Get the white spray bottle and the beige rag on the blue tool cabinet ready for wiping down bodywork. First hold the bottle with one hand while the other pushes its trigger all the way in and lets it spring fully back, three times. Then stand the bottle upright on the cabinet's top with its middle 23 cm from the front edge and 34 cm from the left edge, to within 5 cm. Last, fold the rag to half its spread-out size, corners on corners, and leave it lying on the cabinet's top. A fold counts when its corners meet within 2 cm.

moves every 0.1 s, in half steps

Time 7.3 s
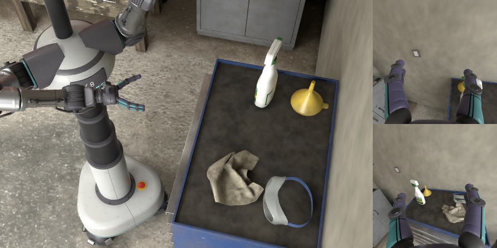C558 R463780451599507514514507401083t500450596i508549597m492549597e372755430 L522767558599507508506523403083t500550596i508451597m492451597e467741505

hold
R500496500 L500496500
R500486500e500486500 L500486500e500486500
R500472500e502472499 L500472500e501470502
R500462500e500460500 L498460501e501460502
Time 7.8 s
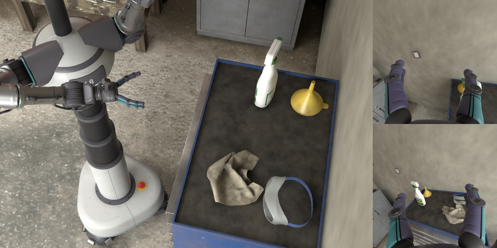C558 R463776451599507514514507401083t500450596i508549597m492549597e372752430 L522762558599507508506523403083t500550596i508451597m492451597e467738505

R500452500e497456502 L498452501e497458499
R500446500e495454503 L500446500e494458497
R498452501e497456502 L500452500e496458498
R498458501e500458500 L500458500e500460500
R500460500e500460500 L500460500e503460501
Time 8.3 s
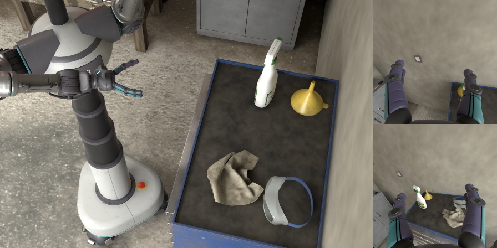C558 R463763451599507514514507401083t500450596i508549597m492549597e371740431 L522749558599507508506523403083t500550596i508451597m492451597e466726505

R500460500e500460500 L500460500e500460500
R500460500e500460500 L500460500e500460500
R500460500e502460499 L500462500e501460502
R500460500e502460499 L500460500e501458502
R500458500e500458500 L498458501e500458500
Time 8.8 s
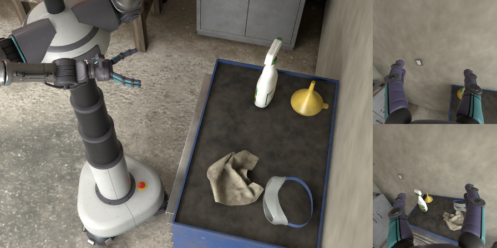C558 R463751450599507514514507401083t500450596i508549597m492549597e371728431 L522738558599507508506523403083t500550596i508451597m492451597e466715505

R498458501e500458500 L498458501e500458500
R498462501e502460499 L500462500e501458502
R500470500e504464495 L500470500e505460504
R500482500e505476497 L500482500e506472503
hold
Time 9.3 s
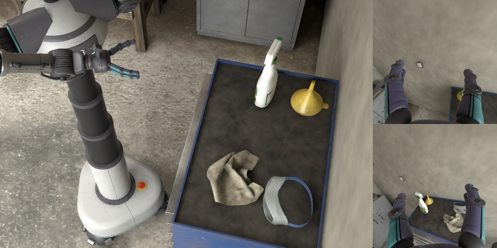C558 R463744451599507514514507401083t500450596i508549597m492549597e372718430 L522731558599507508506523403083t500550596i508451597m492451597e467704505

hold
hold
hold
hold
L501500502
L507506500499500503500
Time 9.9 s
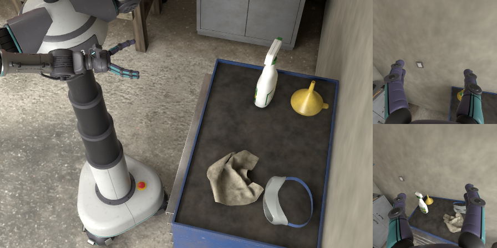C558 R463744451599507514514507401083t500450596i508549597m492549597e372718430 L522731558599508508506522403083t500550596i508451597m492451597e467704505

L517516497497500511500
L528528497497500518500e513506499
L541542494496498525500e518506503
L550558491495498531500e527510503
L556570485494496536500e534514503
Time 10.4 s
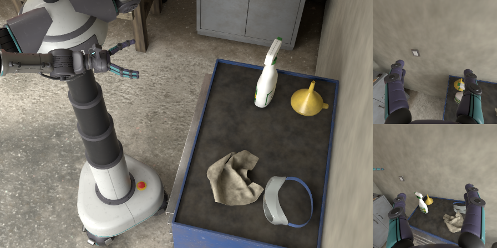C558 R463744451599507514514507401083t500450596i508549597m492549597e372718430 L533743556595530508503519402083t500550596i508451597m492451597e472706506

L560582480494494541500e538518501
L562594475497492541500e543522502
L562602468497490541500e546526503
L561608462498488540500e547530505
L556610453499486538500e546534507
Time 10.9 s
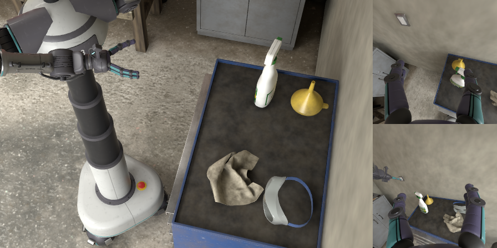C558 R463744451599507514514507401083t500450596i508549597m492549597e372718430 L550771548576564515505517402083t500550596i508451597m492451597e484713507

L548608444500484532500e546536507
L541604436502482527500e545538509
L535598430501480521500
L528586425496476514500
L521570425495472508500e536540514
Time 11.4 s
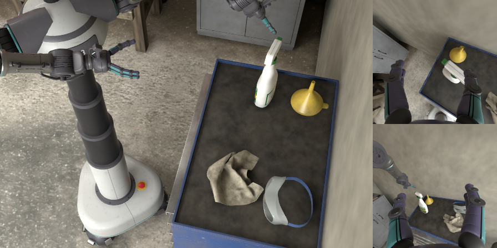C558 R463744451599507514514507401083t500450596i508549597m492549597e372718430 L560798529557578527521518404083t500550596i508451597m492451597e496724509

L516556428493468504500e532540516
L511540433493464500500e528540516
L507524440491460496500e524538516
L504512451490458494500e519534517
L501502462490458494500e517532518
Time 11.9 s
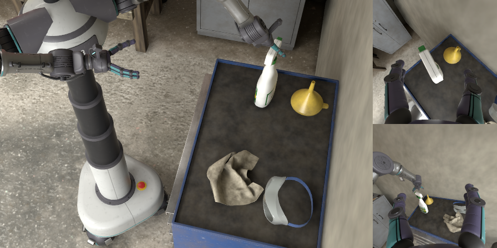C558 R463744450599507514514507401083t500450596i508549597m492549597e372719430 L562806513547579540554510417083t500550596i508451597m492451597e503734513

L499494475490456494500e515528517
L496488486490456494500e512524516
L493486492491460496500e509520515
L495486499492464498500e508518514
L495488503495470499500e508516509
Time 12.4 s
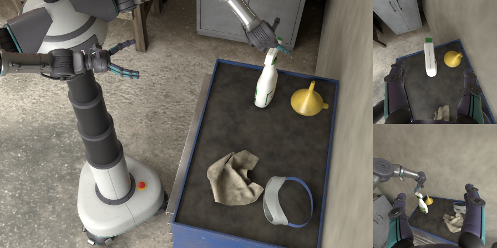C558 R463744451599507514514507401083t500450596i508549597m492549597e372718430 L561803511533581548582501443083t500550596i508451597m492451597e506741518

L495490503497476499500e504512507
L495492503497482499500e503508505
Le502504503
L498498501500498500500
hold
hold
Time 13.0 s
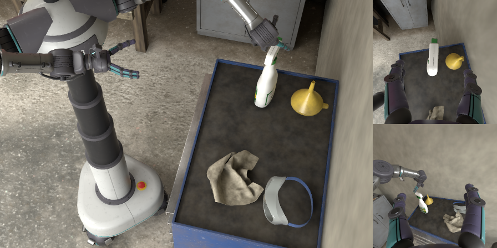C558 R463744451599507514514507401083t500450596i508549597m492549597e372718430 L560801511528582550588500452083t500550596i508451597m492451597e507742519

L500502500
L500516504500498500500t500496500i500504500m500504500
L501534509t500493500i500507500m500507500
L504556514498496501500t500491500i500509500m500509500
L506570518t500490500i500510500m500510500
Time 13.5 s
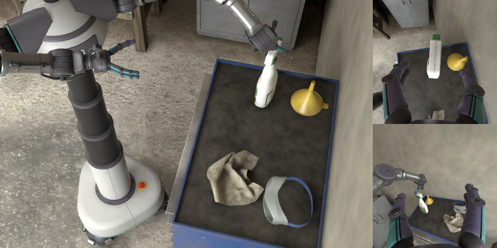C558 R463744451599507514514507401083t500450596i508549597m492549597e372718430 L560811514526582551589500454072t500542596i508459597m492459597e508747518

L506566522500498500500t500490500i500511500m500511500
L509552523t500492500i500511500m500511500
L508534518t500494500i500511500m500511500
L505520513t500495500i500510500m500510500
Lt500494500i500504500m500504500
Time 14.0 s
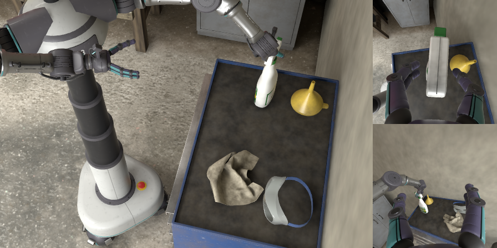C558 R463744451599507514514507401083t500450596i508549597m492549597e372718430 L562822518526582551589500454046t500532596i508474597m492474597e509756516

L501502502t500493500i500504500m500504500
Lt500498500i500501500m500501500
Lt500493499i500510498m500510498
Lt500500499i500501500m500501500
Lt500497500i500504500m500504500
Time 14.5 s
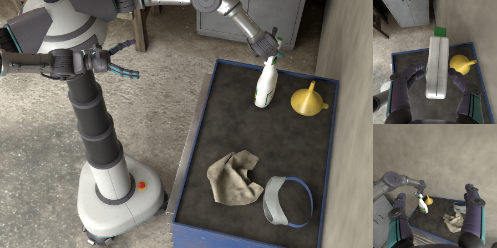C558 R463744451599507514514507401083t500450596i508549597m492549597e372718430 L563822518526582551589500454034t500525596i508479596m492479596e509756516

Lt500495500i500504500m500504500
Lt500495500i500505500m500505500
Lt500495500i500505500m500505500
Lt500495500i500505500m500505500
Lt500495500i500505500m500505500
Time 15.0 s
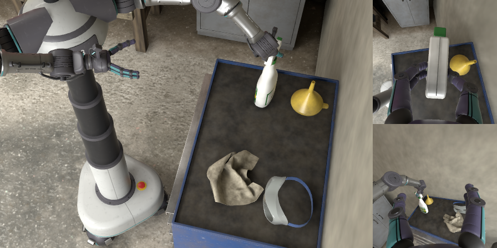C558 R463744451599507514514507401083t500450596i508549597m492549597e372718430 L563822518526582551589500454022t500519596i508485597m492485597e509756516

Lt500497500i500505500m500505500
L498500501500498500500t500496499i500502499m500502499
Lt500480492i500514494m500514494
Lt500468480i500524487m500524487
Lt500464472i500528482m500528482
Lt500466473
Li500529482m500529482
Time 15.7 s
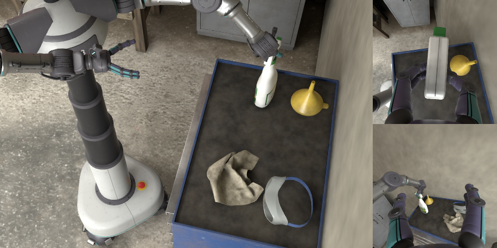C558 R463744451599507514514507401083t500450596i508549597m492549597e372718430 L562822519526582551589500455017t500516595i508487596m492487596e509756516

Lt500467474
Lt500467475
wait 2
L496490498
L494478494
L489464490500502500500
L482454485500504500500
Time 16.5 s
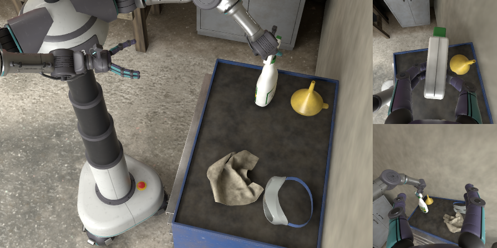C558 R463744451599507514514507401083t500450596i508549597m492549597e372718430 L561819517526582551589501454017t500516595i508487596m492487596e509753518

L474450476499510498500
L468458466499518498500
L461472458500528500500
L457484451502534499500
L455490448500536500500
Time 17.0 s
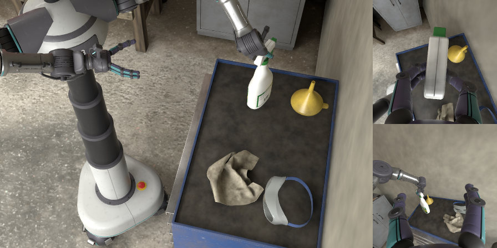C558 R463744451599507514514507401083t500450596i508549597m492549597e372718430 L553811508536582545578500437017t500516595i508487596m492487596e507742521

L453492449500536500500
L453492449500536500500
L453492449500536500500
L455492448500536500500
L456492449500536500500
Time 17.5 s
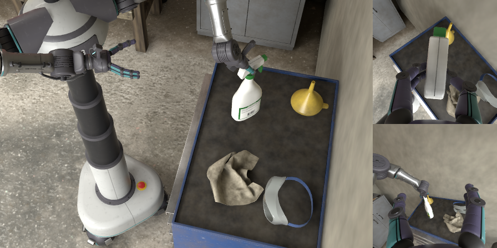C558 R463744451599507514514507401083t500450596i508549597m492549597e372718430 L541810493549582530552500415017t500516595i508487596m492487596e504736517

L454492450500538500500
L453492449498538501500
L455490448498536501500
R498502501 L454492450500536500500
R495510496500496500500 L454492450499536498500
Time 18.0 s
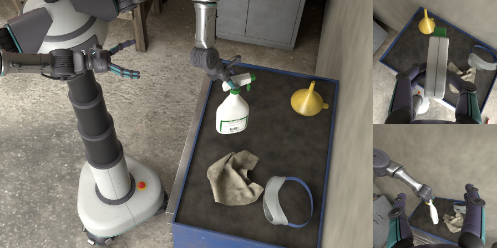C558 R463744451599507514514507401083t500450596i508549597m492549597e372718430 L530809479556582511519500402017t500516595i508487596m492487596e502732511

R492524491501492502500 L453492451499536498500
R486542480502486503500 L446492453500536500500
R482558473503482505500 L442494457500536500500
R481562472503482505500 L444494464500532500500
R483560475502482503500 L447494473500528500500
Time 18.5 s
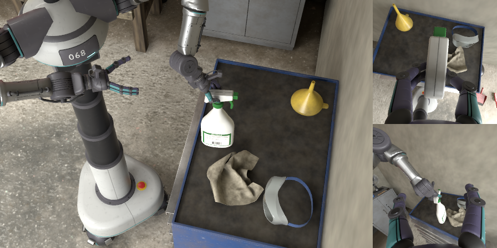C558 R460756445596510527526510404083t500450596i508549597m492549597e367736418 L516808466557582492486500401017t500516595i508487596m492487596e499730504

R485558479502482503500 L450496478500524500500
R484556477502484503500 L453496479500522500500
R483554475503486505500 L455494478500522500500
R483554475503486505500 L455494478498522501500t500467476i500530481m500530481
R482564473503480505500 L445496474498528501500
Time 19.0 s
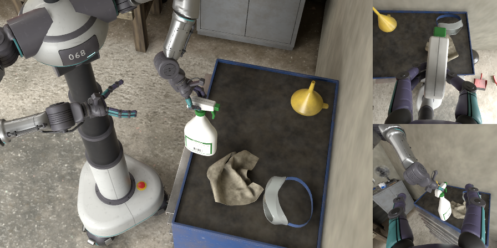C558 R456772439590513541540513409083t500450596i508549597m492549597e362770415 L503808459554582479464500407017t500516595i508487596m492487596e496729499

R479578468503476505500 L433496470500534500500
R475584466503474505500 L429496466500536500500
R475586466503474505500 L426496465500536500500
R477586465504474507500 L426496465500536500500
R477586465504474507500 L428496464500536500500
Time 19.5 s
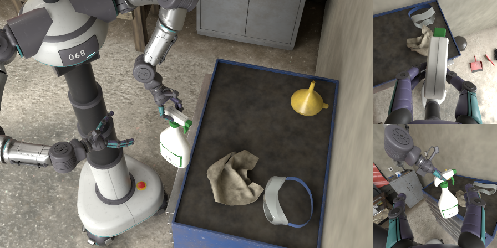C558 R450792430579515560557518420083t500450596i508549597m492549597e364786420 L486808450545582465438500421017t500516595i508487596m492487596e489729489

R480582466503476505500 L428496464500536500500
R482574469501478506500 L428494464498538501500
R484558477501482506500 L431494466498536501500
R489538486502488503500 L436496470500532500500
R493520492501494502500 L449496477500526500500
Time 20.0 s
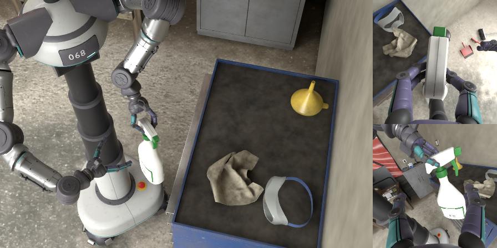C558 R445812422564517575571524434083t500450596i508549597m492549597e375789422 L465808439529582451414500449017t500516595i508487596m492487596e481729480

L466494485500518500500
L480494493
hold
hold
hold
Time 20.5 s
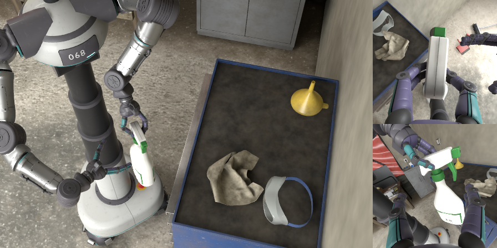C558 R445813422563517576572524435083t500450596i508549597m492549597e376789422 L460808436525582449410500456017t500516595i508487596m492487596e478729478

hold
R510498508 L499496503
R521498516
R535498524
R544498532e527510510
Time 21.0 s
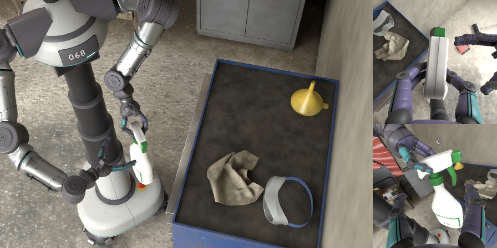C558 R448813424563517576572524435083t500450596i508549597m492549597e378790422 L460808436525582449410500456017t500516595i508487596m492487596e478729478

R539498535 L499496503498502501500
R529498537
R510500541498500501500 L498496501500500500500
R493500544
R483500545 L498494501
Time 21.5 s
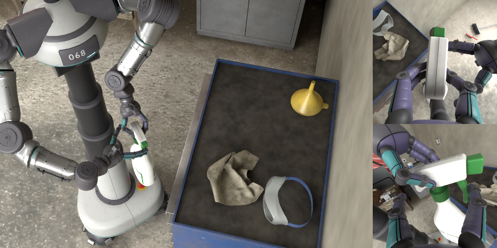C558 R455813434563518575571524434083t500450596i508554594m492555594e378792424 L460808436525582448410500457017t500516595i508487596m492487596e478729478

R481498546i500494503m500493504
R484496540i500489505m500489505
R488496530i500484508m500485507
R494498522i500478511m500482508
Ri500473513m500478510
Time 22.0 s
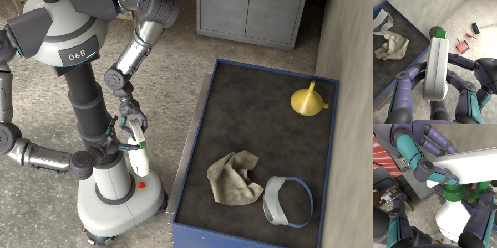C558 R452813441564518574570524433083t500450596i508566587m492562590e372793424 L460808437524582449410500457017t500515595i508487596m492487596e478729479

Ri500469514m500476510
Ri500466514m500474510
R499494510i500463514m500472510 Lt500467474i500529482m500529483
R503494501i500461514m500471510e511506503
R511494487500494496500i500459512m500470509
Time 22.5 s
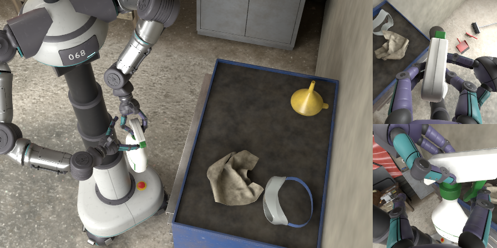C558 R452813440564518574570525433083t500450596i508559591m492555594e372793424 L460807437524582449410500457017t500514594i508486597m492486596e478729479

R518494471i500460510m500472508
R524494458500494496500i500462507m500475505
R523494461500494496500m500480504
R515494475m500484503
R503496498i500482501m500490502
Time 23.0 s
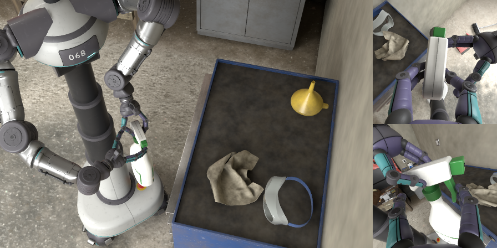C558 R457813430563517576572523435074t500450596i508534601m492537601e383791424 L460808436525582449410500457017t500514594i508486597m492486596e478729479

R492498521i500488501m500494501
R485498537i500493501m500498500
R481496546i500493501m500499500
R479496552i500491501m500498500 Lt500468476m500530482
R479496554i500486503m500495501e466514506
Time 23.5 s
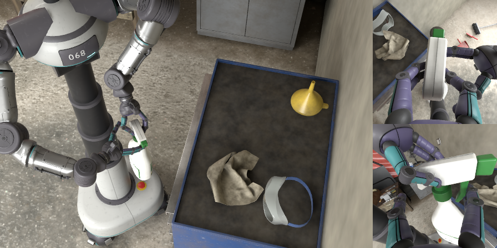C558 R454813437564517575572523434083t500450596i508552596m492550597e376792423 L460808437525582449410500456017t500514594i508486597m492486596e478729479

R483496550502494499500m500491503
R488496539i500473509m500484506
R493494527i500467512m500480508
Ri500462513m500477509
R499494517i500458513m500475509
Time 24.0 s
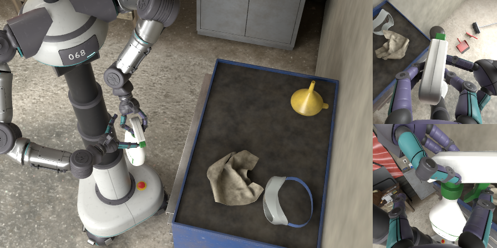C558 R451813442564517575571524434083t500450596i508564588m492559592e371794424 L460807438524582449410500457017t500514594i508486597m492485596e478728479

Ri500455513m500472510
R500494516i500452513m500470510
R506494506i500451512m500469510
R511494491m500468509
R519494473497492495500m500469508
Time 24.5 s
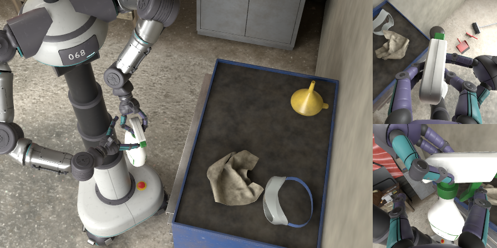C558 R452813440564517575571525434083t500450596i508556594m492551596e373793424 L460807438525582449410500457017t500513594i508485597m492485596e478728479

R525494460m500472506
R523494461498492497500
R516496472i500472502m500482502
R505498497i500479501m500487501
R493498520i500486501m500492501
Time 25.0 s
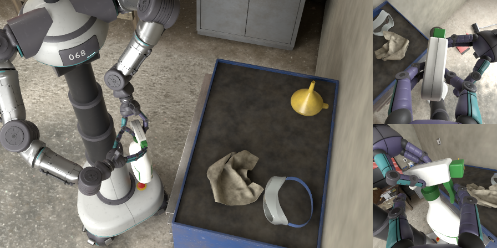C558 R457813430562517577573523436073t500450596i508533601m492535601e384790424 L460808437525582449410500456017t500514594i508485597m492485596e478729478

R485496537i500490500m500496500
R482496548i500491501m500498500e463518504 L501498497
R480496553i500489501m500498500
R479496554i500485503m500496501
R483496550m500490503
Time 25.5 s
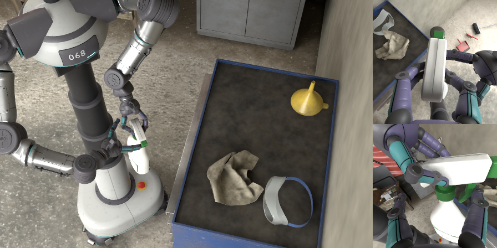C558 R453813440563518576572523435083t500450596i508558592m492554594e374793424 L460807437525582449410500456017t500514594i508485597m492485596e478729479

R488496542i500471509
R492494530i500465512m500480508
Ri500460513m500477509
Ri500456514m500474510
R500494519i500452514m500472510
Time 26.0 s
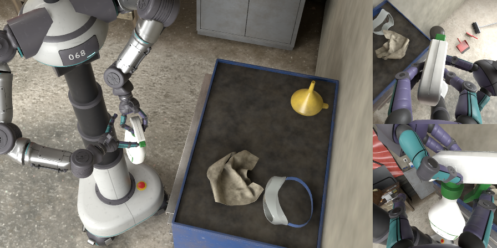C558 R451813443563518575572523434083t500450596i508564588m492559591e371794424 L460807438524583449410500457017t500513593i508485597m492484596e478728479

R500494519i500450513m500469510
R503494512m500467510
R508494502m500466510
R513494487m500467509
R517494474m500468507
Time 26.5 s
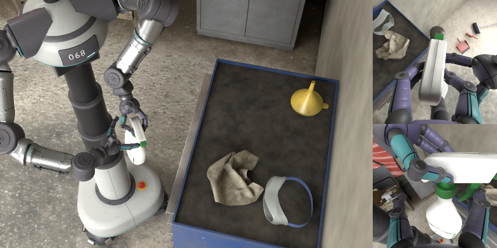C558 R453813439563518576572523435083t500450596i508554594m492550597e374793424 L460807438525582449410500457017t500513593i508485597m492484596e478728479

R515494463
R507494456
R481494456i500472502m500482502
R452496459i500479501m500486501
R426494465i500486500m500491501e450498495
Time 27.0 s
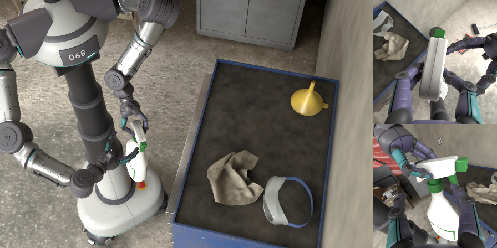C558 R451812427561517577574522436065t500450596i508523602m492529602e378790422 L460808436525582448410500457017t500513594i508485597m492485597e478729478

R410490470i500514499m500513498
R402486479i500526497m500521496
R401484486i500526496m500519495
R407484492i500517495m500512496
R418484495
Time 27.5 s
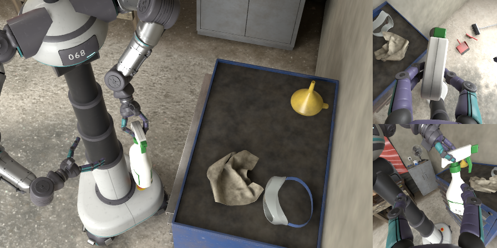C558 R425809421561517577574522437083t500450596i508545598m492546598e357787422 L460808436525582448410500457017t500514594i508485597m492485597e478729478

R438488497e452490510
R460494498
R480496498i500501500
hold
hold
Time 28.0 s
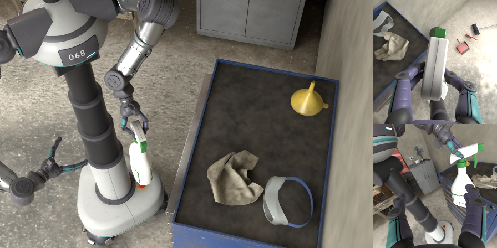C558 R415807420561517577574522437083t500450596i508549597m492549597e350785423 L460808436525582448410500457017t500514594i508485597m492485597e478729478

hold
hold
hold
R499500503
hold
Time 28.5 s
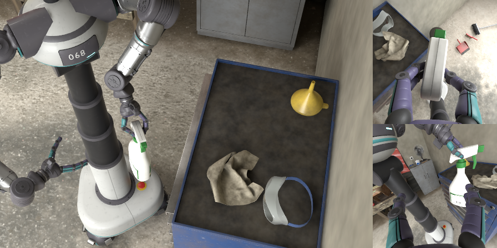C558 R416807421561517578574522437083t500450596i508549597m492549597e350785423 L460808436525582448410500457017t500514594i508486597m492485597e478729478

hold
hold
L511496510500498500500t500469475i500530483m500531480
L526494520500494500500
L546494531500488500500
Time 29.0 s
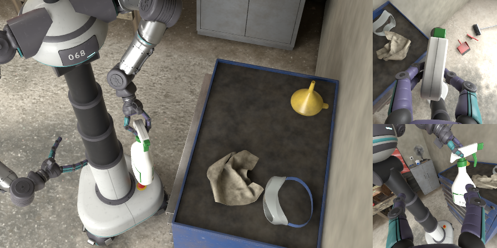C558 R415807421561517578574522437083t500450596i508549597m492549597e350785423 L463808438526582449411500455017t500514594i508485597m492485597e480729480

L565494543500484500500
L577494552499480498500
L582494556499480498500
L583494558497480499500
L585494557497478499500
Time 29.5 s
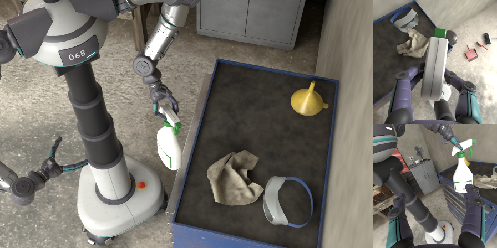C558 R416807421561517578574522437083t500450596i508549597m492549597e350785423 L484807451535581453420500440017t500514594i508485597m492485597e493728495

L584496555499478498500
R498498501 L582496556500478500500
L584494555500478500500
L584494555499480498500
L584494555499480498500
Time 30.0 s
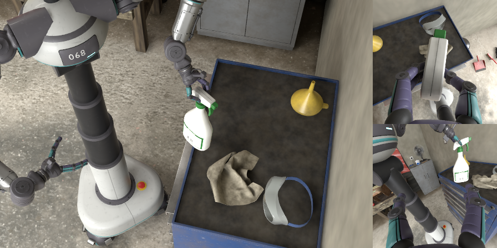C558 R415807421561517578574522437083t500450596i508549597m492549597e349785423 L508807467545580460434500425017t500514594i508485597m492485597e501729516

L584494555499478498500
L584494552499478498500
L585496545499480498500
L586502528499482498500
L588510508499486498500
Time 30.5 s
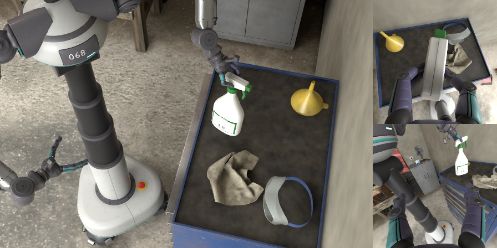C558 R415807421561517578574522437083t500450596i508549597m492549597e349785423 L532808479553579469450500414017t500514594i508486597m492485597e502730526

L589516489500488500500
L591520477500490500500
L588524471500490500500
L580524474499490498500
L561524478
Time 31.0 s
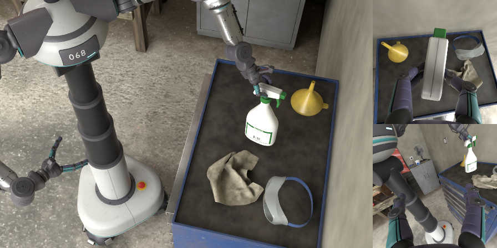C558 R416807421561517578574522437083t500450596i508549597m492549597e349785423 L557815474556579475459500409017t500514594i508486597m492485597e504739508

L539522484497496499500
L518516492
L505510497500500500500
hold
hold
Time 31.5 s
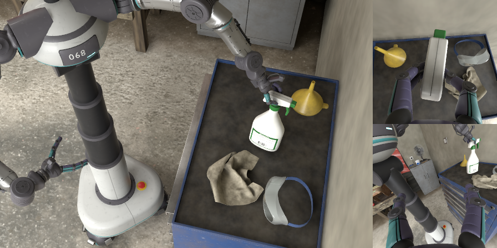C558 R416807421561517578574522437083t500450596i508549597m492549597e349785423 L563821472556579475460500409017t500514594i508486597m492485597e504746499

hold
Li500529484m500532479
hold
L497494502
hold
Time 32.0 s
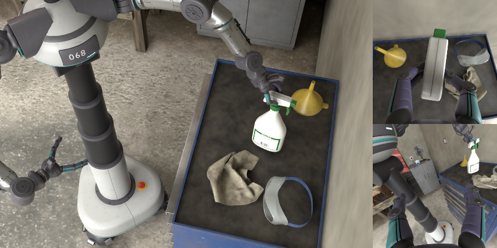C558 R416807421561517578574522437083t500450596i508549597m492549597e349785423 L563820472556579475460500408017t500514594i508485597m492485597e504746499

L497494502
L497494502
hold
hold
L497500502
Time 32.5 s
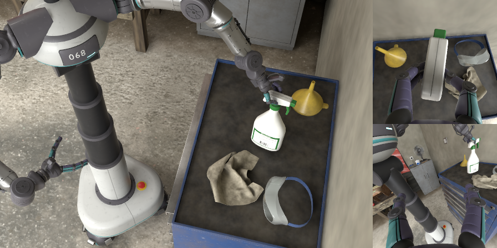C558 R416807421561517578574522437083t500450596i508549597m492549597e349785423 L563820472556579475460500409017t500514594i508485597m492485597e504746500

L497504502
L498506501
L498506501
L496506500
L498494501
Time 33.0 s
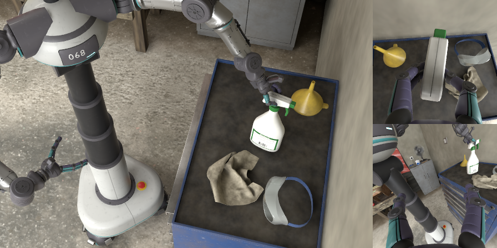C558 R415807421561517578574522437083t500450596i508549597m492549597e349785423 L562822472556579475460500408017t500514594i508485597m492485597e505748501

L501494502
hold
hold
hold
hold
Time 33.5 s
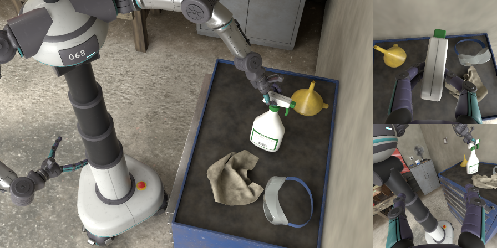C558 R415807421561517578574522437083t500450596i508549597m492549597e349785423 L562822472556579475460500409017t500514594i508485597m492485597e504747500

L498500501t500473482i500524489m500527485
Lt500488495i500510497m500512496
Lt500501500i500500501m500500501
Li500499500m500499500
hold
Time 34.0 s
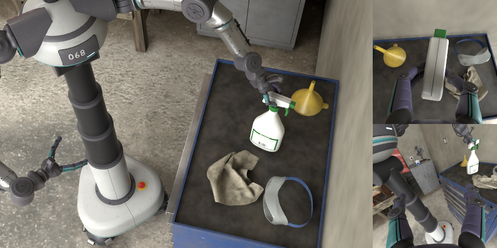C558 R415807421561517578574522437083t500450596i508549597m492549597e349785423 L562822472556579475460500408021t500517594i508484598m492483598e504747501

L500500500t500500499i500499499m500499499
Lt500501500i500498500m500498500
Lt500506501i500492500m500492500
Lt500513502i500490500m500490500
Lt500515501
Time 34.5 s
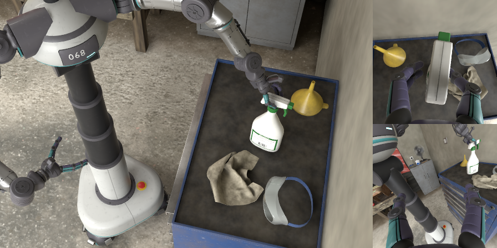C558 R415807421561517578574522437083t500450596i508549597m492549597e349785423 L562822472556579475460500409038t500525596i508476597m492476597e504748500

Lt500513500
Lt500508500
L498498501t500499501
L493490504t500495501
L485478506t500494500
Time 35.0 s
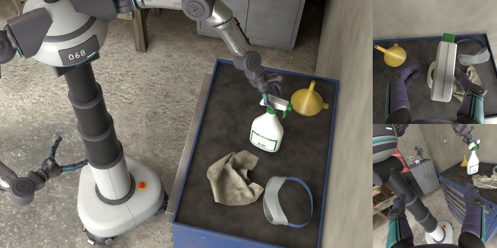C558 R415807421561517578574522437083t500450596i508549597m492549597e349785423 L561820472556579475460500408047t500531596i508473597m492473597e504746501

L470462508t500496500
L455450506
L441446495
L433450481t500499500
L436460470503504501500
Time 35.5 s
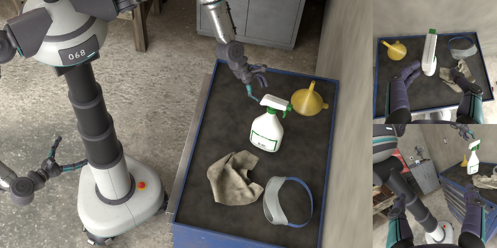C558 R415807421561517578574522437083t500450596i508549597m492549597e349785423 L547808470556579475459500409044t500528596i508473597m492473597e501732509

L445472465504510502500m500501500
L463484469508518505500
L481492476510524508500t500499500i500501500
L493496481511528507500t500496499i500503499m500503499
L499496482511530507500t500499500i500501500m500501500
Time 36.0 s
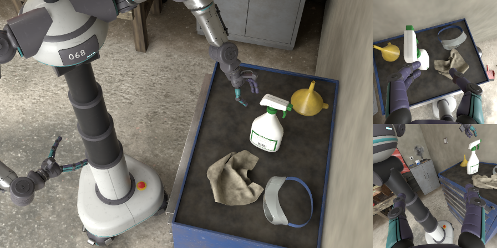C558 R415807421561517578574522437083t500450596i508549597m492549597e349785423 L540805463546584471441504419040t500526596i508475597m492475597e493725498

L502494480511532507500t500499500
L500492477511534507500
L499496482512532509500m500501500
L501498486512532509500t500499500i500501500
L501498483512532509500t500496500i500503500m500503500
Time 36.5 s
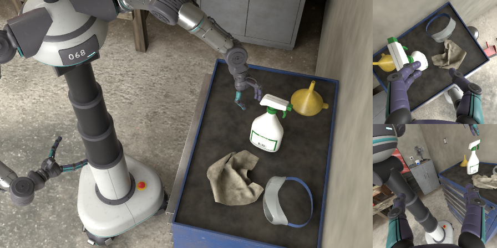C558 R415807421561517578574522437083t500450596i508549597m492549597e349785423 L540803458530590469419507442039t500526596i508475597m492475597e484730483

L500496481513532506500t500499500i500501500m500501500
L500496484513530506500i500501500
L501498486511526507500
L501498490508520505500
L500498493504514502500
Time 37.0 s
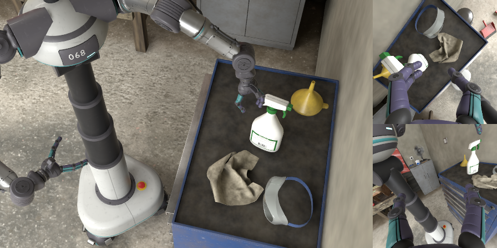C558 R415807421561517578574522437083t500450596i508549597m492549597e349785423 L540803454518595473407507463037t500525596i508476597m492476597e486735481

hold
L500500500501502502500
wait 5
L500500500
hold
hold
hold
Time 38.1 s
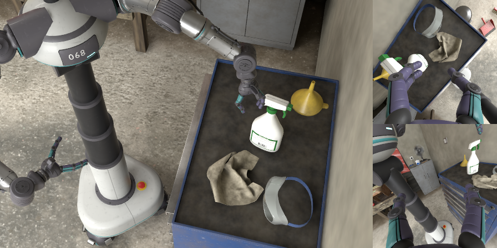C558 R415807421561517578574522437083t500450596i508549597m492549597e349785423 L540803453517595473407506465037t500525596i508476597m492476597e487736481

R500504500 L500504500e497508495
R500512500e500512500 L500512500e497516495
R500520500e500522500 L500520500e499522498
R500528500e498530501 L500528500e500528500
R498536501e500536500 L501536502e500536500
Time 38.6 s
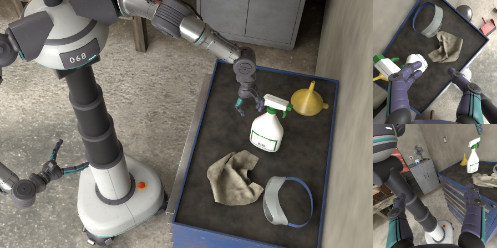C558 R415812421561517577574522437083t500450596i508549597m492549597e350789423 L540808453517595473407506465037t500525596i508476597m492476597e486741480

R498544501e500540500 L501544502e502542499
R500550500e503542501 L500550500e502544499
R501544502e503540501 L498544501e500540500
R501538502e500538500 L498538501e500536500
R500534500e500538500 L500534500e498536501
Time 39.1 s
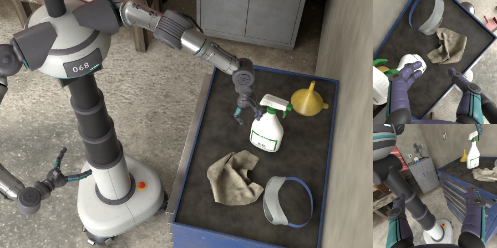C558 R415824421561517577574522437083t500450596i508549597m492549597e350800423 L540820453517595473407506465037t500525596i508476597m492476597e487752480

R500536500e500538500 L500536500e500538500
R498536501e500538500 L500536500e500536500
R500536500e500536500 L500536500e500536500
R501536502e499536498 L501536502e500536500
R501536502e499538498 L499536503e498536501
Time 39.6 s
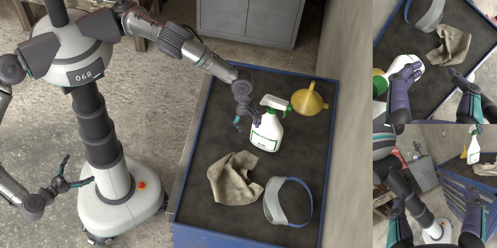C558 R415834421561517578574522437083t500450596i508549597m492549597e350810423 L540830453517595473406506465037t500525596i508476597m492476597e487763480

R498538501e500540500 L498538501e498538501
R498540501e500540500 L500538500e500540500
R500538500e500538500 L500538500e500540500
R500540500e500540500 L500540500e500540500
R500538500e500540500 L500538500e500540500
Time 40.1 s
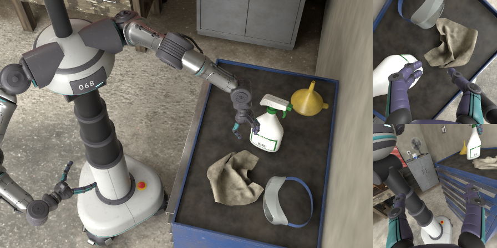C558 R415845421561517577574522437083t500450596i508549597m492549597e350821423 L540841453517595473407506465037t500525596i508476597m492476597e487773480

R500540500e500540500 L500540500e500540500
R500538500e500538500 L500538500e500538500
R500538500e500538500 L499538503e500538500
R498538501e500540500 L499538503e498538501
R498538501e498540501 L500538500e498540501
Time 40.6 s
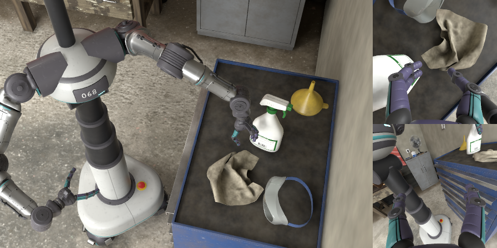C558 R415856421561517578574522437083t500450596i508549597m492549597e350832423 L540852454517595473407506465037t500525596i508476597m492476597e487784480

R500538500e500540500 L500538500e500540500
R500538500e500540500 L500538500e500540500
R501540502e500540500 L500540500e500540500
R501540502e500540500 L500540500e500540500
R500536500e500538500 L500538500e498538501
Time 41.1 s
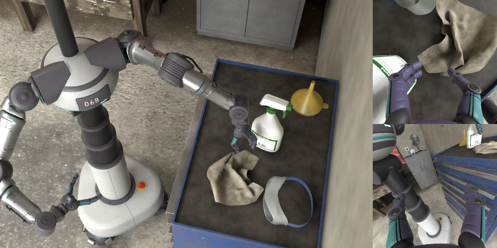C558 R415866421561517578574522437083t500450596i508549597m492549597e350843423 L540862453517595473407506465037t500525596i508476597m492476597e487795480

R500530500e497536499 L498532501e497534499
R500522500e496530500 L498522501e496528500
R500514500e497518499 L500512500e498518501
hold
hold
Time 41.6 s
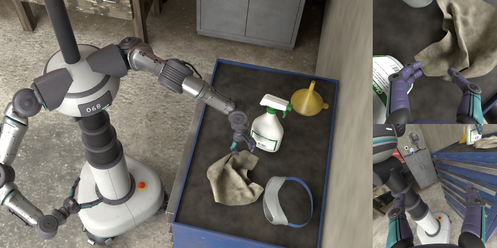C558 R416872421561517578574522437083t500450596i508549597m492549597e349850423 L540868453517595473407506465037t500525596i508476597m492476597e486801480

hold
hold
R498500501 L500512500
L502526499
L503540498
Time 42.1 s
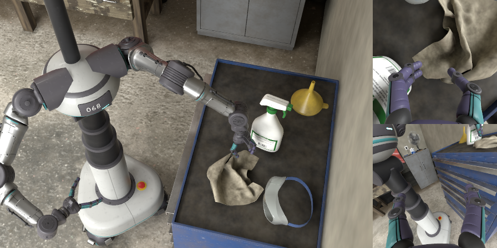C558 R415872421561517578574522437083t500450596i508549597m492549597e349849423 L541872453517595473406506465037t500525596i508476597m492476597e487803480

L504550495
L504544495
L501530497
L500516500499500498500
hold
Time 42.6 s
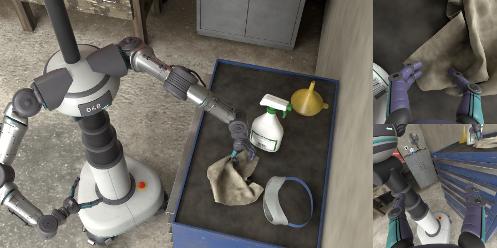C558 R415872421561517578574522437083t500450596i508549597m492549597e349849423 L541880452517595473407507465037t500525596i508476597m492476597e490810479

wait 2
L500502500
L499506498
L501510497
L500512500
L500500500
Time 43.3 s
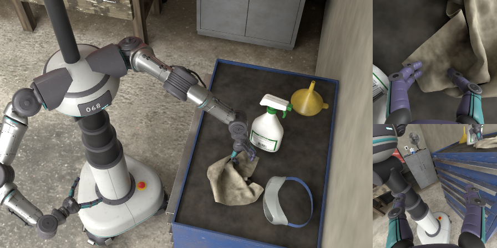C558 R415872421561517578574522437083t500450596i508549597m492549597e349849423 L541881452517595473407507465036t500524595i508476597m492476597e490810479

hold
hold
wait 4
Lt500501501
L500502500t500499501i500502500m500502500
L500504500t500496499i500504499m500504499
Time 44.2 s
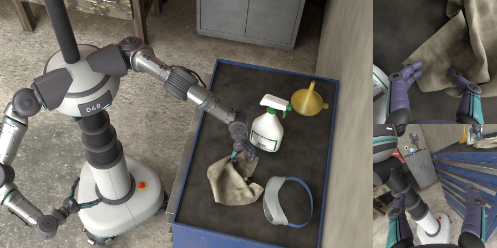C558 R415872421561517578574522437083t500450596i508549597m492549597e349849423 L541881452517595473407507465036t500524596i508476597m492476597e490810479

Lt500484495i500513497m500513497
Lt500474490i500520494m500520494
Lt500479492
Lt500491498i500508498m500509498
L500502500t500501503i500502501m500502501
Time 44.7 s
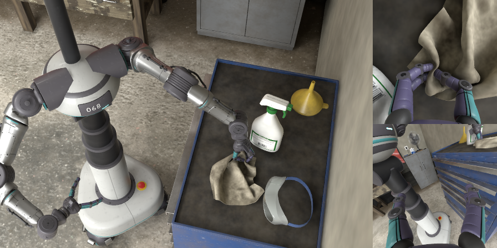C558 R415872421561517578574522437083t500450596i508549597m492549597e349849423 L541881452517595473407507465000t500503590i508492593m492493593e490811479

L500504500t500503504i500500502m500500502
L500504500t500504504i500500502m500499502
L500506500t500504503i500499501
hold
Lt500505502i500498501m500496502
L498504501t500506502i500498501
L498504501502500499500t500510503i500494501m500491503
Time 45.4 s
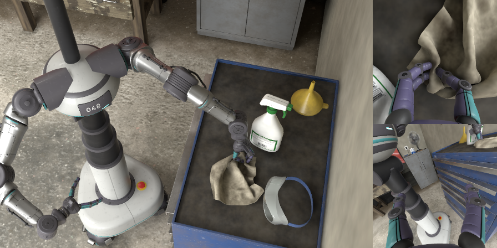C558 R415872421561517578574522437083t500450596i508549597m492549597e349849423 L541882452518595473407507465004t500507594i508490596m492492594e490811479

Lt500507503i500497501m500494503
L500504500501500497500t500508503m500493503
L500506500502500496500t500504502i500501500m500497502
L500506500502500496500t500500501i500503499m500500501
L500506500501500495500t500490496i500511496m500508497
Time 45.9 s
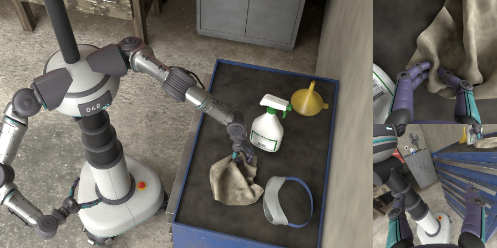C558 R415872421561517578574522437083t500450596i508549597m492549597e349849423 L541881452521594474407511465007t500508594i508489596m492490596e489810479

L500504500501500495500t500480487i500520490m500517491
L500504500503500494500t500473475i500526483m500526483
Lt500475477i500524484m500524484
L498504501t500476478i500523485
Lt500478481i500522486m500522487
hold
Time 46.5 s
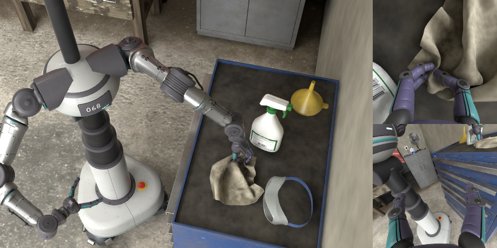C558 R415872421561517578574522437083t500450596i508549597m492549597e349849423 L541882452525594476407515465000t500502591i508494594m492494594e488810478

Lt500477479i500523485m500523485
hold
hold
L500506500
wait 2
R504500502496502498500t500503500i500497500m500498500 L496504505499496503500
R509498507492502495500t500509503i500493502m500494502 L492502510499488503500
R514498512487504494500t500501500i500499500m500499500 L489500516498480504500
R519498517481506491500t500502499i500498499m500497499 L485496523497474506500
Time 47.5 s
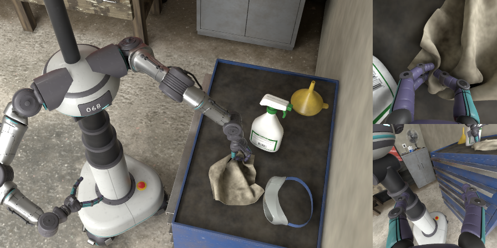C558 R417872422563519575574516434079t500455598i508545598m492545598e348849424 L540882454525594477410514458000t500502591i508494594m492494594e487808477

R523498519475506489500t500503498i500496499m500495499 L481492527495468508500
R525498518475508489500t500508499i500492499m500492499 L481490530495464508500t500480485i500519489m500519489
R526500520474508487500t500510500i500490500m500490500 L479490531495464508500t500485491i500515493m500514493
R524500521474508487500t500510500i500489500m500489500 L478490529495464508500t500491496i500510496m500509496
R524498521474508487500t500508500i500489500m500489500 L479492527495464508500m500510496
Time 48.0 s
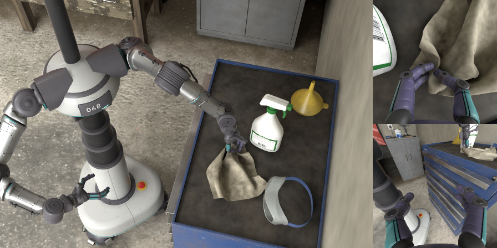C558 R424872427570529565569492428060t500464596i508535597m492535597e345848425 L534879462525595481428505431000t500503592i508493595m492494595e483801478

R527498521474508487500t500506500i500488500m500488500 L478492525496466509500t500490494i500511495
R527500521474508487500t500505500i500488500m500488500 L474494522496466509500m500511495
R525500522474506487500t500506500i500488500m500488500e499508505 L473496521496464509500
R524500521474506487500t500507500i500492500m500493500 L472496519495464512500
R527498521474508487500t500508500i500495500m500495500 L472496519495466512500
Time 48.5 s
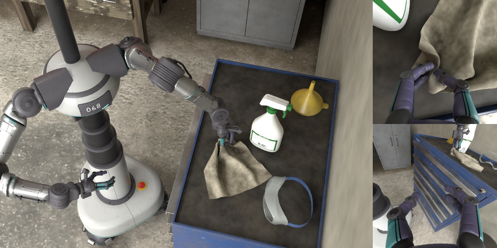C558 R431872433578534552562466429035t500473596i508519597m492519597e344849426 L527878468522596485455496411000t500503592i508493595m492494595e479796478

R527500521474508487500t500509500i500496500m500496500 L471496517494466510500
R525500522474508487500t500505500 L470496516496466509500e480492493
R525498522474508487500t500505500 L469496511497466511500e474496487
R526498520473508486500t500506499i500495499m500495499 L468494505498466513500
R527500521473508486500t500513496i500490497m500490497 L467494499500466512500
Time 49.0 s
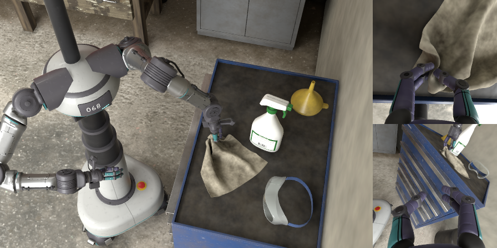C558 R438872438586535537551441437021t500482596i508515597m492515597e346849425 L519877471517598488487490401000t500503592i508493595m492494595e474794476

R528500523472508489500t500502500i500501500m500501500e517504493 L465494493500464512500
R526500524472508489500i500503501m500503501e519520500 L465494488500464512500e472496491
R526500524473506486500 L465494488501466513500e480490498
R527498521473508486500 L467494487504468514500e482492497
R527500519471510487500i500501500m500501500 L469492486505468513500e481496495
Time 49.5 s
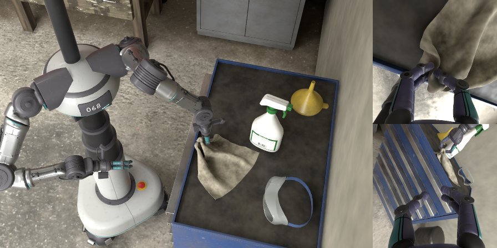C558 R446872445592531522538422451018t500485596i508514597m492514597e351857427 L509875468509599493520492402000t500503592i508493595m492494595e467793473

R527500519471508487500 L470492485507472517500e483502494
R527500521471508487500 L472492484512476521500e488508491
R527500521473508486500 L475494485518478522500e498510492
R527500521473508486500e524552553 L476492484520480523500e508510498
R527502521472508489500e524556565 L479492484521482524500e516510500
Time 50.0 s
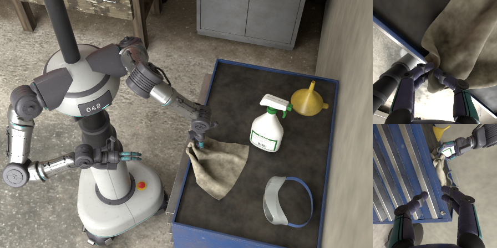C558 R453872450597522508524407471019t500484596i508515597m492515597e358872439 L502873464490599507542510410000t500503592i508493595m492494595e465795472

R527500521474508487500e526556582 L479494484521482524500e520516498
R527500521473508486500e529552599 L481494483520484526500
R527502521471508487500e530542605 L482494485520488526500
R528500523471510487500e532530602 L487492487519494528500
R529500525470510485500e532518593 L491492489518500531500
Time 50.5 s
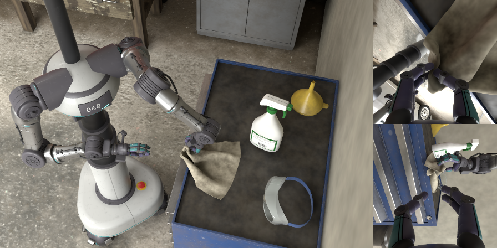C558 R461872456599510495510401495019t500484596i508515597m492515597e366884464 L496871460465591523546538420000t500503592i508493595m492493595e470801470

R530502524470508485500e531508579 L494494490518504531500
R529500522469508486500e529500564 L494494490516506530500
R528500523471510487500e526498547 L494496490516504530500
R526500520474508487500e523498531 L495496491514504527500
R519500517481504491500 L497496495509504520500
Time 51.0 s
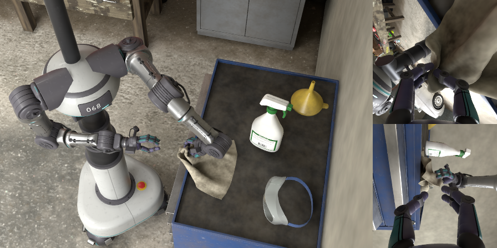C558 R469872462599495486498402522019t500484596i508515597m492515597e373885480 L495870457443573537529561426000t500502592i508493595m492493595e479813471

R512500512487504494500 L498496497505502513500
L499498498504500507500
hold
hold
hold
hold
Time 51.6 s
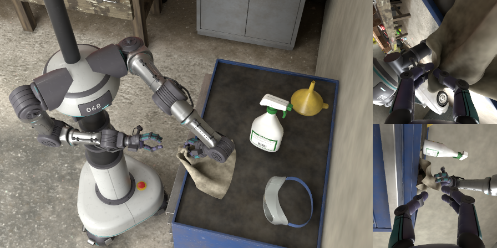C558 R470872463598491485495404527019t500484596i508515597m492515597e374884481 L494869457439568540525565428000t500502592i508493595m492493595e481816471

R502498503499498498500
R510488513499494491500
R518474531502486480500
R524464549508478470500
R526464559511476463500
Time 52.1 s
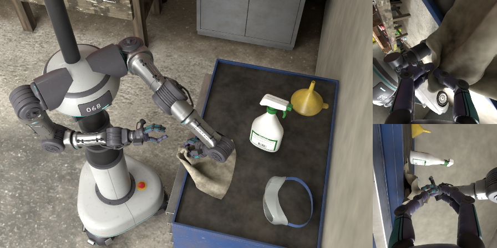C558 R475866472597474496476406522019t500484596i508515597m492515597e377884476 L494869457439568540525565428000t500502592i508493595m492493595e481816471

R522476557514476464500e535492437
R515498540513480471500e538486422
R510524513513492483500e537480420
R504542484511502491500e535474426
R501554455503514498500e530470433
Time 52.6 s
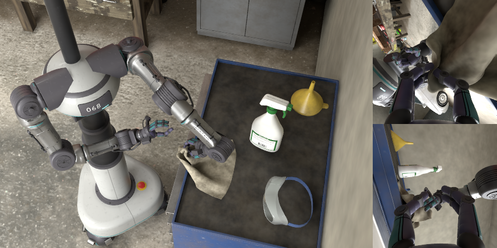C558 R478870476590456500456410509019t500484596i508515597m492515597e387880457 L494869457439568540525565428000t500502592i508493595m492493595e481816471

R499552436498522501500e526470443
R497542432495522503500e520474456
R495528445495518503500e512480470
R497514467497512502500e507488484
hold
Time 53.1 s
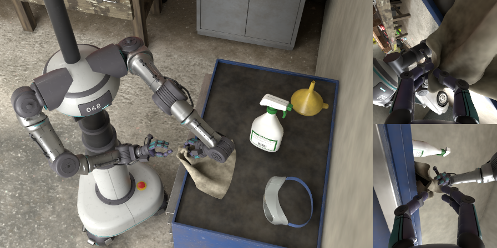C558 R477879462590458488461410520019t500484596i508515597m492515597e392874447 L494869457439568540525565428000t500502592i508493595m492493595e481816471

hold
R505498501
R513498499t500499500i500501500m500502500
R522496498t500495500i500505500m500505500
R528494500t500499500i500501500m500501500
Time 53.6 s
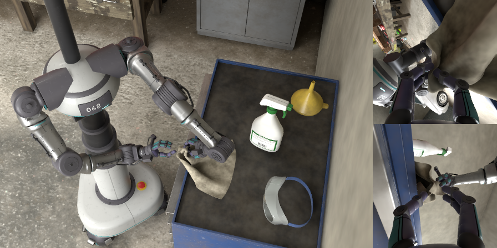C558 R480878462590458488461410520022t500483596i508516597m492516597e394873447 L494869457439568540525565428000t500502592i508493595m492493595e481816471

R530490499t500496500i500504500m500504500
R526486496
R520488498
R513492499
hold
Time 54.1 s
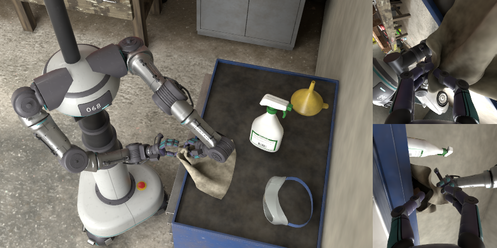C558 R486876461590458488461410520029t500479596i508520597m492520597e400871449 L494869457439568540525565428000t500502592i508493595m492493595e481816471

R500498500
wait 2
R500498500t500502500i500498500m500498500
R500496500t500505500i500495500m500495500
Rt500505500i500495500m500495500
Rt500505500i500495500m500495500
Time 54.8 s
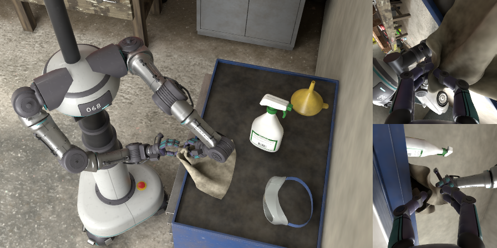C558 R486875461590458488461410520021t500484596i508516597m492516597e400871449 L494869457439568540525565428000t500502592i508493595m492493595e481816471

R501498502t500505500i500495500m500495500
Rt500505500i500495500m500495500
R498498501t500505500i500495500m500495500
Rt500505500i500494500m500494500
Rt500505500i500494500m500494500
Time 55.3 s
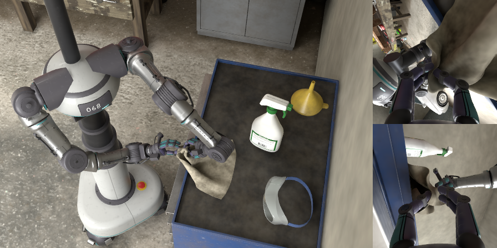C558 R486875461590458488461410520007t500491596i508509597m492509597e400871449 L494869457439568540525565428000t500502592i508493595m492493595e481816471

R500500500t500505500i500494500m500494500
Rt500505500i500494500m500494500
Rt500505500i500494500m500494500
Rt500505500i500494500m500494500
Rt500506499i500493499m500493499
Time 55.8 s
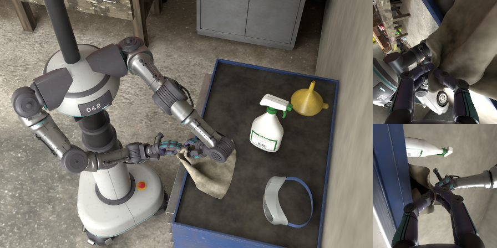C558 R486875461590458488461410520000t500495598i508503598m492503598e400871449 L494869457439568540525565428000t500502592i508493595m492493595e481816471

Ri500495499m500495499
Rt500518489i500485491m500485491
Rt500530475i500474482m500474482
Rt500534462i500469472m500469472
Rt500532464i500471474m500470474
Rt500531465i500472475
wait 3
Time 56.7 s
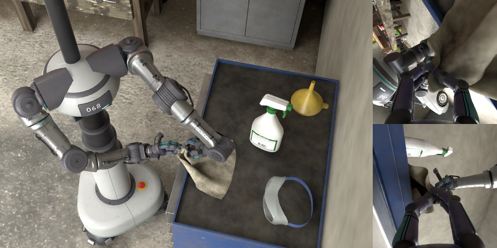C558 R486875461590458488461410520000t500499596i508499597m492501597e400871449 L494869457439568540525565428000t500503592i508493595m492493595e481816471

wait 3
Lt500493496i500508496m500508496
Lt500502501i500501499m500501499
Lt500511503i500494501m500494501
Lt500512504i500492502m500492502
Lt500512503m500492501
Lt500505502i500496501m500496501
Lt500502500
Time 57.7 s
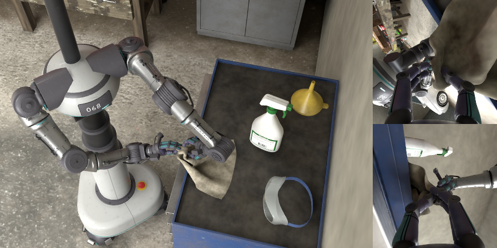C558 R486875461590458488461410520000t500499596i508499597m492501597e400871449 L494869457439568540525565428018t500515596i508486597m492486597e481816471

Lt500498500i500502500m500501500
L502492499t500495500i500506500m500505500
L505480497t500500499i500499500m500499500
L509466495497502499500t500503500i500497500
L513456495497506499500t500501500i500499500m500500499
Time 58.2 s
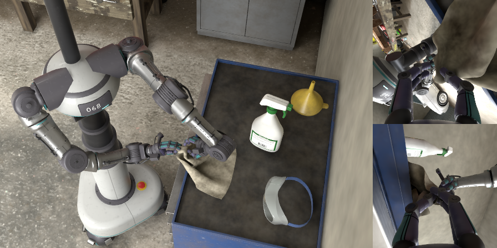C558 R486875461590458488461410520000t500499596i508499597m492501597e400871449 L495865456439569540524564427016t500514596i508487597m492486597e482815472

L516460495495512499500t500502500i500497500m500498500
L518472499491518496500i500499500m500499500
L516488504485524495500t500504500i500495500m500495500
L515500505483530494500t500501500i500499500m500499500
L514504508482532492500t500503500i500497500m500496500
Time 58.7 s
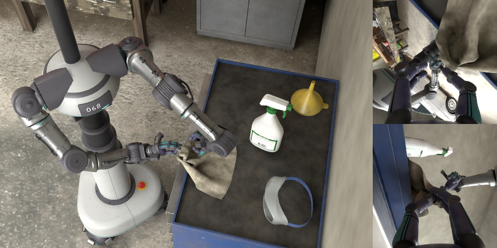C558 R486875461590458488461410520000t500499596i508499597m492501597e400871449 L500860456450575543512555417022t500517596i508483597m492484597e481811472

L515506510482532492500t500501500i500499500m500499500
L515506510482532492500t500503500i500497500m500497500
L514504508482532492500t500501500i500499500m500499500
L514504508483532494500t500503500i500498500m500498500
L515506510483532494500t500501500m500499500
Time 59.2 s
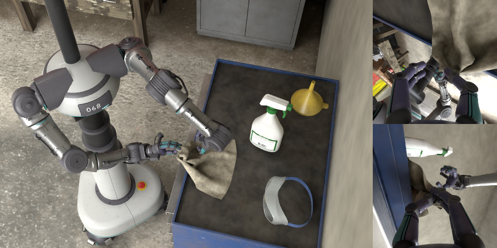C558 R486875461590458488461410520000t500499596i508499597m492501597e400871449 L505861458469585542488540409027t500519596i508481597m492481597e477804472

L515506510482530492500t500502500i500498500m500498500
L514504508482530492500m500499500
L514504508482532492500m500499500
L515506510482532492500
L515506510482532492500t500501500i500499500m500499500
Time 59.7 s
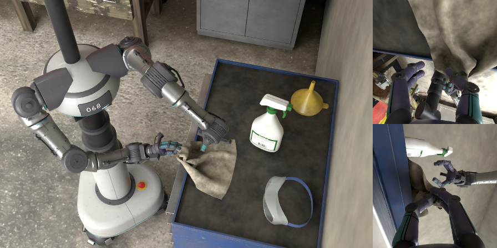C558 R486875461590458488461410520000t500499596i508499597m492501597e400871449 L509863461486594533463526411030t500521596i508480597m492480597e474797474

L515506510483532494500
L515504510483532494500m500499500
L517504509482530492500
L515506510482530492500t500501500i500499500m500499500
L515506510482532492500
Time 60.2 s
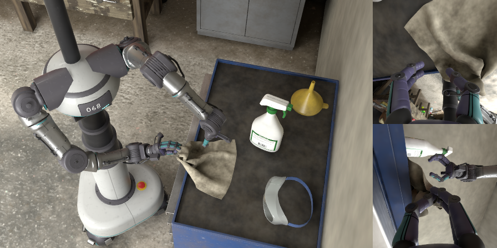C558 R486875461590458488461410520000t500499596i508499597m492501597e400871449 L514865463500598518439514422032t500522596i508479597m492479597e475791479

L515506510482532492500m500499500
L515506510482532492500
L515506510483532494500t500501500i500499500m500499500
L515506510483532494500
L518506510482532492500m500499500
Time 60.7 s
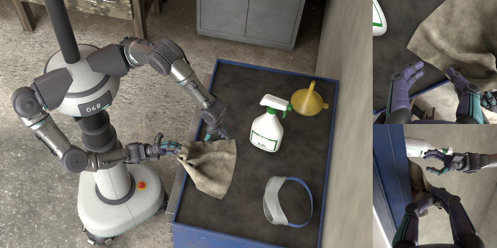C558 R486875461590458488461410520000t500498596i508499597m492501597e400871449 L518867465510600499418508443034t500523596i508478597m492478597e480786487

L518504510482532492500
L515506510482530492500t500501500i500499500m500499500
L515506510483530494500
L515506510483530494500m500499500
L514506508484528493500
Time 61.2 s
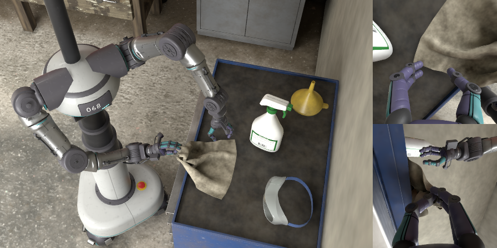C558 R486875461590458488461410520000t500498596i508499597m492501597e400871449 L523869468513597479405506468035t500524596i508477597m492477597e489785500

L511504507488522495500
L508502505492514498500
L504500502496506498500
L500500500499502498500
hold
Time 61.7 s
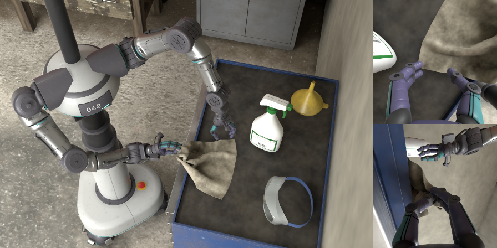C558 R486875461590458488461410520000t500498596i508499597m492501597e400871449 L525869469513595471403507479036t500524596i508477597m492477597e493786506

hold
L501508502500502500500
L504520500500506500500
L506536499500510500500
L509544499500512500500
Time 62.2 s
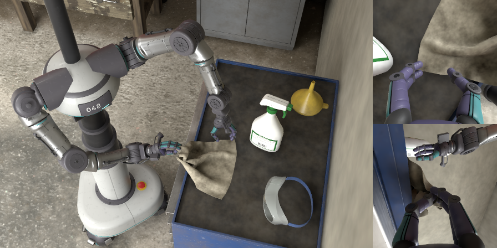C558 R486875461590458488461410520000t500498596i508499597m492501597e400871449 L525874468512595470402507483036t500524596i508477597m492477597e496790506

L507538500500510500500
L504526500500508500500
L502514499
hold
hold
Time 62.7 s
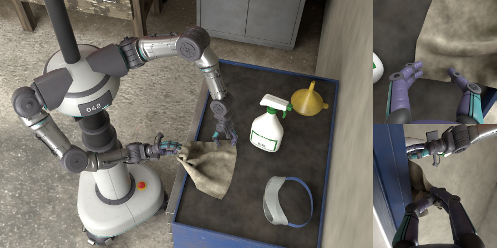C558 R486875461590458488461410520000t500498596i508499597m492501597e400871449 L526880468510595470401507489036t500524596i508477597m492477597e499795505

hold
L500500500
L499506498
L499510498
L499510498
L500500500
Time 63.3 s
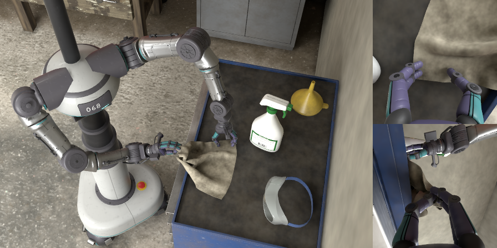C558 R486875461590458488461410520000t500498596i508499597m492501597e400871449 L526881468510595470401507489035t500523595i508477597m492476597e500796505

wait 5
Lt500501501
hold
L500502500t500499500i500502499m500501500
L500504500t500497499i500503499m500503499
Lt500488497i500510498m500509498
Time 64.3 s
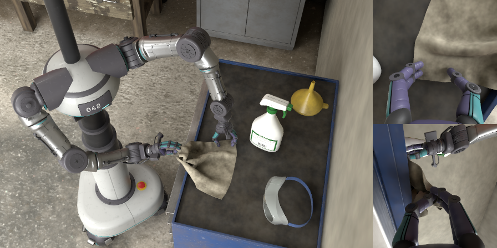C558 R486875461590458488461410520000t500498596i508499597m492501597e400871449 L526881468510595470401506489034t500523596i508478596m492477597e500796505

Lt500480493i500515496m500515496
Lt500481494i500514496m500514497
L499502498t500492498i500507499m500508499
Lt500510505i500493503m500495503
L500500500t500516506i500488504m500488504
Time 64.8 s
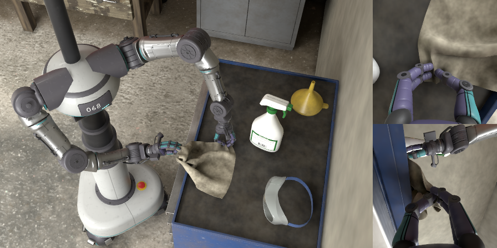C558 R486875461590458488461410520000t500498596i508499597m492501597e400871449 L526882468510595470401507489005t500507592i508491594m492491594e500796505

L500500500t500515504i500488503m500484504
Lt500510502m500484503
Lt500509501i500496500m500486502
Lt500508501m500487501
Lt500508501
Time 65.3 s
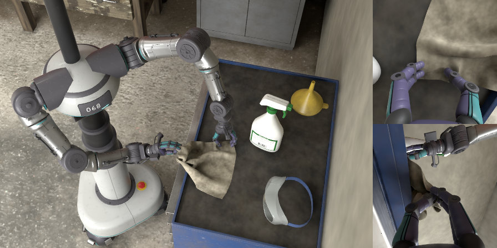C558 R486875461590458488461410520000t500498596i508499597m492501597e400871449 L526881468510595470401507489029t500520595i508479597m492479597e499796505

Lt500507501
Lt500507501
Lt500504501i500501500m500495501
Lt500500501i500503500m500503501
Lt500498501i500504500m500504500
L500504500501500497500t500496501i500505500m500505500
Lt500495500i500505500m500505500
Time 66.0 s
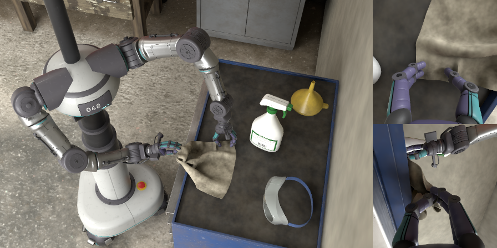C558 R486875461590458488461410520000t500498596i508499597m492501597e400871449 L526881468511595470401508489027t500519596i508482597m492479597e499796505

L500504500501500497500i500505500m500505500
L501506502500500496500t500495500i500505500m500505500
L501504502501500495500t500495500i500505500m500505500
L501504502501500495500i500505500m500505500
L500506500500500493500t500495500i500505500m500505500
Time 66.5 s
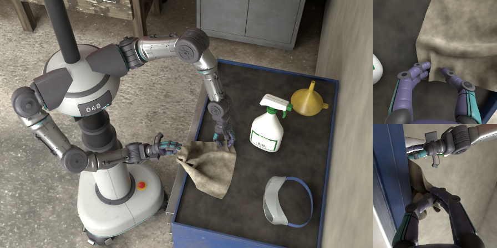C558 R486875461590458488461410520000t500498596i508499597m492501597e400871449 L526881468514594470401511489015t500514596i508489597m492486597e498795504

L500504500500500493500t500496500i500505500m500505500
L501504502501500495500t500496501i500506500m500505500
Lt500496501i500506500m500505500
L501506502t500496501i500506500m500505500
Lt500495500i500506500m500506500
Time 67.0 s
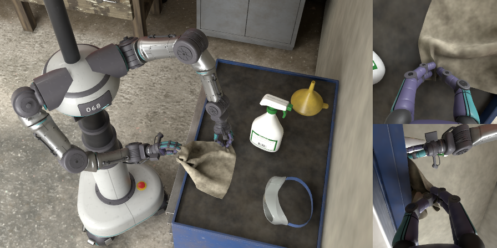C558 R486875461590458488461410520000t500498596i508499597m492501597e400871449 L526881468518594470402515489002t500507596i508496597m492492597e498794502

Lt500495500i500506500
L500504500t500495500m500506500
Lt500494500i500504499m500506500
Lt500493499m500507499
Lm500508499
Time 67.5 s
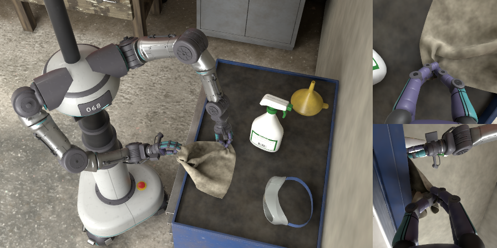C558 R486875461590458488461410520000t500498596i508499597m492501597e400871449 L526881468518594470402516489000t500503597i508500598m492494598e497794502

hold
Lt500493496i500506497m500507497
L498506501t500479485i500517489m500518489
L498504501t500470471i500526479m500528480
Lt500468463i500528474m500531475
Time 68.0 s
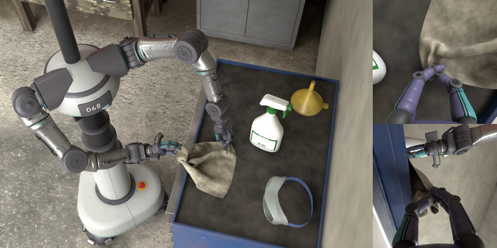C558 R486875461590458488461410520000t500498596i508499597m492501597e400871449 L526881468518594471402515490000t500495593i508513590m492496597e497794502

L500504500t500473470i500519482m500529478
Lt500479476i500510491
Lt500496499i500502501m500508495
Lt500499504i500501501m500504500
Li500504497
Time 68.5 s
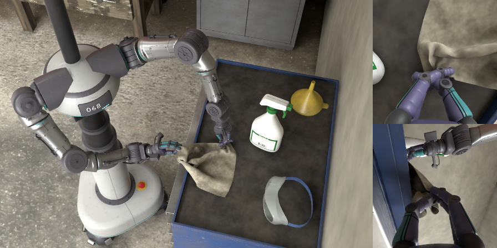C558 R486875461590458488461410520000t500498596i508499597m492501597e400871449 L526882468517594471402515489000t500478579i508520586m492516585e498795502

Lt500496498i500506493m500505496
Lt500495494m500506494
hold
Li500505495
Lt500496496
Lm500505496
hold
hold
Lm500506495
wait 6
L498490501
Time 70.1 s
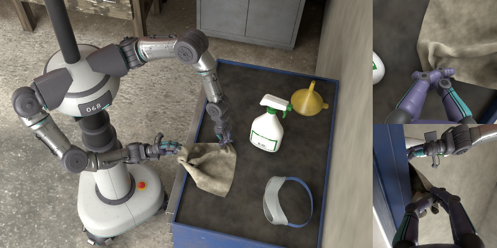C558 R486875461590458488461410520000t500498596i508499597m492501597e400871449 L526882468517594471402515489000t500477581i508520585m492517586e498794502

L498480501t500496496m500505495
L498476501501498502500t500502501i500498501m500499500
L498478501499496503500t500510509i500490508m500492507
L498484501499496503500t500523514i500479511m500481511
L497490502500494504500t500521514i500483510m500485510
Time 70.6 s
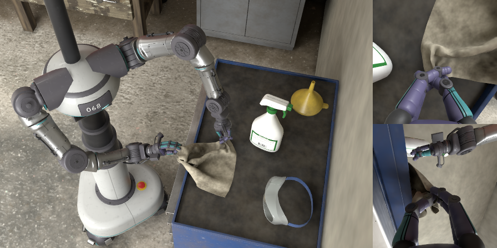C558 R486875461590458488461410520000t500498596i508499597m492501597e400871449 L526876468517594471402513487000t500480583i508515588m492513589e496791504

L497492502500494504500t500523513i500481509m500484508
L497494502499494505500t500520512i500487507m500489506
L498494501498494504500t500523512i500483507m500485506
L498492501499494503500t500520512i500487507m500488506
L497492502500496504500t500524513i500483507m500484506
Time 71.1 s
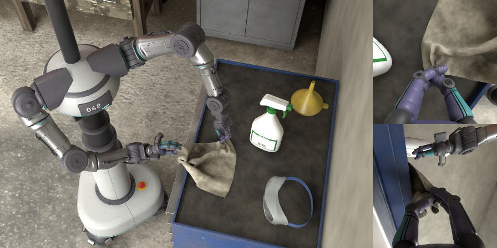C558 R486875461590458488461410520000t500498596i508499597m492501597e400871449 L525875468515595471402509481000t500485585i508510591m492508593e495789504

L497494502500496504500t500517510i500488506m500491504
L498494501499496503500t500515507i500488503m500490502
L498496501499496503500t500515505i500487502m500488502
Lt500518504i500484502m500485502
Lt500520504i500482503m500482503
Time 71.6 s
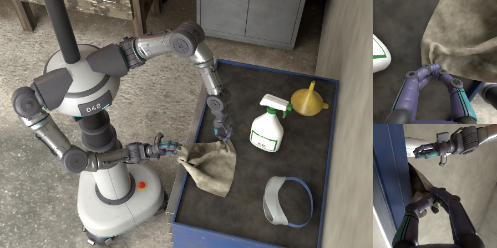C558 R486875461590458488461410520000t500498596i508499597m492501597e400871449 L525874469513595471403506478000t500499592i508500594m492500594e495789505

Lt500521504i500481503m500480503
Lt500515501i500485501m500485501
Lt500512500i500488500m500488500
Lt500520500i500494500m500494500
L500500500502496499500t500513500
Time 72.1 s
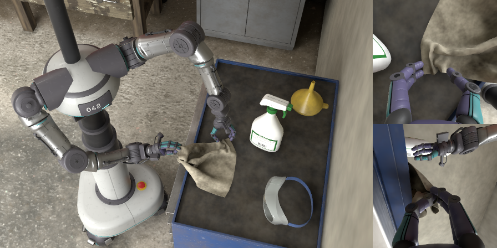C558 R486875461590458488461410520000t500498596i508499597m492501597e400871449 L525874469513595471403506478037t500526596i508477597m492477597e495789505

L502502499502490499500t500505500i500501500m500501500
L503504498502484499500t500495499i500503500m500503500
L506506499503478498500t500490500i500505500m500505500
L506508499503476498500t500488500i500505500m500505500
L505510497503476498500t500488500i500506500m500506500
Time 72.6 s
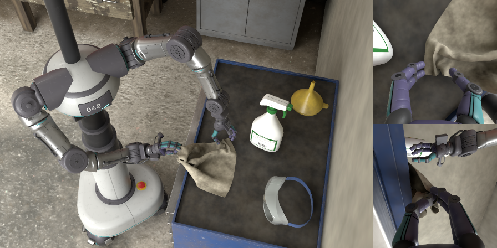C558 R486875461590458488461410520000t500498596i508499597m492501597e400871449 L526875468518595476407508463033t500525596i508481597m492481597e493789499

L503514498503480498500t500496499i500505499m500505499
L503518498503486498500t500483494i500516495m500516495
L503518501502492499500t500497500i500502500m500502500
L500514500t500494499i500504499m500503499
L500508500t500504502i500494502m500494502
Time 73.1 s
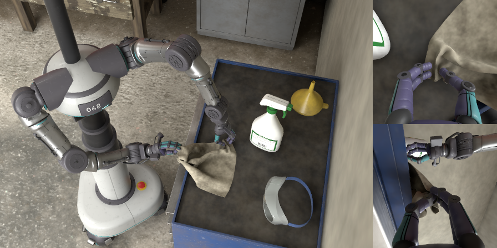C558 R486875461590458488461410520000t500498596i508499597m492501597e400871449 L527879468522596480412510453012t500513595i508489596m492489596e492792494

hold
hold
hold
hold
L498504501
L498508501
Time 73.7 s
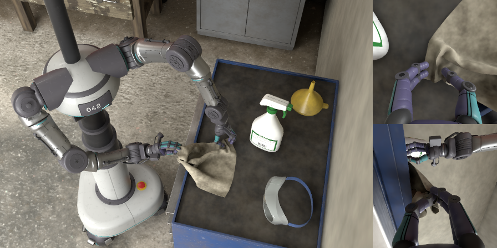C558 R486875461590458488461410520000t500498596i508499597m492501597e400871449 L527880468522596480412510453018t500515596i508486597m492486597e492793494

L498510501
L500510500
L500514500
L500500500t500501501
L501498502
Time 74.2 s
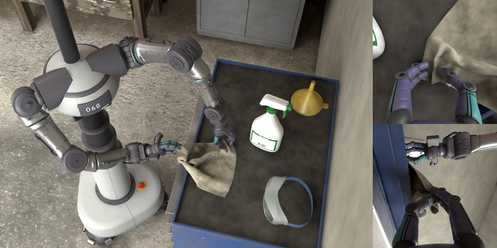C558 R486875461590458488461410520000t500498596i508499597m492501597e400871449 L527881468522596480412510453018t500515595i508485597m492485597e493793494

hold
hold
Lt500501501
hold
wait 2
L500502500498500504500
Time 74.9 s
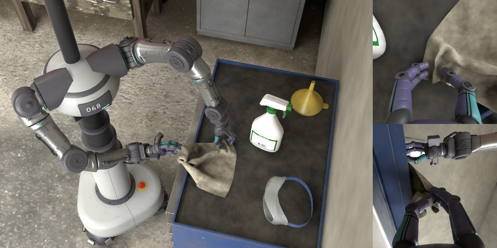C558 R486875461590458488461410520000t500498596i508499597m492501597e400871449 L527881468522596480412510453018t500515596i508485597m492485597e493793494

L500504500497500506500
Lt500502501
L500504500
hold
Lt500499500i500502500m500502500
Lt500495498i500504499m500504499
Lt500487495i500510497m500510497
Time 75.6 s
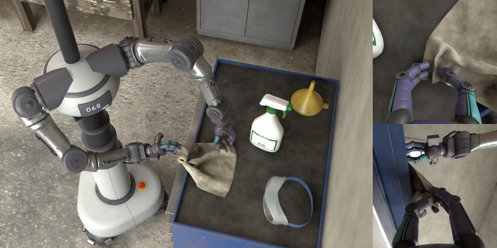C558 R486875461590458488461410520000t500498596i508499597m492501597e400871449 L527881468519596479412507453015t500513596i508487597m492486596e494794495

Lt500481490i500514494m500515494
Lt500480488i500517492m500517493
L500502500t500483489i500515492m500515493
L500502500t500489494i500510496m500510496
L500504500501500497500t500493497i500506498m500506498
Lt500489493i500511495m500511496
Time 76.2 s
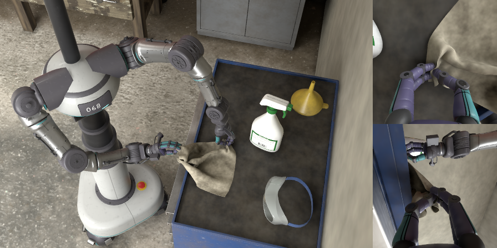C558 R486875461590458488461410520000t500498596i508499597m492501597e400871449 L527882468520596479412508453000t500502592i508494595m492494594e494794495

L500504500502500496500t500484489i500515492m500515493
Lt500481485i500518489m500518491
Lt500479482i500521487m500520489
Lt500477478i500523485m500523486
Lt500476477i500523484
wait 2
R502496499505500501500 L502500499500502500500
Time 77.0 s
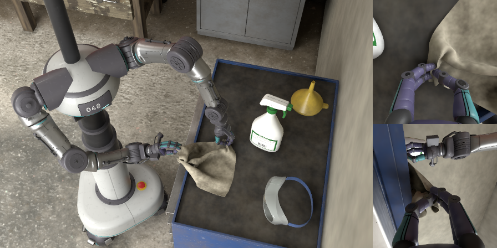C558 R486875461590458488461410520000t500498596i508499597m492501597e400871449 L527882468522596480412510453000t500502592i508495594m492494594e493794494

R504490500511498503500 L503494498501504497500
R504484500517498506500 L504484495501506495500m500523485
R506478499525498506500 L506476494500508493500t500480483i500519488m500519489
R509474499530496508500 L506470494502512492500t500485489i500514492m500514493
R512472500534496510500 L508468493502512492500t500490495i500509496m500509497
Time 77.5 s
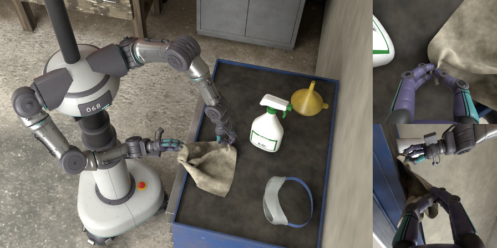C558 R488870461592466482465406501000t500499596i508499597m492501597e399871448 L528877467525595480410515459000t500502592i508495595m492495594e491791494

R509470499536496509500 L509466492501512490500m500509496
R509470499536496509500e497506506 L509466492501514490500
R510470501534496510500e501504509 L508468493501512490500i500510495m500510495
R512470500535496507500 L508468493501512490500t500489493i500511495
R511468498535496507500 L508464490503512489500
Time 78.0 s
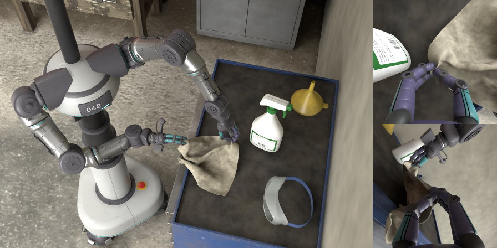C558 R491862461595481477474409469000t500499595i508498597m492501597e399872449 L531868465531592478407524471000t500502593i508495595m492494595e487786495

R511466498535496507500t500530466 L512460488506512490500m500511495
R513462499534498503500 L512458486507512489500
R515460498537498499500 L513456483508510486500t500488493
R513458499537498499500 L515454482510510485500
R513456499537500499500e522488510 L517450481512510486500
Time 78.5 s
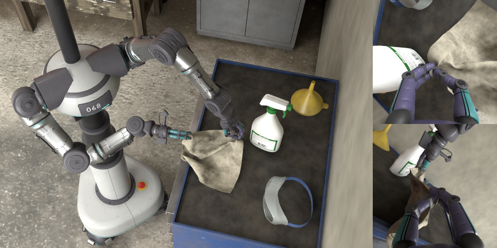C558 R495852460597492475478424439000t500499595i508498596m492501597e404868448 L535856461540590480409537482000t500502593i508495596m492494595e481783492

R515454498536500497500e524488514 L517450481512510486500
R515454498536500497500e525484511 L517452481510510485500i500512494
R515456498536500497500 L517452481510510485500
R515456498536500497500 L517450481512510486500
R515454498536498497500e528468493 L517450481512510486500
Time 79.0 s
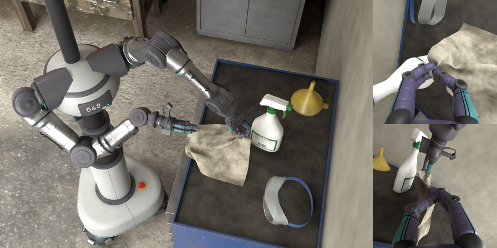C558 R499840459596499474477449417000t500499595i508497596m492501597e411863451 L539843455550585486413550496000t500502593i508495596m492494595e476782488

R515454498537498499500e529460485 L517452481512510486500
R515456498537500499500e527460491 L517452481511510484500
R515456498536500497500e525460495 L517452481510510485500
R514458496533500497500i500474477e522462494 L515456482511510487500
R512462497530500499500e518464494 L512460486509508488500
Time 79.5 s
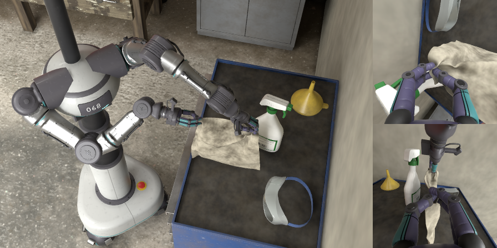C558 R503828459597506475477480405000t500499595i508497596m492501597e418853449 L544830450560579490421561510000t500502593i508495596m492494595e474783486

R509472499522500498500e513472495 L510470489507506491500
R504482500513500499500e507482496 L508480493504504495500
R502490499506500499500e503490498 L502490496502502496500
hold
hold
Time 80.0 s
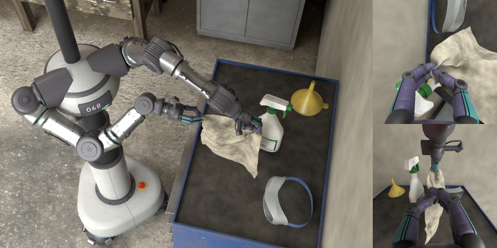C558 R505824459597508476477491403000t500499595i508497595m492501597e420848448 L546825449564576491425564515000t500502593i508495596m492494595e474783485

hold
hold
hold
hold
hold
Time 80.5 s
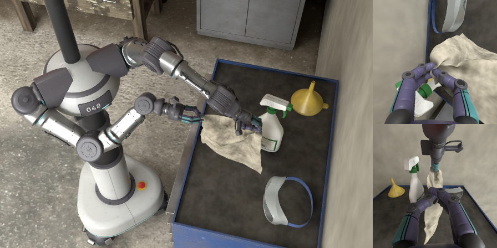C558 R505824459597508476477491403000t500499595i508497595m492501597e420848448 L546825449564576491425564515000t500502593i508495596m492494595e474784485

hold
hold
hold
hold
hold
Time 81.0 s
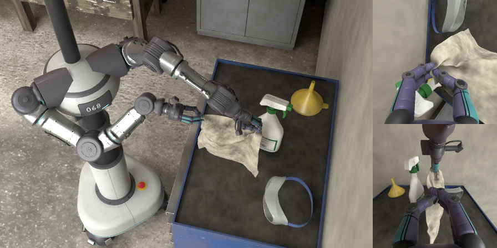C558 R505824459597508476477491403000t500499595i508497595m492501597e420848448 L546825449564576491425564515000t500502593i508495596m492494595e474783485

hold
hold
hold
hold
hold
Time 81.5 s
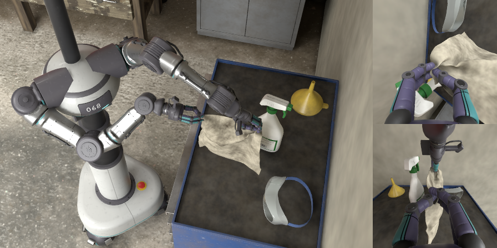C558 R505824459597508476477491403000t500499595i508497595m492501597e420848448 L546825449564576491425564515000t500502593i508495596m492494595e474784485

hold
hold
hold
hold
hold
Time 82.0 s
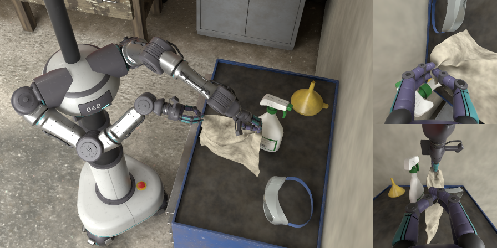C558 R505824459597508476477491403000t500499595i508497595m492501597e420848448 L546825449564576491425564515000t500502593i508495596m492494595e474783485

hold
hold
hold
hold
R501502497500496500500 L500506504498496501500
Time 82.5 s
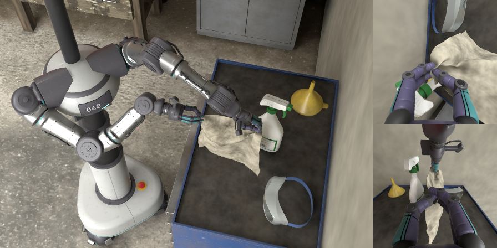C558 R505824459597508476477491403000t500499595i508497595m492501597e420848448 L546825449564576491425564515000t500502593i508495596m492494595e474784485

R500508493500490500500e491494477 L502512511494490501500
R501514486500482500500e485488463 L504522519489484502500
R501518478501478502500e475486454 L504530523487478501500
R501524474501478502500e473484454 L503538517488478500500
R497530472500482500500 L502540503489482502500
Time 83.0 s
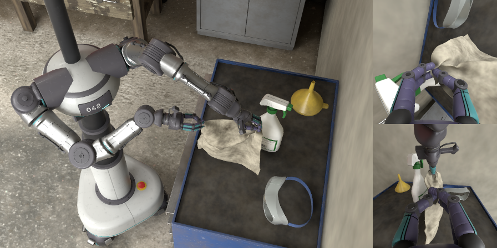C558 R505828454599509492493491401000t500499595i508496595m492501597e415845438 L547832453564576494423564497000t500502593i508495596m492494595e473785484

R494536466 L498542485494492501500
R493542465500500500500 L496540465499504498500
R489546462500506500500 L491540450500512496500
R488548460501512502500 L488540440500516496500
R488548460499512503500 L487540438499516494500
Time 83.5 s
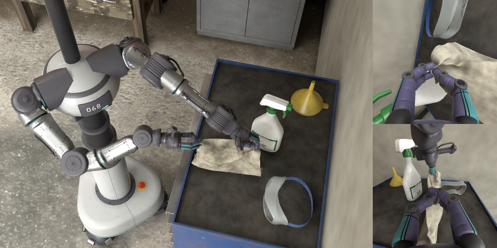C558 R503840444599510491492492401000t500499595i508496595m492501597e408850435 L545844443565575489424565498000t500502593i508495596m492494595e474793477

R488548460499512503500 L487540438496516493500
R487546459500512504500 L487540438494516494500
R488546456501510506500 L485542439491516493500
R487546454500508504500i500476478 L483542440488514491500
R486546453500508504500e484518500 L483540440488512491500
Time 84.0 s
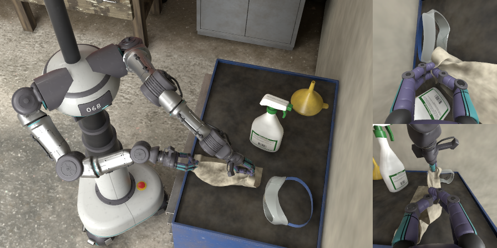C558 R500853432597513482483491402000t500499595i508496595m492501597e403856434 L542855425568569475429571504000t500502593i508495596m492494595e473805470

R488542456501508506500 L485538444486510492500
R488536460503506505500 L488534452486508492500
R492526470502504503500 L490526464490506494500
R495518480 L493516476494504497500
R498508492 L497506490496502498500
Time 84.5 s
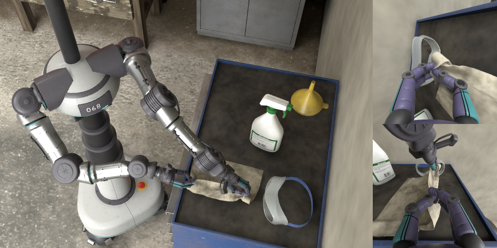C558 R497862423596517477478492403000t500499595i508496595m492501597e401858433 L539863413569562464434575502000t500502593i508495596m492494595e473817467

hold
L500500500
hold
hold
hold
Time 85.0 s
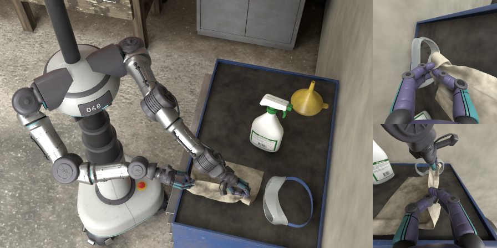C558 R497862422596517477478492403000t500499595i508496595m492501597e401858433 L539863413570562463434575501000t500502593i508495596m492494595e473817467

R501498509496500505500 L501498506501500502500
R503498517491498508500 L504496514500498504500
R508498530483496510500 L506496526498498508500
R510498541478496513500 L509498534497498511500
R511500549473494518500t500530467 L509500539496496514500
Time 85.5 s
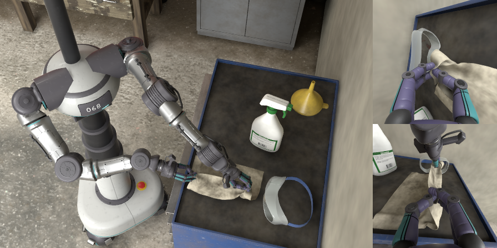C558 R499862430595523477483476404000t500499595i508496595m492501597e403856434 L540863419566566463429570499000t500502593i508495596m492494595e474812468

R512502551470492520500 L509502539496494516500
R512508548470490520500 L509508539495492519500
R511512547472490519500e523488512 L509512539495492519500
R511516547472490519500e524490516 L509516539495492519500
R510518545470488520500e525486515 L511518538496490521500
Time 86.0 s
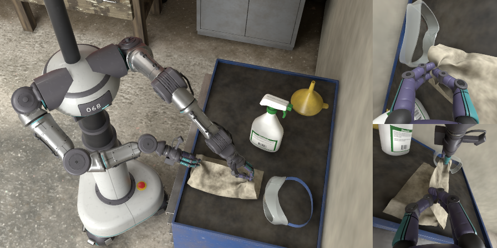C558 R502866443591534478498448414000t500499595i508496595m492501597e409852436 L542866430556575465418557490000t500502593i508495596m492494595e481805475

R511520542470486520500 L510518536496490521500
R510524541472488519500 L509522534496490521500
R509526539473488518500 L509526534496488521500
R510526536475486517500 L509528532495488524500
R509524532477488516500 L507526528497490523500
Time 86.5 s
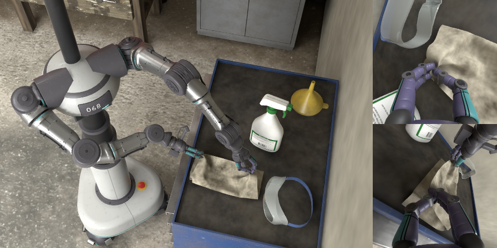C558 R505873454588543479518429432000t500499595i508496595m492501597e415848441 L545873439543584467410538479000t500502593i508495596m492494595e490806482

R507520528480490514500 L507524524498492520500
R504516519487492510500 L506520518499496517500
R502510511494496506500 L503512510500498512500
R501504506497498502500 L502506503
hold
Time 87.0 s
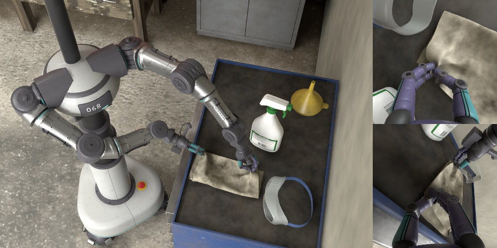C558 R506876457586547479526425439000t500499595i508496595m492501598e419846445 L546877442534588467407528476000t500502593i508495596m492494595e495809486

R500500500
hold
hold
hold
L498498501502504496500
L500498500507506489500
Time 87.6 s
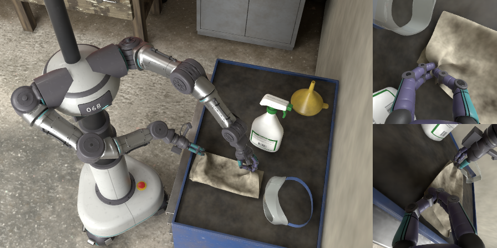C558 R506876457586547479526425439000t500499595i508496595m492501598e419846445 L546877442536588468407530478000t500502593i508495596m492494595e495809486

L499500498513510483500
L496500498517512478500
L499500498520514474500
L499500498520514474500
R502500499 L499500498520514474500
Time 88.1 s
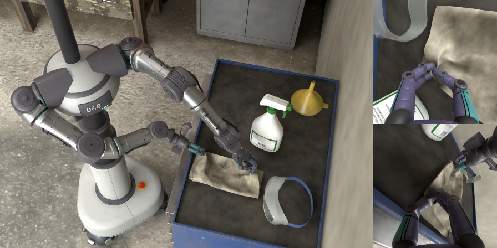C558 R506876457586547479526425439000t500499595i508496595m492501598e419846445 L546877441551583477415552496000t500502593i508495596m492494595e488809478

L499498498520514474500
L499498498520514474500
L497500499520514474500
L497500499520516474500
L499500498518514475500
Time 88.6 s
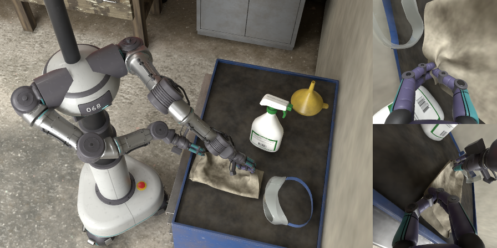C558 R506876457586547479526425439000t500499595i508496595m492501598e419846445 L546877441567572484431569519000t500502593i508495596m492494595e478813470

L500500500514510480500
L499498498511508487500
R501498502
hold
R500500500 L498500501500500500500
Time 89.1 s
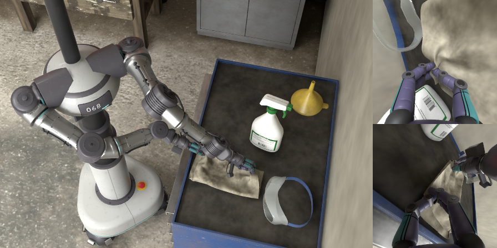C558 R506876457586547479526425439000t500499595i508496595m492501598e419846445 L546877441572567485437573527000t500502593i508495596m492494595e474816467

hold
L500500500
hold
L500502500498500501500
R498502501 L498508501494500506500
R497504502 L497510499490498515500
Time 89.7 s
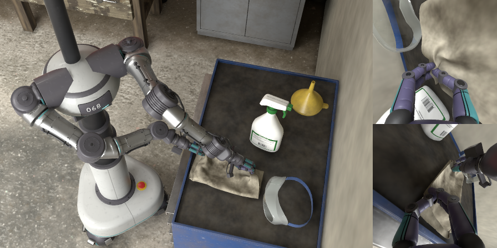C558 R506876457586547479526425439000t500499595i508496595m492501598e419846445 L546878441571568484436573525000t500502593i508495596m492494595e475816468

R497504502 L497510499485496523500
R497504502 L497506499482496529500
R495502503 L497502499482496532500
L497500499480496533500
R496500500 L497500499480494533500
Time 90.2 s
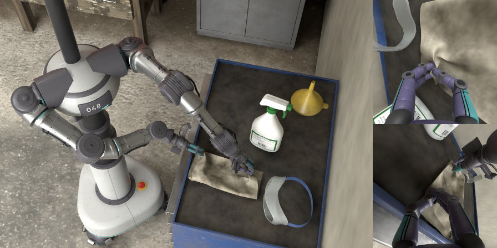C558 R505877458586547479526425439000t500499595i508496595m492501598e418847445 L545880440552581474418556512000t500502593i508495596m492494595e488810477

R496502500 L497502499483494534500
R497502502 L499500498483496534500
R497500502 L500500500483496531500
R497500502 L498500501486496524500
L498500501492498514500
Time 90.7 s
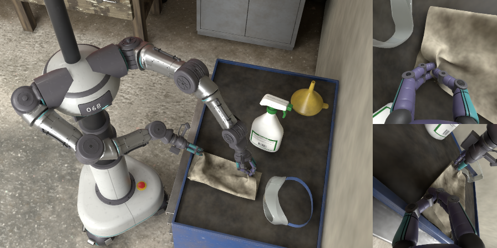C558 R504878458586547479526425439000t500499595i508496595m492501598e418848444 L544880440529588462405532500000t500502593i508495596m492494595e498812488

hold
L500500500498500501500
hold
hold
hold
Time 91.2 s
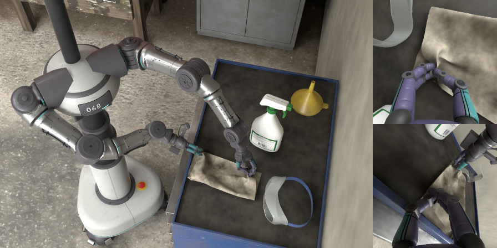C558 R504878458586547479526425439000t500499595i508496595m492501598e418848444 L544881440527588461404529500000t500502593i508495596m492494595e499813489

L497496499503500494500
L497494499505500485500
L500492500510502478500
L502488499513502471500
L502490499514504469500
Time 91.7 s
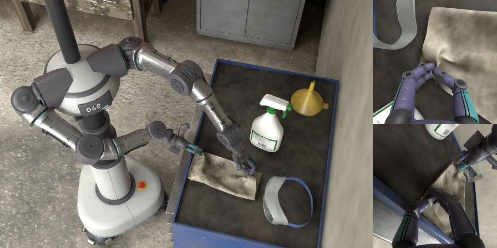C558 R504878458586547479526425439000t500499595i508496595m492501598e418848444 L544879440543584468412546504000t500502593i508495596m492494595e494809484

L500492500517504469500
L500496500519506473500
L502498499521506473500
L500500500521506473500
L499498498521506473500
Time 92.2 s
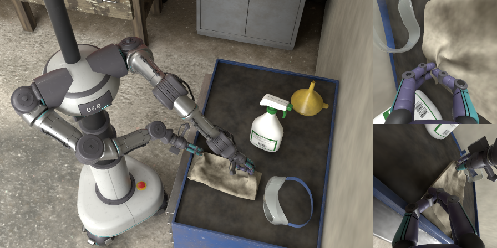C558 R504878458586547479526425439000t500499595i508496595m492501598e418848444 L545878440562576480427565520000t500502593i508495596m492494595e482811473

L502498499521506473500
L502500499522506475500
L500504500518506480500
L498508501512504486500
L498508501505502492500
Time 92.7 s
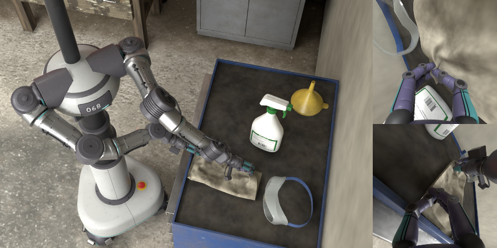C558 R504878458586547479526425439000t500499595i508496595m492501598e418848444 L545879440574566488441573534000t500501593i508495596m492494595e472819466

L499508498
L500506500
hold
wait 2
Lt500491495i500509495m500509496
L500496500t500493496i500508496m500508497
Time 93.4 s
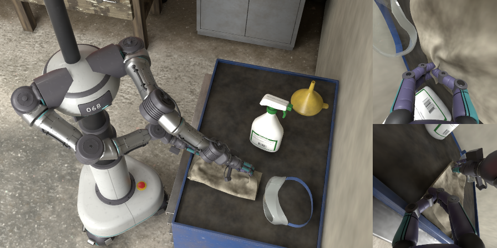C558 R504878458586547479526425439000t500499595i508496595m492501598e418848444 L545880440575565488441573534000t500501593i508495596m492494596e472821466

L500494500t500496498i500505497m500505498
L498494501t500503501i500500499m500501500
L498494501t500509503i500495501m500496501
L500494500i500496501m500497501
L500494500499500503500t500511503i500493501m500493501
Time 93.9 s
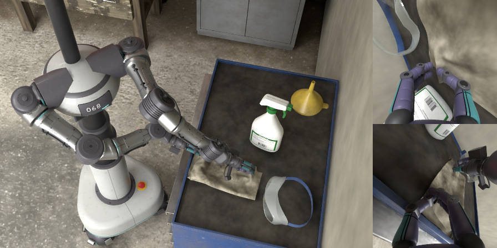C558 R504878458586547479526425439000t500499595i508496595m492501598e418848444 L545878440574566488441573534006t500509596i508492596m492492597e471819466

L500494500495498508500t500506501i500495501m500495501
L501494502491494517500t500503500i500497500m500497500
L501496502486492524500
L501498502484492528500
L500498500485492530500
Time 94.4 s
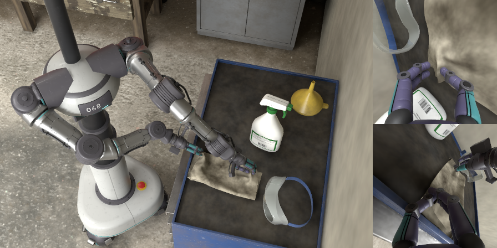C558 R504878458586547479526425439000t500499595i508496595m492501598e418848444 L545878440561577484426563522014t500513596i508488597m492488597e479813471

L502498499483492531500
L502498499483490531500
L501498502483490531500
L501498502483492531500
L501498502483492531500
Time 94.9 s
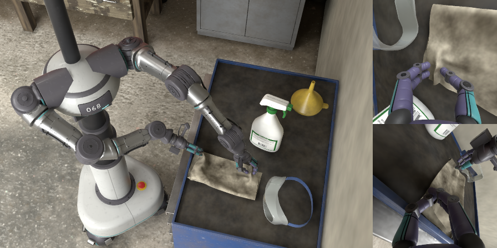C558 R504878458586547479526425439000t500499595i508496595m492501598e418848444 L545877440539589475409541507014t500513596i508488597m492488597e491810481

L501498502485490530500
L500498500484490528500
L502500499484492528500
L503500501486494524500
L501498502491496517500
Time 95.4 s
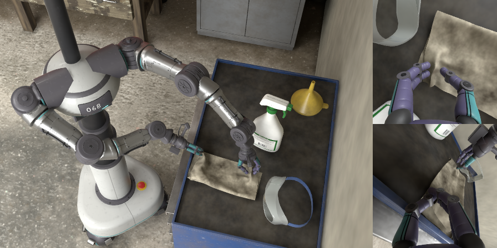C558 R504878458586547479526425439000t500499595i508496595m492501598e418848444 L546877440518592465402518495014t500513596i508488597m492488597e498815488

L498498501495498508500
hold
hold
L506500506499504503500
L509502511500508504500t500499500m500501500
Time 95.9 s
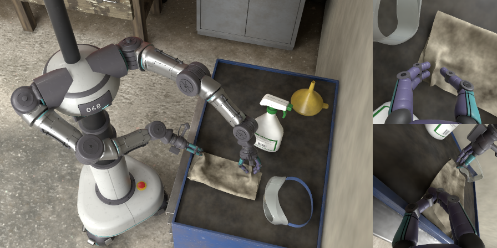C558 R504878458586547479526425439000t500499595i508496595m492501598e418848444 L546877441515592463401514497014t500513596i508488597m492488597e499817489

L509508515500510507500m500501500
L510512517500510507500m500501500
L506512510500506504500m500499500
L502512503t500498500i500501500m500501500
L498508501t500497499i500502499m500502499
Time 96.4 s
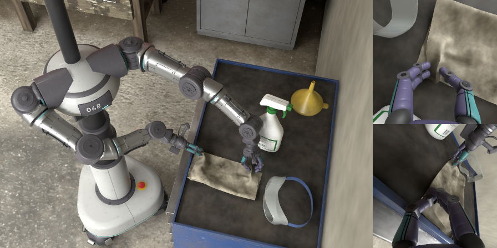C558 R504878458586547479526425439000t500499595i508496595m492501598e418848444 L548880443509592463401510502012t500512596i508488597m492489597e501824490

Lt500491496i500507497m500508497
L498500501t500498500i500502500m500502500
Lt500495498i500503499m500503499
L497500499t500484491i500512495m500512494
Lt500473477i500523486m500523485
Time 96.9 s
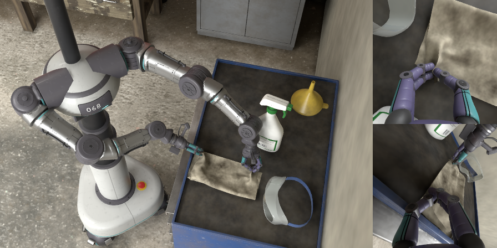C558 R504878458586547479526425439000t500499595i508496595m492501598e418848444 L547881443509592463401511502000t500502593i508495594m492495594e501823490

L498502501t500475475i500524484m500524483
Lt500476476
Lm500523484
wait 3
R499496498502500499500 L499494498500502496500
R498490497505502497500 L498486497500502488500
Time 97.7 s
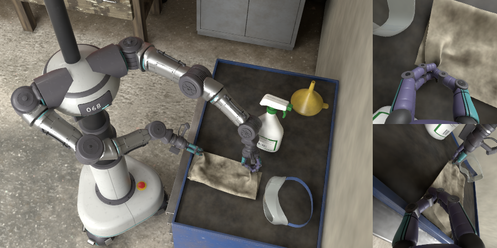C558 R504877458586547479526425439000t500499595i508496595m492501597e418848444 L547881443510592463401512503000t500501592i508496594m492496594e501822491

R498482497508502493500 L496478493499500479500
R499476494509504492500 L493470492500500472500e490438503
R498472489511506491500 L494466490501500467500
R496472486513508490500e489506490 L494464485501500467500
R496472481513508487500 L491464480504500467500
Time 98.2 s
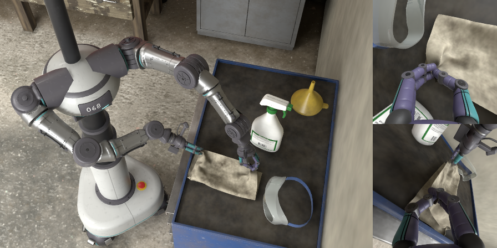C558 R504871456588542479517430431000t500499595i508496595m492501598e416848441 L546873441533587463407537503000t500501592i508496594m492496594e497807489

R493472476517508485500 L490464476508502467500
R493474472519508484500 L489466469509502469500
R492478467520510483500 L488472463508500470500
R489484462521510485500 L486478457507498473500
R488488460521508485500 L487486454507498477500
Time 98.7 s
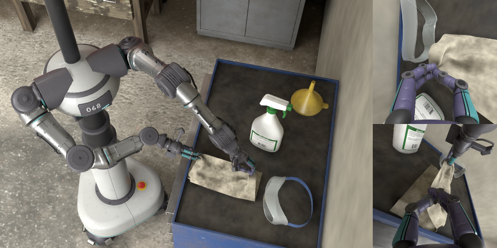C558 R502865447592534478502442419000t500499595i508495595m492501598e411850437 L543865432556577469421561507000t500501592i508497594m492496594e482804476

R491492468516506488500 L488490460506500483500t500477477
R495496480511504491500 L491494473505500488500
R497498490i500477479 L496498489
hold
Ri500478481
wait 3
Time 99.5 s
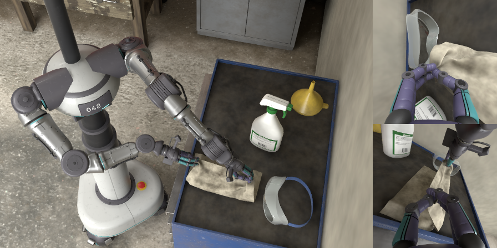C558 R501864442593529478496449414000t500499595i508493594m492501598e408852435 L542863425563572472427568510000t500501592i508497594m492496594e477808471

hold
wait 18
R502502508495498503500 L501502506502500499500
R505504520489496509500 L505506516505500497500
R509508534482494513500e520492514 L506512526509500495500
R511516542475492517500e526490520 L509518534513500495500
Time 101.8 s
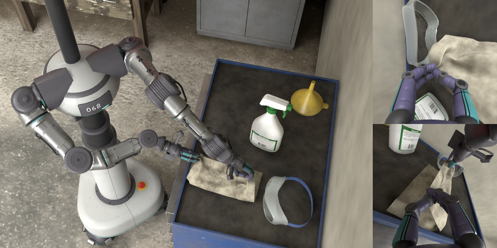C558 R502865446592533478501443418000t500499595i508494594m492500598e410850436 L543865429565572474429569512000t500501592i508497594m492496594e477808471

R512524544473488521500e527486521 L511526538515502494500
R510528541473488521500 L510534536514504492500
R508530533476488519500 L508536530514504492500
R505532525480488517500 L507538524512504493500
R504530519485492514500i500478480 L506536518509504495500
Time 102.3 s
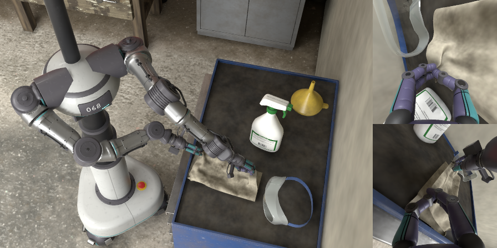C558 R504874456587544479522426436000t500499595i508494594m492500597e416847442 L545875438569570482434571524000t500501592i508497594m492496594e476813469

R503526512490494511500 L505534513507502496500
R501518506 L504524507
R499512503 L501514502
R499506503
R499500503498500501500
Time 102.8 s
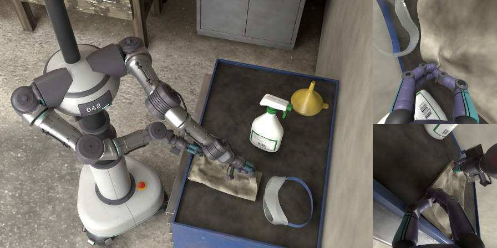C558 R505878458586547479526425439000t500499595i508494594m492500597e418848445 L546880439570570483435571526000t500501592i508497594m492496594e476817468

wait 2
Lt500478479i500520486m500521485
L501498502t500479481i500519488m500520486
L501496502t500484488i500514492m500515491
L500494500t500498499i500502499m500503498
L500492500t500509504i500494503m500494502
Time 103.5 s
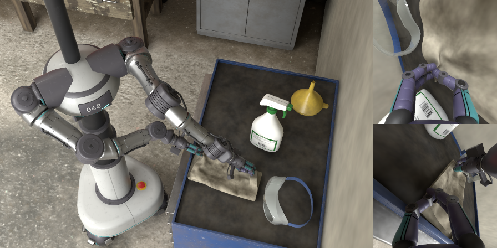C558 R505878458586547479526425439000t500499595i508494594m492500597e418848445 L546879439570570483435572526000t500502592i508496594m492496595e476817468

L500492500t500510504i500493503m500493502
L500494500498500504500t500513504i500490503m500491502
L500496500494498510500t500508502i500494501m500494501
R500500500 L501496502491494519500t500503500i500497500m500497500
L501498502486492527500
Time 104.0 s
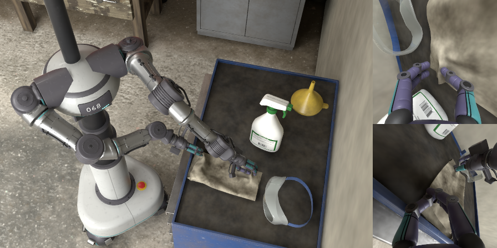C558 R505878458586547479526425439000t500499595i508494594m492500597e418848445 L546878439565574482429567522016t500514596i508487597m492487597e480813471

L500496500483490531500
L500496500483490531500
L500498500483492531500
L502498499483492531500
L503498501483490531500
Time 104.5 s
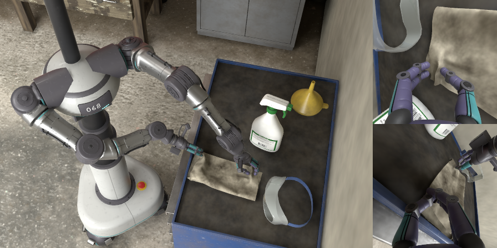C558 R505878458586547479526425439000t500499595i508494594m492500597e418848445 L546877439543586473411546506015t500513596i508487597m492487596e492811481

L501498502483490531500
L500498500482492532500
L500498500483492531500
L501500502486492524500
L501500502491494517500
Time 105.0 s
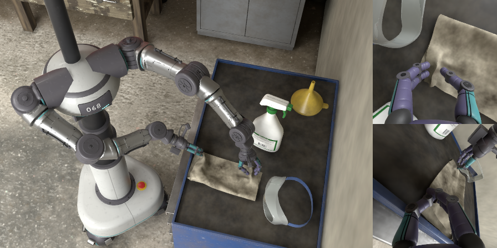C558 R505878458586547479526425439000t500499595i508494594m492500597e418848445 L546877439521590462402520493015t500513596i508487597m492487596e499815488

L501500502496498509500
hold
hold
hold
L498500501498494501500t500501500i500499500m500499500
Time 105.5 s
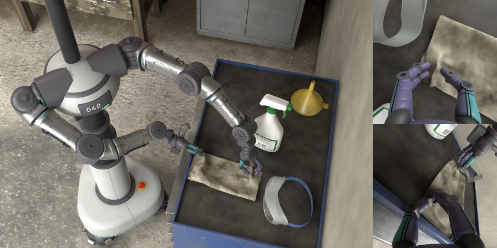C558 R505878458586547479526425439000t500499595i508494594m492500597e418848445 L546877439518590461402516491015t500513596i508487597m492487596e499817489

L499500503498486504500t500502500i500498500m500498500
L501498506496478509500t500503500i500497500m500497500
L502498508495472512500t500502500i500498500m500498500
L503500510495472512500t500503500i500497500m500497500
L502504508496474509500
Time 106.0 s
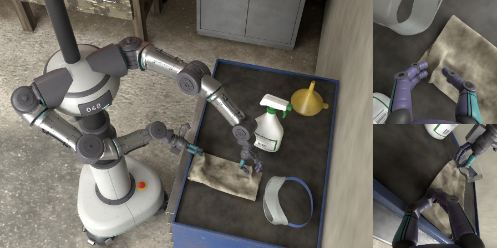C558 R505878458586547479526425439000t500499595i508494594m492500597e418848445 L547877441519590461405507471020t500516596i508485597m492484596e499816489

L501508506497480506500t500502500i500498500
L499512503498490504500
L500512500
L500508500
L500504500
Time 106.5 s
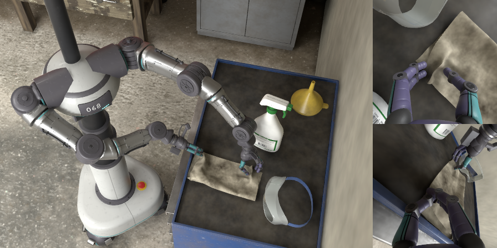C558 R505878458586547479526425439000t500499595i508494594m492500597e418848445 L547880442519590462408503462024t500518596i508483597m492483596e499817489

hold
hold
L498500501
L498502501
L500502500
L500504500
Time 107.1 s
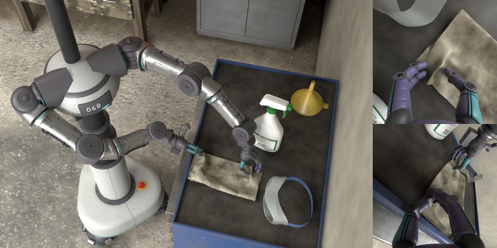C558 R505878458586547479526425439000t500499595i508494594m492500597e418848445 L547881442519590462408504462024t500518596i508483597m492483596e499818489

L500504500
L498504501m500499501
Lt500502500i500498500m500497501
L500504500501504502500
L503504501501508502500m500497501
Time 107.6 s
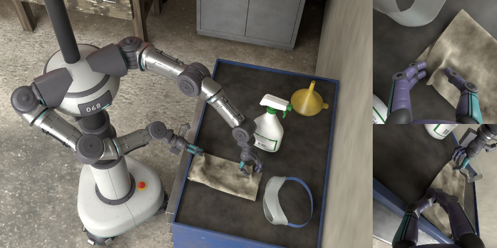C558 R505878458586547479526425439000t500499595i508494594m492500597e418848445 L547881441519590462407504463026t500519596i508481597m492482596e500818489

L505504501500510500500t500502500i500498500m500495501
L504502500500512500500m500494502
L504502500500512500500t500503500i500497500m500491502
L504504500500512500500t500501500i500498500
L504504500500512500500t500504500i500496500m500489501
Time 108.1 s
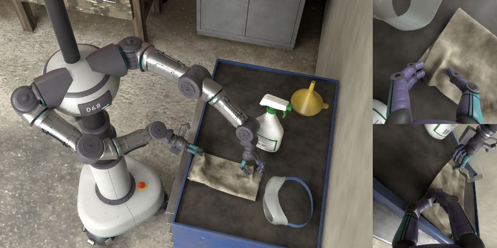C558 R505878458586547479526425439000t500499595i508494594m492500597e418848445 L548881441515590460404504473031t500522596i508479597m492480596e500822490

L504504500501512502500t500501500i500499500m500491501
L504504500501510502500t500504500i500496500m500488501
L503504498500510500500m500490500
L502504499m500491500
hold
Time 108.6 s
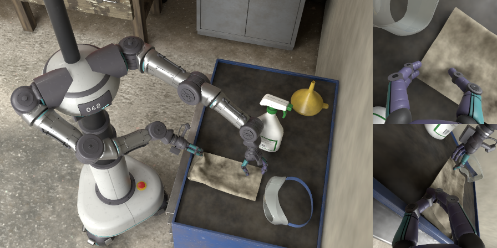C558 R505878458586547479526425439000t500499595i508494594m492500597e418848445 L550881441512591459402504481041t500526596i508475597m492471597e500830489

hold
L498496501m500497501
L498488501t500499500i500501500m500499501
L495478496497498502500m500504500
L490472487495492499500t500498500i500502500m500506500
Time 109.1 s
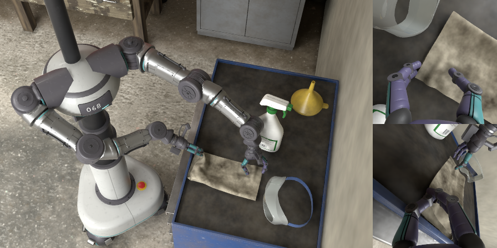C558 R505878458586547479526425439000t500499595i508494594m492500597e418848445 L549879441511590458402504481042t500526596i508475597m492469597e500825490

L481476476491482496500t500497500i500503500m500509500
L476484468485476495500t500496500i500505500m500505500
L470490462483472494500t500495500i500505500m500505500
L469494460483470494500t500495500i500505500m500505500
L468494458483468494500t500495500i500505500m500505500
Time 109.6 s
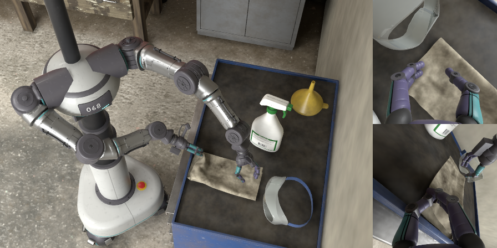C558 R505878458586547479526425439000t500499595i508494594m492500597e418848445 L543875432526583451409504459030t500520596i508480597m492478597e497812487

L467492459483468494500t500495500i500505500m500507500
L468494461482470492500t500495500i500506500
L470494462483472494500t500495500i500506500m500506500
L477494469486478496500t500495500i500505500m500506500
L484496481491484496500t500497499i500503499m500504499
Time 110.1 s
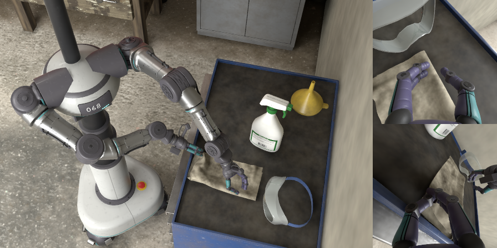C558 R505878458586547479526425439000t500499595i508494594m492500597e418848445 L535873421544573448423500436015t500513596i508488597m492486597e487808477

L492498491495492499500t500486494i500512496m500512496
Lt500498499i500502499m500502499
Lt500492497i500507498m500508498
Lt500506503i500495502m500497502
Lt500507503i500494502m500495502
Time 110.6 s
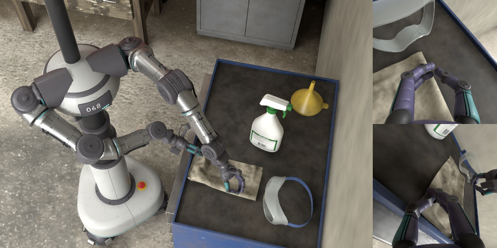C558 R505878458586547479526425439000t500499595i508494594m492500597e418848445 L534873420546572448426499433002t500507594i508493596m492493596e485809476

L497500502501506497500t500510503i500491502m500491502
L495500503500514496500t500503501i500497500m500497500
L496500505500520496500t500504500i500496500m500496500
L494500506500524496500t500501500i500499500m500499500
L494498506499526494500t500505500i500495500m500496500
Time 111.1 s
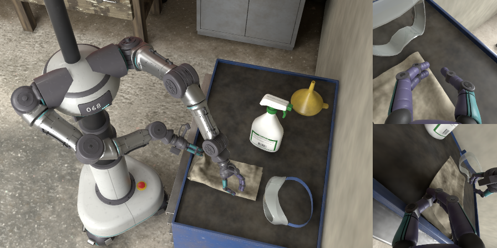C558 R505878458586547479526425439000t500499595i508494594m492500597e418848445 L533873421540570441416502446017t500514596i508486597m492486597e490808481

L494498506499526494500t500501500i500498500m500499500
L492500507499526494500t500504500i500496500m500496500
L491500505499526494500t500501500i500499500m500498500
L493500504500524496500t500505500i500496500m500495500
L493498504500526496500t500501500i500499500m500499500
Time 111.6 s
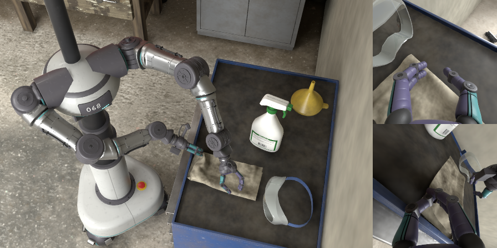C558 R505878458586547479526425439000t500499595i508494594m492500597e418848445 L531873422528568432406507468025t500519596i508482597m492482597e498809489

L494498506499526494500t500504500i500496500m500496500
L492500507499526494500t500501500i500498500m500499500
L492500507499526494500t500504500i500495500m500495500
L493500504500526493500t500501500i500499500m500499500
L493500504500524493500t500504500i500496500m500496500
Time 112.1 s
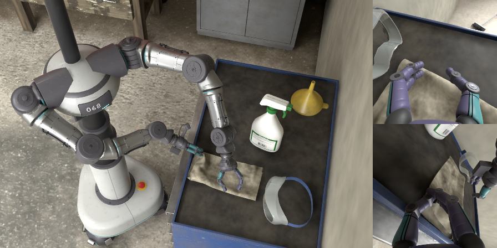C558 R505878458586547479526425439000t500499595i508494594m492500597e418848445 L529873423515566427401513492032t500522596i508479597m492478597e503814497

L494498506500524496500t500501500i500499500m500499500
L494498506500526496500t500505500i500495500m500496500
L491500505499526494500t500507500i500493500m500493500
L493500504499526494500t500510500i500490500m500490500
L494498506499526494500t500511500i500489500m500488500
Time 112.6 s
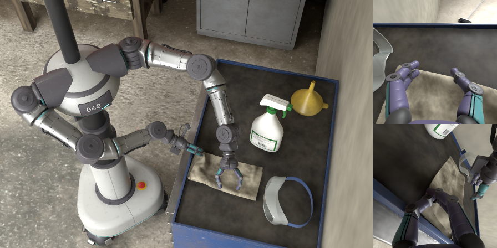C558 R505878458586547479526425439000t500499595i508494594m492500597e418848445 L527873425500565424403518516049t500531596i508470597m492470597e506820502

L494498506499526494500t500512500i500488500m500488500
L493500504499524494500t500512500i500488500m500488500
L493504504500522496500t500512500i500488500m500488500
L495508503501518497500t500510500i500489500m500489500
L496514498m500493499
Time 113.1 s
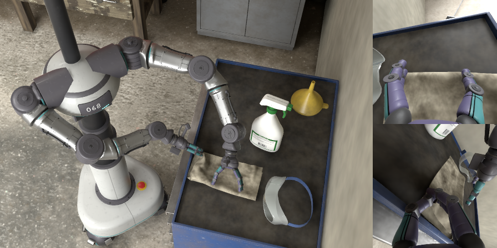C558 R505878458586547479526425439000t500499595i508494594m492500597e418848445 L526874426488565425409523534083t500548596i508452597m492452597e507824503

L496518493
L495516491
L495512491
L497512495
L498510497
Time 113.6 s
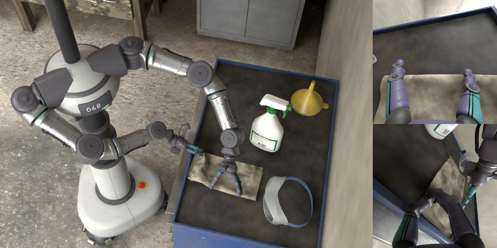C558 R505878458586547479526425439000t500499595i508494594m492500597e418848445 L525878424488565425409522534083t500550596i508450597m492451596e506827500

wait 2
L500500500
hold
Rt500530467i500479480 L500498500t500499500i500502500m500503501
R499498498t500525477i500485487m500478482 L500492500t500496502i500504501m500504502
R501496497t500512492i500497497m500490493 L500484500t500487504i500510503m500511504
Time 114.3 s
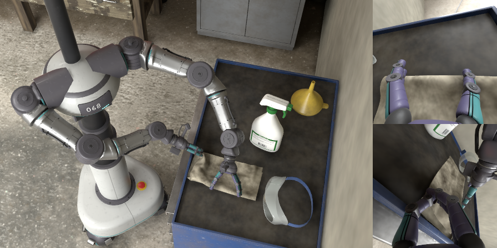C558 R505878457586547479526425439000t500499595i508493593m492500597e418847444 L525878423488565425409522534083t500548597i508453598m492453598e505827500

R501496497t500496500i500511503m500504499 L501478502500496500500t500498499i500502499m500502499
R501494497t500498501i500510504m500502500 L504474500500490500500t500499498i500501499m500502499
R501494495t500494501i500515504m500506500 L509482499500480500500i500499498
R500494496t500495501i500515505m500504500 L512492497500472500500t500499499i500502499m500502499
R496494498t500490501i500520505m500508500 L515498498500468500500t500497499i500503499m500503499
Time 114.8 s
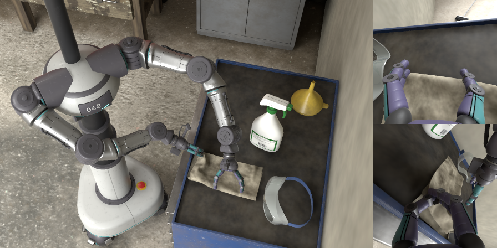C558 R505876456586547479526425439000t500499594i508496592m492503596e418846444 L527874423501565424404522518074t500544596i508458597m492458597e506822501

R491494501t500484502i500526505m500512500 L515500498500466500500t500496499i500504499m500503499
R480496505t500481502i500530505m500514500 L515502498500464500500t500496500i500504500m500504500
R469496507t500484503i500529507m500507500 L516502495500464500500t500497500i500505500m500505500
R460492507t500487502i500523504m500501500e476512475 L516502495500464500500t500497500i500505500
R455488506t500496500i500503500m500501501 L517502497501464502500i500505500m500505500
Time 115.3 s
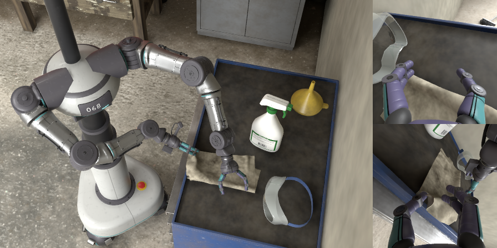C558 R497875458586547479526425439025t500482596i508523598m492514596e414848439 L532874422526565429404522485062t500538596i508464597m492464597e502814494

R447480506t500497500m500505501 L518500499501464502500t500497500
R440474505 L517500497500462500500t500497500i500504500m500504500
R436474505t500495500i500501499m500508500 L515502498502462499500t500497500m500503500
R438476504t500499500i500499500m500503500 L517502497502464499500t500497500i500504500m500504500
R449480504t500496500i500503500m500504500e472502480 L517502497500464500500t500497500
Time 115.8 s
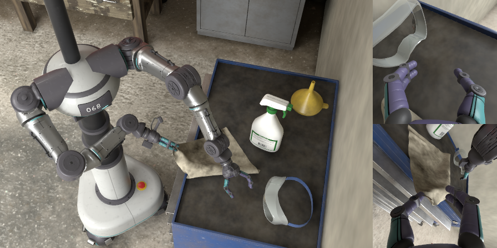C558 R481868459586547479526425439031t500479596i508521597m492521597e405847430 L537875422548566442414522453054t500534596i508469597m492469597e492810481

R464486503t500494500i500506500m500506500 L517502497500464500500t500496500i500504500m500504500
R482494501t500490500i500509500m500509500 L518502499500464500500t500496500
Rt500491500i500509500m500509500 L518502499501464502500t500496500i500504500m500504500
L519500496501464502500t500497500
L516498495500466500500t500497500i500503500m500503500
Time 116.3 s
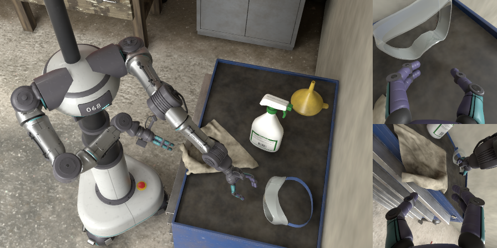C558 R478867459586547479526425439051t500469596i508531597m492530597e402847428 L542875421564567461434521428044t500529596i508474597m492474597e477819469

L510498497499474498500t500497500
L506500499499482498500t500497500i500504500m500504500
L504500500t500488498i500510498m500510498
Lt500499500i500501500m500501500
Lt500501500i500498500m500498500
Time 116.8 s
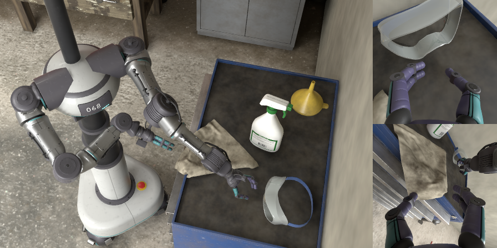C558 R478867459586547479526425439052t500468596i508531597m492531597e402847428 L544875421568566468443521421031t500522595i508479596m492479596e474827467

Li500495501m500495501
hold
hold
R498502501496498498500 L488494512t500499500i500501500m500501500
R497506499491496493500t500502500i500499500m500499500 L471488526t500491499i500507499m500507499
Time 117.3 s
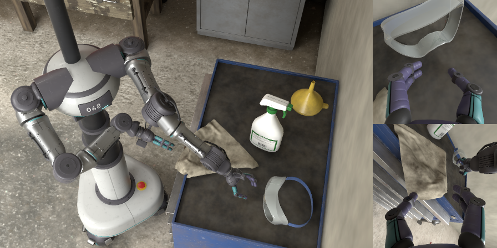C558 R478867459587545479526423441052t500468596i508531597m492531597e402847428 L542875422568566468443521421037t500525596i508476597m492476597e473825466

R495512496487496489500t500504500i500498500m500498500 L450482541501500502500t500499500i500501500m500501500
R495516496479494484500t500512499i500492500m500492500 L435482555505500504500t500497500i500504500m500504500
R495518496475492482500t500502500i500498500m500498500 L428488559509504511500t500496500i500504500m500504500
R492522495473492481500t500504500i500495500m500495500 L431494560512508521500t500496500i500505500m500505500
R492522495472490480500t500499500i500498500m500498500 L436498557515508526500t500496500i500505500m500505500
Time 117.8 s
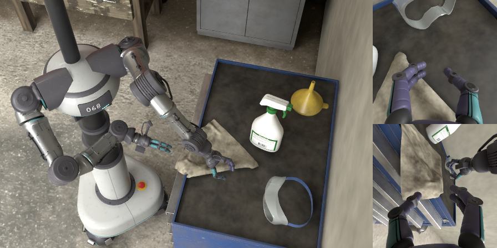C558 R477872458594526477516410460040t500475596i508526597m492526597e399851428 L524871437559575471438519424024t500518596i508482597m492482597e467801469

R494522494472490480500t500502500 L438500556517510529500t500496500i500505500m500505500
R494524494473492481500e480526505 L437502554518510531500t500496500i500505500m500505500
R494522494472490480500t500509499i500494499m500494499 L438504553518510531500t500496500i500505500m500505500
R494522494472490480500t500501500i500498500m500498500 L448508545516508528500t500496500
R494522494473490481500t500503500i500496500m500496500 L459514536513506522500t500491497i500507498m500507498
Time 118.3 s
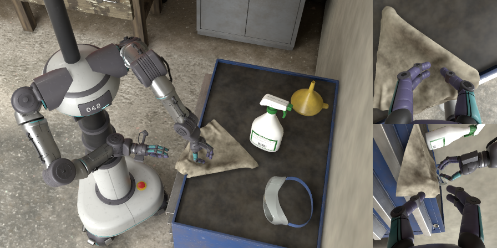C558 R475878456598503482500401486031t500479596i508522597m492522597e394857429 L508873450534592480427512433012t500513596i508489597m492489597e468788477

R494520494475492482500t500506499i500495499m500495499 L475526524508504514500t500500501i500501500m500501500
R495518496476492484500t500514496i500489498m500489498 L490532511503502505500t500497499i500503499m500503499
R496514498483494487500t500501500i500498500m500498500 L497528502t500502502i500498501m500498501
R497508499489496493500t500496501 L500520500t500501501
R497504499495498496500i500503501
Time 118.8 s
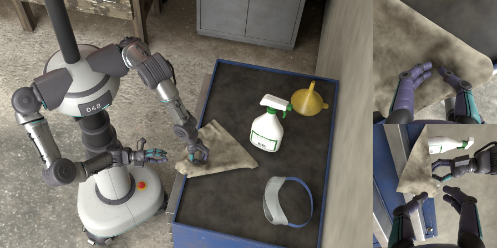C558 R474882455599489489489401502023t500483595i508518597m492517596e393859430 L505880452530593481425511434009t500511596i508490597m492490597e471791477

R500500500 L500502500
R500500500500500500500
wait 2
R500498500
hold
L500502500
hold
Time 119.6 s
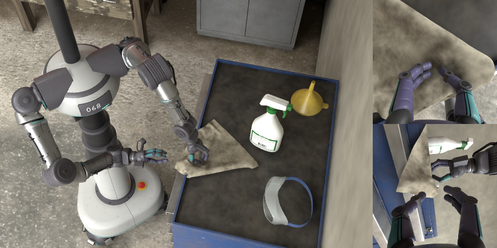C558 R474882455599488489488401502026t500481596i508518597m492518597e393859430 L506880452530593481425511434010t500511596i508490597m492490597e472791477

hold
L501500502
L505502501
L511502498
L517502497
L521502497
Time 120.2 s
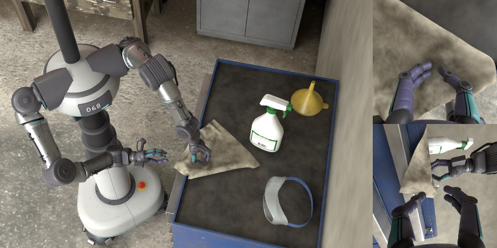C558 R474882455599488489488401502026t500481596i508518597m492518597e393859430 L508881452530593481425511434010t500511596i508490597m492490597e473792477

L523502496
L525502495
L526502496
L526502496m500499501
L524502497t500501500
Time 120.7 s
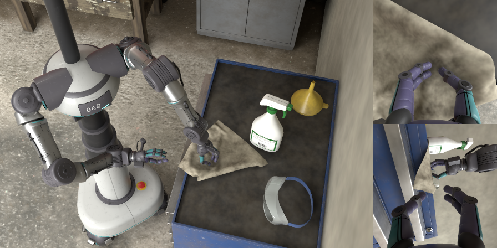C558 R474882455599488489488401502026t500481596i508518597m492518597e393859430 L514881451530593481425511434009t500511596i508490597m492490596e476794477

L521502497m500498501
L519502496
L514502496
L509502499m500497501
hold
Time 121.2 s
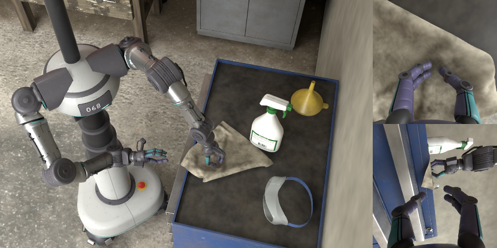C558 R474882455599488489488401502026t500481596i508518597m492518597e393859430 L519881450530593481425511434010t500512596i508490597m492490596e478796477

hold
Lm500497501
hold
Lm500497501
R506502499 L500498500
R516508495 L500490500m500497501
R525512492 L501478506t500501500i500499500m500496501
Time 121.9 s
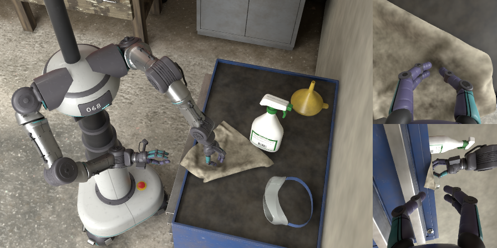C558 R476883454599488489488401502026t500481596i508518597m492518597e395859431 L519879450530593481425511434012t500512596i508490597m492488597e478796477

R536516490 L500468516m500499500
R539514491 L502466534t500503500i500496500m500498499
R537506492 L502470555t500503500
R532496495 L506476573501498502500t500503500
R524486497 L511484586502494503500t500504500i500496500m500497500
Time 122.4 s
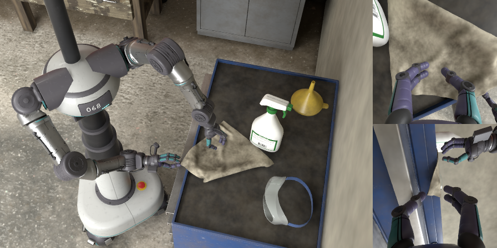C558 R486885452599488489488401502026t500481596i508518597m492518597e402860436 L520872464530594482426511433018t500515596i508486597m492486597e480786486

R518484499 L514490590501492506500
R513486499 L517494588501490506500t500504500i500495500m500496500
R509490499t500503500i500497500m500497500 L516496574501490506500i500497500
Rt500505500i500495500m500495500 L510498552500494504500t500503500i500497500m500497500
L506498529502496503500
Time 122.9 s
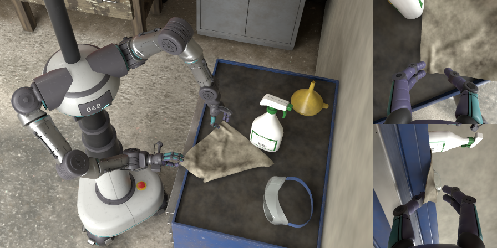C558 R489882452599488489488401502020t500484596i508515597m492516597e404858436 L523871483526595485431507428027t500520596i508481597m492481597e486782501

Rt500504500i500495500m500495500 L502498511501498502500
Rt500504500i500495500m500495500
Rt500504499i500497499m500497499 L500500500
Rt500514494i500489496m500489496
Rt500502500i500498500m500498500
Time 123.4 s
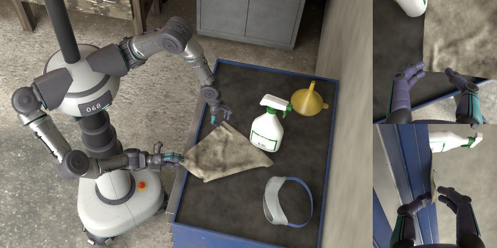C558 R489882452599488489488401502002t500494593i508507595m492507595e404858436 L524871484526595485431507428029t500521596i508480597m492481597e487782502

Rt500502501i500497501m500497501
Rt500499503i500499502m500499502
Rt500502502i500497501m500497501
Rt500504500i500495500m500496500
Rt500505500i500495500m500495500
Rt500506500i500494500m500494500
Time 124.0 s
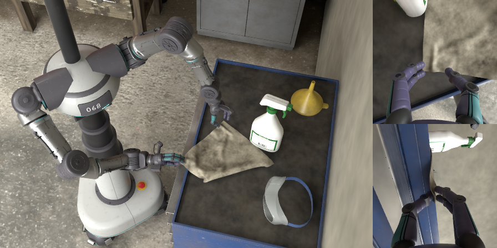C558 R489882452599488489488401502000t500494597i508505597m492505597e404858436 L524871484526595485431507428029t500521596i508480597m492481597e487782502

Ri500493499
Rt500503499m500492499
Rt500520488i500483491m500483491
Rt500532473i500474481m500473481
Rt500536461i500469473m500470473
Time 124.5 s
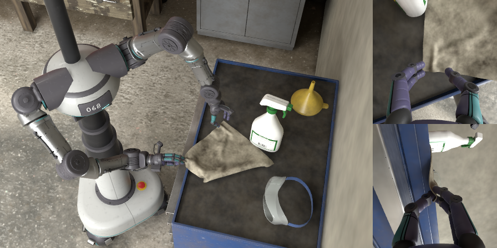C558 R489882452599488489488401502000t500496597i508502598m492499597e404858436 L524871484526595485431507428029t500521596i508480597m492481597e487782502

Rt500534463m500473476
Rm500475477
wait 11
Ri500471475
hold
hold
hold
hold
hold
hold
hold
hold
hold
hold
L500508500
L502518499
L504530500
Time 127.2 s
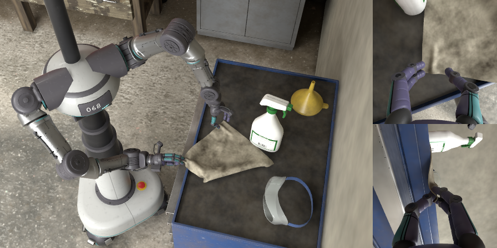C558 R489882452599488489488401502000t500497596i508501597m492498596e404858436 L524873484526595485431507428029t500521596i508480597m492481597e488783502

L504538500
L503534498
L502522499
L500510500499498498500
hold
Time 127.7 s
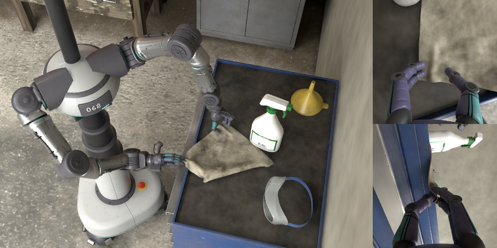C558 R489882452599488489488401502000t500497596i508501597m492498596e404858436 L525880484526595485432508428029t500521596i508480597m492481597e493788501

L500500500500500500500
hold
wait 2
L499504498
L499508498
L500510500
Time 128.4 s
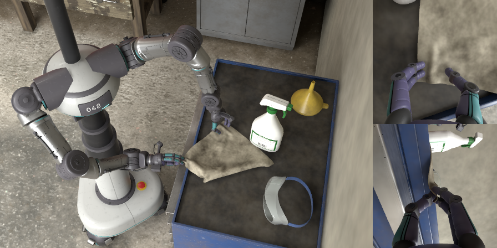C558 R489882452599488489488401502000t500497596i508501597m492498596e404858436 L525881483526595485431508428029t500521596i508480597m492481597e493789501

L498512501
L500500500
hold
hold
hold
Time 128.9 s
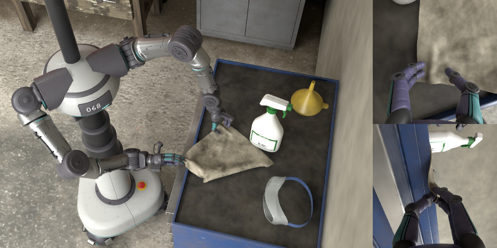C558 R489882452599488489488401502000t500497596i508501597m492498596e404858436 L525881483526595485431507428029t500520596i508480597m492480597e493789501

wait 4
L498502501
hold
L498504501t500500501
hold
Lt500501501
Lt500500501
Lt500499500i500501500
L501506502t500489497i500509498m500508498
Lt500480492i500516495m500516495
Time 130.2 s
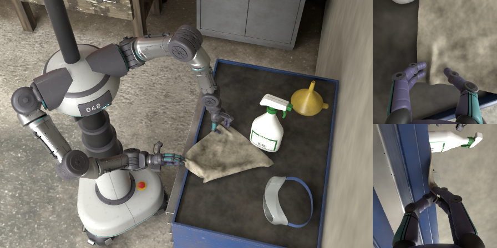C558 R488882452599488489488401502000t500497596i508501597m492498596e404858436 L524881483526595485431507428020t500516595i508484596m492483596e494789501

L501504502t500476488i500519493m500519493
L500502500502500499500t500476484i500521490m500522491
Lt500489494i500512495m500512496
L500502500503500498500t500497501i500504500m500505500
L500504500502500496500t500504504i500499502m500499502
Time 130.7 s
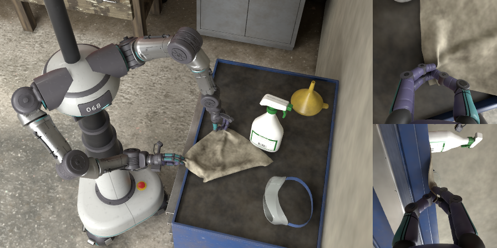C558 R488882452599488489488401502000t500497596i508501597m492498596e404858436 L525882483527595487432510428000t500501590i508496593m492495593e493790500

L500504500502500496500t500499502i500502500m500503500
L500504500505500497500t500496500i500505499m500505499
L500504500505500497500t500488493i500512495m500511496
L500504500502500496500t500482487i500516491m500516492
Lt500479481i500519487m500520488
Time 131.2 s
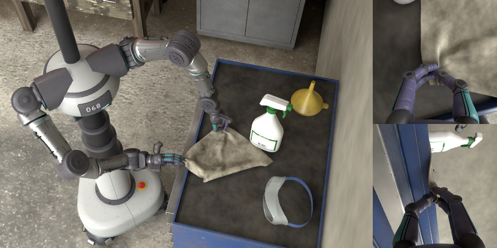C558 R488882452599488489488401502000t500497596i508501597m492498596e404858436 L525882484531595489432514428000t500500592i508499594m492496593e492790497

Rm500475478 Lt500477478i500521485m500522486
hold
Lt500478478
Lm500522485
L500502500t500488489i500511493m500514491
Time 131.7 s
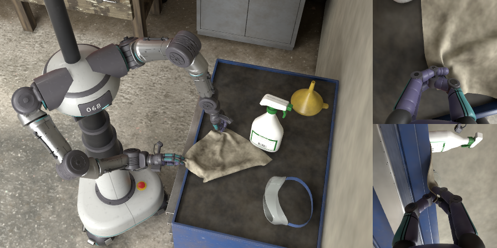C558 R489882452599488489489401502000t500497596i508501597m492498596e404858436 L525882483531595489432514428000t500485579i508512585m492512585e492790497

Lt500495499i500506498m500507498
Lt500496501i500506498
L500500500t500495502i500511494m500511494
Lt500494500i500513491m500514490
Lt500493497i500514489
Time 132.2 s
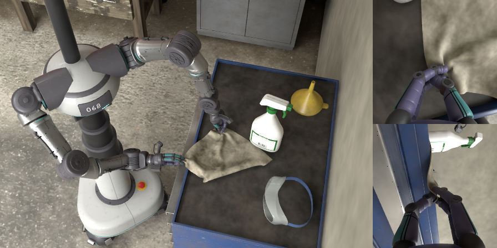C558 R489882452599488489488401502000t500497596i508501597m492498596e404858436 L525882483531595489432514428000t500481583i508513589m492513588e492790497

Lt500492494i500514489m500513490
Lt500492491i500512490
Lt500492491i500508493m500509493
hold
Li500508494
hold
Li500508493
Lt500493492
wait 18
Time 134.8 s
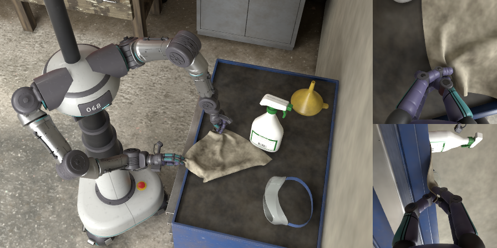C558 R489882452599488489488401502000t500497596i508501597m492498596e404858436 L525882483531595489432514428000t500480583i508518586m492518586e492790497

L500494500
L498486501t500493491
L494474497499500503500t500501500i500500499m500500499
L488464495496500505500t500508507i500492506m500492506
L487464494496500505500t500520513i500481510m500481510
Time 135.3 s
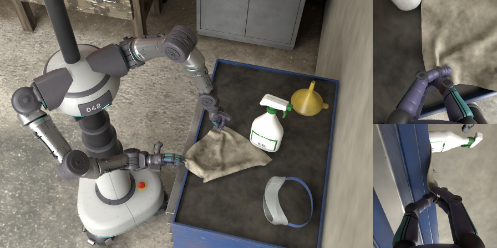C558 R489882452599488489488401502000t500497596i508501597m492497596e404858436 L523876483529595488432511428000t500482584i508516588m492516588e489786498

L487472494496500505500t500523512i500477510m500477510
L491484496t500526511i500478508m500477508
Lt500529511i500476507m500476507
Lt500527508i500476504m500476504
Lt500522505m500481503
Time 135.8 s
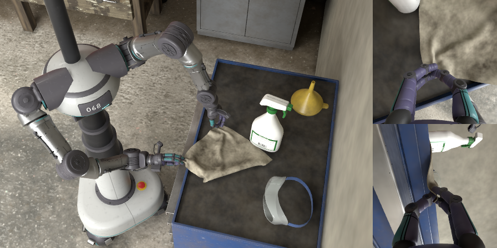C558 R489882452599488489488401502000t500497596i508501597m492497596e404858436 L521873482527595486432509428002t500506594i508493595m492492595e487783499

hold
hold
hold
Lm500499500
hold
hold
hold
Lm500501500
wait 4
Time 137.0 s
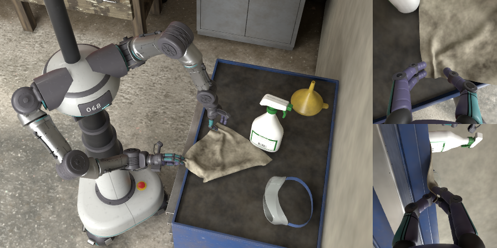C558 R489882452599488489488401502000t500497596i508501597m492497596e404858436 L521874482527595486432509428024t500518596i508482597m492483596e487783499

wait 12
L500506500499498503500m500499500
L500512500500492504500
L499520503503486505500
L499524503504484507500
L498522501502486508500
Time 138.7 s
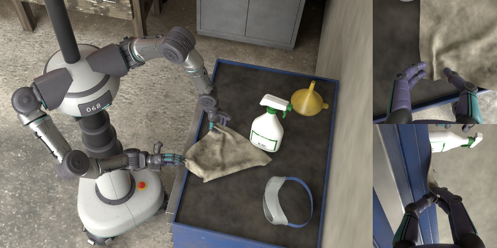C558 R489882452599488489488401502000t500497596i508501597m492497596e404858436 L521878482524597490438507422024t500518596i508482597m492482597e488786496

L498516501500490504500
L499508503501494502500
hold
hold
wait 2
L500504500
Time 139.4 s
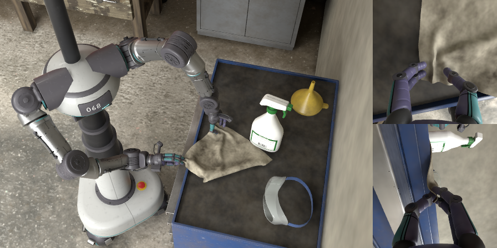C558 R489882452599488489488401502000t500497596i508501597m492497596e404858436 L521880483522597492442507419024t500518596i508482597m492482597e489788494

L498508501
L498510501
L500512500
L500500500t500501500
hold
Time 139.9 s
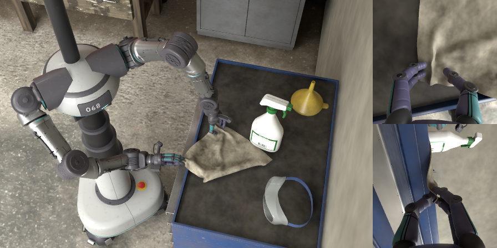C558 R488882452599488489488401502000t500497596i508501597m492497596e404858436 L521881483522597492442506419024t500518596i508482597m492482596e490789494

hold
hold
hold
Lt500501501
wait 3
L500500500
hold
L500502500
hold
L500504500
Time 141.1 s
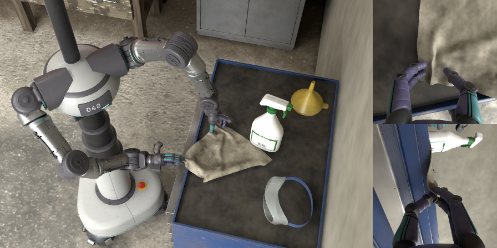C558 R489882452599488489488401502000t500497596i508501597m492497596e404858436 L521881483522597492442506419024t500518596i508482597m492482596e490789494

Lt500499500i500502500m500502500
L499504498t500493498i500505499m500505499
L498504497t500482493i500513496m500513496
L495504496t500472483i500522490m500522490
L495502496t500470476i500527485m500527485
L497500495t500481486i500519490m500519490
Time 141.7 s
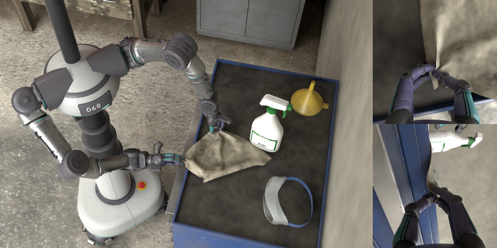C558 R489882452599488489488401502000t500497596i508501597m492497596e404858436 L520882482522597492442506419000t500501589i508496592m492494592e489789493

L497502495502500499500t500488494i500512495m500513495
L495504496503500498500t500494498i500507498m500509498
L495504496503500498500t500495499i500506498m500507498
L495506496t500490495i500511495m500512495
L497506495502500499500t500488492i500513493m500514493
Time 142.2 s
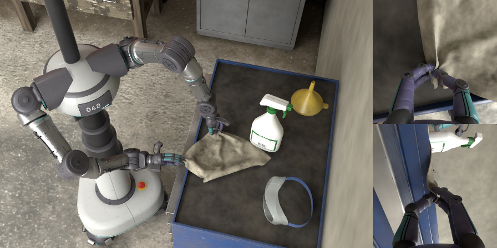C558 R488882452599488489488401502000t500497596i508501597m492497596e404858436 L519882481524597494442509419000t500500591i508495594m492493594e487790491

L498504497t500487491i500515492m500516493
Lt500486490i500516491m500517492
Lt500485489m500518491
Lt500486490m500517492
Lt500487491i500515492m500516493
Li500514493m500515493
Lt500488492i500513493
Lt500489493m500514494
Lt500490494i500512494m500513495
R501494502504500500500 L501500497499504498500i500511494m500512495
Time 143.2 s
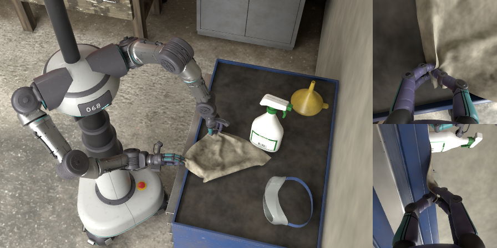C558 R488882452599488489488401502000t500497596i508501597m492497596e404858436 L519882480524597494442510419000t500500591i508496595m492494595e487790490

R501486502509500499500 L502492496499508498500t500491495i500511495
R502472503517500497500 L507478491499514494500i500510495m500511495
R502456508527500495500 L509464488498520492500t500497499i500505498m500506498
R502448511534500494500 L510454485497526490500t500501502i500501500m500502500
R503444510536500495500 L511450484497530488500t500502502
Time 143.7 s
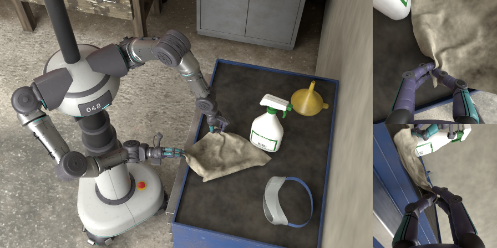C558 R489873454598488486486403483000t500497596i508501597m492497596e403856434 L521875477528595489431512429000t500501592i508495596m492493596e484785493

R505442509536500495500 L512450481499530487500t500502502i500501500m500502500
R507442508536500495500 L515448477502528487500
R510444508537500496500t500532465e504494500 L519446473505526485500
R512448509538500498500 L522446471510526482500
R514450508538500498500 L523446468512524481500
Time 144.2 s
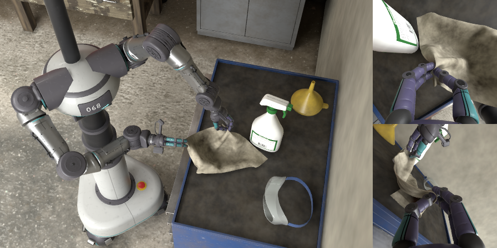C558 R492857456598491482483417447000t500498596i508501597m492498596e404853432 L527859470539591484416528453000t500503594i508495596m492494596e477779493

R516448507538500498500 L524446465513524483500t500501501i500501500
R516448504538500501500 L524446465515524482500m500501500
R516448507538500501500m500475477 L525448467515524482500t500501501
R516450507538500498500 L525448467515524482500
R517452506538502498500i500470474 L526450469515522482500
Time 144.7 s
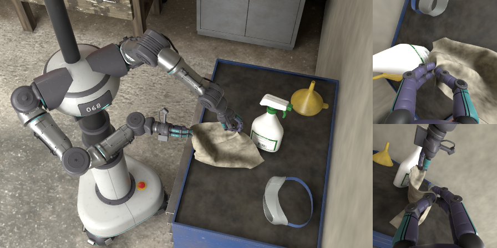C558 R496843457598498480482442421000t500498596i508502597m492498596e409847433 L534844460550585486415547478000t500504595i508495597m492495596e470779488

R518454503537502499500 L527452470516522484500
R520452502537502499500e521490516 L528454472517520485500
R520452502538504498500e523490519 L528454472517520485500
R518454503538504498500 L528454472518520487500
R518456503537504499500 L526458473516518488500
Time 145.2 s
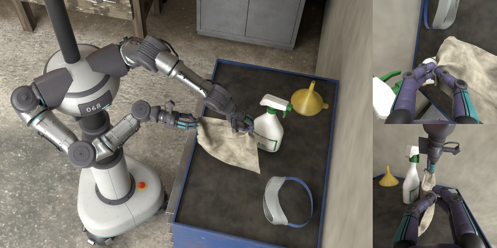C558 R502830458597505477479474406000t500498596i508502597m492498596e415843438 L542831453559580490420560502000t500505595i508495597m492495596e470782485

R518458503534504498500 L525460476515516486500
R514466504527502498500 L521468481513514490500
R508478502518502499500 L513478487508510493500
R504488500509502499500 L508488493504506495500
hold
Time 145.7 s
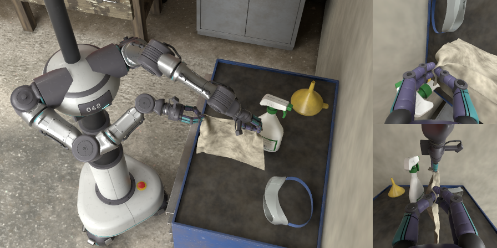C558 R505824458597509476477491403000t500499595i508502598m492498596e419840441 L546825449564576490425564515000t500505595i508495597m492495596e473784483

hold
Rm500475478
hold
hold
hold
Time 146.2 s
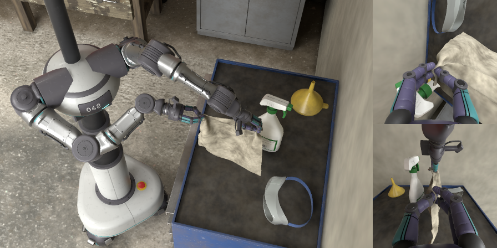C558 R505824458597508476477491403000t500499595i508502598m492497595e419840441 L546825449564576490425564515000t500505595i508495597m492495596e473784483

hold
hold
hold
hold
hold
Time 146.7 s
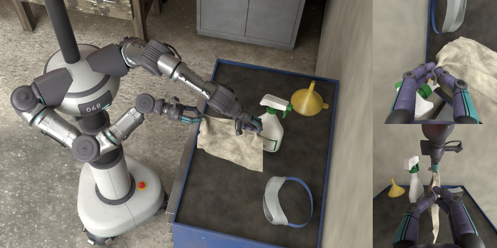C558 R505824458597508476477491403000t500499595i508502598m492497595e419840441 L546825449564576490425564515000t500505595i508495597m492495596e473784483

hold
hold
hold
hold
hold
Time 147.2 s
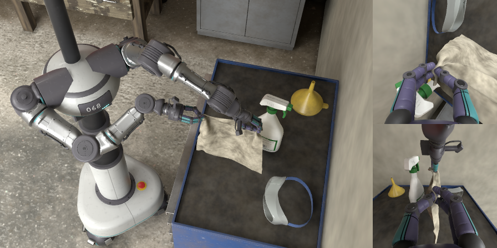C558 R505824458597508476477491403000t500499595i508502598m492497595e419840441 L546825449564576490425564515000t500505595i508495597m492495596e473784483

hold
hold
hold
hold
hold
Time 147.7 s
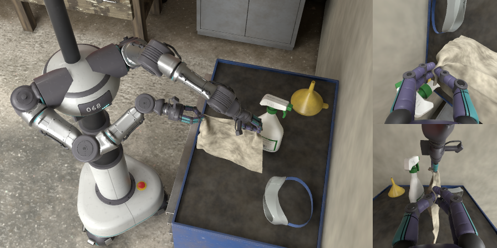C558 R505824458597508476477491403000t500499595i508502598m492497595e419840441 L546825449564576490425564515000t500505595i508495597m492495596e473784483

hold
hold
hold
hold
hold
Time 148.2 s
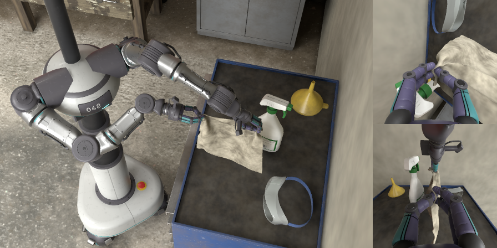C558 R505824458597508476477491403000t500499595i508502598m492497595e419840441 L546825449564576490425564515000t500505595i508495597m492495596e473784483

hold
hold
hold
hold
hold
hold
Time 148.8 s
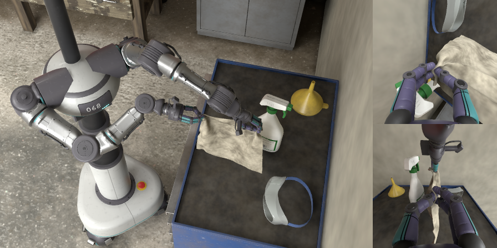C558 R505824458597508476477491403000t500499595i508502598m492497595e419840441 L546825449564576490425564515000t500505595i508495597m492495596e473784483

hold
hold
Lt500499500
Lt500495498i500504499m500504499
Lt500494497i500505498m500505498
Lt500494497
Lt500494497i500505498m500505498
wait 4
R501504497500496500500 L500506504498496501500
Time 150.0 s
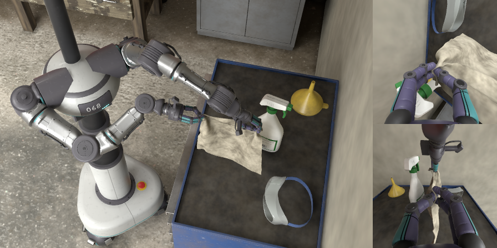C558 R505824458597508477478491403000t500499595i508502598m492497595e419840441 L546826449564576490425564515000t500504595i508496596m492495596e473784483

R500510493500490500500 L501516509496490500500
R500518484501484502500 L501530513492484502500
R500526477501480502500t500530467 L502540515491480501500
R498536469500484500500 L501548502491484501500
R494544462502490499500e472526480 L496552481493492500500
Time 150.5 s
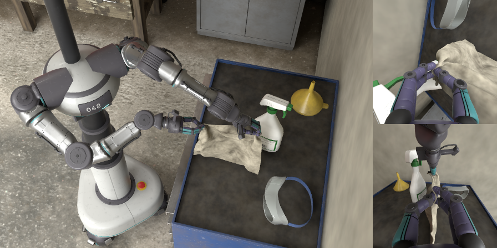C558 R505831453599509491492491401000t500499595i508502597m492497595e414842436 L546836450564577494423564500000t500504595i508496596m492495596e472787481

R490552455500498500500e471534487 L492552458496502498500
R487556450500506500500e472536491 L488550440496510498500
R486558448501510502500e472536496 L486550429494514494500
R486560448501510502500 L484550426493516492500
R485560446500510504500 L482550427489518493500
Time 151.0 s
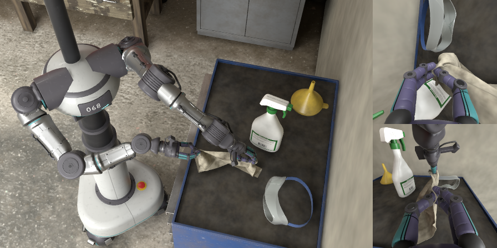C558 R501847439598510485486492401000t500499595i508502597m492497595e406851433 L543850433566573483427568504000t500504595i508496596m492495596e473799472

R485558444501512506500 L482552427485516490500
R483556440501510506500 L482552427482514490500
R483558440501508506500 L482550430479514489500
R484554442502506508500 L483546436479512489500
R487546447502504508500 L484542442481508491500
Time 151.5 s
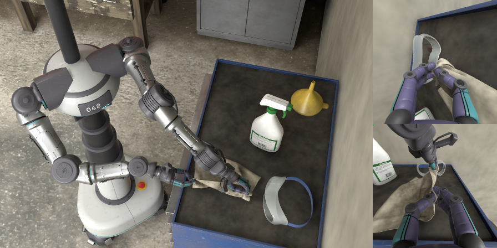C558 R497863422596517478479492403000t500499595i508502597m492497595e401855432 L538863413570561463434575500000t500504595i508496596m492495596e472815466

R490532459501502506500 L486532457484506493500
R492520475 L491522473490504494500
R496510489 L496510486494502497500
hold
hold
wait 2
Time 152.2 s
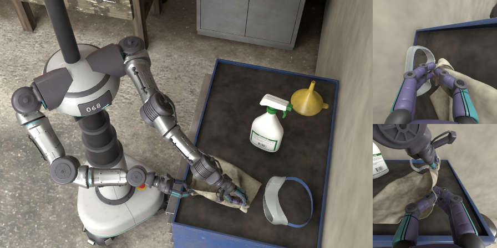C558 R496867417596519477479492403000t500499595i508502597m492497595e399855431 L537867408571556457437577497000t500504595i508496596m492495596e472825466

R502490508 L501490509503500501500
R505480516499500498500 L504478519506498503500
R507466528498502497500 L509460532509496504500
R510452541497500495500 L512448544515496505500
R511444547499498494500e513498506 L512438551517494506500
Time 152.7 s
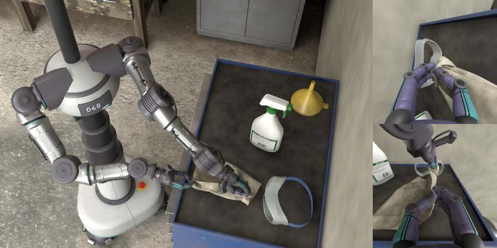C558 R498860423596517477478491403000t500499595i508502597m492497595e401854431 L539860414570561462434575501000t500504595i508496596m492495596e471814466

R511442549499498494500 L512432556517494506500
R511442549499496494500 L513428557517492509500
R511442547500494496500 L514428559517492509500
R514444547498494497500 L514430559516490507500
R512448548498492497500 L512432560516488507500
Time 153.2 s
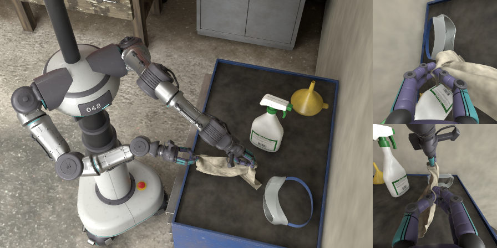C558 R501844436597512481482491402000t500499595i508502597m492497595e406849432 L542841430567571478429570507000t500504595i508496596m492496596e471796473

R513452550500490496500 L514438564516488507500
R513454550501490497500 L516448567515486505500
R514462547501488497500 L517462569514484504500
R513472541499488498500 L514476566514482504500
R509482532499490498500 L511490558513484502500
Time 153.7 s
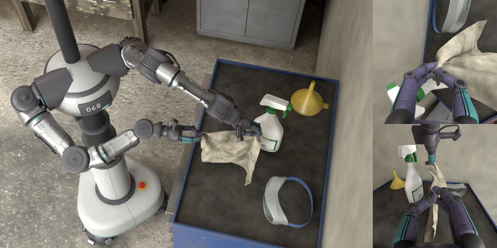C558 R505834449599509491492491401000t500499595i508502597m492497595e412843434 L546829449565576497425565506000t500504595i508496596m492496596e472788480

R507488524499490498500 L510498548510486501500
R505494516500492500500 L509502534507490500500
R503496510 L506502522504494500500
R500498504500498500500e503506505 L502502511
Re499508503 L499500503502498499500
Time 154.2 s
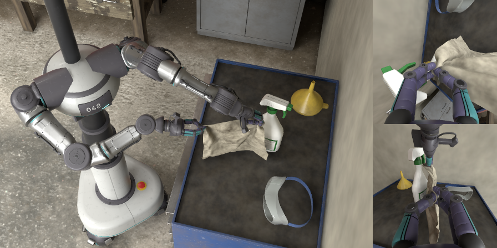C558 R506832453600509496497491400000t500499595i508502597m492497595e413842435 L548829457565576507424565504000t500504595i508496596m492496596e472787481

hold
R500500500 L500500500500500500500
hold
hold
hold
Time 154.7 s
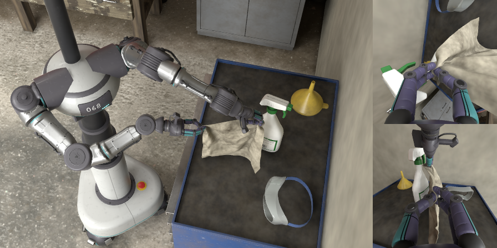C558 R506832454600509497498491400000t500500595i508502597m492497595e413842435 L548829457565576508424565504000t500504595i508496596m492496596e472787480

hold
hold
hold
hold
hold
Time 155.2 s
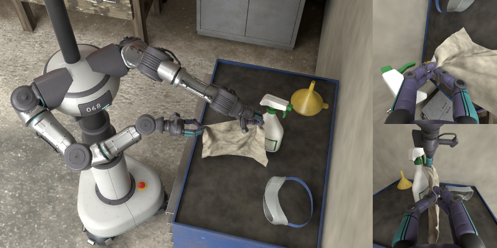C558 R506832453600509497498491400000t500500595i508502597m492497595e413842435 L548829457565576508424565504000t500504595i508496596m492496596e472787480

hold
hold
hold
hold
hold
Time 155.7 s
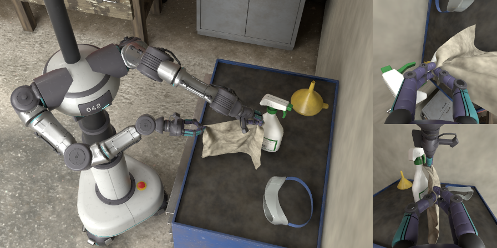C558 R506832453600509497498491400000t500500595i508502597m492497595e413842435 L548829457565576508424565504000t500504595i508496596m492496596e472787480

hold
hold
hold
hold
hold
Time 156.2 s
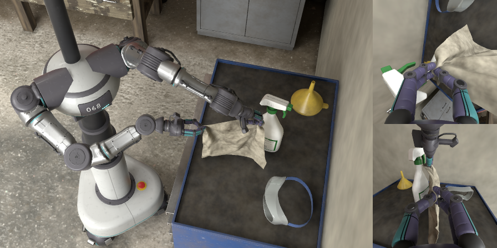C558 R506832453600509497498491400000t500500595i508502597m492497595e413842435 L548829457565576508424565504000t500504595i508496596m492496596e472787480

hold
hold
hold
hold
hold
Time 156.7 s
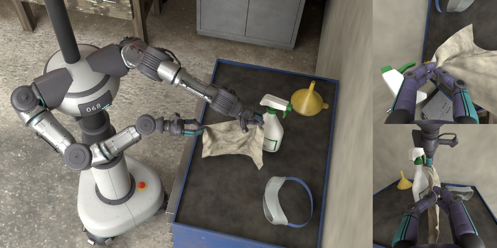C558 R506832453600509497498491400000t500500595i508502597m492497595e413842435 L548829457565576508424565504000t500504595i508496596m492496596e472787480

hold
hold
hold
hold
hold
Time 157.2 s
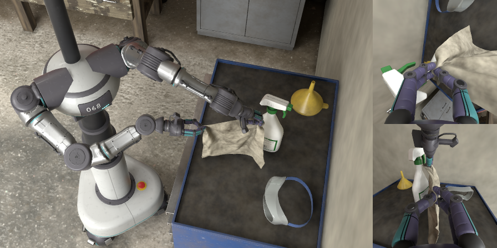C558 R506832453600509497498491400000t500500595i508502597m492497595e413842435 L548829457565576508424565504000t500504595i508496596m492496596e472787480

hold
hold
hold
hold
hold
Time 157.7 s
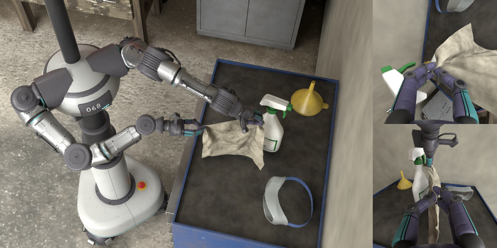C558 R506832453600509497498491400000t500500595i508502597m492497595e413842435 L548829457565576508424565504000t500504595i508496596m492496596e472787480

hold
hold
hold
hold
hold
Rt500529471i500471477m500477481 L500502500497498499500t500493497i500505498m500505498
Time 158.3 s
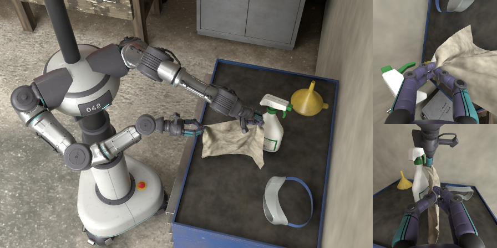C558 R506832453600509497498491400000t500500595i508502597m492497595e413842435 L548829457565576507424565504000t500504595i508496596m492496596e472787480

Rt500526476i500474480m500480484 L498504501493494500500
R500502500t500524480i500476483m500482487 L499508503488488500500i500506497
Rt500523482i500478485m500484488 L499512503485482498500t500493496m500506497
R501504502t500521484i500479486m500485489 L500516504482478497500
R499504503t500520485i500480487m500486490 L500516504480476498500
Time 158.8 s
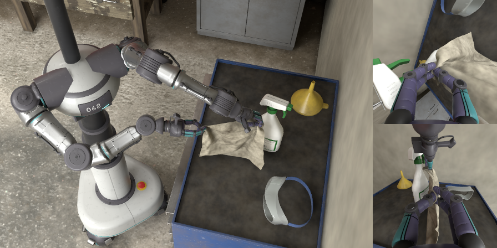C558 R506833454600509497498491400000t500499595i508502598m492497595e413842435 L548833458565576507426565483000t500503595i508496596m492496596e471788479

R498504501t500520486i500480488m500486491 L499516503480478498500
R500502500502500499500t500519487i500481488m500487491 L499514503482480497500
R500502500m500487492 L501510502487484498500
Rt500518488i500480488 L501506502493490500500
Ri500481488 L498504501496496500500
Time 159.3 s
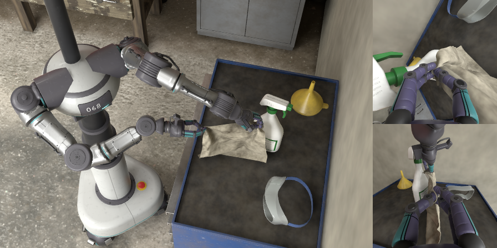C558 R506833454600509497497492400000t500499595i508503598m492498596e413843435 L548836458565575507431563465000t500503595i508496596m492496596e471790477

Rm500488492 L498500501
hold
hold
hold
hold
Ri500481489
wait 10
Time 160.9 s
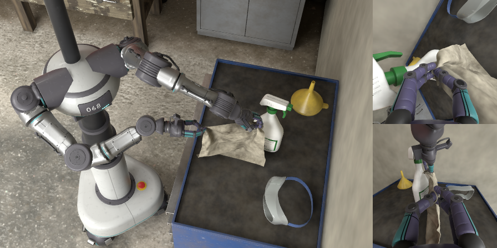C558 R506833454600509497498492400000t500500595i508503598m492498595e413843435 L548836458565576507431563465000t500503595i508496596m492496596e471790478

R496504493 L497504488500504500500
R493510483500504500500 L493510472499510498500
R488520468500508500500 L488518449497520499500
R484528454498512501500 L484524430496526498500
R483532443498512501500 L482530418497528495500
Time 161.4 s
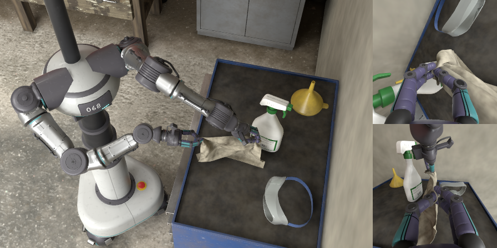C558 R503838445599509490491491401000t500500595i508503598m492498595e410846433 L546840445567574495427564475000t500503595i508496596m492496596e471793475

R481536437500512500500 L479532410498530492500
R482538434501512502500 L479534410495530491500
R482542434500512504500 L479538413491530489500
R482548434500510504500 L481544416487528487500
R484552433500508504500 L482550418484528484500
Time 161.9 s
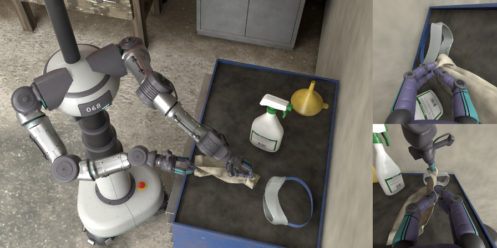C558 R498850427597512480481491402000t500500595i508503598m492498596e402851430 L540851421570566471429570490000t500503595i508496596m492496596e471805469

R484552433501506506500 L482554422479526484500
R483552436502504508500 L483554429477522485500
R484550442502504508500 L487550438477518488500
R487544450501502506500 L488544449478514490500
R491530466500500504500 L490532464483510494500
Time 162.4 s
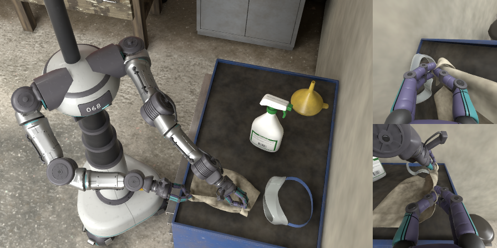C558 R495864411596518477479491403000t500500595i508503598m492498596e398851428 L536864403569549447436576487000t500503595i508496596m492496596e472824466

R494518478500500504500 L492522479489508497500
R497508490 L497510490495504499500
R499502498
hold
hold
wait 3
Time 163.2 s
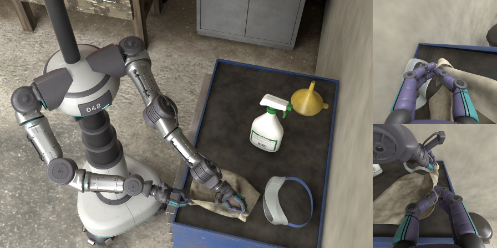C558 R494866409595519477479491403000t500500595i508503598m492498596e399850427 L536866401568547444436576486000t500503595i508496596m492496596e473830467

R502490511499500498500 L503490510500496504500
R505480520501500497500 L505476520502490508500
R508466537500500496500 L507460535503484512500
R511452549499502494500e505508509 L510448548503478517500
R513442557499500494500e511506510 L510440557503474521500
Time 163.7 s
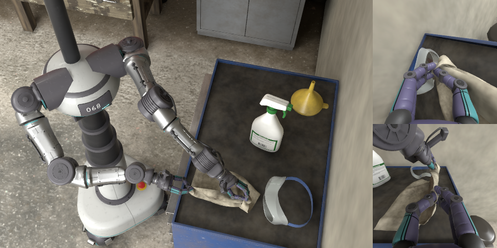C558 R496857418596516477478492403000t500500595i508503598m492498596e399851428 L538857410570555454431569478000t500503595i508496596m492496596e471817466

R515438561499500494500 L512436560502472522500
R514440559500498496500 L512436560499470522500
R513442557500498496500 L511438558495468519500
R514444555498498497500 L513440557494468517500
R514444555498496497500 L512440556492468518500
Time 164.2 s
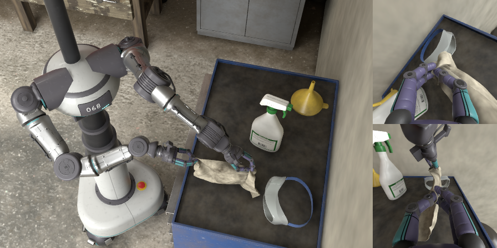C558 R500842432597512478479492403000t500500595i508503598m492498596e405848430 L541842424569566470428555458000t500503595i508496596m492496596e469799471

R514448555 L512444556491468517500
R513452553501496497500 L512450556490468515500
R511458549501496497500 L511458554489468516500
R510462548498496497500e525488518 L513464553488468514500
R510470545499496498500e524492521 L513472553487468513500
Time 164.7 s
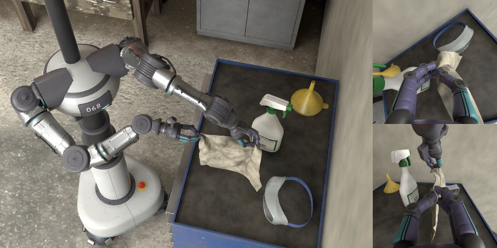C558 R503829447598509482483491402000t500500595i508503598m492498596e412843434 L544829441564575484439538430000t500503595i508496596m492496596e470790477

R509478543499494498500 L511478554487468510500
R507484540499494498500 L509488550488470507500
R506490534500496500500 L509496546490474506500
R505496525502496499500 L509500534493482504500
R503500517 L506502522495488503500
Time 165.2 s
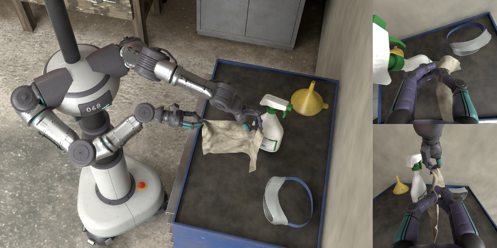C558 R505826456599508486487492401000t500500595i508503598m492498595e416841438 L547827453562578492455527414000t500503595i508496596m492496596e470787480

R501500509500498500500 L502500511
hold
hold
hold
hold
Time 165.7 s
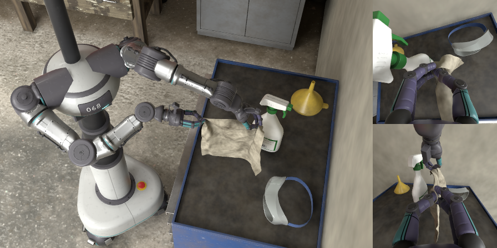C558 R505826457599509487488492401000t500500595i508503598m492498595e416841438 L547827454562578492457526414000t500503595i508496596m492496596e470786480

hold
hold
hold
hold
hold
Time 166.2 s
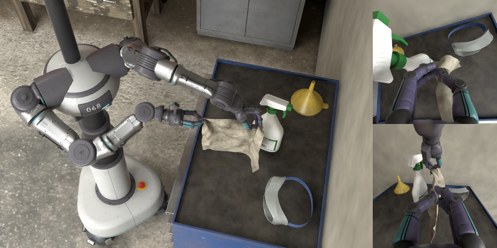C558 R505826457599509487487492401000t500500595i508503598m492498595e416841438 L547827454562578492457526414000t500503595i508496596m492496596e470786480

hold
hold
hold
hold
hold
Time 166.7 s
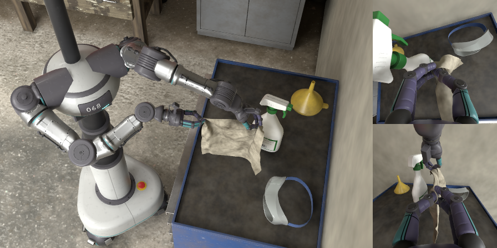C558 R505826457599509487487492401000t500500595i508503598m492498595e416841438 L547827454562578492457526414000t500503595i508496596m492496596e470786480

hold
hold
hold
hold
hold
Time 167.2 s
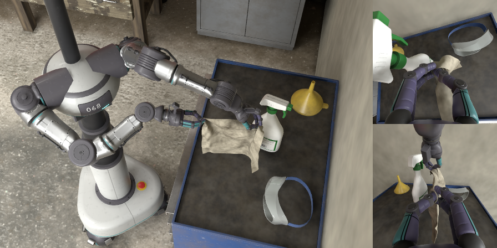C558 R505826457599509487487492401000t500500595i508503598m492498595e416841438 L547827454562578492457526414000t500503595i508496596m492496596e470786480

hold
hold
hold
hold
hold
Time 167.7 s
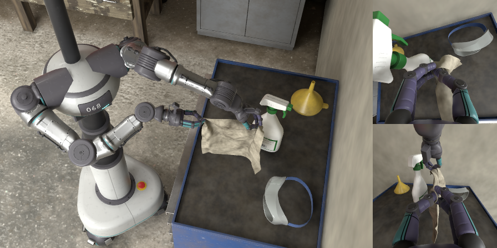C558 R505826457599509487487492401000t500500595i508503598m492498595e416841438 L547827454562578492457526414000t500503595i508496596m492496596e470786480

hold
hold
hold
hold
hold
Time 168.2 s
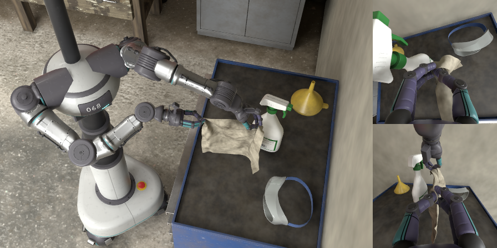C558 R505826457599509487487492401000t500500595i508503598m492498595e416841438 L547827454562578492457526414000t500503595i508496596m492496596e470786480

hold
hold
hold
hold
hold
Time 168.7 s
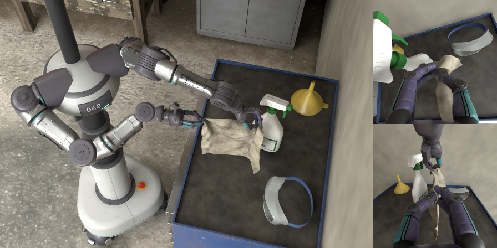C558 R505826457599509487487492401000t500500595i508503598m492498595e416841438 L547827454562578492457526414000t500503595i508496596m492496596e470786480

hold
hold
hold
hold
hold
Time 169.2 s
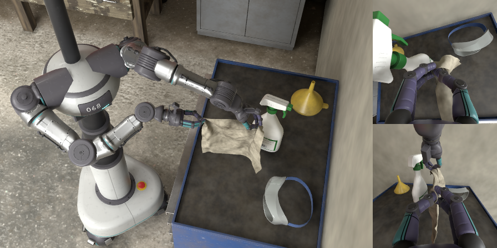C558 R505826457599509487487492401000t500500595i508503598m492498595e416841438 L547827454562578492457526414000t500503595i508496596m492496596e470786480

hold
hold
hold
hold
hold
hold
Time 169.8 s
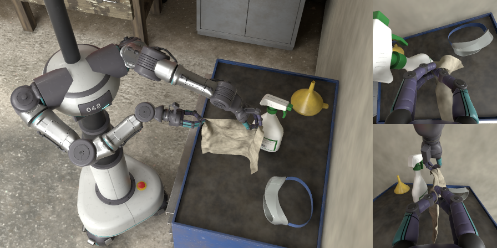C558 R505826457599509487487492401000t500500595i508503598m492498595e416841438 L547827454562578492457526414000t500503595i508496596m492496596e470786480

L500500500503504498500
L500500500508508498500
R500500500497500499500 L498500501515514498500
L498498501520522498500
R500500500498500501500 L500498500524526497500
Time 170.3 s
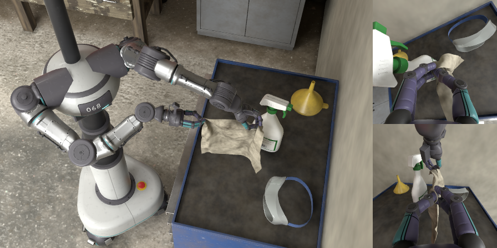C558 R505826457599508487487491401000t500500595i508503598m492498595e416841438 L547827454563578493446537424000t500503595i508496596m492496596e470786480

R500500500498500501500 L500500500526526496500
R500500500497500499500 L500500500527526495500
R498498501497500499500 L500498500527526495500
R498498501498500501500 L500498500526526496500
R500500500498500501500 L498500501526526496500
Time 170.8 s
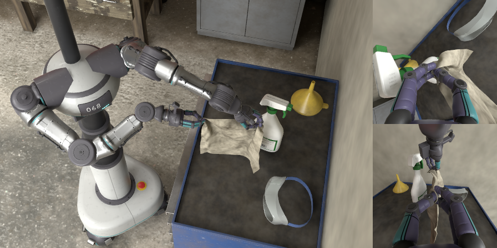C558 R505826457599509486487489401000t500500595i508503598m492498595e416840438 L547827454564576497432555451000t500503595i508496596m492496596e470786480

R500500500497500499500 L498500501527528495500
R500500500497500499500 L500500500528528497500m500506498
R500500500498500501500 L500498500527526498500
R498500501498500501500 L500498500526526496500
R498500501497500499500 L500500500528524497500
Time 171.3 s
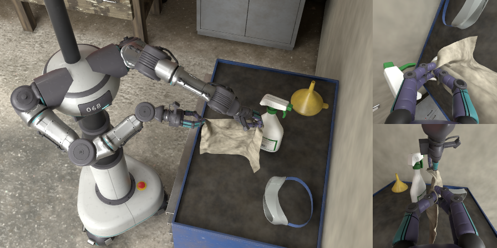C558 R505827457599508486487486402000t500500595i508503598m492498595e416840438 L547827454567575500426566486000t500503595i508496596m492496596e470786481

R500500500496500500500 L500500500530524499500
R500500500 L500500500531522501500
R498500501498498501500 L500500500531520501500
R498500501 L498500501532520502500
R500500500497500499500 L498500501533520501500
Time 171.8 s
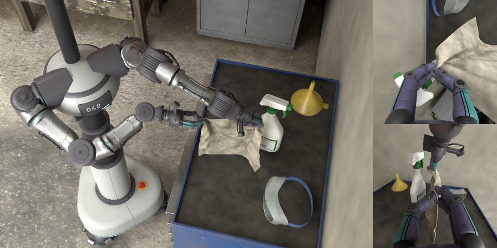C558 R505827457599509487488484402000t500500595i508503598m492498595e416840438 L547827454567574508426565517000t500503595i508496596m492496596e472788480

L501498502533520501500
R498500501498500501500 L501500502532520502500
R498500501497500502500 L500500500532520502500
L500500500531520501500
R498498501497500499500 L500500500531522501500
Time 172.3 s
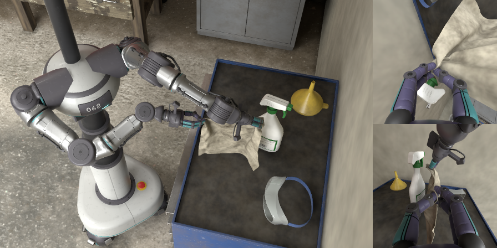C558 R505827457599509486488482402000t500500595i508503598m492498595e416839437 L547827454568571518433552553000t500503595i508496596m492496596e473790478

L498500501533522501500
R501500502497500499500 L498500501533520501500
L500500500532520502500
R498500501498498501500 L500500500529518502500
R498500501498498501500 L501500502528516500500
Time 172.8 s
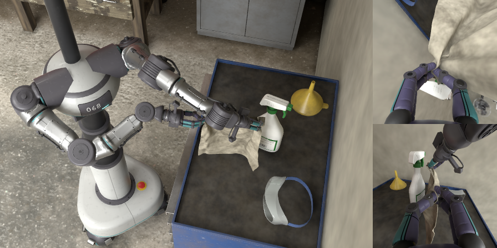C558 R505827457599509487489480403000t500500595i508503598m492498595e416839437 L547827454571565525444531577000t500503595i508496596m492496596e473792477

R500500500497500499500 L500498500521514499500
Rm500488493 L498498501513510502500
L498500501507504500500
L500500500
hold
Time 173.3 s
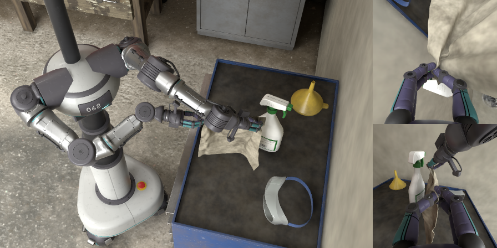C558 R505827457599508487489479403000t500500595i508503598m492498595e416839437 L548827454573563527449524583000t500503595i508496596m492496596e472793476

hold
R498498501
hold
hold
hold
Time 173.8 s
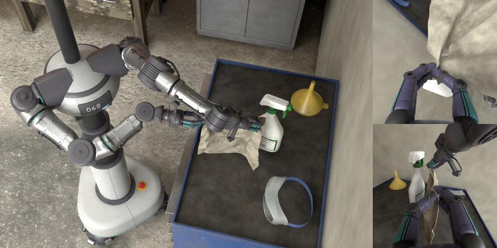C558 R505827457599508487489479403000t500500595i508503598m492498595e416839437 L548827454573563527449524582000t500503595i508496596m492496596e472793476

hold
hold
hold
hold
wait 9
L498500501496498500500
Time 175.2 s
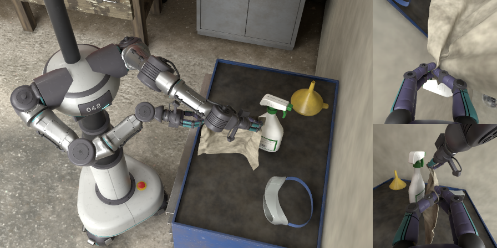C558 R505827457599508487489479403000t500500595i508503598m492498595e416839437 L547827454573563527448524582000t500503595i508496596m492496596e472793476

R500498500501500502500 L498502501489496502500
R499498498503500501500 L500504500482492501500
R501496497504498500500 L501506502477488500500
R501496497504498500500 L499506503472486500500
R501496497504498500500 L499506503470486501500
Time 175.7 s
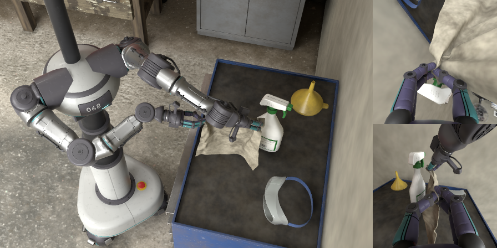C558 R505826457599509488490482402000t500500595i508503598m492498596e416839437 L547829454570568520441540570000t500503595i508496596m492496596e472791477

R502496499504498500500 L499508503469486502500
R500496500504498500500 L499508503469484502500
R499496498506498499500 L499508503469484502500
R501496497506498499500 L499508503468486500500
R501496497504498500500 L499508503468486500500
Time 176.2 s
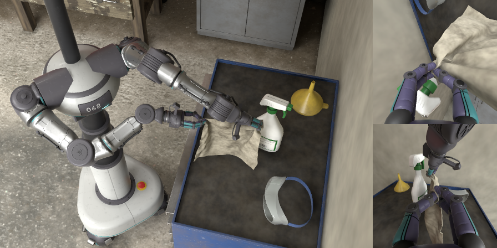C558 R506826456599509490491487401000t500500595i508503598m492498596e416838437 L547831455567574508432557546000t500503595i508496596m492496596e472788480

R501496497504498500500 L499508503469484502500
R501496497504498500500 L499506503470486501500
R500496500504498500500 L500506500473488502500
R500498500 L498504501480490502500
R500498500502500499500 L499504503488494500500
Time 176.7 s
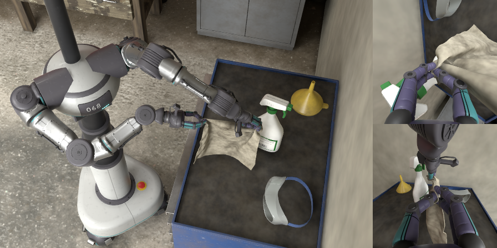C558 R506825456599509492493491401000t500500595i508503598m492498596e416838436 L547833455565576499427564524000t500503595i508496596m492496596e472786482

L501502502495498499500
L500500500
hold
hold
hold
L500498500500498500500
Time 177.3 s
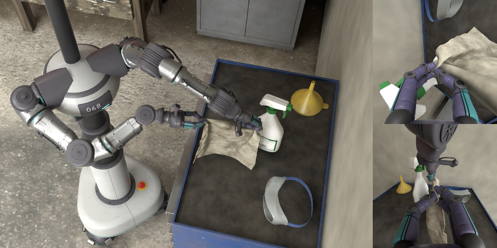C558 R506825456599509492493491401000t500500595i508503598m492498596e416838436 L547833455566575498427564523000t500503595i508496596m492496596e472786482

R499500503500504500500 L500498500497496502500
R499500505500510500500 L500496500492492502500
R498502508500518500500 L502494499486486504500
R499502510500524500500 L503490498481480504500
R499502514501528502500 L503490498477476504500
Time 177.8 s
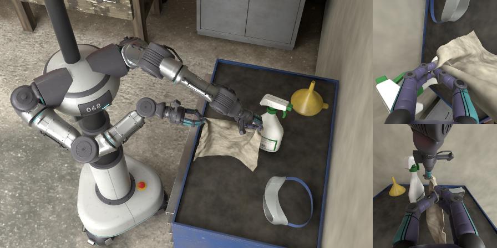C558 R506825457597509477478491403000t500500595i508503598m492498596e418839440 L548832455564577497423564505000t500503595i508496596m492496596e473786482

R499504517500530500500e523492531 L502490496475476505500
R499502517500528500500e521484527 L502490496478478506500
R499502517500524500500e517436509 L502490496480478505500
R499502510500516500500e512406497 L502492499483482503500
R497500499500510500500e503420498 L500494500489490502500e501498502
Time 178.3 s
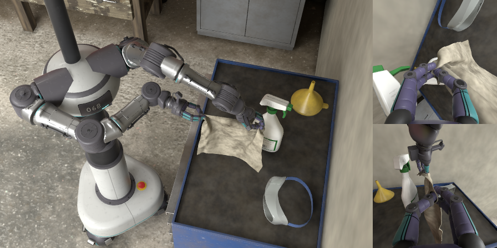C558 R506826460590509457458491410000t500500595i508503598m492498596e423827445 L548829454561579494422559479000t500503595i508496596m492496596e474786483

R498498497e500458500 L500496500494494501500
Re501482502 L500498500498498501500
hold
R498500501 L500500500
hold
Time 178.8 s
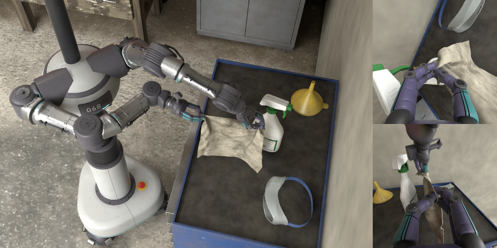C558 R505826460590509456457491410000t500500595i508503598m492498596e423821445 L549829454561579494422558477000t500503595i508496596m492496596e474786483

hold
hold
hold
hold
Rt500517489
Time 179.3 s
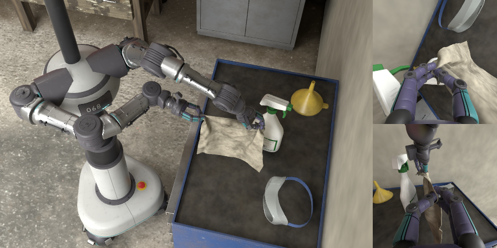C558 R505826460590509457457491410000t500500595i508503598m492498596e423822445 L549829454561579494422558477000t500503595i508496596m492496596e474786483

hold
hold
hold
hold
hold
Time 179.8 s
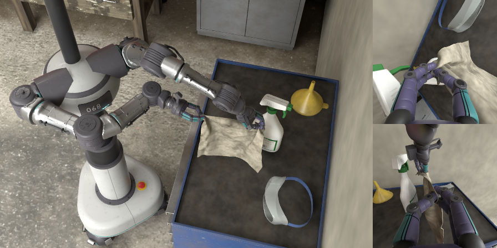C558 R505826460590509457457491410000t500501595i508503598m492498596e423822445 L549829454561579494422558477000t500503595i508496596m492496596e474786483

hold
hold
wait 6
R491500468501496497500 L491500468489500493500
R482498434501492497500 L481500437480498486500
R478492415500490500500 L475496419478498487500
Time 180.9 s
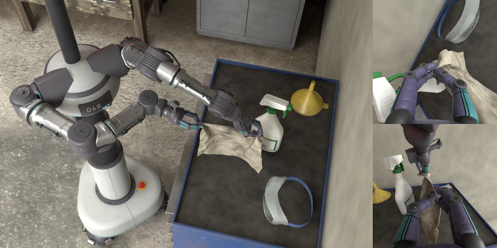C558 R503826451591509460461492408000t500501595i508503598m492498596e419822439 L546829445566574488426561470000t500503595i508496596m492496596e472788480

R481488425500486500500 L479492429479498492500
R498492492500484500500 L499494494487496498500
R516498563500484500500 L516498563500492504500
R524510592500484500500 L523510593508488509500
R519522579500486500500 L518524582511488510500
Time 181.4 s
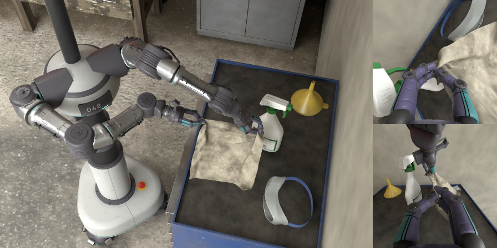C558 R505826458596509474475492404000t500501595i508503598m492498596e418821436 L548830452565575489427558463000t500503595i508496596m492496596e471786481

R498532508500490500500 L498534513510498506500
R478540443500494500500e465532456 L479540445507508500500e499516487
R473562427501496502500e456546454 L474562432504514495500e495538464
R477578442501496502500 L478580448501514495500
R477568442 L477570446500514493500
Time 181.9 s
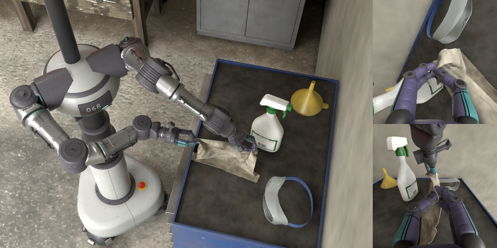C558 R501842446597510479480492402000t500501595i508503598m492498596e411831430 L543846441565575488425561472000t500503595i508496596m492496596e471793475

R475550431499498503500 L475550434499516494500
R479546429 L479542429497518490500
R487548435500502504500 L486542429496518486500
R491552442501502506500 L489546430496520486500
R491552445501502506500 L489546434495522487500
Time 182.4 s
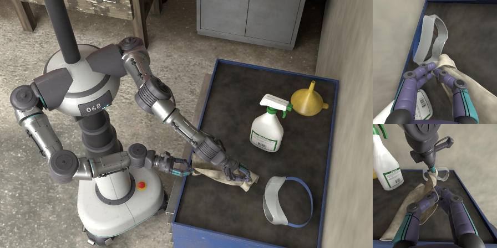C558 R497856428597514479480492402000t500501595i508503598m492498596e402838425 L539859422570567474429568483000t500503595i508496596m492496596e469808467

R490548443501502506500 L489540434494522485500
R491544445501502506500 L490534436494520485500
R494536455501502506500 L491528445493520488500
R497524467500502504500 L493520457493520488500
R499512482501502502500 L497508476
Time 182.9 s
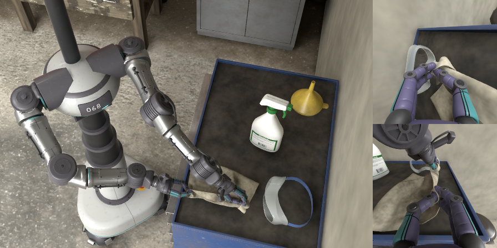C558 R495866416596519477478492403000t500501595i508503598m492498596e400843425 L536866407571556457435576492000t500503595i508496596m492496596e472824466

hold
hold
hold
hold
hold
R498500501
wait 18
R500490500 L500492500498500501500
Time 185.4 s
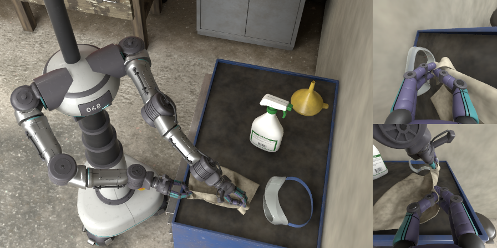C558 R495866416596519477478492403000t500501595i508503598m492498596e400843425 L537866406571556457435576492000t500503595i508496596m492496596e473826466

R499480498499500498500 L499482498497500502500
R499466494498500497500 L497468499494498506500
R498454492499500494500 L496456498492496507500
R498446497498500492500 L497448499492494507500
R499444498499500494500 L498446501493494509500
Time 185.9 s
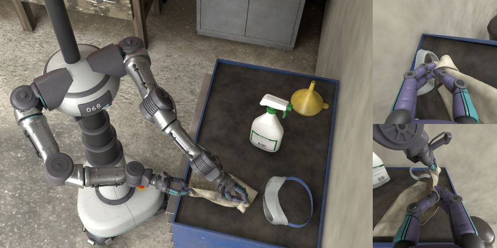C558 R495856415596514477478491403000t500501595i508503598m492498596e399838422 L536857406569557456432572486000t500503595i508496596m492496596e472818466

R499448503499500494500 L499450505494492510500
R499454505 L500454507493492509500
R499466505499500498500 L500466504496494505500
R500478504499500498500 L499478503498496504500
R501488502
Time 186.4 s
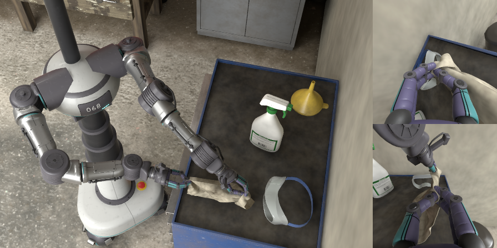C558 R495845415597511476477491403000t500501595i508503598m492498596e399831421 L536846407568560457428566479000t500503595i508496596m492496596e472811467

hold
hold
hold
hold
R499494503 L499494503500498500500
R500488504499500498500 L501488506503498501500
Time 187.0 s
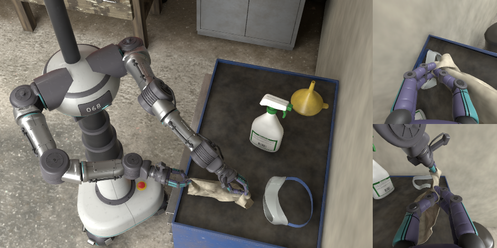C558 R495844416597511477477491403000t500501595i508503598m492498596e399830421 L536846407568560458428566478000t500503595i508496596m492496596e471811467

R501482506 L501480509504496502500
R503474510 L502474511504494502500
R503466512499498498500 L504466514504494502500
R503460517 L505462520505492501500
R503458521501498497500 L505460525506490503500
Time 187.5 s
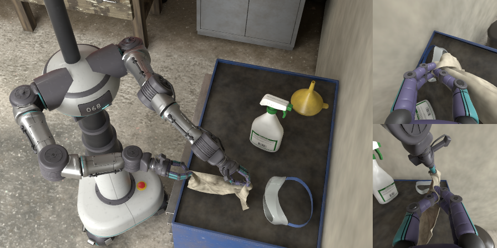C558 R496836419597509477478491403000t500501595i508503598m492498596e399824421 L537837411569563465428566477000t500503595i508496596m492496596e471806469

R504458523 L506460526508490505500
R506458526500498500500e506472506 L507462528508490505500
R507462528 L508464530508490502500
R506466526499498498500 L508470533508492502500
R506470526 L508472530506492503500
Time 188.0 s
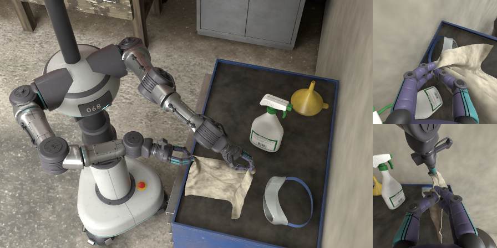C558 R497825426597508479480491402000t500501595i508503598m492498596e401817423 L539828420569568476428565475000t500503595i508496596m492496596e472801471

R504476523 L506478526506494503500
R504480519 L505484520505496501500
R503486512 L504488514503496501500
R501490509500498500500 L503492510503496501500
hold
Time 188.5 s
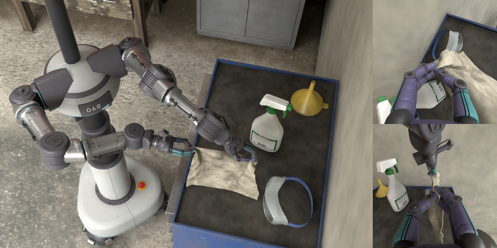C558 R498821430598508480481491402000t500501595i508503598m492498596e403813424 L540825424569570481428565475000t500503595i508496596m492496596e473799473

hold
hold
hold
L500498500
hold
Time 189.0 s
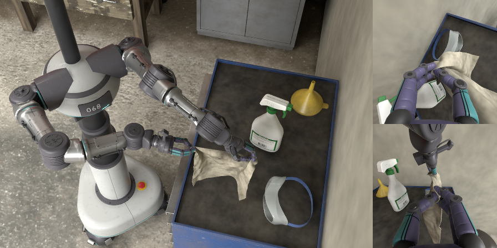C558 R498821430598508480481491402000t500501595i508502598m492498596e403813424 L540825424569570481428565475000t500503595i508496596m492496596e473799473

hold
hold
hold
hold
hold
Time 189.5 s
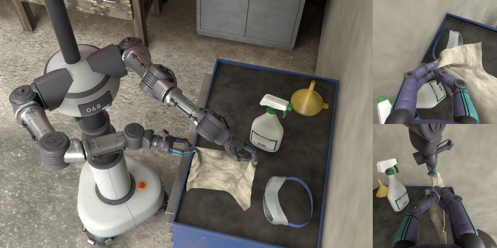C558 R498821430598508480481491402000t500501595i508502598m492498596e403813424 L540825424569570481428565475000t500503595i508496596m492496596e473799473

hold
hold
hold
hold
hold
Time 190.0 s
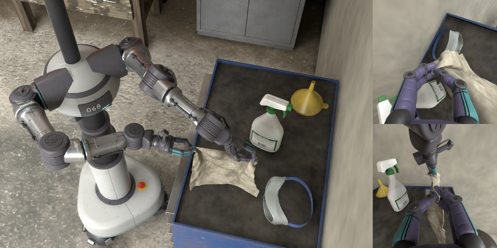C558 R498821430598508480481491402000t500501595i508502598m492498596e403813424 L540825424569570481428565475000t500503595i508496596m492496596e473799473

hold
hold
hold
hold
hold
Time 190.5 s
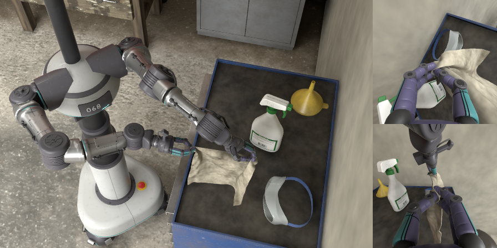C558 R498821430598508480481491402000t500501595i508502598m492498596e403813424 L540825424569570481428565475000t500503595i508496596m492496596e473799473

hold
hold
hold
hold
hold
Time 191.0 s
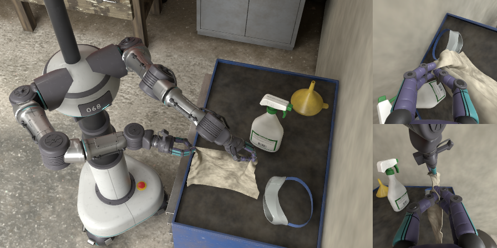C558 R498821430598508480481491402000t500501595i508502598m492498596e403813424 L540825424569570481428565475000t500503595i508496596m492496596e473799473

hold
hold
hold
hold
hold
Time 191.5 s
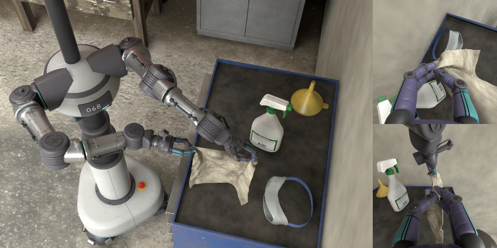C558 R498821430598508480481491402000t500501595i508502598m492498596e403813424 L540825424569570481428565475000t500503595i508496596m492496596e473799473

hold
hold
hold
hold
hold
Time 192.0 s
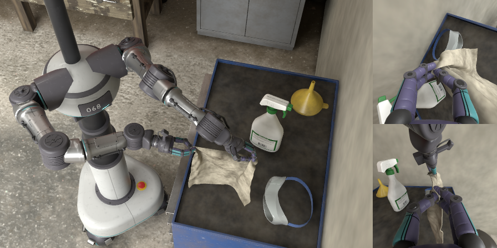C558 R498821430598508480481491402000t500501595i508502598m492498596e403813424 L540825424569570481428565475000t500503595i508496596m492496596e473799473

hold
hold
hold
hold
hold
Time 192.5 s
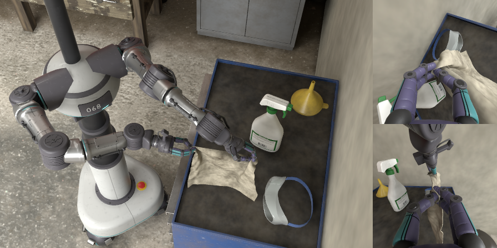C558 R498821430598508480481491402000t500501595i508502598m492498596e403813424 L540825424569570481428565475000t500503595i508496596m492496596e473799473

hold
hold
hold
hold
hold
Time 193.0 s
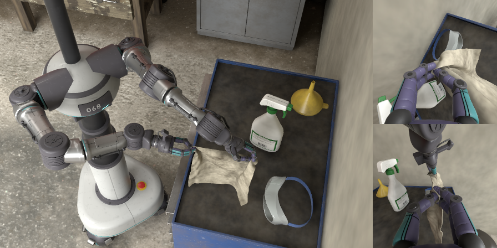C558 R498821430598508480481491402000t500501595i508502598m492498596e403813424 L540825424569570481428565475000t500503595i508496596m492496596e473799473

hold
hold
hold
hold
hold
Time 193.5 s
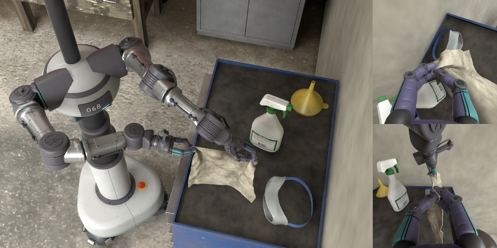C558 R498821430598508480481491402000t500501595i508502598m492498596e403813424 L540825424569570481428565475000t500503595i508496596m492496596e473799473

hold
hold
hold
hold
hold
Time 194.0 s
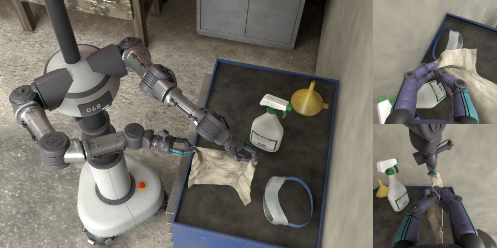C558 R498821430598508480481491402000t500501595i508502598m492498596e403813424 L540825424569570481428565475000t500503595i508496596m492496596e473799473

hold
hold
hold
hold
hold
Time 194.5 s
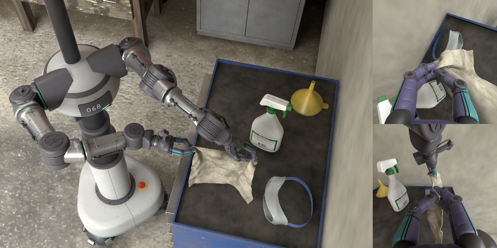C558 R498821430598508480481491402000t500501595i508502598m492498596e403813424 L540825424569570481428565475000t500503595i508496596m492496596e473799473

hold
hold
hold
hold
hold
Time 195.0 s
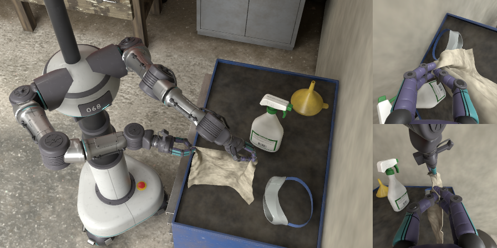C558 R498821430598508480481491402000t500501595i508502598m492498596e403813424 L540825424569570481428565475000t500503595i508496596m492496596e473799473

hold
hold
hold
hold
hold
hold
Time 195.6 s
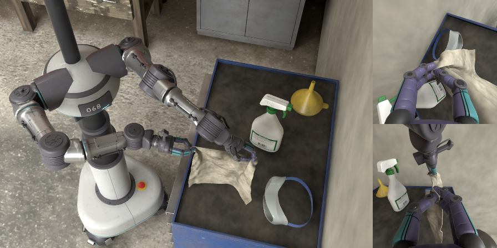C558 R498821430598508480481491402000t500501595i508502598m492498596e403813424 L540825424569570481428565475000t500503595i508496596m492496596e473799473

hold
hold
hold
hold
hold
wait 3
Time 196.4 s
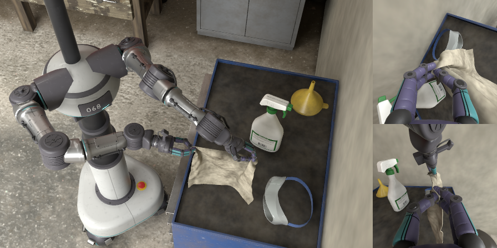C558 R498821430598508480481491402000t500501595i508502598m492498596e403813424 L540825424569570481428565475000t500503595i508496596m492496596e473799473

hold
hold
R502500508 L500500507
R512502544 L511506542504504500500
R524506583 L523514582509506499500
R530508601501500502500 L527518600512506500500
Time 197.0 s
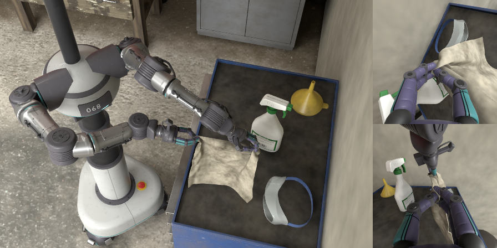C558 R502823442598508480481491402000t500501595i508502598m492498596e407813428 L544827436569570482428566480000t500503595i508496596m492496596e470792476

R532508604 L528520602514508501500
R534506608 L530520605519510500500
R529512585 L523528582522512501500
R504534484 L499552479522514501500
R479562382 L475576380519512500500
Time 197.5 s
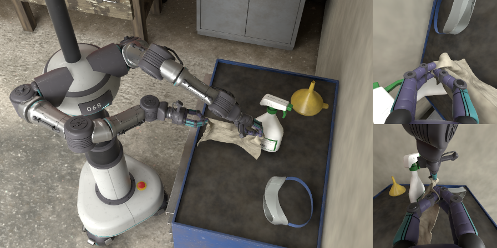C558 R508827457598509480481491402000t500501595i508502598m492498596e418815438 L548835450567573487426567498000t500503595i508496596m492496596e473787481

R466606355 L462606350503502501500
R464640384 L464624373483492499500
R470636425499500503500e461608477 L470612411473490497500t500491496i500507497m500507497
R477612449e470590497 L477584437471490498500t500489494i500509496m500508496
R480570458e477556500 L480542447472490500500t500491496i500507497m500507497
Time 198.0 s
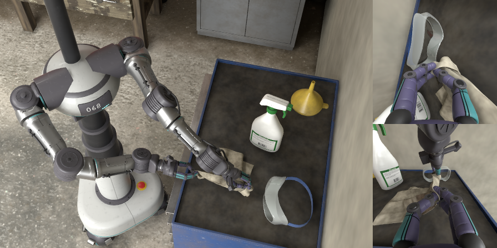C558 R499861428597510480481492402000t500501595i508502598m492498596e405839427 L540864418569570480427566483000t500503595i508496596m492496596e474818467

R482534462499500503500e478528494 L483512452472492500500t500493496i500506497m500506497
R485512460500500504500e485506490 L487502459481504495500
R486506457501500506500 L491504468489514490500
R490502464501500506500 L495506480495518487500
R493500472501500509500 L497508490496520486500
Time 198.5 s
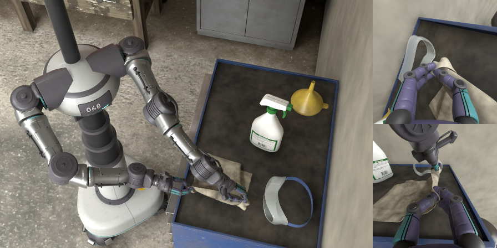C558 R496864418597515480481492402000t500501595i508502598m492498596e401841425 L537865409571562465430569481000t500503595i508496596m492496596e474825467

R496498477501500509500 L498506497495520487500t500493497
R495498480501500506500 L498504497496518489500
R497498488 L499502498496512493500
hold
L500498500500500500500
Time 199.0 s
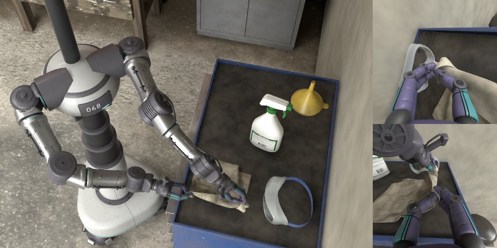C558 R495864414596519480482491402000t500501595i508502598m492498596e401839424 L536866408570556456433573486000t500503595i508496596m492496597e471823465

hold
hold
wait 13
R502496508495500503500 L501498506503500501500
R505490520490500506500 L503494512507500500500
R511484535482498508500 L504490523512500500500
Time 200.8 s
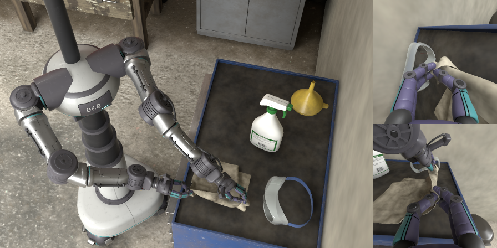C558 R496863416596520480482487402000t500501595i508502598m492498596e402836424 L537866409570557458433573488000t500503595i508496596m492496597e471822466

R516482546475496513500 L506488529514500501500
R519486552470494516500 L506490534516502504500
R517492553468492517500 L507494535518502508500
R516498551467492519500 L506500534519502509500
R516502546467492519500 L507504531518504510500
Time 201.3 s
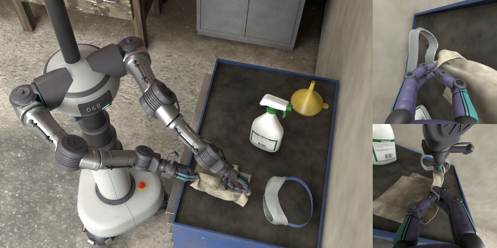C558 R500861429594528478491459409000t500501595i508502598m492498596e411823430 L539864418567566467430571500000t500503595i508496596m492496597e473813467

R516508546467490519500 L507508531516506511500
R513512546469490518500 L506512529517506513500
R513520546472490519500e531490540 L504520530517506513500
R515526545472488519500e527502538 L506524529516506511500
R514528543473488518500e525512534 L506524526514506512500
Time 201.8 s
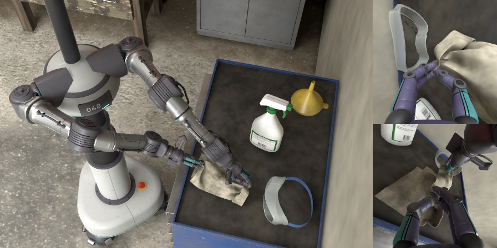C558 R504865442590538478509435425000t500502595i508502598m492497595e420818441 L540869427557578475422561515000t500503595i508496596m492496597e479810471

R512528540477488516500e514524520 L504522523512506512500
R508522530482490513500e507530508 L503518517508506509500
R504514519489494509500e500524500 L502512511506504506500
R501506509 L501506506
R499502503498500501500t500515489
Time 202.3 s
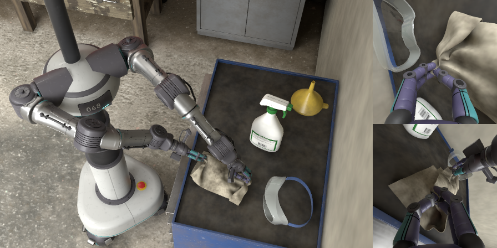C558 R506871449587544479521427436000t500502595i508502598m492496595e422824443 L541873431550584478419554522000t500503595i508496596m492496597e483812473

L498500501
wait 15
R500498500
hold
hold
hold
hold
hold
hold
Rm500494496
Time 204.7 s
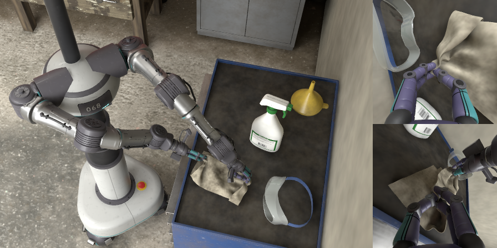C558 R506871449587544478521426436000t500502594i508503598m492492593e423824444 L541873431550584478419554522000t500503595i508496596m492496597e483811473

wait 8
R500502504502498499500 L498502501502502499500
R502504508504498500500 L498504504503504501500
R506508515508496502500e500520500 L498506504505506501500
R508512521509494504500e500528500 L497508506505508501500
R508514521509494504500e498532501 L495510508505510501500
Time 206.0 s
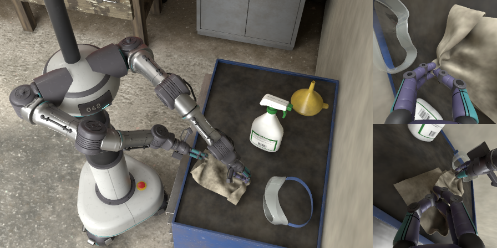C558 R507873452587546483524430433000t500502594i508503598m492492593e423828444 L540875432548585479420553528000t500503595i508496596m492496597e484812474

R509514523511494503500e498532504 L497510506505510501500
R509516520510494506500e497534506 L497510506505508501500
R508516518509494507500e498536508 L498510504503506501500
R506514515508496505500i500481489e499534510 L498508504503506501500
R504512511506496503500e495532508 L498506504
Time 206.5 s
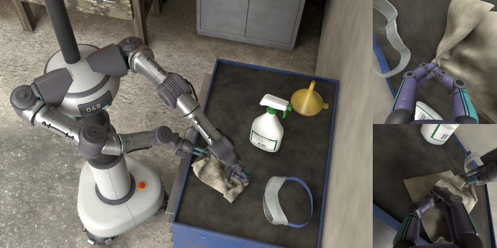C558 R510877457585551492531437428000t500502594i508503598m492492593e422837446 L539878433546586479422551536000t500503595i508496596m492495597e485812474

R502510508505498501500e494526506 L499504503501504502500
R500506504504498502500e499522505
L498500501
hold
hold
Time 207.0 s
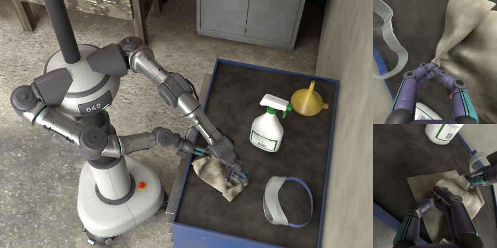C558 R510879458585553495533440427000t500503594i508503598m492492593e421841447 L539879433545587478422550537000t500503595i508496596m492495597e485812475

hold
R501502502
R500504500
R498506501
R498506501
R500502500
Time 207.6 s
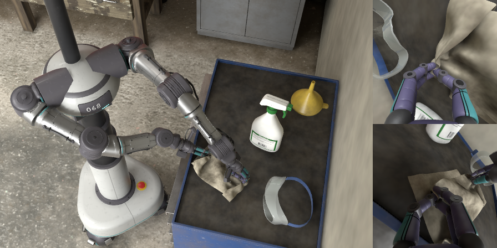C558 R510880458585553495533440427000t500503594i508503598m492492593e422842447 L539879433545587478422550537000t500503595i508496596m492495597e485812475

hold
R500500500
hold
R498502501
hold
R500500500
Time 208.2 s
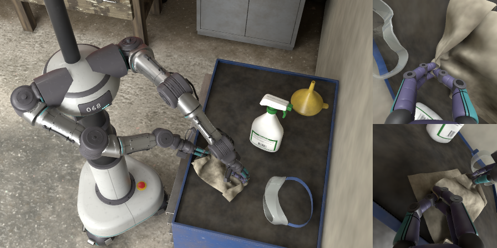C558 R510880458585553495533440427000t500503594i508503598m492492593e422842447 L539879433545587478422550537000t500503595i508496596m492495597e485812475

hold
hold
Rt500512492i500483491m500496498e497514502
R500500500 Lt500495497i500505498m500505498
R500502500t500513491m500496497 Lt500503499i500498499m500498499
R500502500t500509494i500485493m500498499 Lt500511501i500490501m500491500
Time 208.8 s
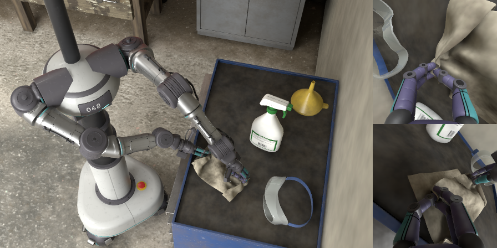C558 R510880458585553495533440427000t500502595i508503598m492492593e421844448 L539879433545587478422550537000t500503595i508496596m492495596e485812475

Rt500504498i500490496m500502502 Lt500514501i500488500m500488500
R498504501 Lt500512501i500489501
Rm500502501 Li500494500
R500502500t500505497i500489495
R502502499
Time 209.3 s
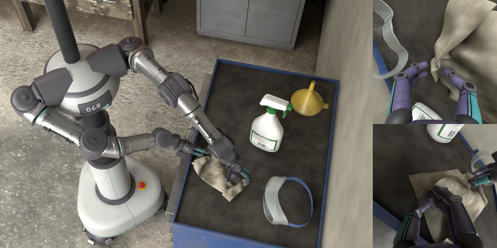C558 R510880458585553495533440427000t500502595i508503599m492493593e421844448 L539879433545587478422550537022t500517596i508484597m492484596e485812475

Rm500501501
hold
hold
L500494500
L501488502
L501484502497496502500
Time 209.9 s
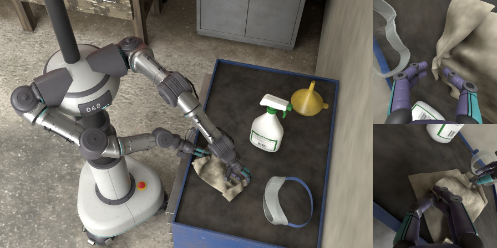C558 R510880458585553495533440427000t500502595i508503599m492493593e421844448 L539877433545587478422550537022t500517596i508484597m492483596e485811475

L501482502492490502500t500499500m500501500
L502484503489482504500t500496499i500503499m500503499
R500504500 L505488504483476507500t500499500i500501500m500501500
L506492506482474508500t500497500i500502500m500502500
R500502500 L504496507479472508500t500501501i500500501m500500501
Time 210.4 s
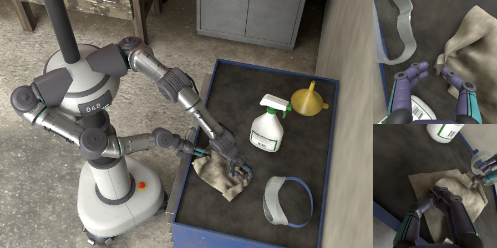C558 R510880458585553495533440427000t500502595i508503599m492493593e421844448 L540874434545586475414549514018t500515596i508485596m492485596e485808476

L504496507479470508500
L504494507479470508500t500501500
L504496507480472509500
L504496507480472509500
L503496505479472508500
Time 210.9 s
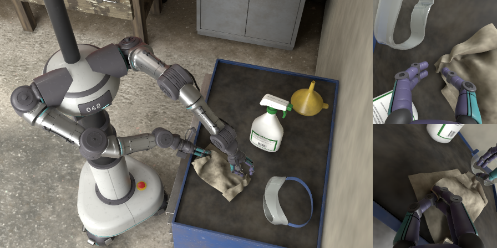C558 R510880458585553495533440427000t500502595i508503599m492493593e421844448 L541873436545584471411542483019t500516596i508485597m492485597e486805478

L503494505479472508500t500499500i500501500m500501500
L504496507480472509500
L504496507480472509500
L503496505481474507500
L503496505485476506500
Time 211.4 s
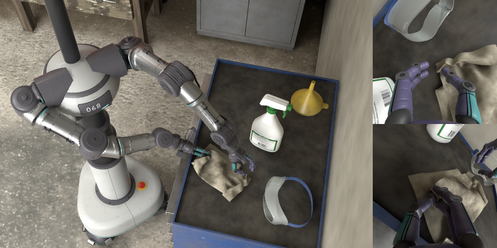C558 R510880458585553495533440427000t500502595i508503599m492493593e421844448 L542871438547582467417528451017t500515596i508486597m492486597e486803479

L502498503489482504500
L501498502492490502500
L501498502497496502500
L501500502498498501500
L500500500
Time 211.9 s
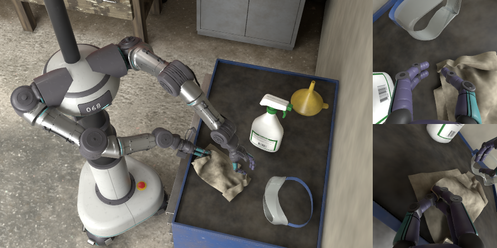C558 R510880458585553495533440427000t500502595i508503599m492493593e421844448 L543871438548581466421523443017t500515596i508486597m492486597e486803479

hold
Li500501500m500501500
L502502496497496502500
L505504492492490502500t500499500i500502500m500502500
L506506487489484504500t500497499i500503499m500503499
L508508482482478506500t500492498i500507498m500506498
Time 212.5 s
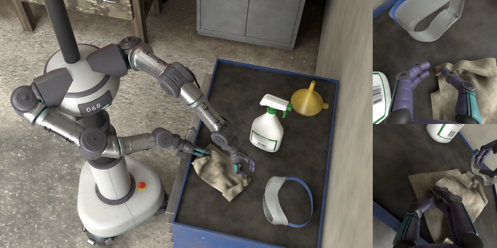C558 R510880458585553495533440427000t500502595i508503599m492493593e421844448 L543872437549580465425519437015t500514596i508487597m492487597e486805478

L508510479479474508500t500498500i500501500m500501500
L508512479481476507500t500497499i500503499m500503499
L508516482484480505500t500502501i500499501m500499501
L505520488489484504500t500498500i500502500m500502500
L497522495t500493497i500506498m500505498
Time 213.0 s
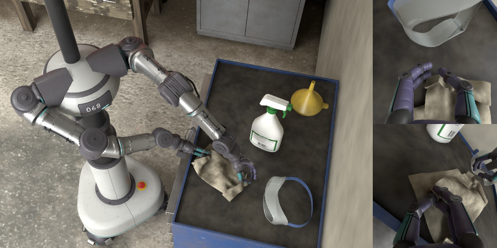C558 R510880458585553495533440427000t500502595i508503599m492493593e421844448 L545876432552577463439503421009t500510595i508491596m492490596e486812475

L490522499497498499500t500501501i500499501m500499501
L485514502i500497501m500498501
L482506506
L481500507i500498500
L481498507
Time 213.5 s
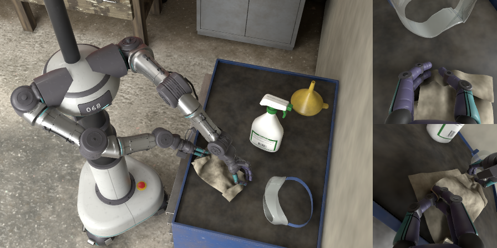C558 R510880458585553495533440427000t500502595i508503599m492493593e421844448 L541879432552576462439502421010t500511596i508490597m492490597e485811475

L484500505
L490500503
hold
hold
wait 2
L500502500
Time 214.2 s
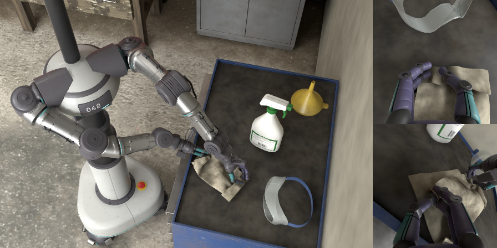C558 R510880458585553495533440427000t500502595i508503599m492493593e421844448 L539879433552577462439503421010t500511596i508490597m492490597e484809475

hold
L500502500
L500502500
L500502500
L503502501
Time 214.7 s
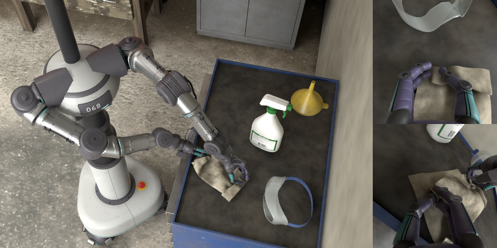C558 R510880458585553495533440427000t500502595i508503599m492493593e421844448 L539880433552576462439503421010t500511596i508490597m492490597e484810475

L506504499
L511504498
L518504499
L522504498
L525502499m500498501
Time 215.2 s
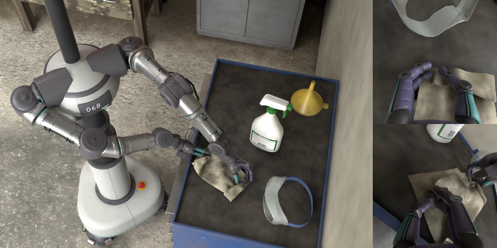C558 R510880458585553495533440427000t500502595i508503599m492493593e421844448 L543880433552576462439503421009t500511596i508490597m492492596e486813475

L519502500m500496501
L509502499
R500504500 Lm500495502
hold
Lm500495502
R502502499
hold
Lm500495502
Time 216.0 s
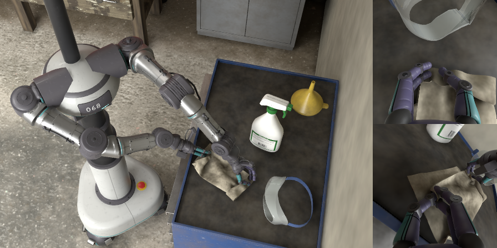C558 R510880458585553495533440427000t500502595i508503599m492493593e421844448 L545880433552577463439503421010t500511596i508490597m492490596e487814475

L504502500
L510502501m500495502
L517502501
L522504501
R500504500 L524504502
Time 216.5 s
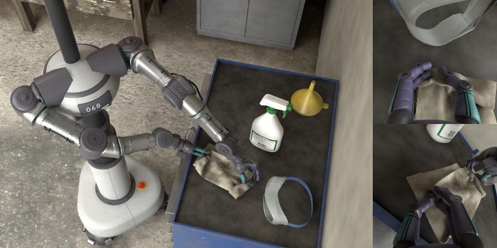C558 R510880458585553495533440427000t500502595i508503599m492493593e421844448 L549880433552576462439503421010t500511596i508490597m492489597e488817476

L525502504
L525502504
L523504503
R502502499 L520502502
L517502501
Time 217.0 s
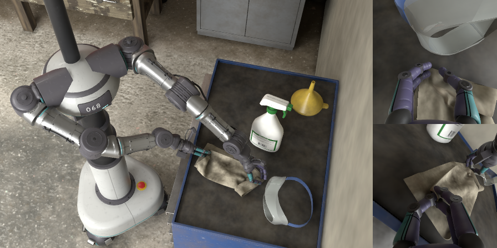C558 R510880458585553495533440427000t500502595i508503599m492493593e421844448 L554880434552576463439503421010t500511596i508490597m492489597e491822478

L513502502
hold
R500502500
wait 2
L502496499t500502500i500498500m500495501
L502492499
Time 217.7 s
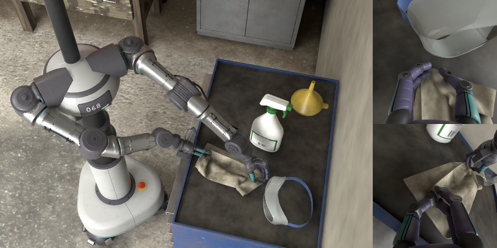C558 R510880458585553495533440427000t500502595i508503599m492493593e421844448 L556880434552577463439503421011t500512596i508489597m492488597e492824479

R500504500 L499486498500502500500t500505500i500495500m500492501
L497482499500504500500t500501500i500498500m500500499
R500502500 L495486499500508500500t500504500i500496500m500499499
L494494497499510498500t500501500i500498500m500502499
L494496497501512497500t500505500i500495500m500497500
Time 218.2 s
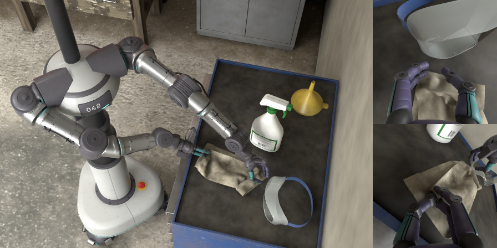C558 R510880458585553495533440427000t500502595i508503599m492493593e421844448 L555877433551576460435503424020t500516596i508485597m492484597e492820480

L494496497501512497500t500501500i500499500m500499500
L494498497501512497500t500504500i500496500m500496500
L494496497501512497500t500501500i500499500m500499500
L492498498500512500500t500505500i500496500m500496500
L491498496500512500500t500501500i500499500m500499500
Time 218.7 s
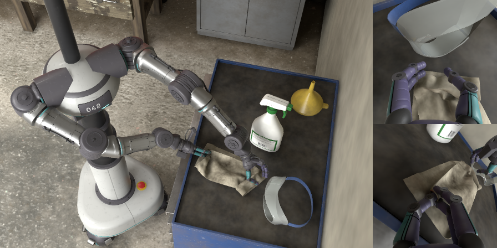C558 R510880458585553495533440427000t500502595i508503599m492493593e421844448 L553876432547576455427505432027t500520596i508481597m492481597e494817482

L492496495501510497500t500504500i500496500m500496500
L494496497501510497500t500501500i500499500m500499500
L494498497501512497500t500504500i500495500m500496500
L494498497501512497500t500501500i500499500m500499500
L494496497499512498500t500504500i500496500m500496500
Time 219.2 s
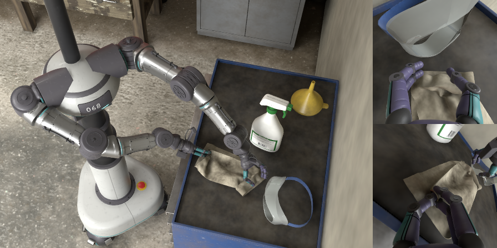C558 R510880458585553495533440427000t500502595i508503599m492493593e421844448 L551876431544575450420507440034t500523596i508477597m492478597e495815484

L492496495499512498500t500501500i500499500m500499500
L494498497t500504500i500495500m500495500
L497500499502504499500t500507500i500493500m500493500
L497500499500504500500t500510500i500490500m500490500
Lt500512500i500489500m500488500
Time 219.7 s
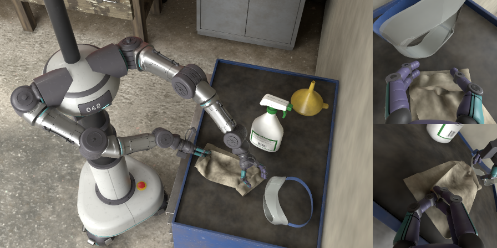C558 R510880458585553495533440427000t500502595i508503599m492493593e421844448 L549875430541574447416508446048t500530596i508471597m492471597e496815485

Li500491500
hold
hold
L498504504502496499500
L492510507502492499500
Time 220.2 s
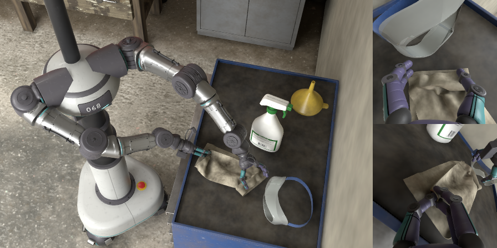C558 R510880458585553495533440427000t500502595i508503599m492493593e421844448 L549875431542574448417508445065t500539596i508462597m492462597e496814485

L491516508500492500500
L492518507499492498500
L498516504
L498512501
L500508500
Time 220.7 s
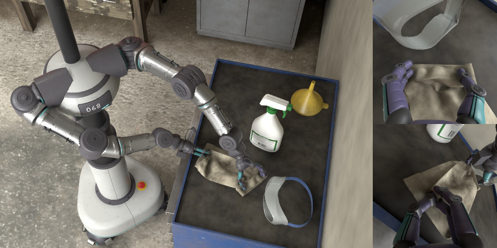C558 R510880458585553495533440427000t500502595i508503599m492493593e421844448 L548880432545574450420509440065t500539596i508462597m492462597e495815484

hold
hold
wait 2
L500502500
hold
L500502500
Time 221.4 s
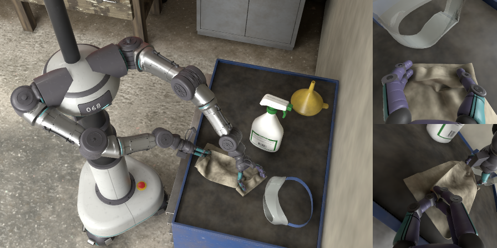C558 R510880458585553495533440427000t500502595i508503599m492493593e421844448 L548880432545574450420509441066t500539596i508462597m492462597e495815484

L500502500
L500502500t500500499
L502502499500498500500
L503502498500492500500
L505504497500486500500
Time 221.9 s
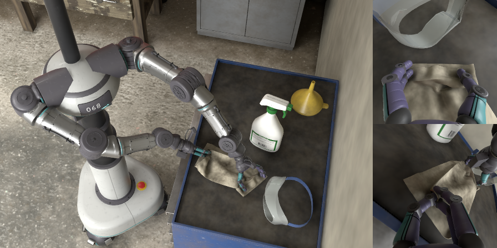C558 R510880458585553495533440427000t500502595i508503599m492493593e421844448 L548881432547574452423509437066t500539595i508462597m492462597e495816483

L510504497499482498500
L511502496501478497500
L511504496501474497500t500499501
L510504494499474498500
L511504496499476498500m500500499
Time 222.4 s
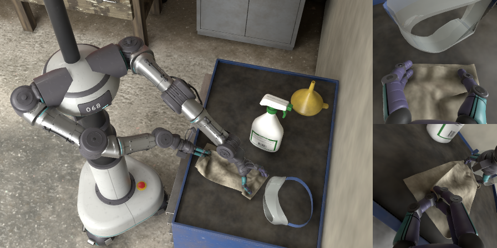C558 R510880458585553495533440427000t500502595i508503599m492493594e421844448 L551881431558573462438509422067t500540595i508462597m492462597e488821475

L511504496499478498500
L509506495499482498500t500498501
L505506497502488499500
hold
R502504499 Lt500498501m500500501
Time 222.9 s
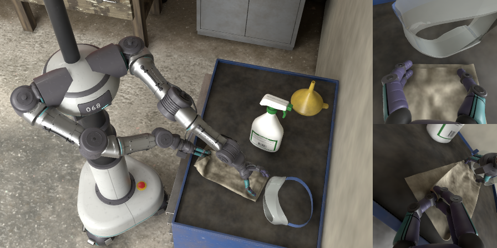C558 R510880458585553495533440427000t500502595i508503599m492493594e421844448 L552881430562572468447508416066t500539596i508462597m492462596e485828473

hold
hold
R500500500e496510500
R499496503501502497500e495510499
R498494508500502496500e496506498 L501506502502496499500
R499494510500502496500t500506497i500489495m500500501 L501506502502494499500
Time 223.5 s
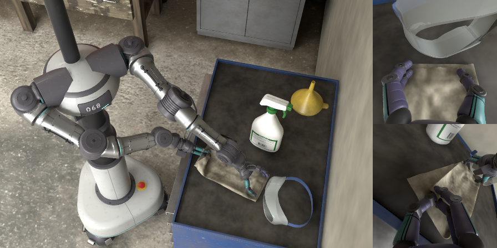C558 R510880459586551494531439427000t500502595i508503599m492493594e420846448 L553881430562572468448508415066t500539596i508462597m492461597e484828473

R501496513500502493500t500507496i500488494m500499500 L501506502502490499500
R499500514499502491500 L501506502503490501500m500501500
R500500512499502494500 L499506503503492501500
R501500509500500496500 L500506504502494499500m500501499
R500500504501500497500 L500506504502496499500t500499500
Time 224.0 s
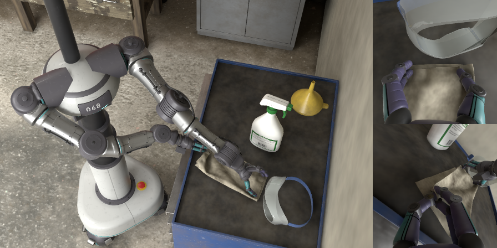C558 R509879462588546493527437427000t500502595i508503599m492493594e420848449 L552881430564571473454508412066t500539596i508462597m492462597e483830472

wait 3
Lm500500501
hold
R502500499
hold
Lt500498500
hold
Lm500499500
Lt500498501
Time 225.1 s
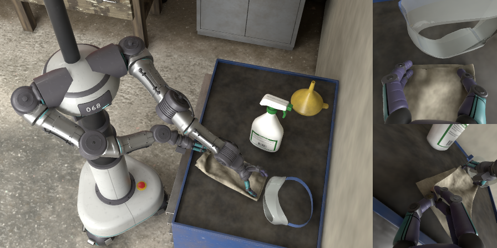C558 R510879462589546493526437427000t500502595i508503599m492493594e420849449 L552881430565571473454508411066t500539596i508462597m492462597e483830472

R500496500t500502498i500492496m500504501
R500494500t500501500i500494497m500505502
Rt500494501i500501498m500511503
R500498500t500489501i500505498m500516503 Lt500497501
Rt500483501i500509497m500522503
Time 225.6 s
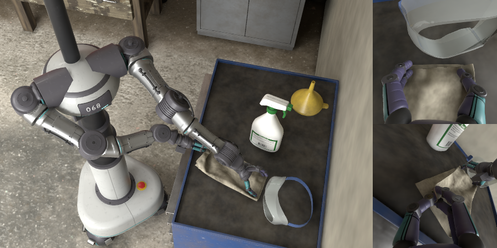C558 R510878462589546493526437427000t500501594i508505598m492494592e420848448 L552881430565571473454508411066t500539596i508462597m492461597e483830472

Rt500477502i500512498m500529504
Ri500511499
Rt500494501i500505501m500508501
Rt500496500m500498500 Lt500498500
R499502503i500499501 Lm500501500
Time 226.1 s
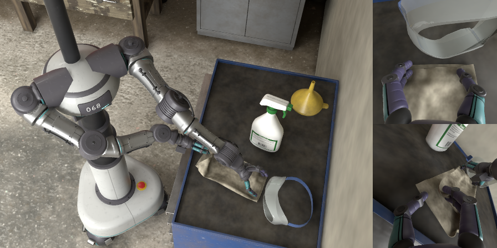C558 R510878462589546493526437427022t500484596i508516597m492519597e420848448 L552881430565571473454508411066t500539596i508462597m492461597e483830472

hold
hold
hold
R493500504
R487498505t500497501
R475496505t500497501
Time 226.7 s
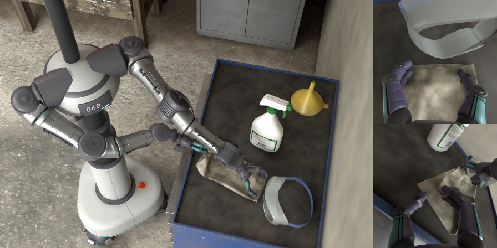C558 R508878463589546493526437427021t500483596i508515597m492515597e419848447 L553881430565571473454508411066t500539596i508462597m492462597e483830472

R467492508
R460486507t500501500
R455484506t500502500
R460486503e472510472
R470490501t500502500
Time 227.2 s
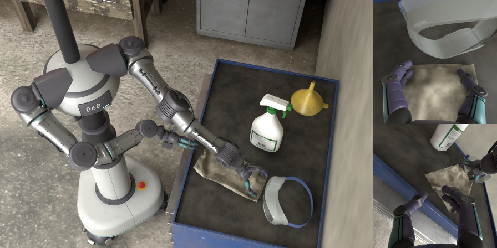C558 R498875464589546493526437427021t500483596i508515597m492515597e412850439 L553881430565571473454508411066t500539596i508462597m492462597e483830472

R485494502
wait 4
Lt500497501
R501500497t500499500i500501500m500501500
R501500495504504502500
R503502489508508505500
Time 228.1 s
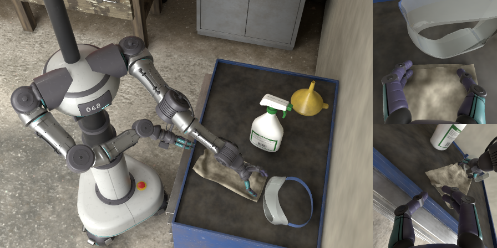C558 R496874464588546492526438426021t500484596i508516597m492516597e411851438 L552881430565571473454508411066t500539596i508462597m492462597e483830472

R503502482514514508500t500496500i500503500m500503500
R503502473519520509500t500499500i500501500m500501500
R503502470522524513500t500496500i500504500m500504500
R505502469522524513500t500499500i500501500m500501500
R505502469523524512500t500496500i500504500m500504500
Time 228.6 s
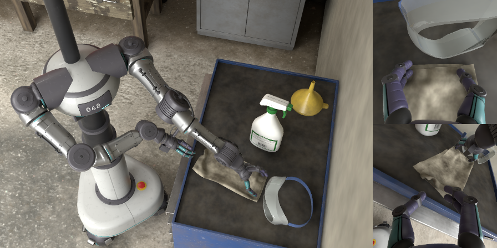C558 R497875457581557485516454412027t500480596i508519597m492519597e412849438 L553881430565571473454508411066t500539596i508462597m492462597e483830472

R504502467523524512500t500499500i500501500m500501500
R504502467522524513500t500496500i500504500m500504500
R505502469522524513500t500499500i500501500m500501500
R503502470522522513500t500496500i500504500m500504500
R503502470521522511500t500499500i500501500m500501500e510496508
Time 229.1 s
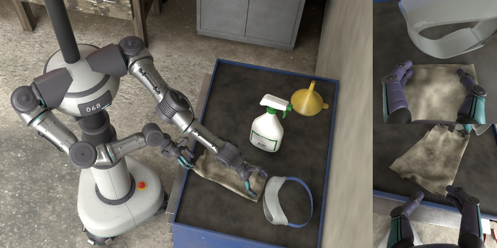C558 R497876448570569482500475403033t500477596i508522597m492522597e414847439 L552881430565571473454508411066t500539596i508462597m492462597e483830472

R503500477517518509500t500496500i500504500m500504500e508498509
R502500485510510506500t500493500i500507500m500507500
R502502492505504504500t500492500i500509500m500509500 Lt500498500
hold
hold
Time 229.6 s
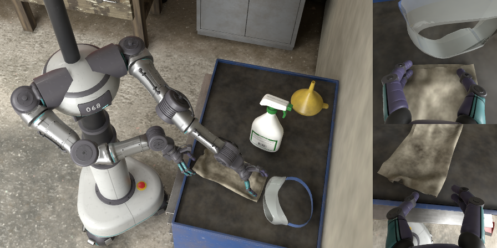C558 R498876444564575482492484402049t500469597i508530597m492530597e416846441 L553881430565571473454508411066t500539596i508462597m492462597e483830472

hold
R502506499499502498500
R505514497
R509516495
R512516493
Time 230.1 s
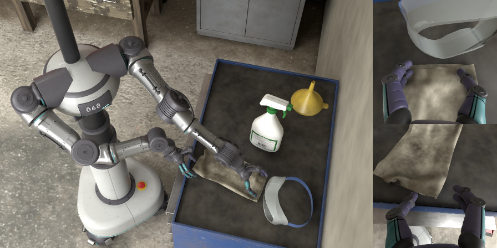C558 R499878444565574481491484402052t500468596i508532597m492532597e416847442 L553881430565571473455508411066t500539596i508462597m492462597e483830472

R514510492
R514504492
R513502495
R510500497
R505498497
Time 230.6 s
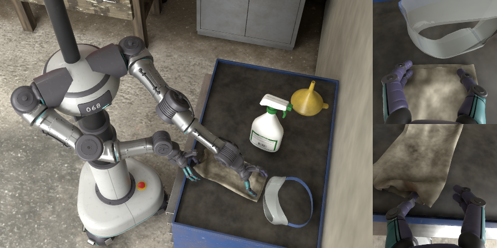C558 R502880442565574482491484402052t500468596i508532597m492532597e419845445 L553881430565571473455508411066t500539596i508462597m492462597e483830472

Lt500497501
hold
hold
R500502500
R498506501
R497508502
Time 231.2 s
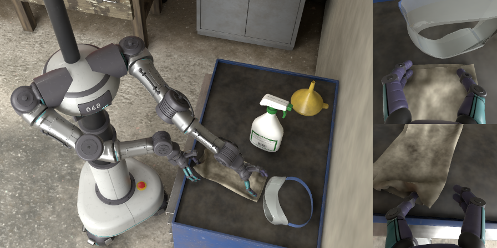C558 R502880442565574482491484402052t500469596i508532597m492532597e419845445 L552881430565571473454508411066t500539596i508462597m492462597e483830472

R498508501 Lt500498501
R500508500t500499500
Rt500498500
hold
Rt500497500
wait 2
R500506500t500496500 L500498504t500497500i500502500m500502500
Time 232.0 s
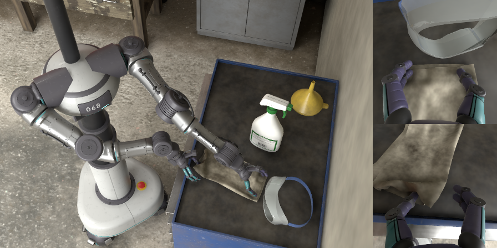C558 R502880442565574482491484402051t500469596i508532597m492532597e419846445 L552881430565571473454508411066t500539597i508462597m492462597e483830472

R500504500 L499488505t500490501i500507501m500508501
L490476511500500504500t500483499i500513500m500514500
R500502500t500496500 L477470523499498510500t500479498i500517500m500517500
L460470535494498517500t500483497i500515499m500514499
Rt500496500 L448476545491498524500t500512500i500499500m500499500
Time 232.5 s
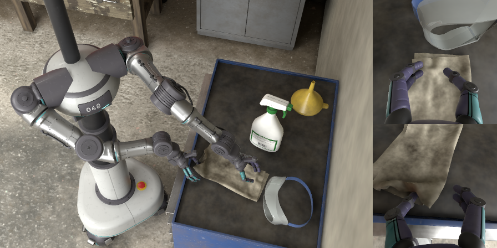C558 R502880442565574482491484402052t500468596i508532597m492532597e419846445 L546874436558577472455501411026t500517595i508479597m492479597e480815471

L439480550490498527500t500514501i500497500m500496500
R498504501 L436482552491496528500t500503500i500501500m500501500
L435488550493496527500t500495500i500502500m500502500
L438494548494498525500t500500499m500502500
L442502544498498520500t500501500i500503500m500503500
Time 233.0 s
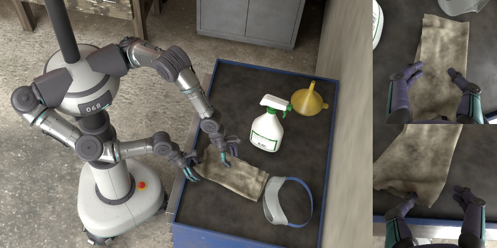C558 R502880442565574482490484402052t500468596i508532597m492532597e419846445 L528871449539586467459484410037t500526596i508478597m492478597e484792484

Rt500496500 L445512540503496517500t500498500i500506500m500505500
L447516536505494513500t500492500m500505500
L452516533506496510500t500489500i500506500m500505500
L463512524505498509500t500495500i500505500m500506500
L477506516502498508500t500494500
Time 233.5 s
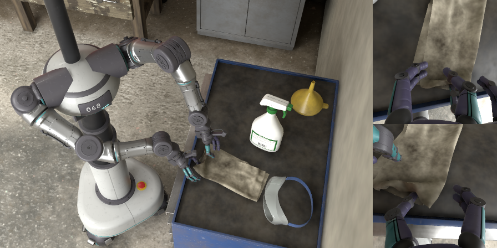C558 R502880442565574482490484402053t500468596i508532597m492532597e419846445 L516875457531591471464483408021t500518596i508485597m492485597e484788489

L489504509t500496499i500504499m500503499
Lt500489496i500508497m500507497
Lt500499500i500501500m500501500
Lt500501501i500498501m500499501
Li500496501
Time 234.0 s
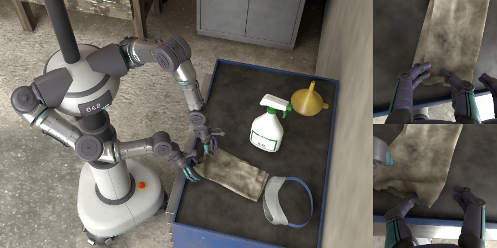C558 R502880442565574482490484402053t500468596i508532597m492532597e419846445 L515875458530591472465483408012t500513595i508489596m492488596e484787490

L498502497
L496508493499498498500
L496512493
L496514493
L498514497
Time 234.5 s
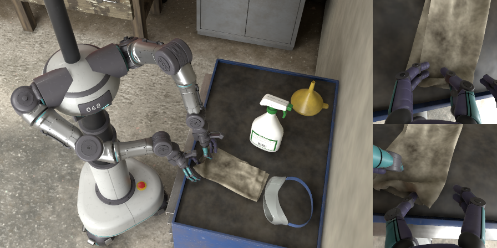C558 R502880442565574482490484402053t500468596i508532597m492532597e419846445 L514878456531591472465483408016t500514596i508487597m492487597e485789488

L499510498
hold
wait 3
L500502500
hold
Rt500496500 L498502501
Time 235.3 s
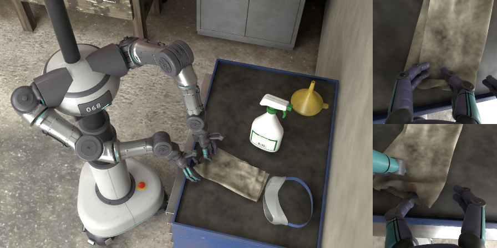C558 R502880442565574482490484402053t500468596i508532597m492532597e419846445 L514879456531591472465483408016t500514596i508487597m492487597e486790488

L501502502
L505502504
L506500506
L508500509
L512500512
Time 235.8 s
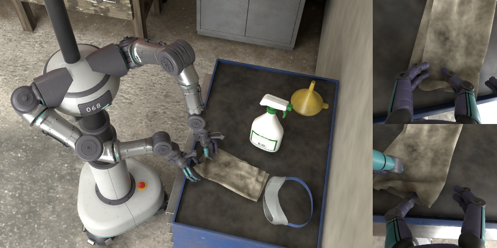C558 R502880442565574482490484402053t500468596i508532597m492532597e419846445 L515880457531591472465483408016t500514596i508487597m492487597e488791489

L512500512
L511500510
L512502512
L511502510
L510502508m500499500
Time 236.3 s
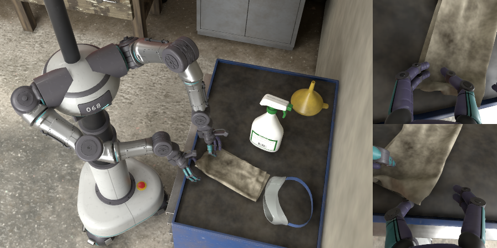C558 R502880442565574482490484402053t500468596i508532597m492532597e419846445 L518880460531591472465483408015t500514596i508487597m492489596e490791492

L506500506
Lm500497501
hold
Lm500496501
hold
L503502501m500496501
Lm500496501
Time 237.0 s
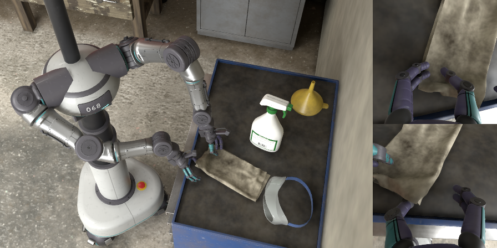C558 R502880442565574482490484402053t500468596i508532597m492532597e419846445 L519880461531591472465483408015t500514596i508487597m492489596e491791493

L504500502m500495501
L505500504
hold
Lm500495502
L501502502
Lm500495502
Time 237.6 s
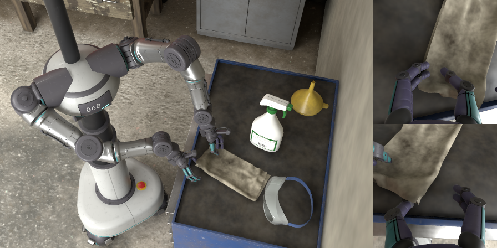C558 R502880442565574482490484402053t500468596i508532597m492532597e419846445 L520880462531591472465483408015t500514596i508487597m492488596e491792493

Rt500497501 Lm500494502
R499502503 Lm500493502
R498500504
R490494506
R482488508t500497499 Lm500492502
R472478507t500501499
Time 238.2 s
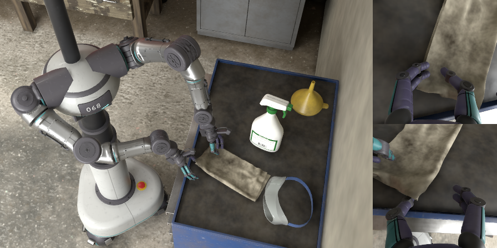C558 R500879443565574482491484402055t500465597i508532597m492532597e417846442 L520880462531591472466483408015t500514596i508487597m492488596e491791494

R461466505t500502499
R452454501t500503500 Lm500492503
R441446495501500502500
R432444487506500506500t500501500e456490454
R424444478510500513500e453486456 L500502500m500492502
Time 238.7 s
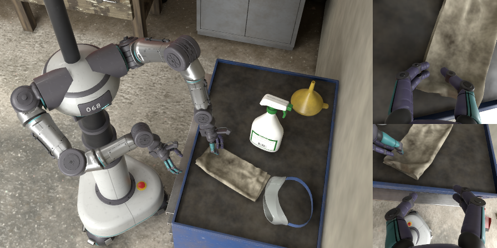C558 R485867442563575483491485402053t500468596i508532597m492532597e407845430 L520880462531591472465483408016t500514596i508487597m492488597e491791493

R429452475511500514500
R446464479510500513500 Lm500492502
R465478488507500508500 Lm500492502
R486490496
R497498499501500502500
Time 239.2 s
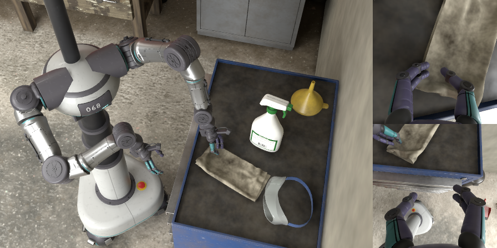C558 R472858438557582488492491401053t500468596i508532597m492532597e399841423 L520880462531591472465483408016t500514596i508487597m492487597e491791493

hold
hold
L500500500
L501494502t500501500i500499500m500490501
L498482504m500491501
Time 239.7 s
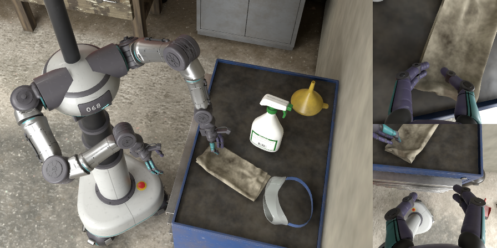C558 R473858438556582488492491401053t500468596i508532597m492532597e399841423 L520879462531591472465483408019t500514596i508486597m492481598e491791493

L492470507
R500498500 L484458512500502500500t500504500i500496500m500500499
L476448519502504499500t500502500i500498500m500505499
L467442531503508498500t500505500i500495500m500502499
L460440542508512498500t500502500i500498500m500502499
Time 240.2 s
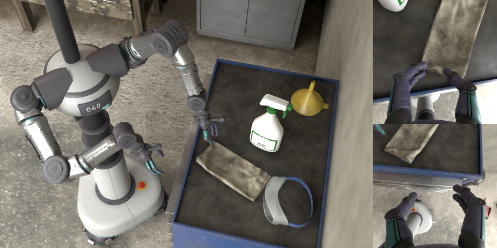C558 R473858438556582488492491401053t500468596i508532597m492532597e399841424 L514866467530591472461485409025t500518596i508482597m492481597e482780498

L456440547511514498500t500505500i500495500m500498500
L457444544512516497500t500501500i500499500m500500499
L465458535508512498500t500504500i500496500m500496500
L478472525506508499500t500506500i500494500m500493500
L489486513t500510500i500490500m500490500
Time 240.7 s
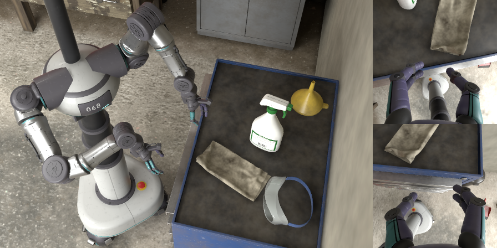C558 R473858438556582488492491401053t500468596i508532597m492532597e399841424 L505855477529592476451493413033t500523596i508478597m492478597e466769504

Lt500510500i500490500m500490500
hold
L500500500
hold
L508498493497500495500
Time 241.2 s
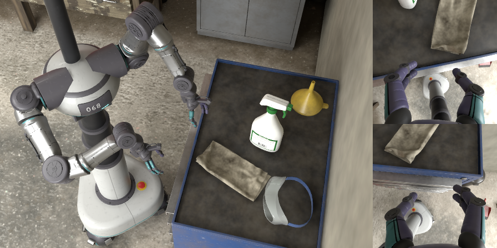C558 R473858438556582488492491401053t500468596i508532597m492532597e399841424 L505854477530592476451493413052t500532596i508469597m492468597e465769504

L517500485494502490500
L527502475491502485500
L538502466488502477500
L542502461486504473500
L542502461487504475500
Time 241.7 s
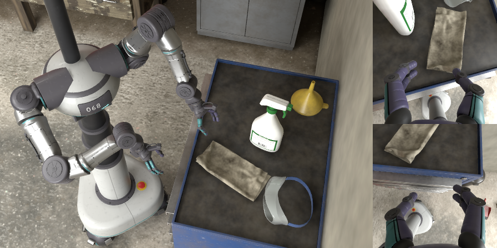C558 R473858438556582488492491401053t500468596i508532597m492532597e399841424 L514855468546582466447494415053t500533596i508469597m492468597e473772505

L533500469491502480500
L521500481492502486500
L509500492
L502500499499500498500
hold
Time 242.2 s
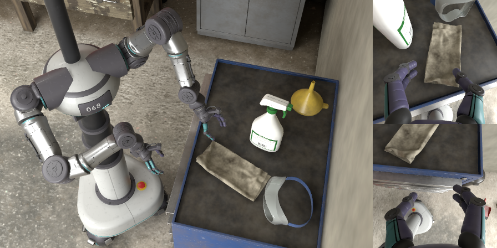C558 R473858438556582488492491401053t500468596i508532597m492532597e399841424 L518855465552577462446495416053t500533596i508469597m492468597e478774505

hold
L492498507502500503500
L485496514505498509500
L472496523508496518500
L464496533512496523500
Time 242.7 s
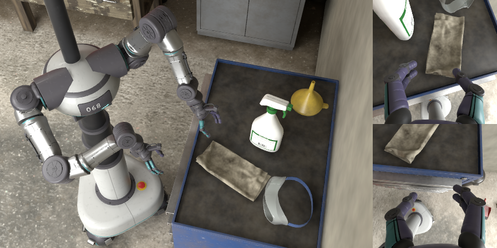C558 R473858438556582488492491401053t500468596i508532597m492532597e399841424 L514854469545583467448494415053t500533596i508469597m492468597e474772504

L460494538515498526500
L460494535515498526500
L469496526509496520500
L480498517505498513500
L490500511504500507500
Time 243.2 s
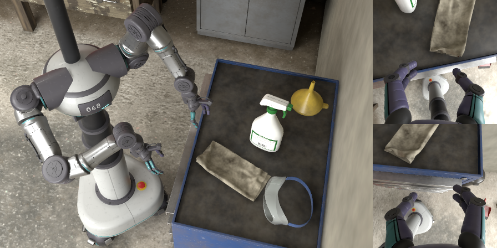C558 R473858438556582488492491401053t500468596i508532597m492532597e399841424 L505853476530592476451493413053t500533596i508469597m492468597e464769503

hold
hold
hold
hold
hold
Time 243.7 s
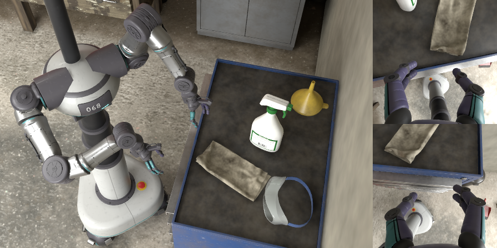C558 R473858438556582488492491401053t500468596i508532597m492532597e399841424 L505854476529593477451494413053t500533596i508469597m492468597e464769503

hold
hold
hold
hold
hold
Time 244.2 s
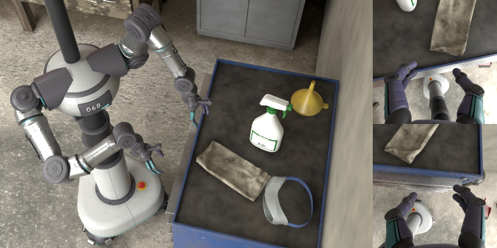C558 R473858438556582488492491401053t500468596i508532597m492532597e399841424 L505854476529593477451494413053t500533596i508469597m492468597e464769503

done
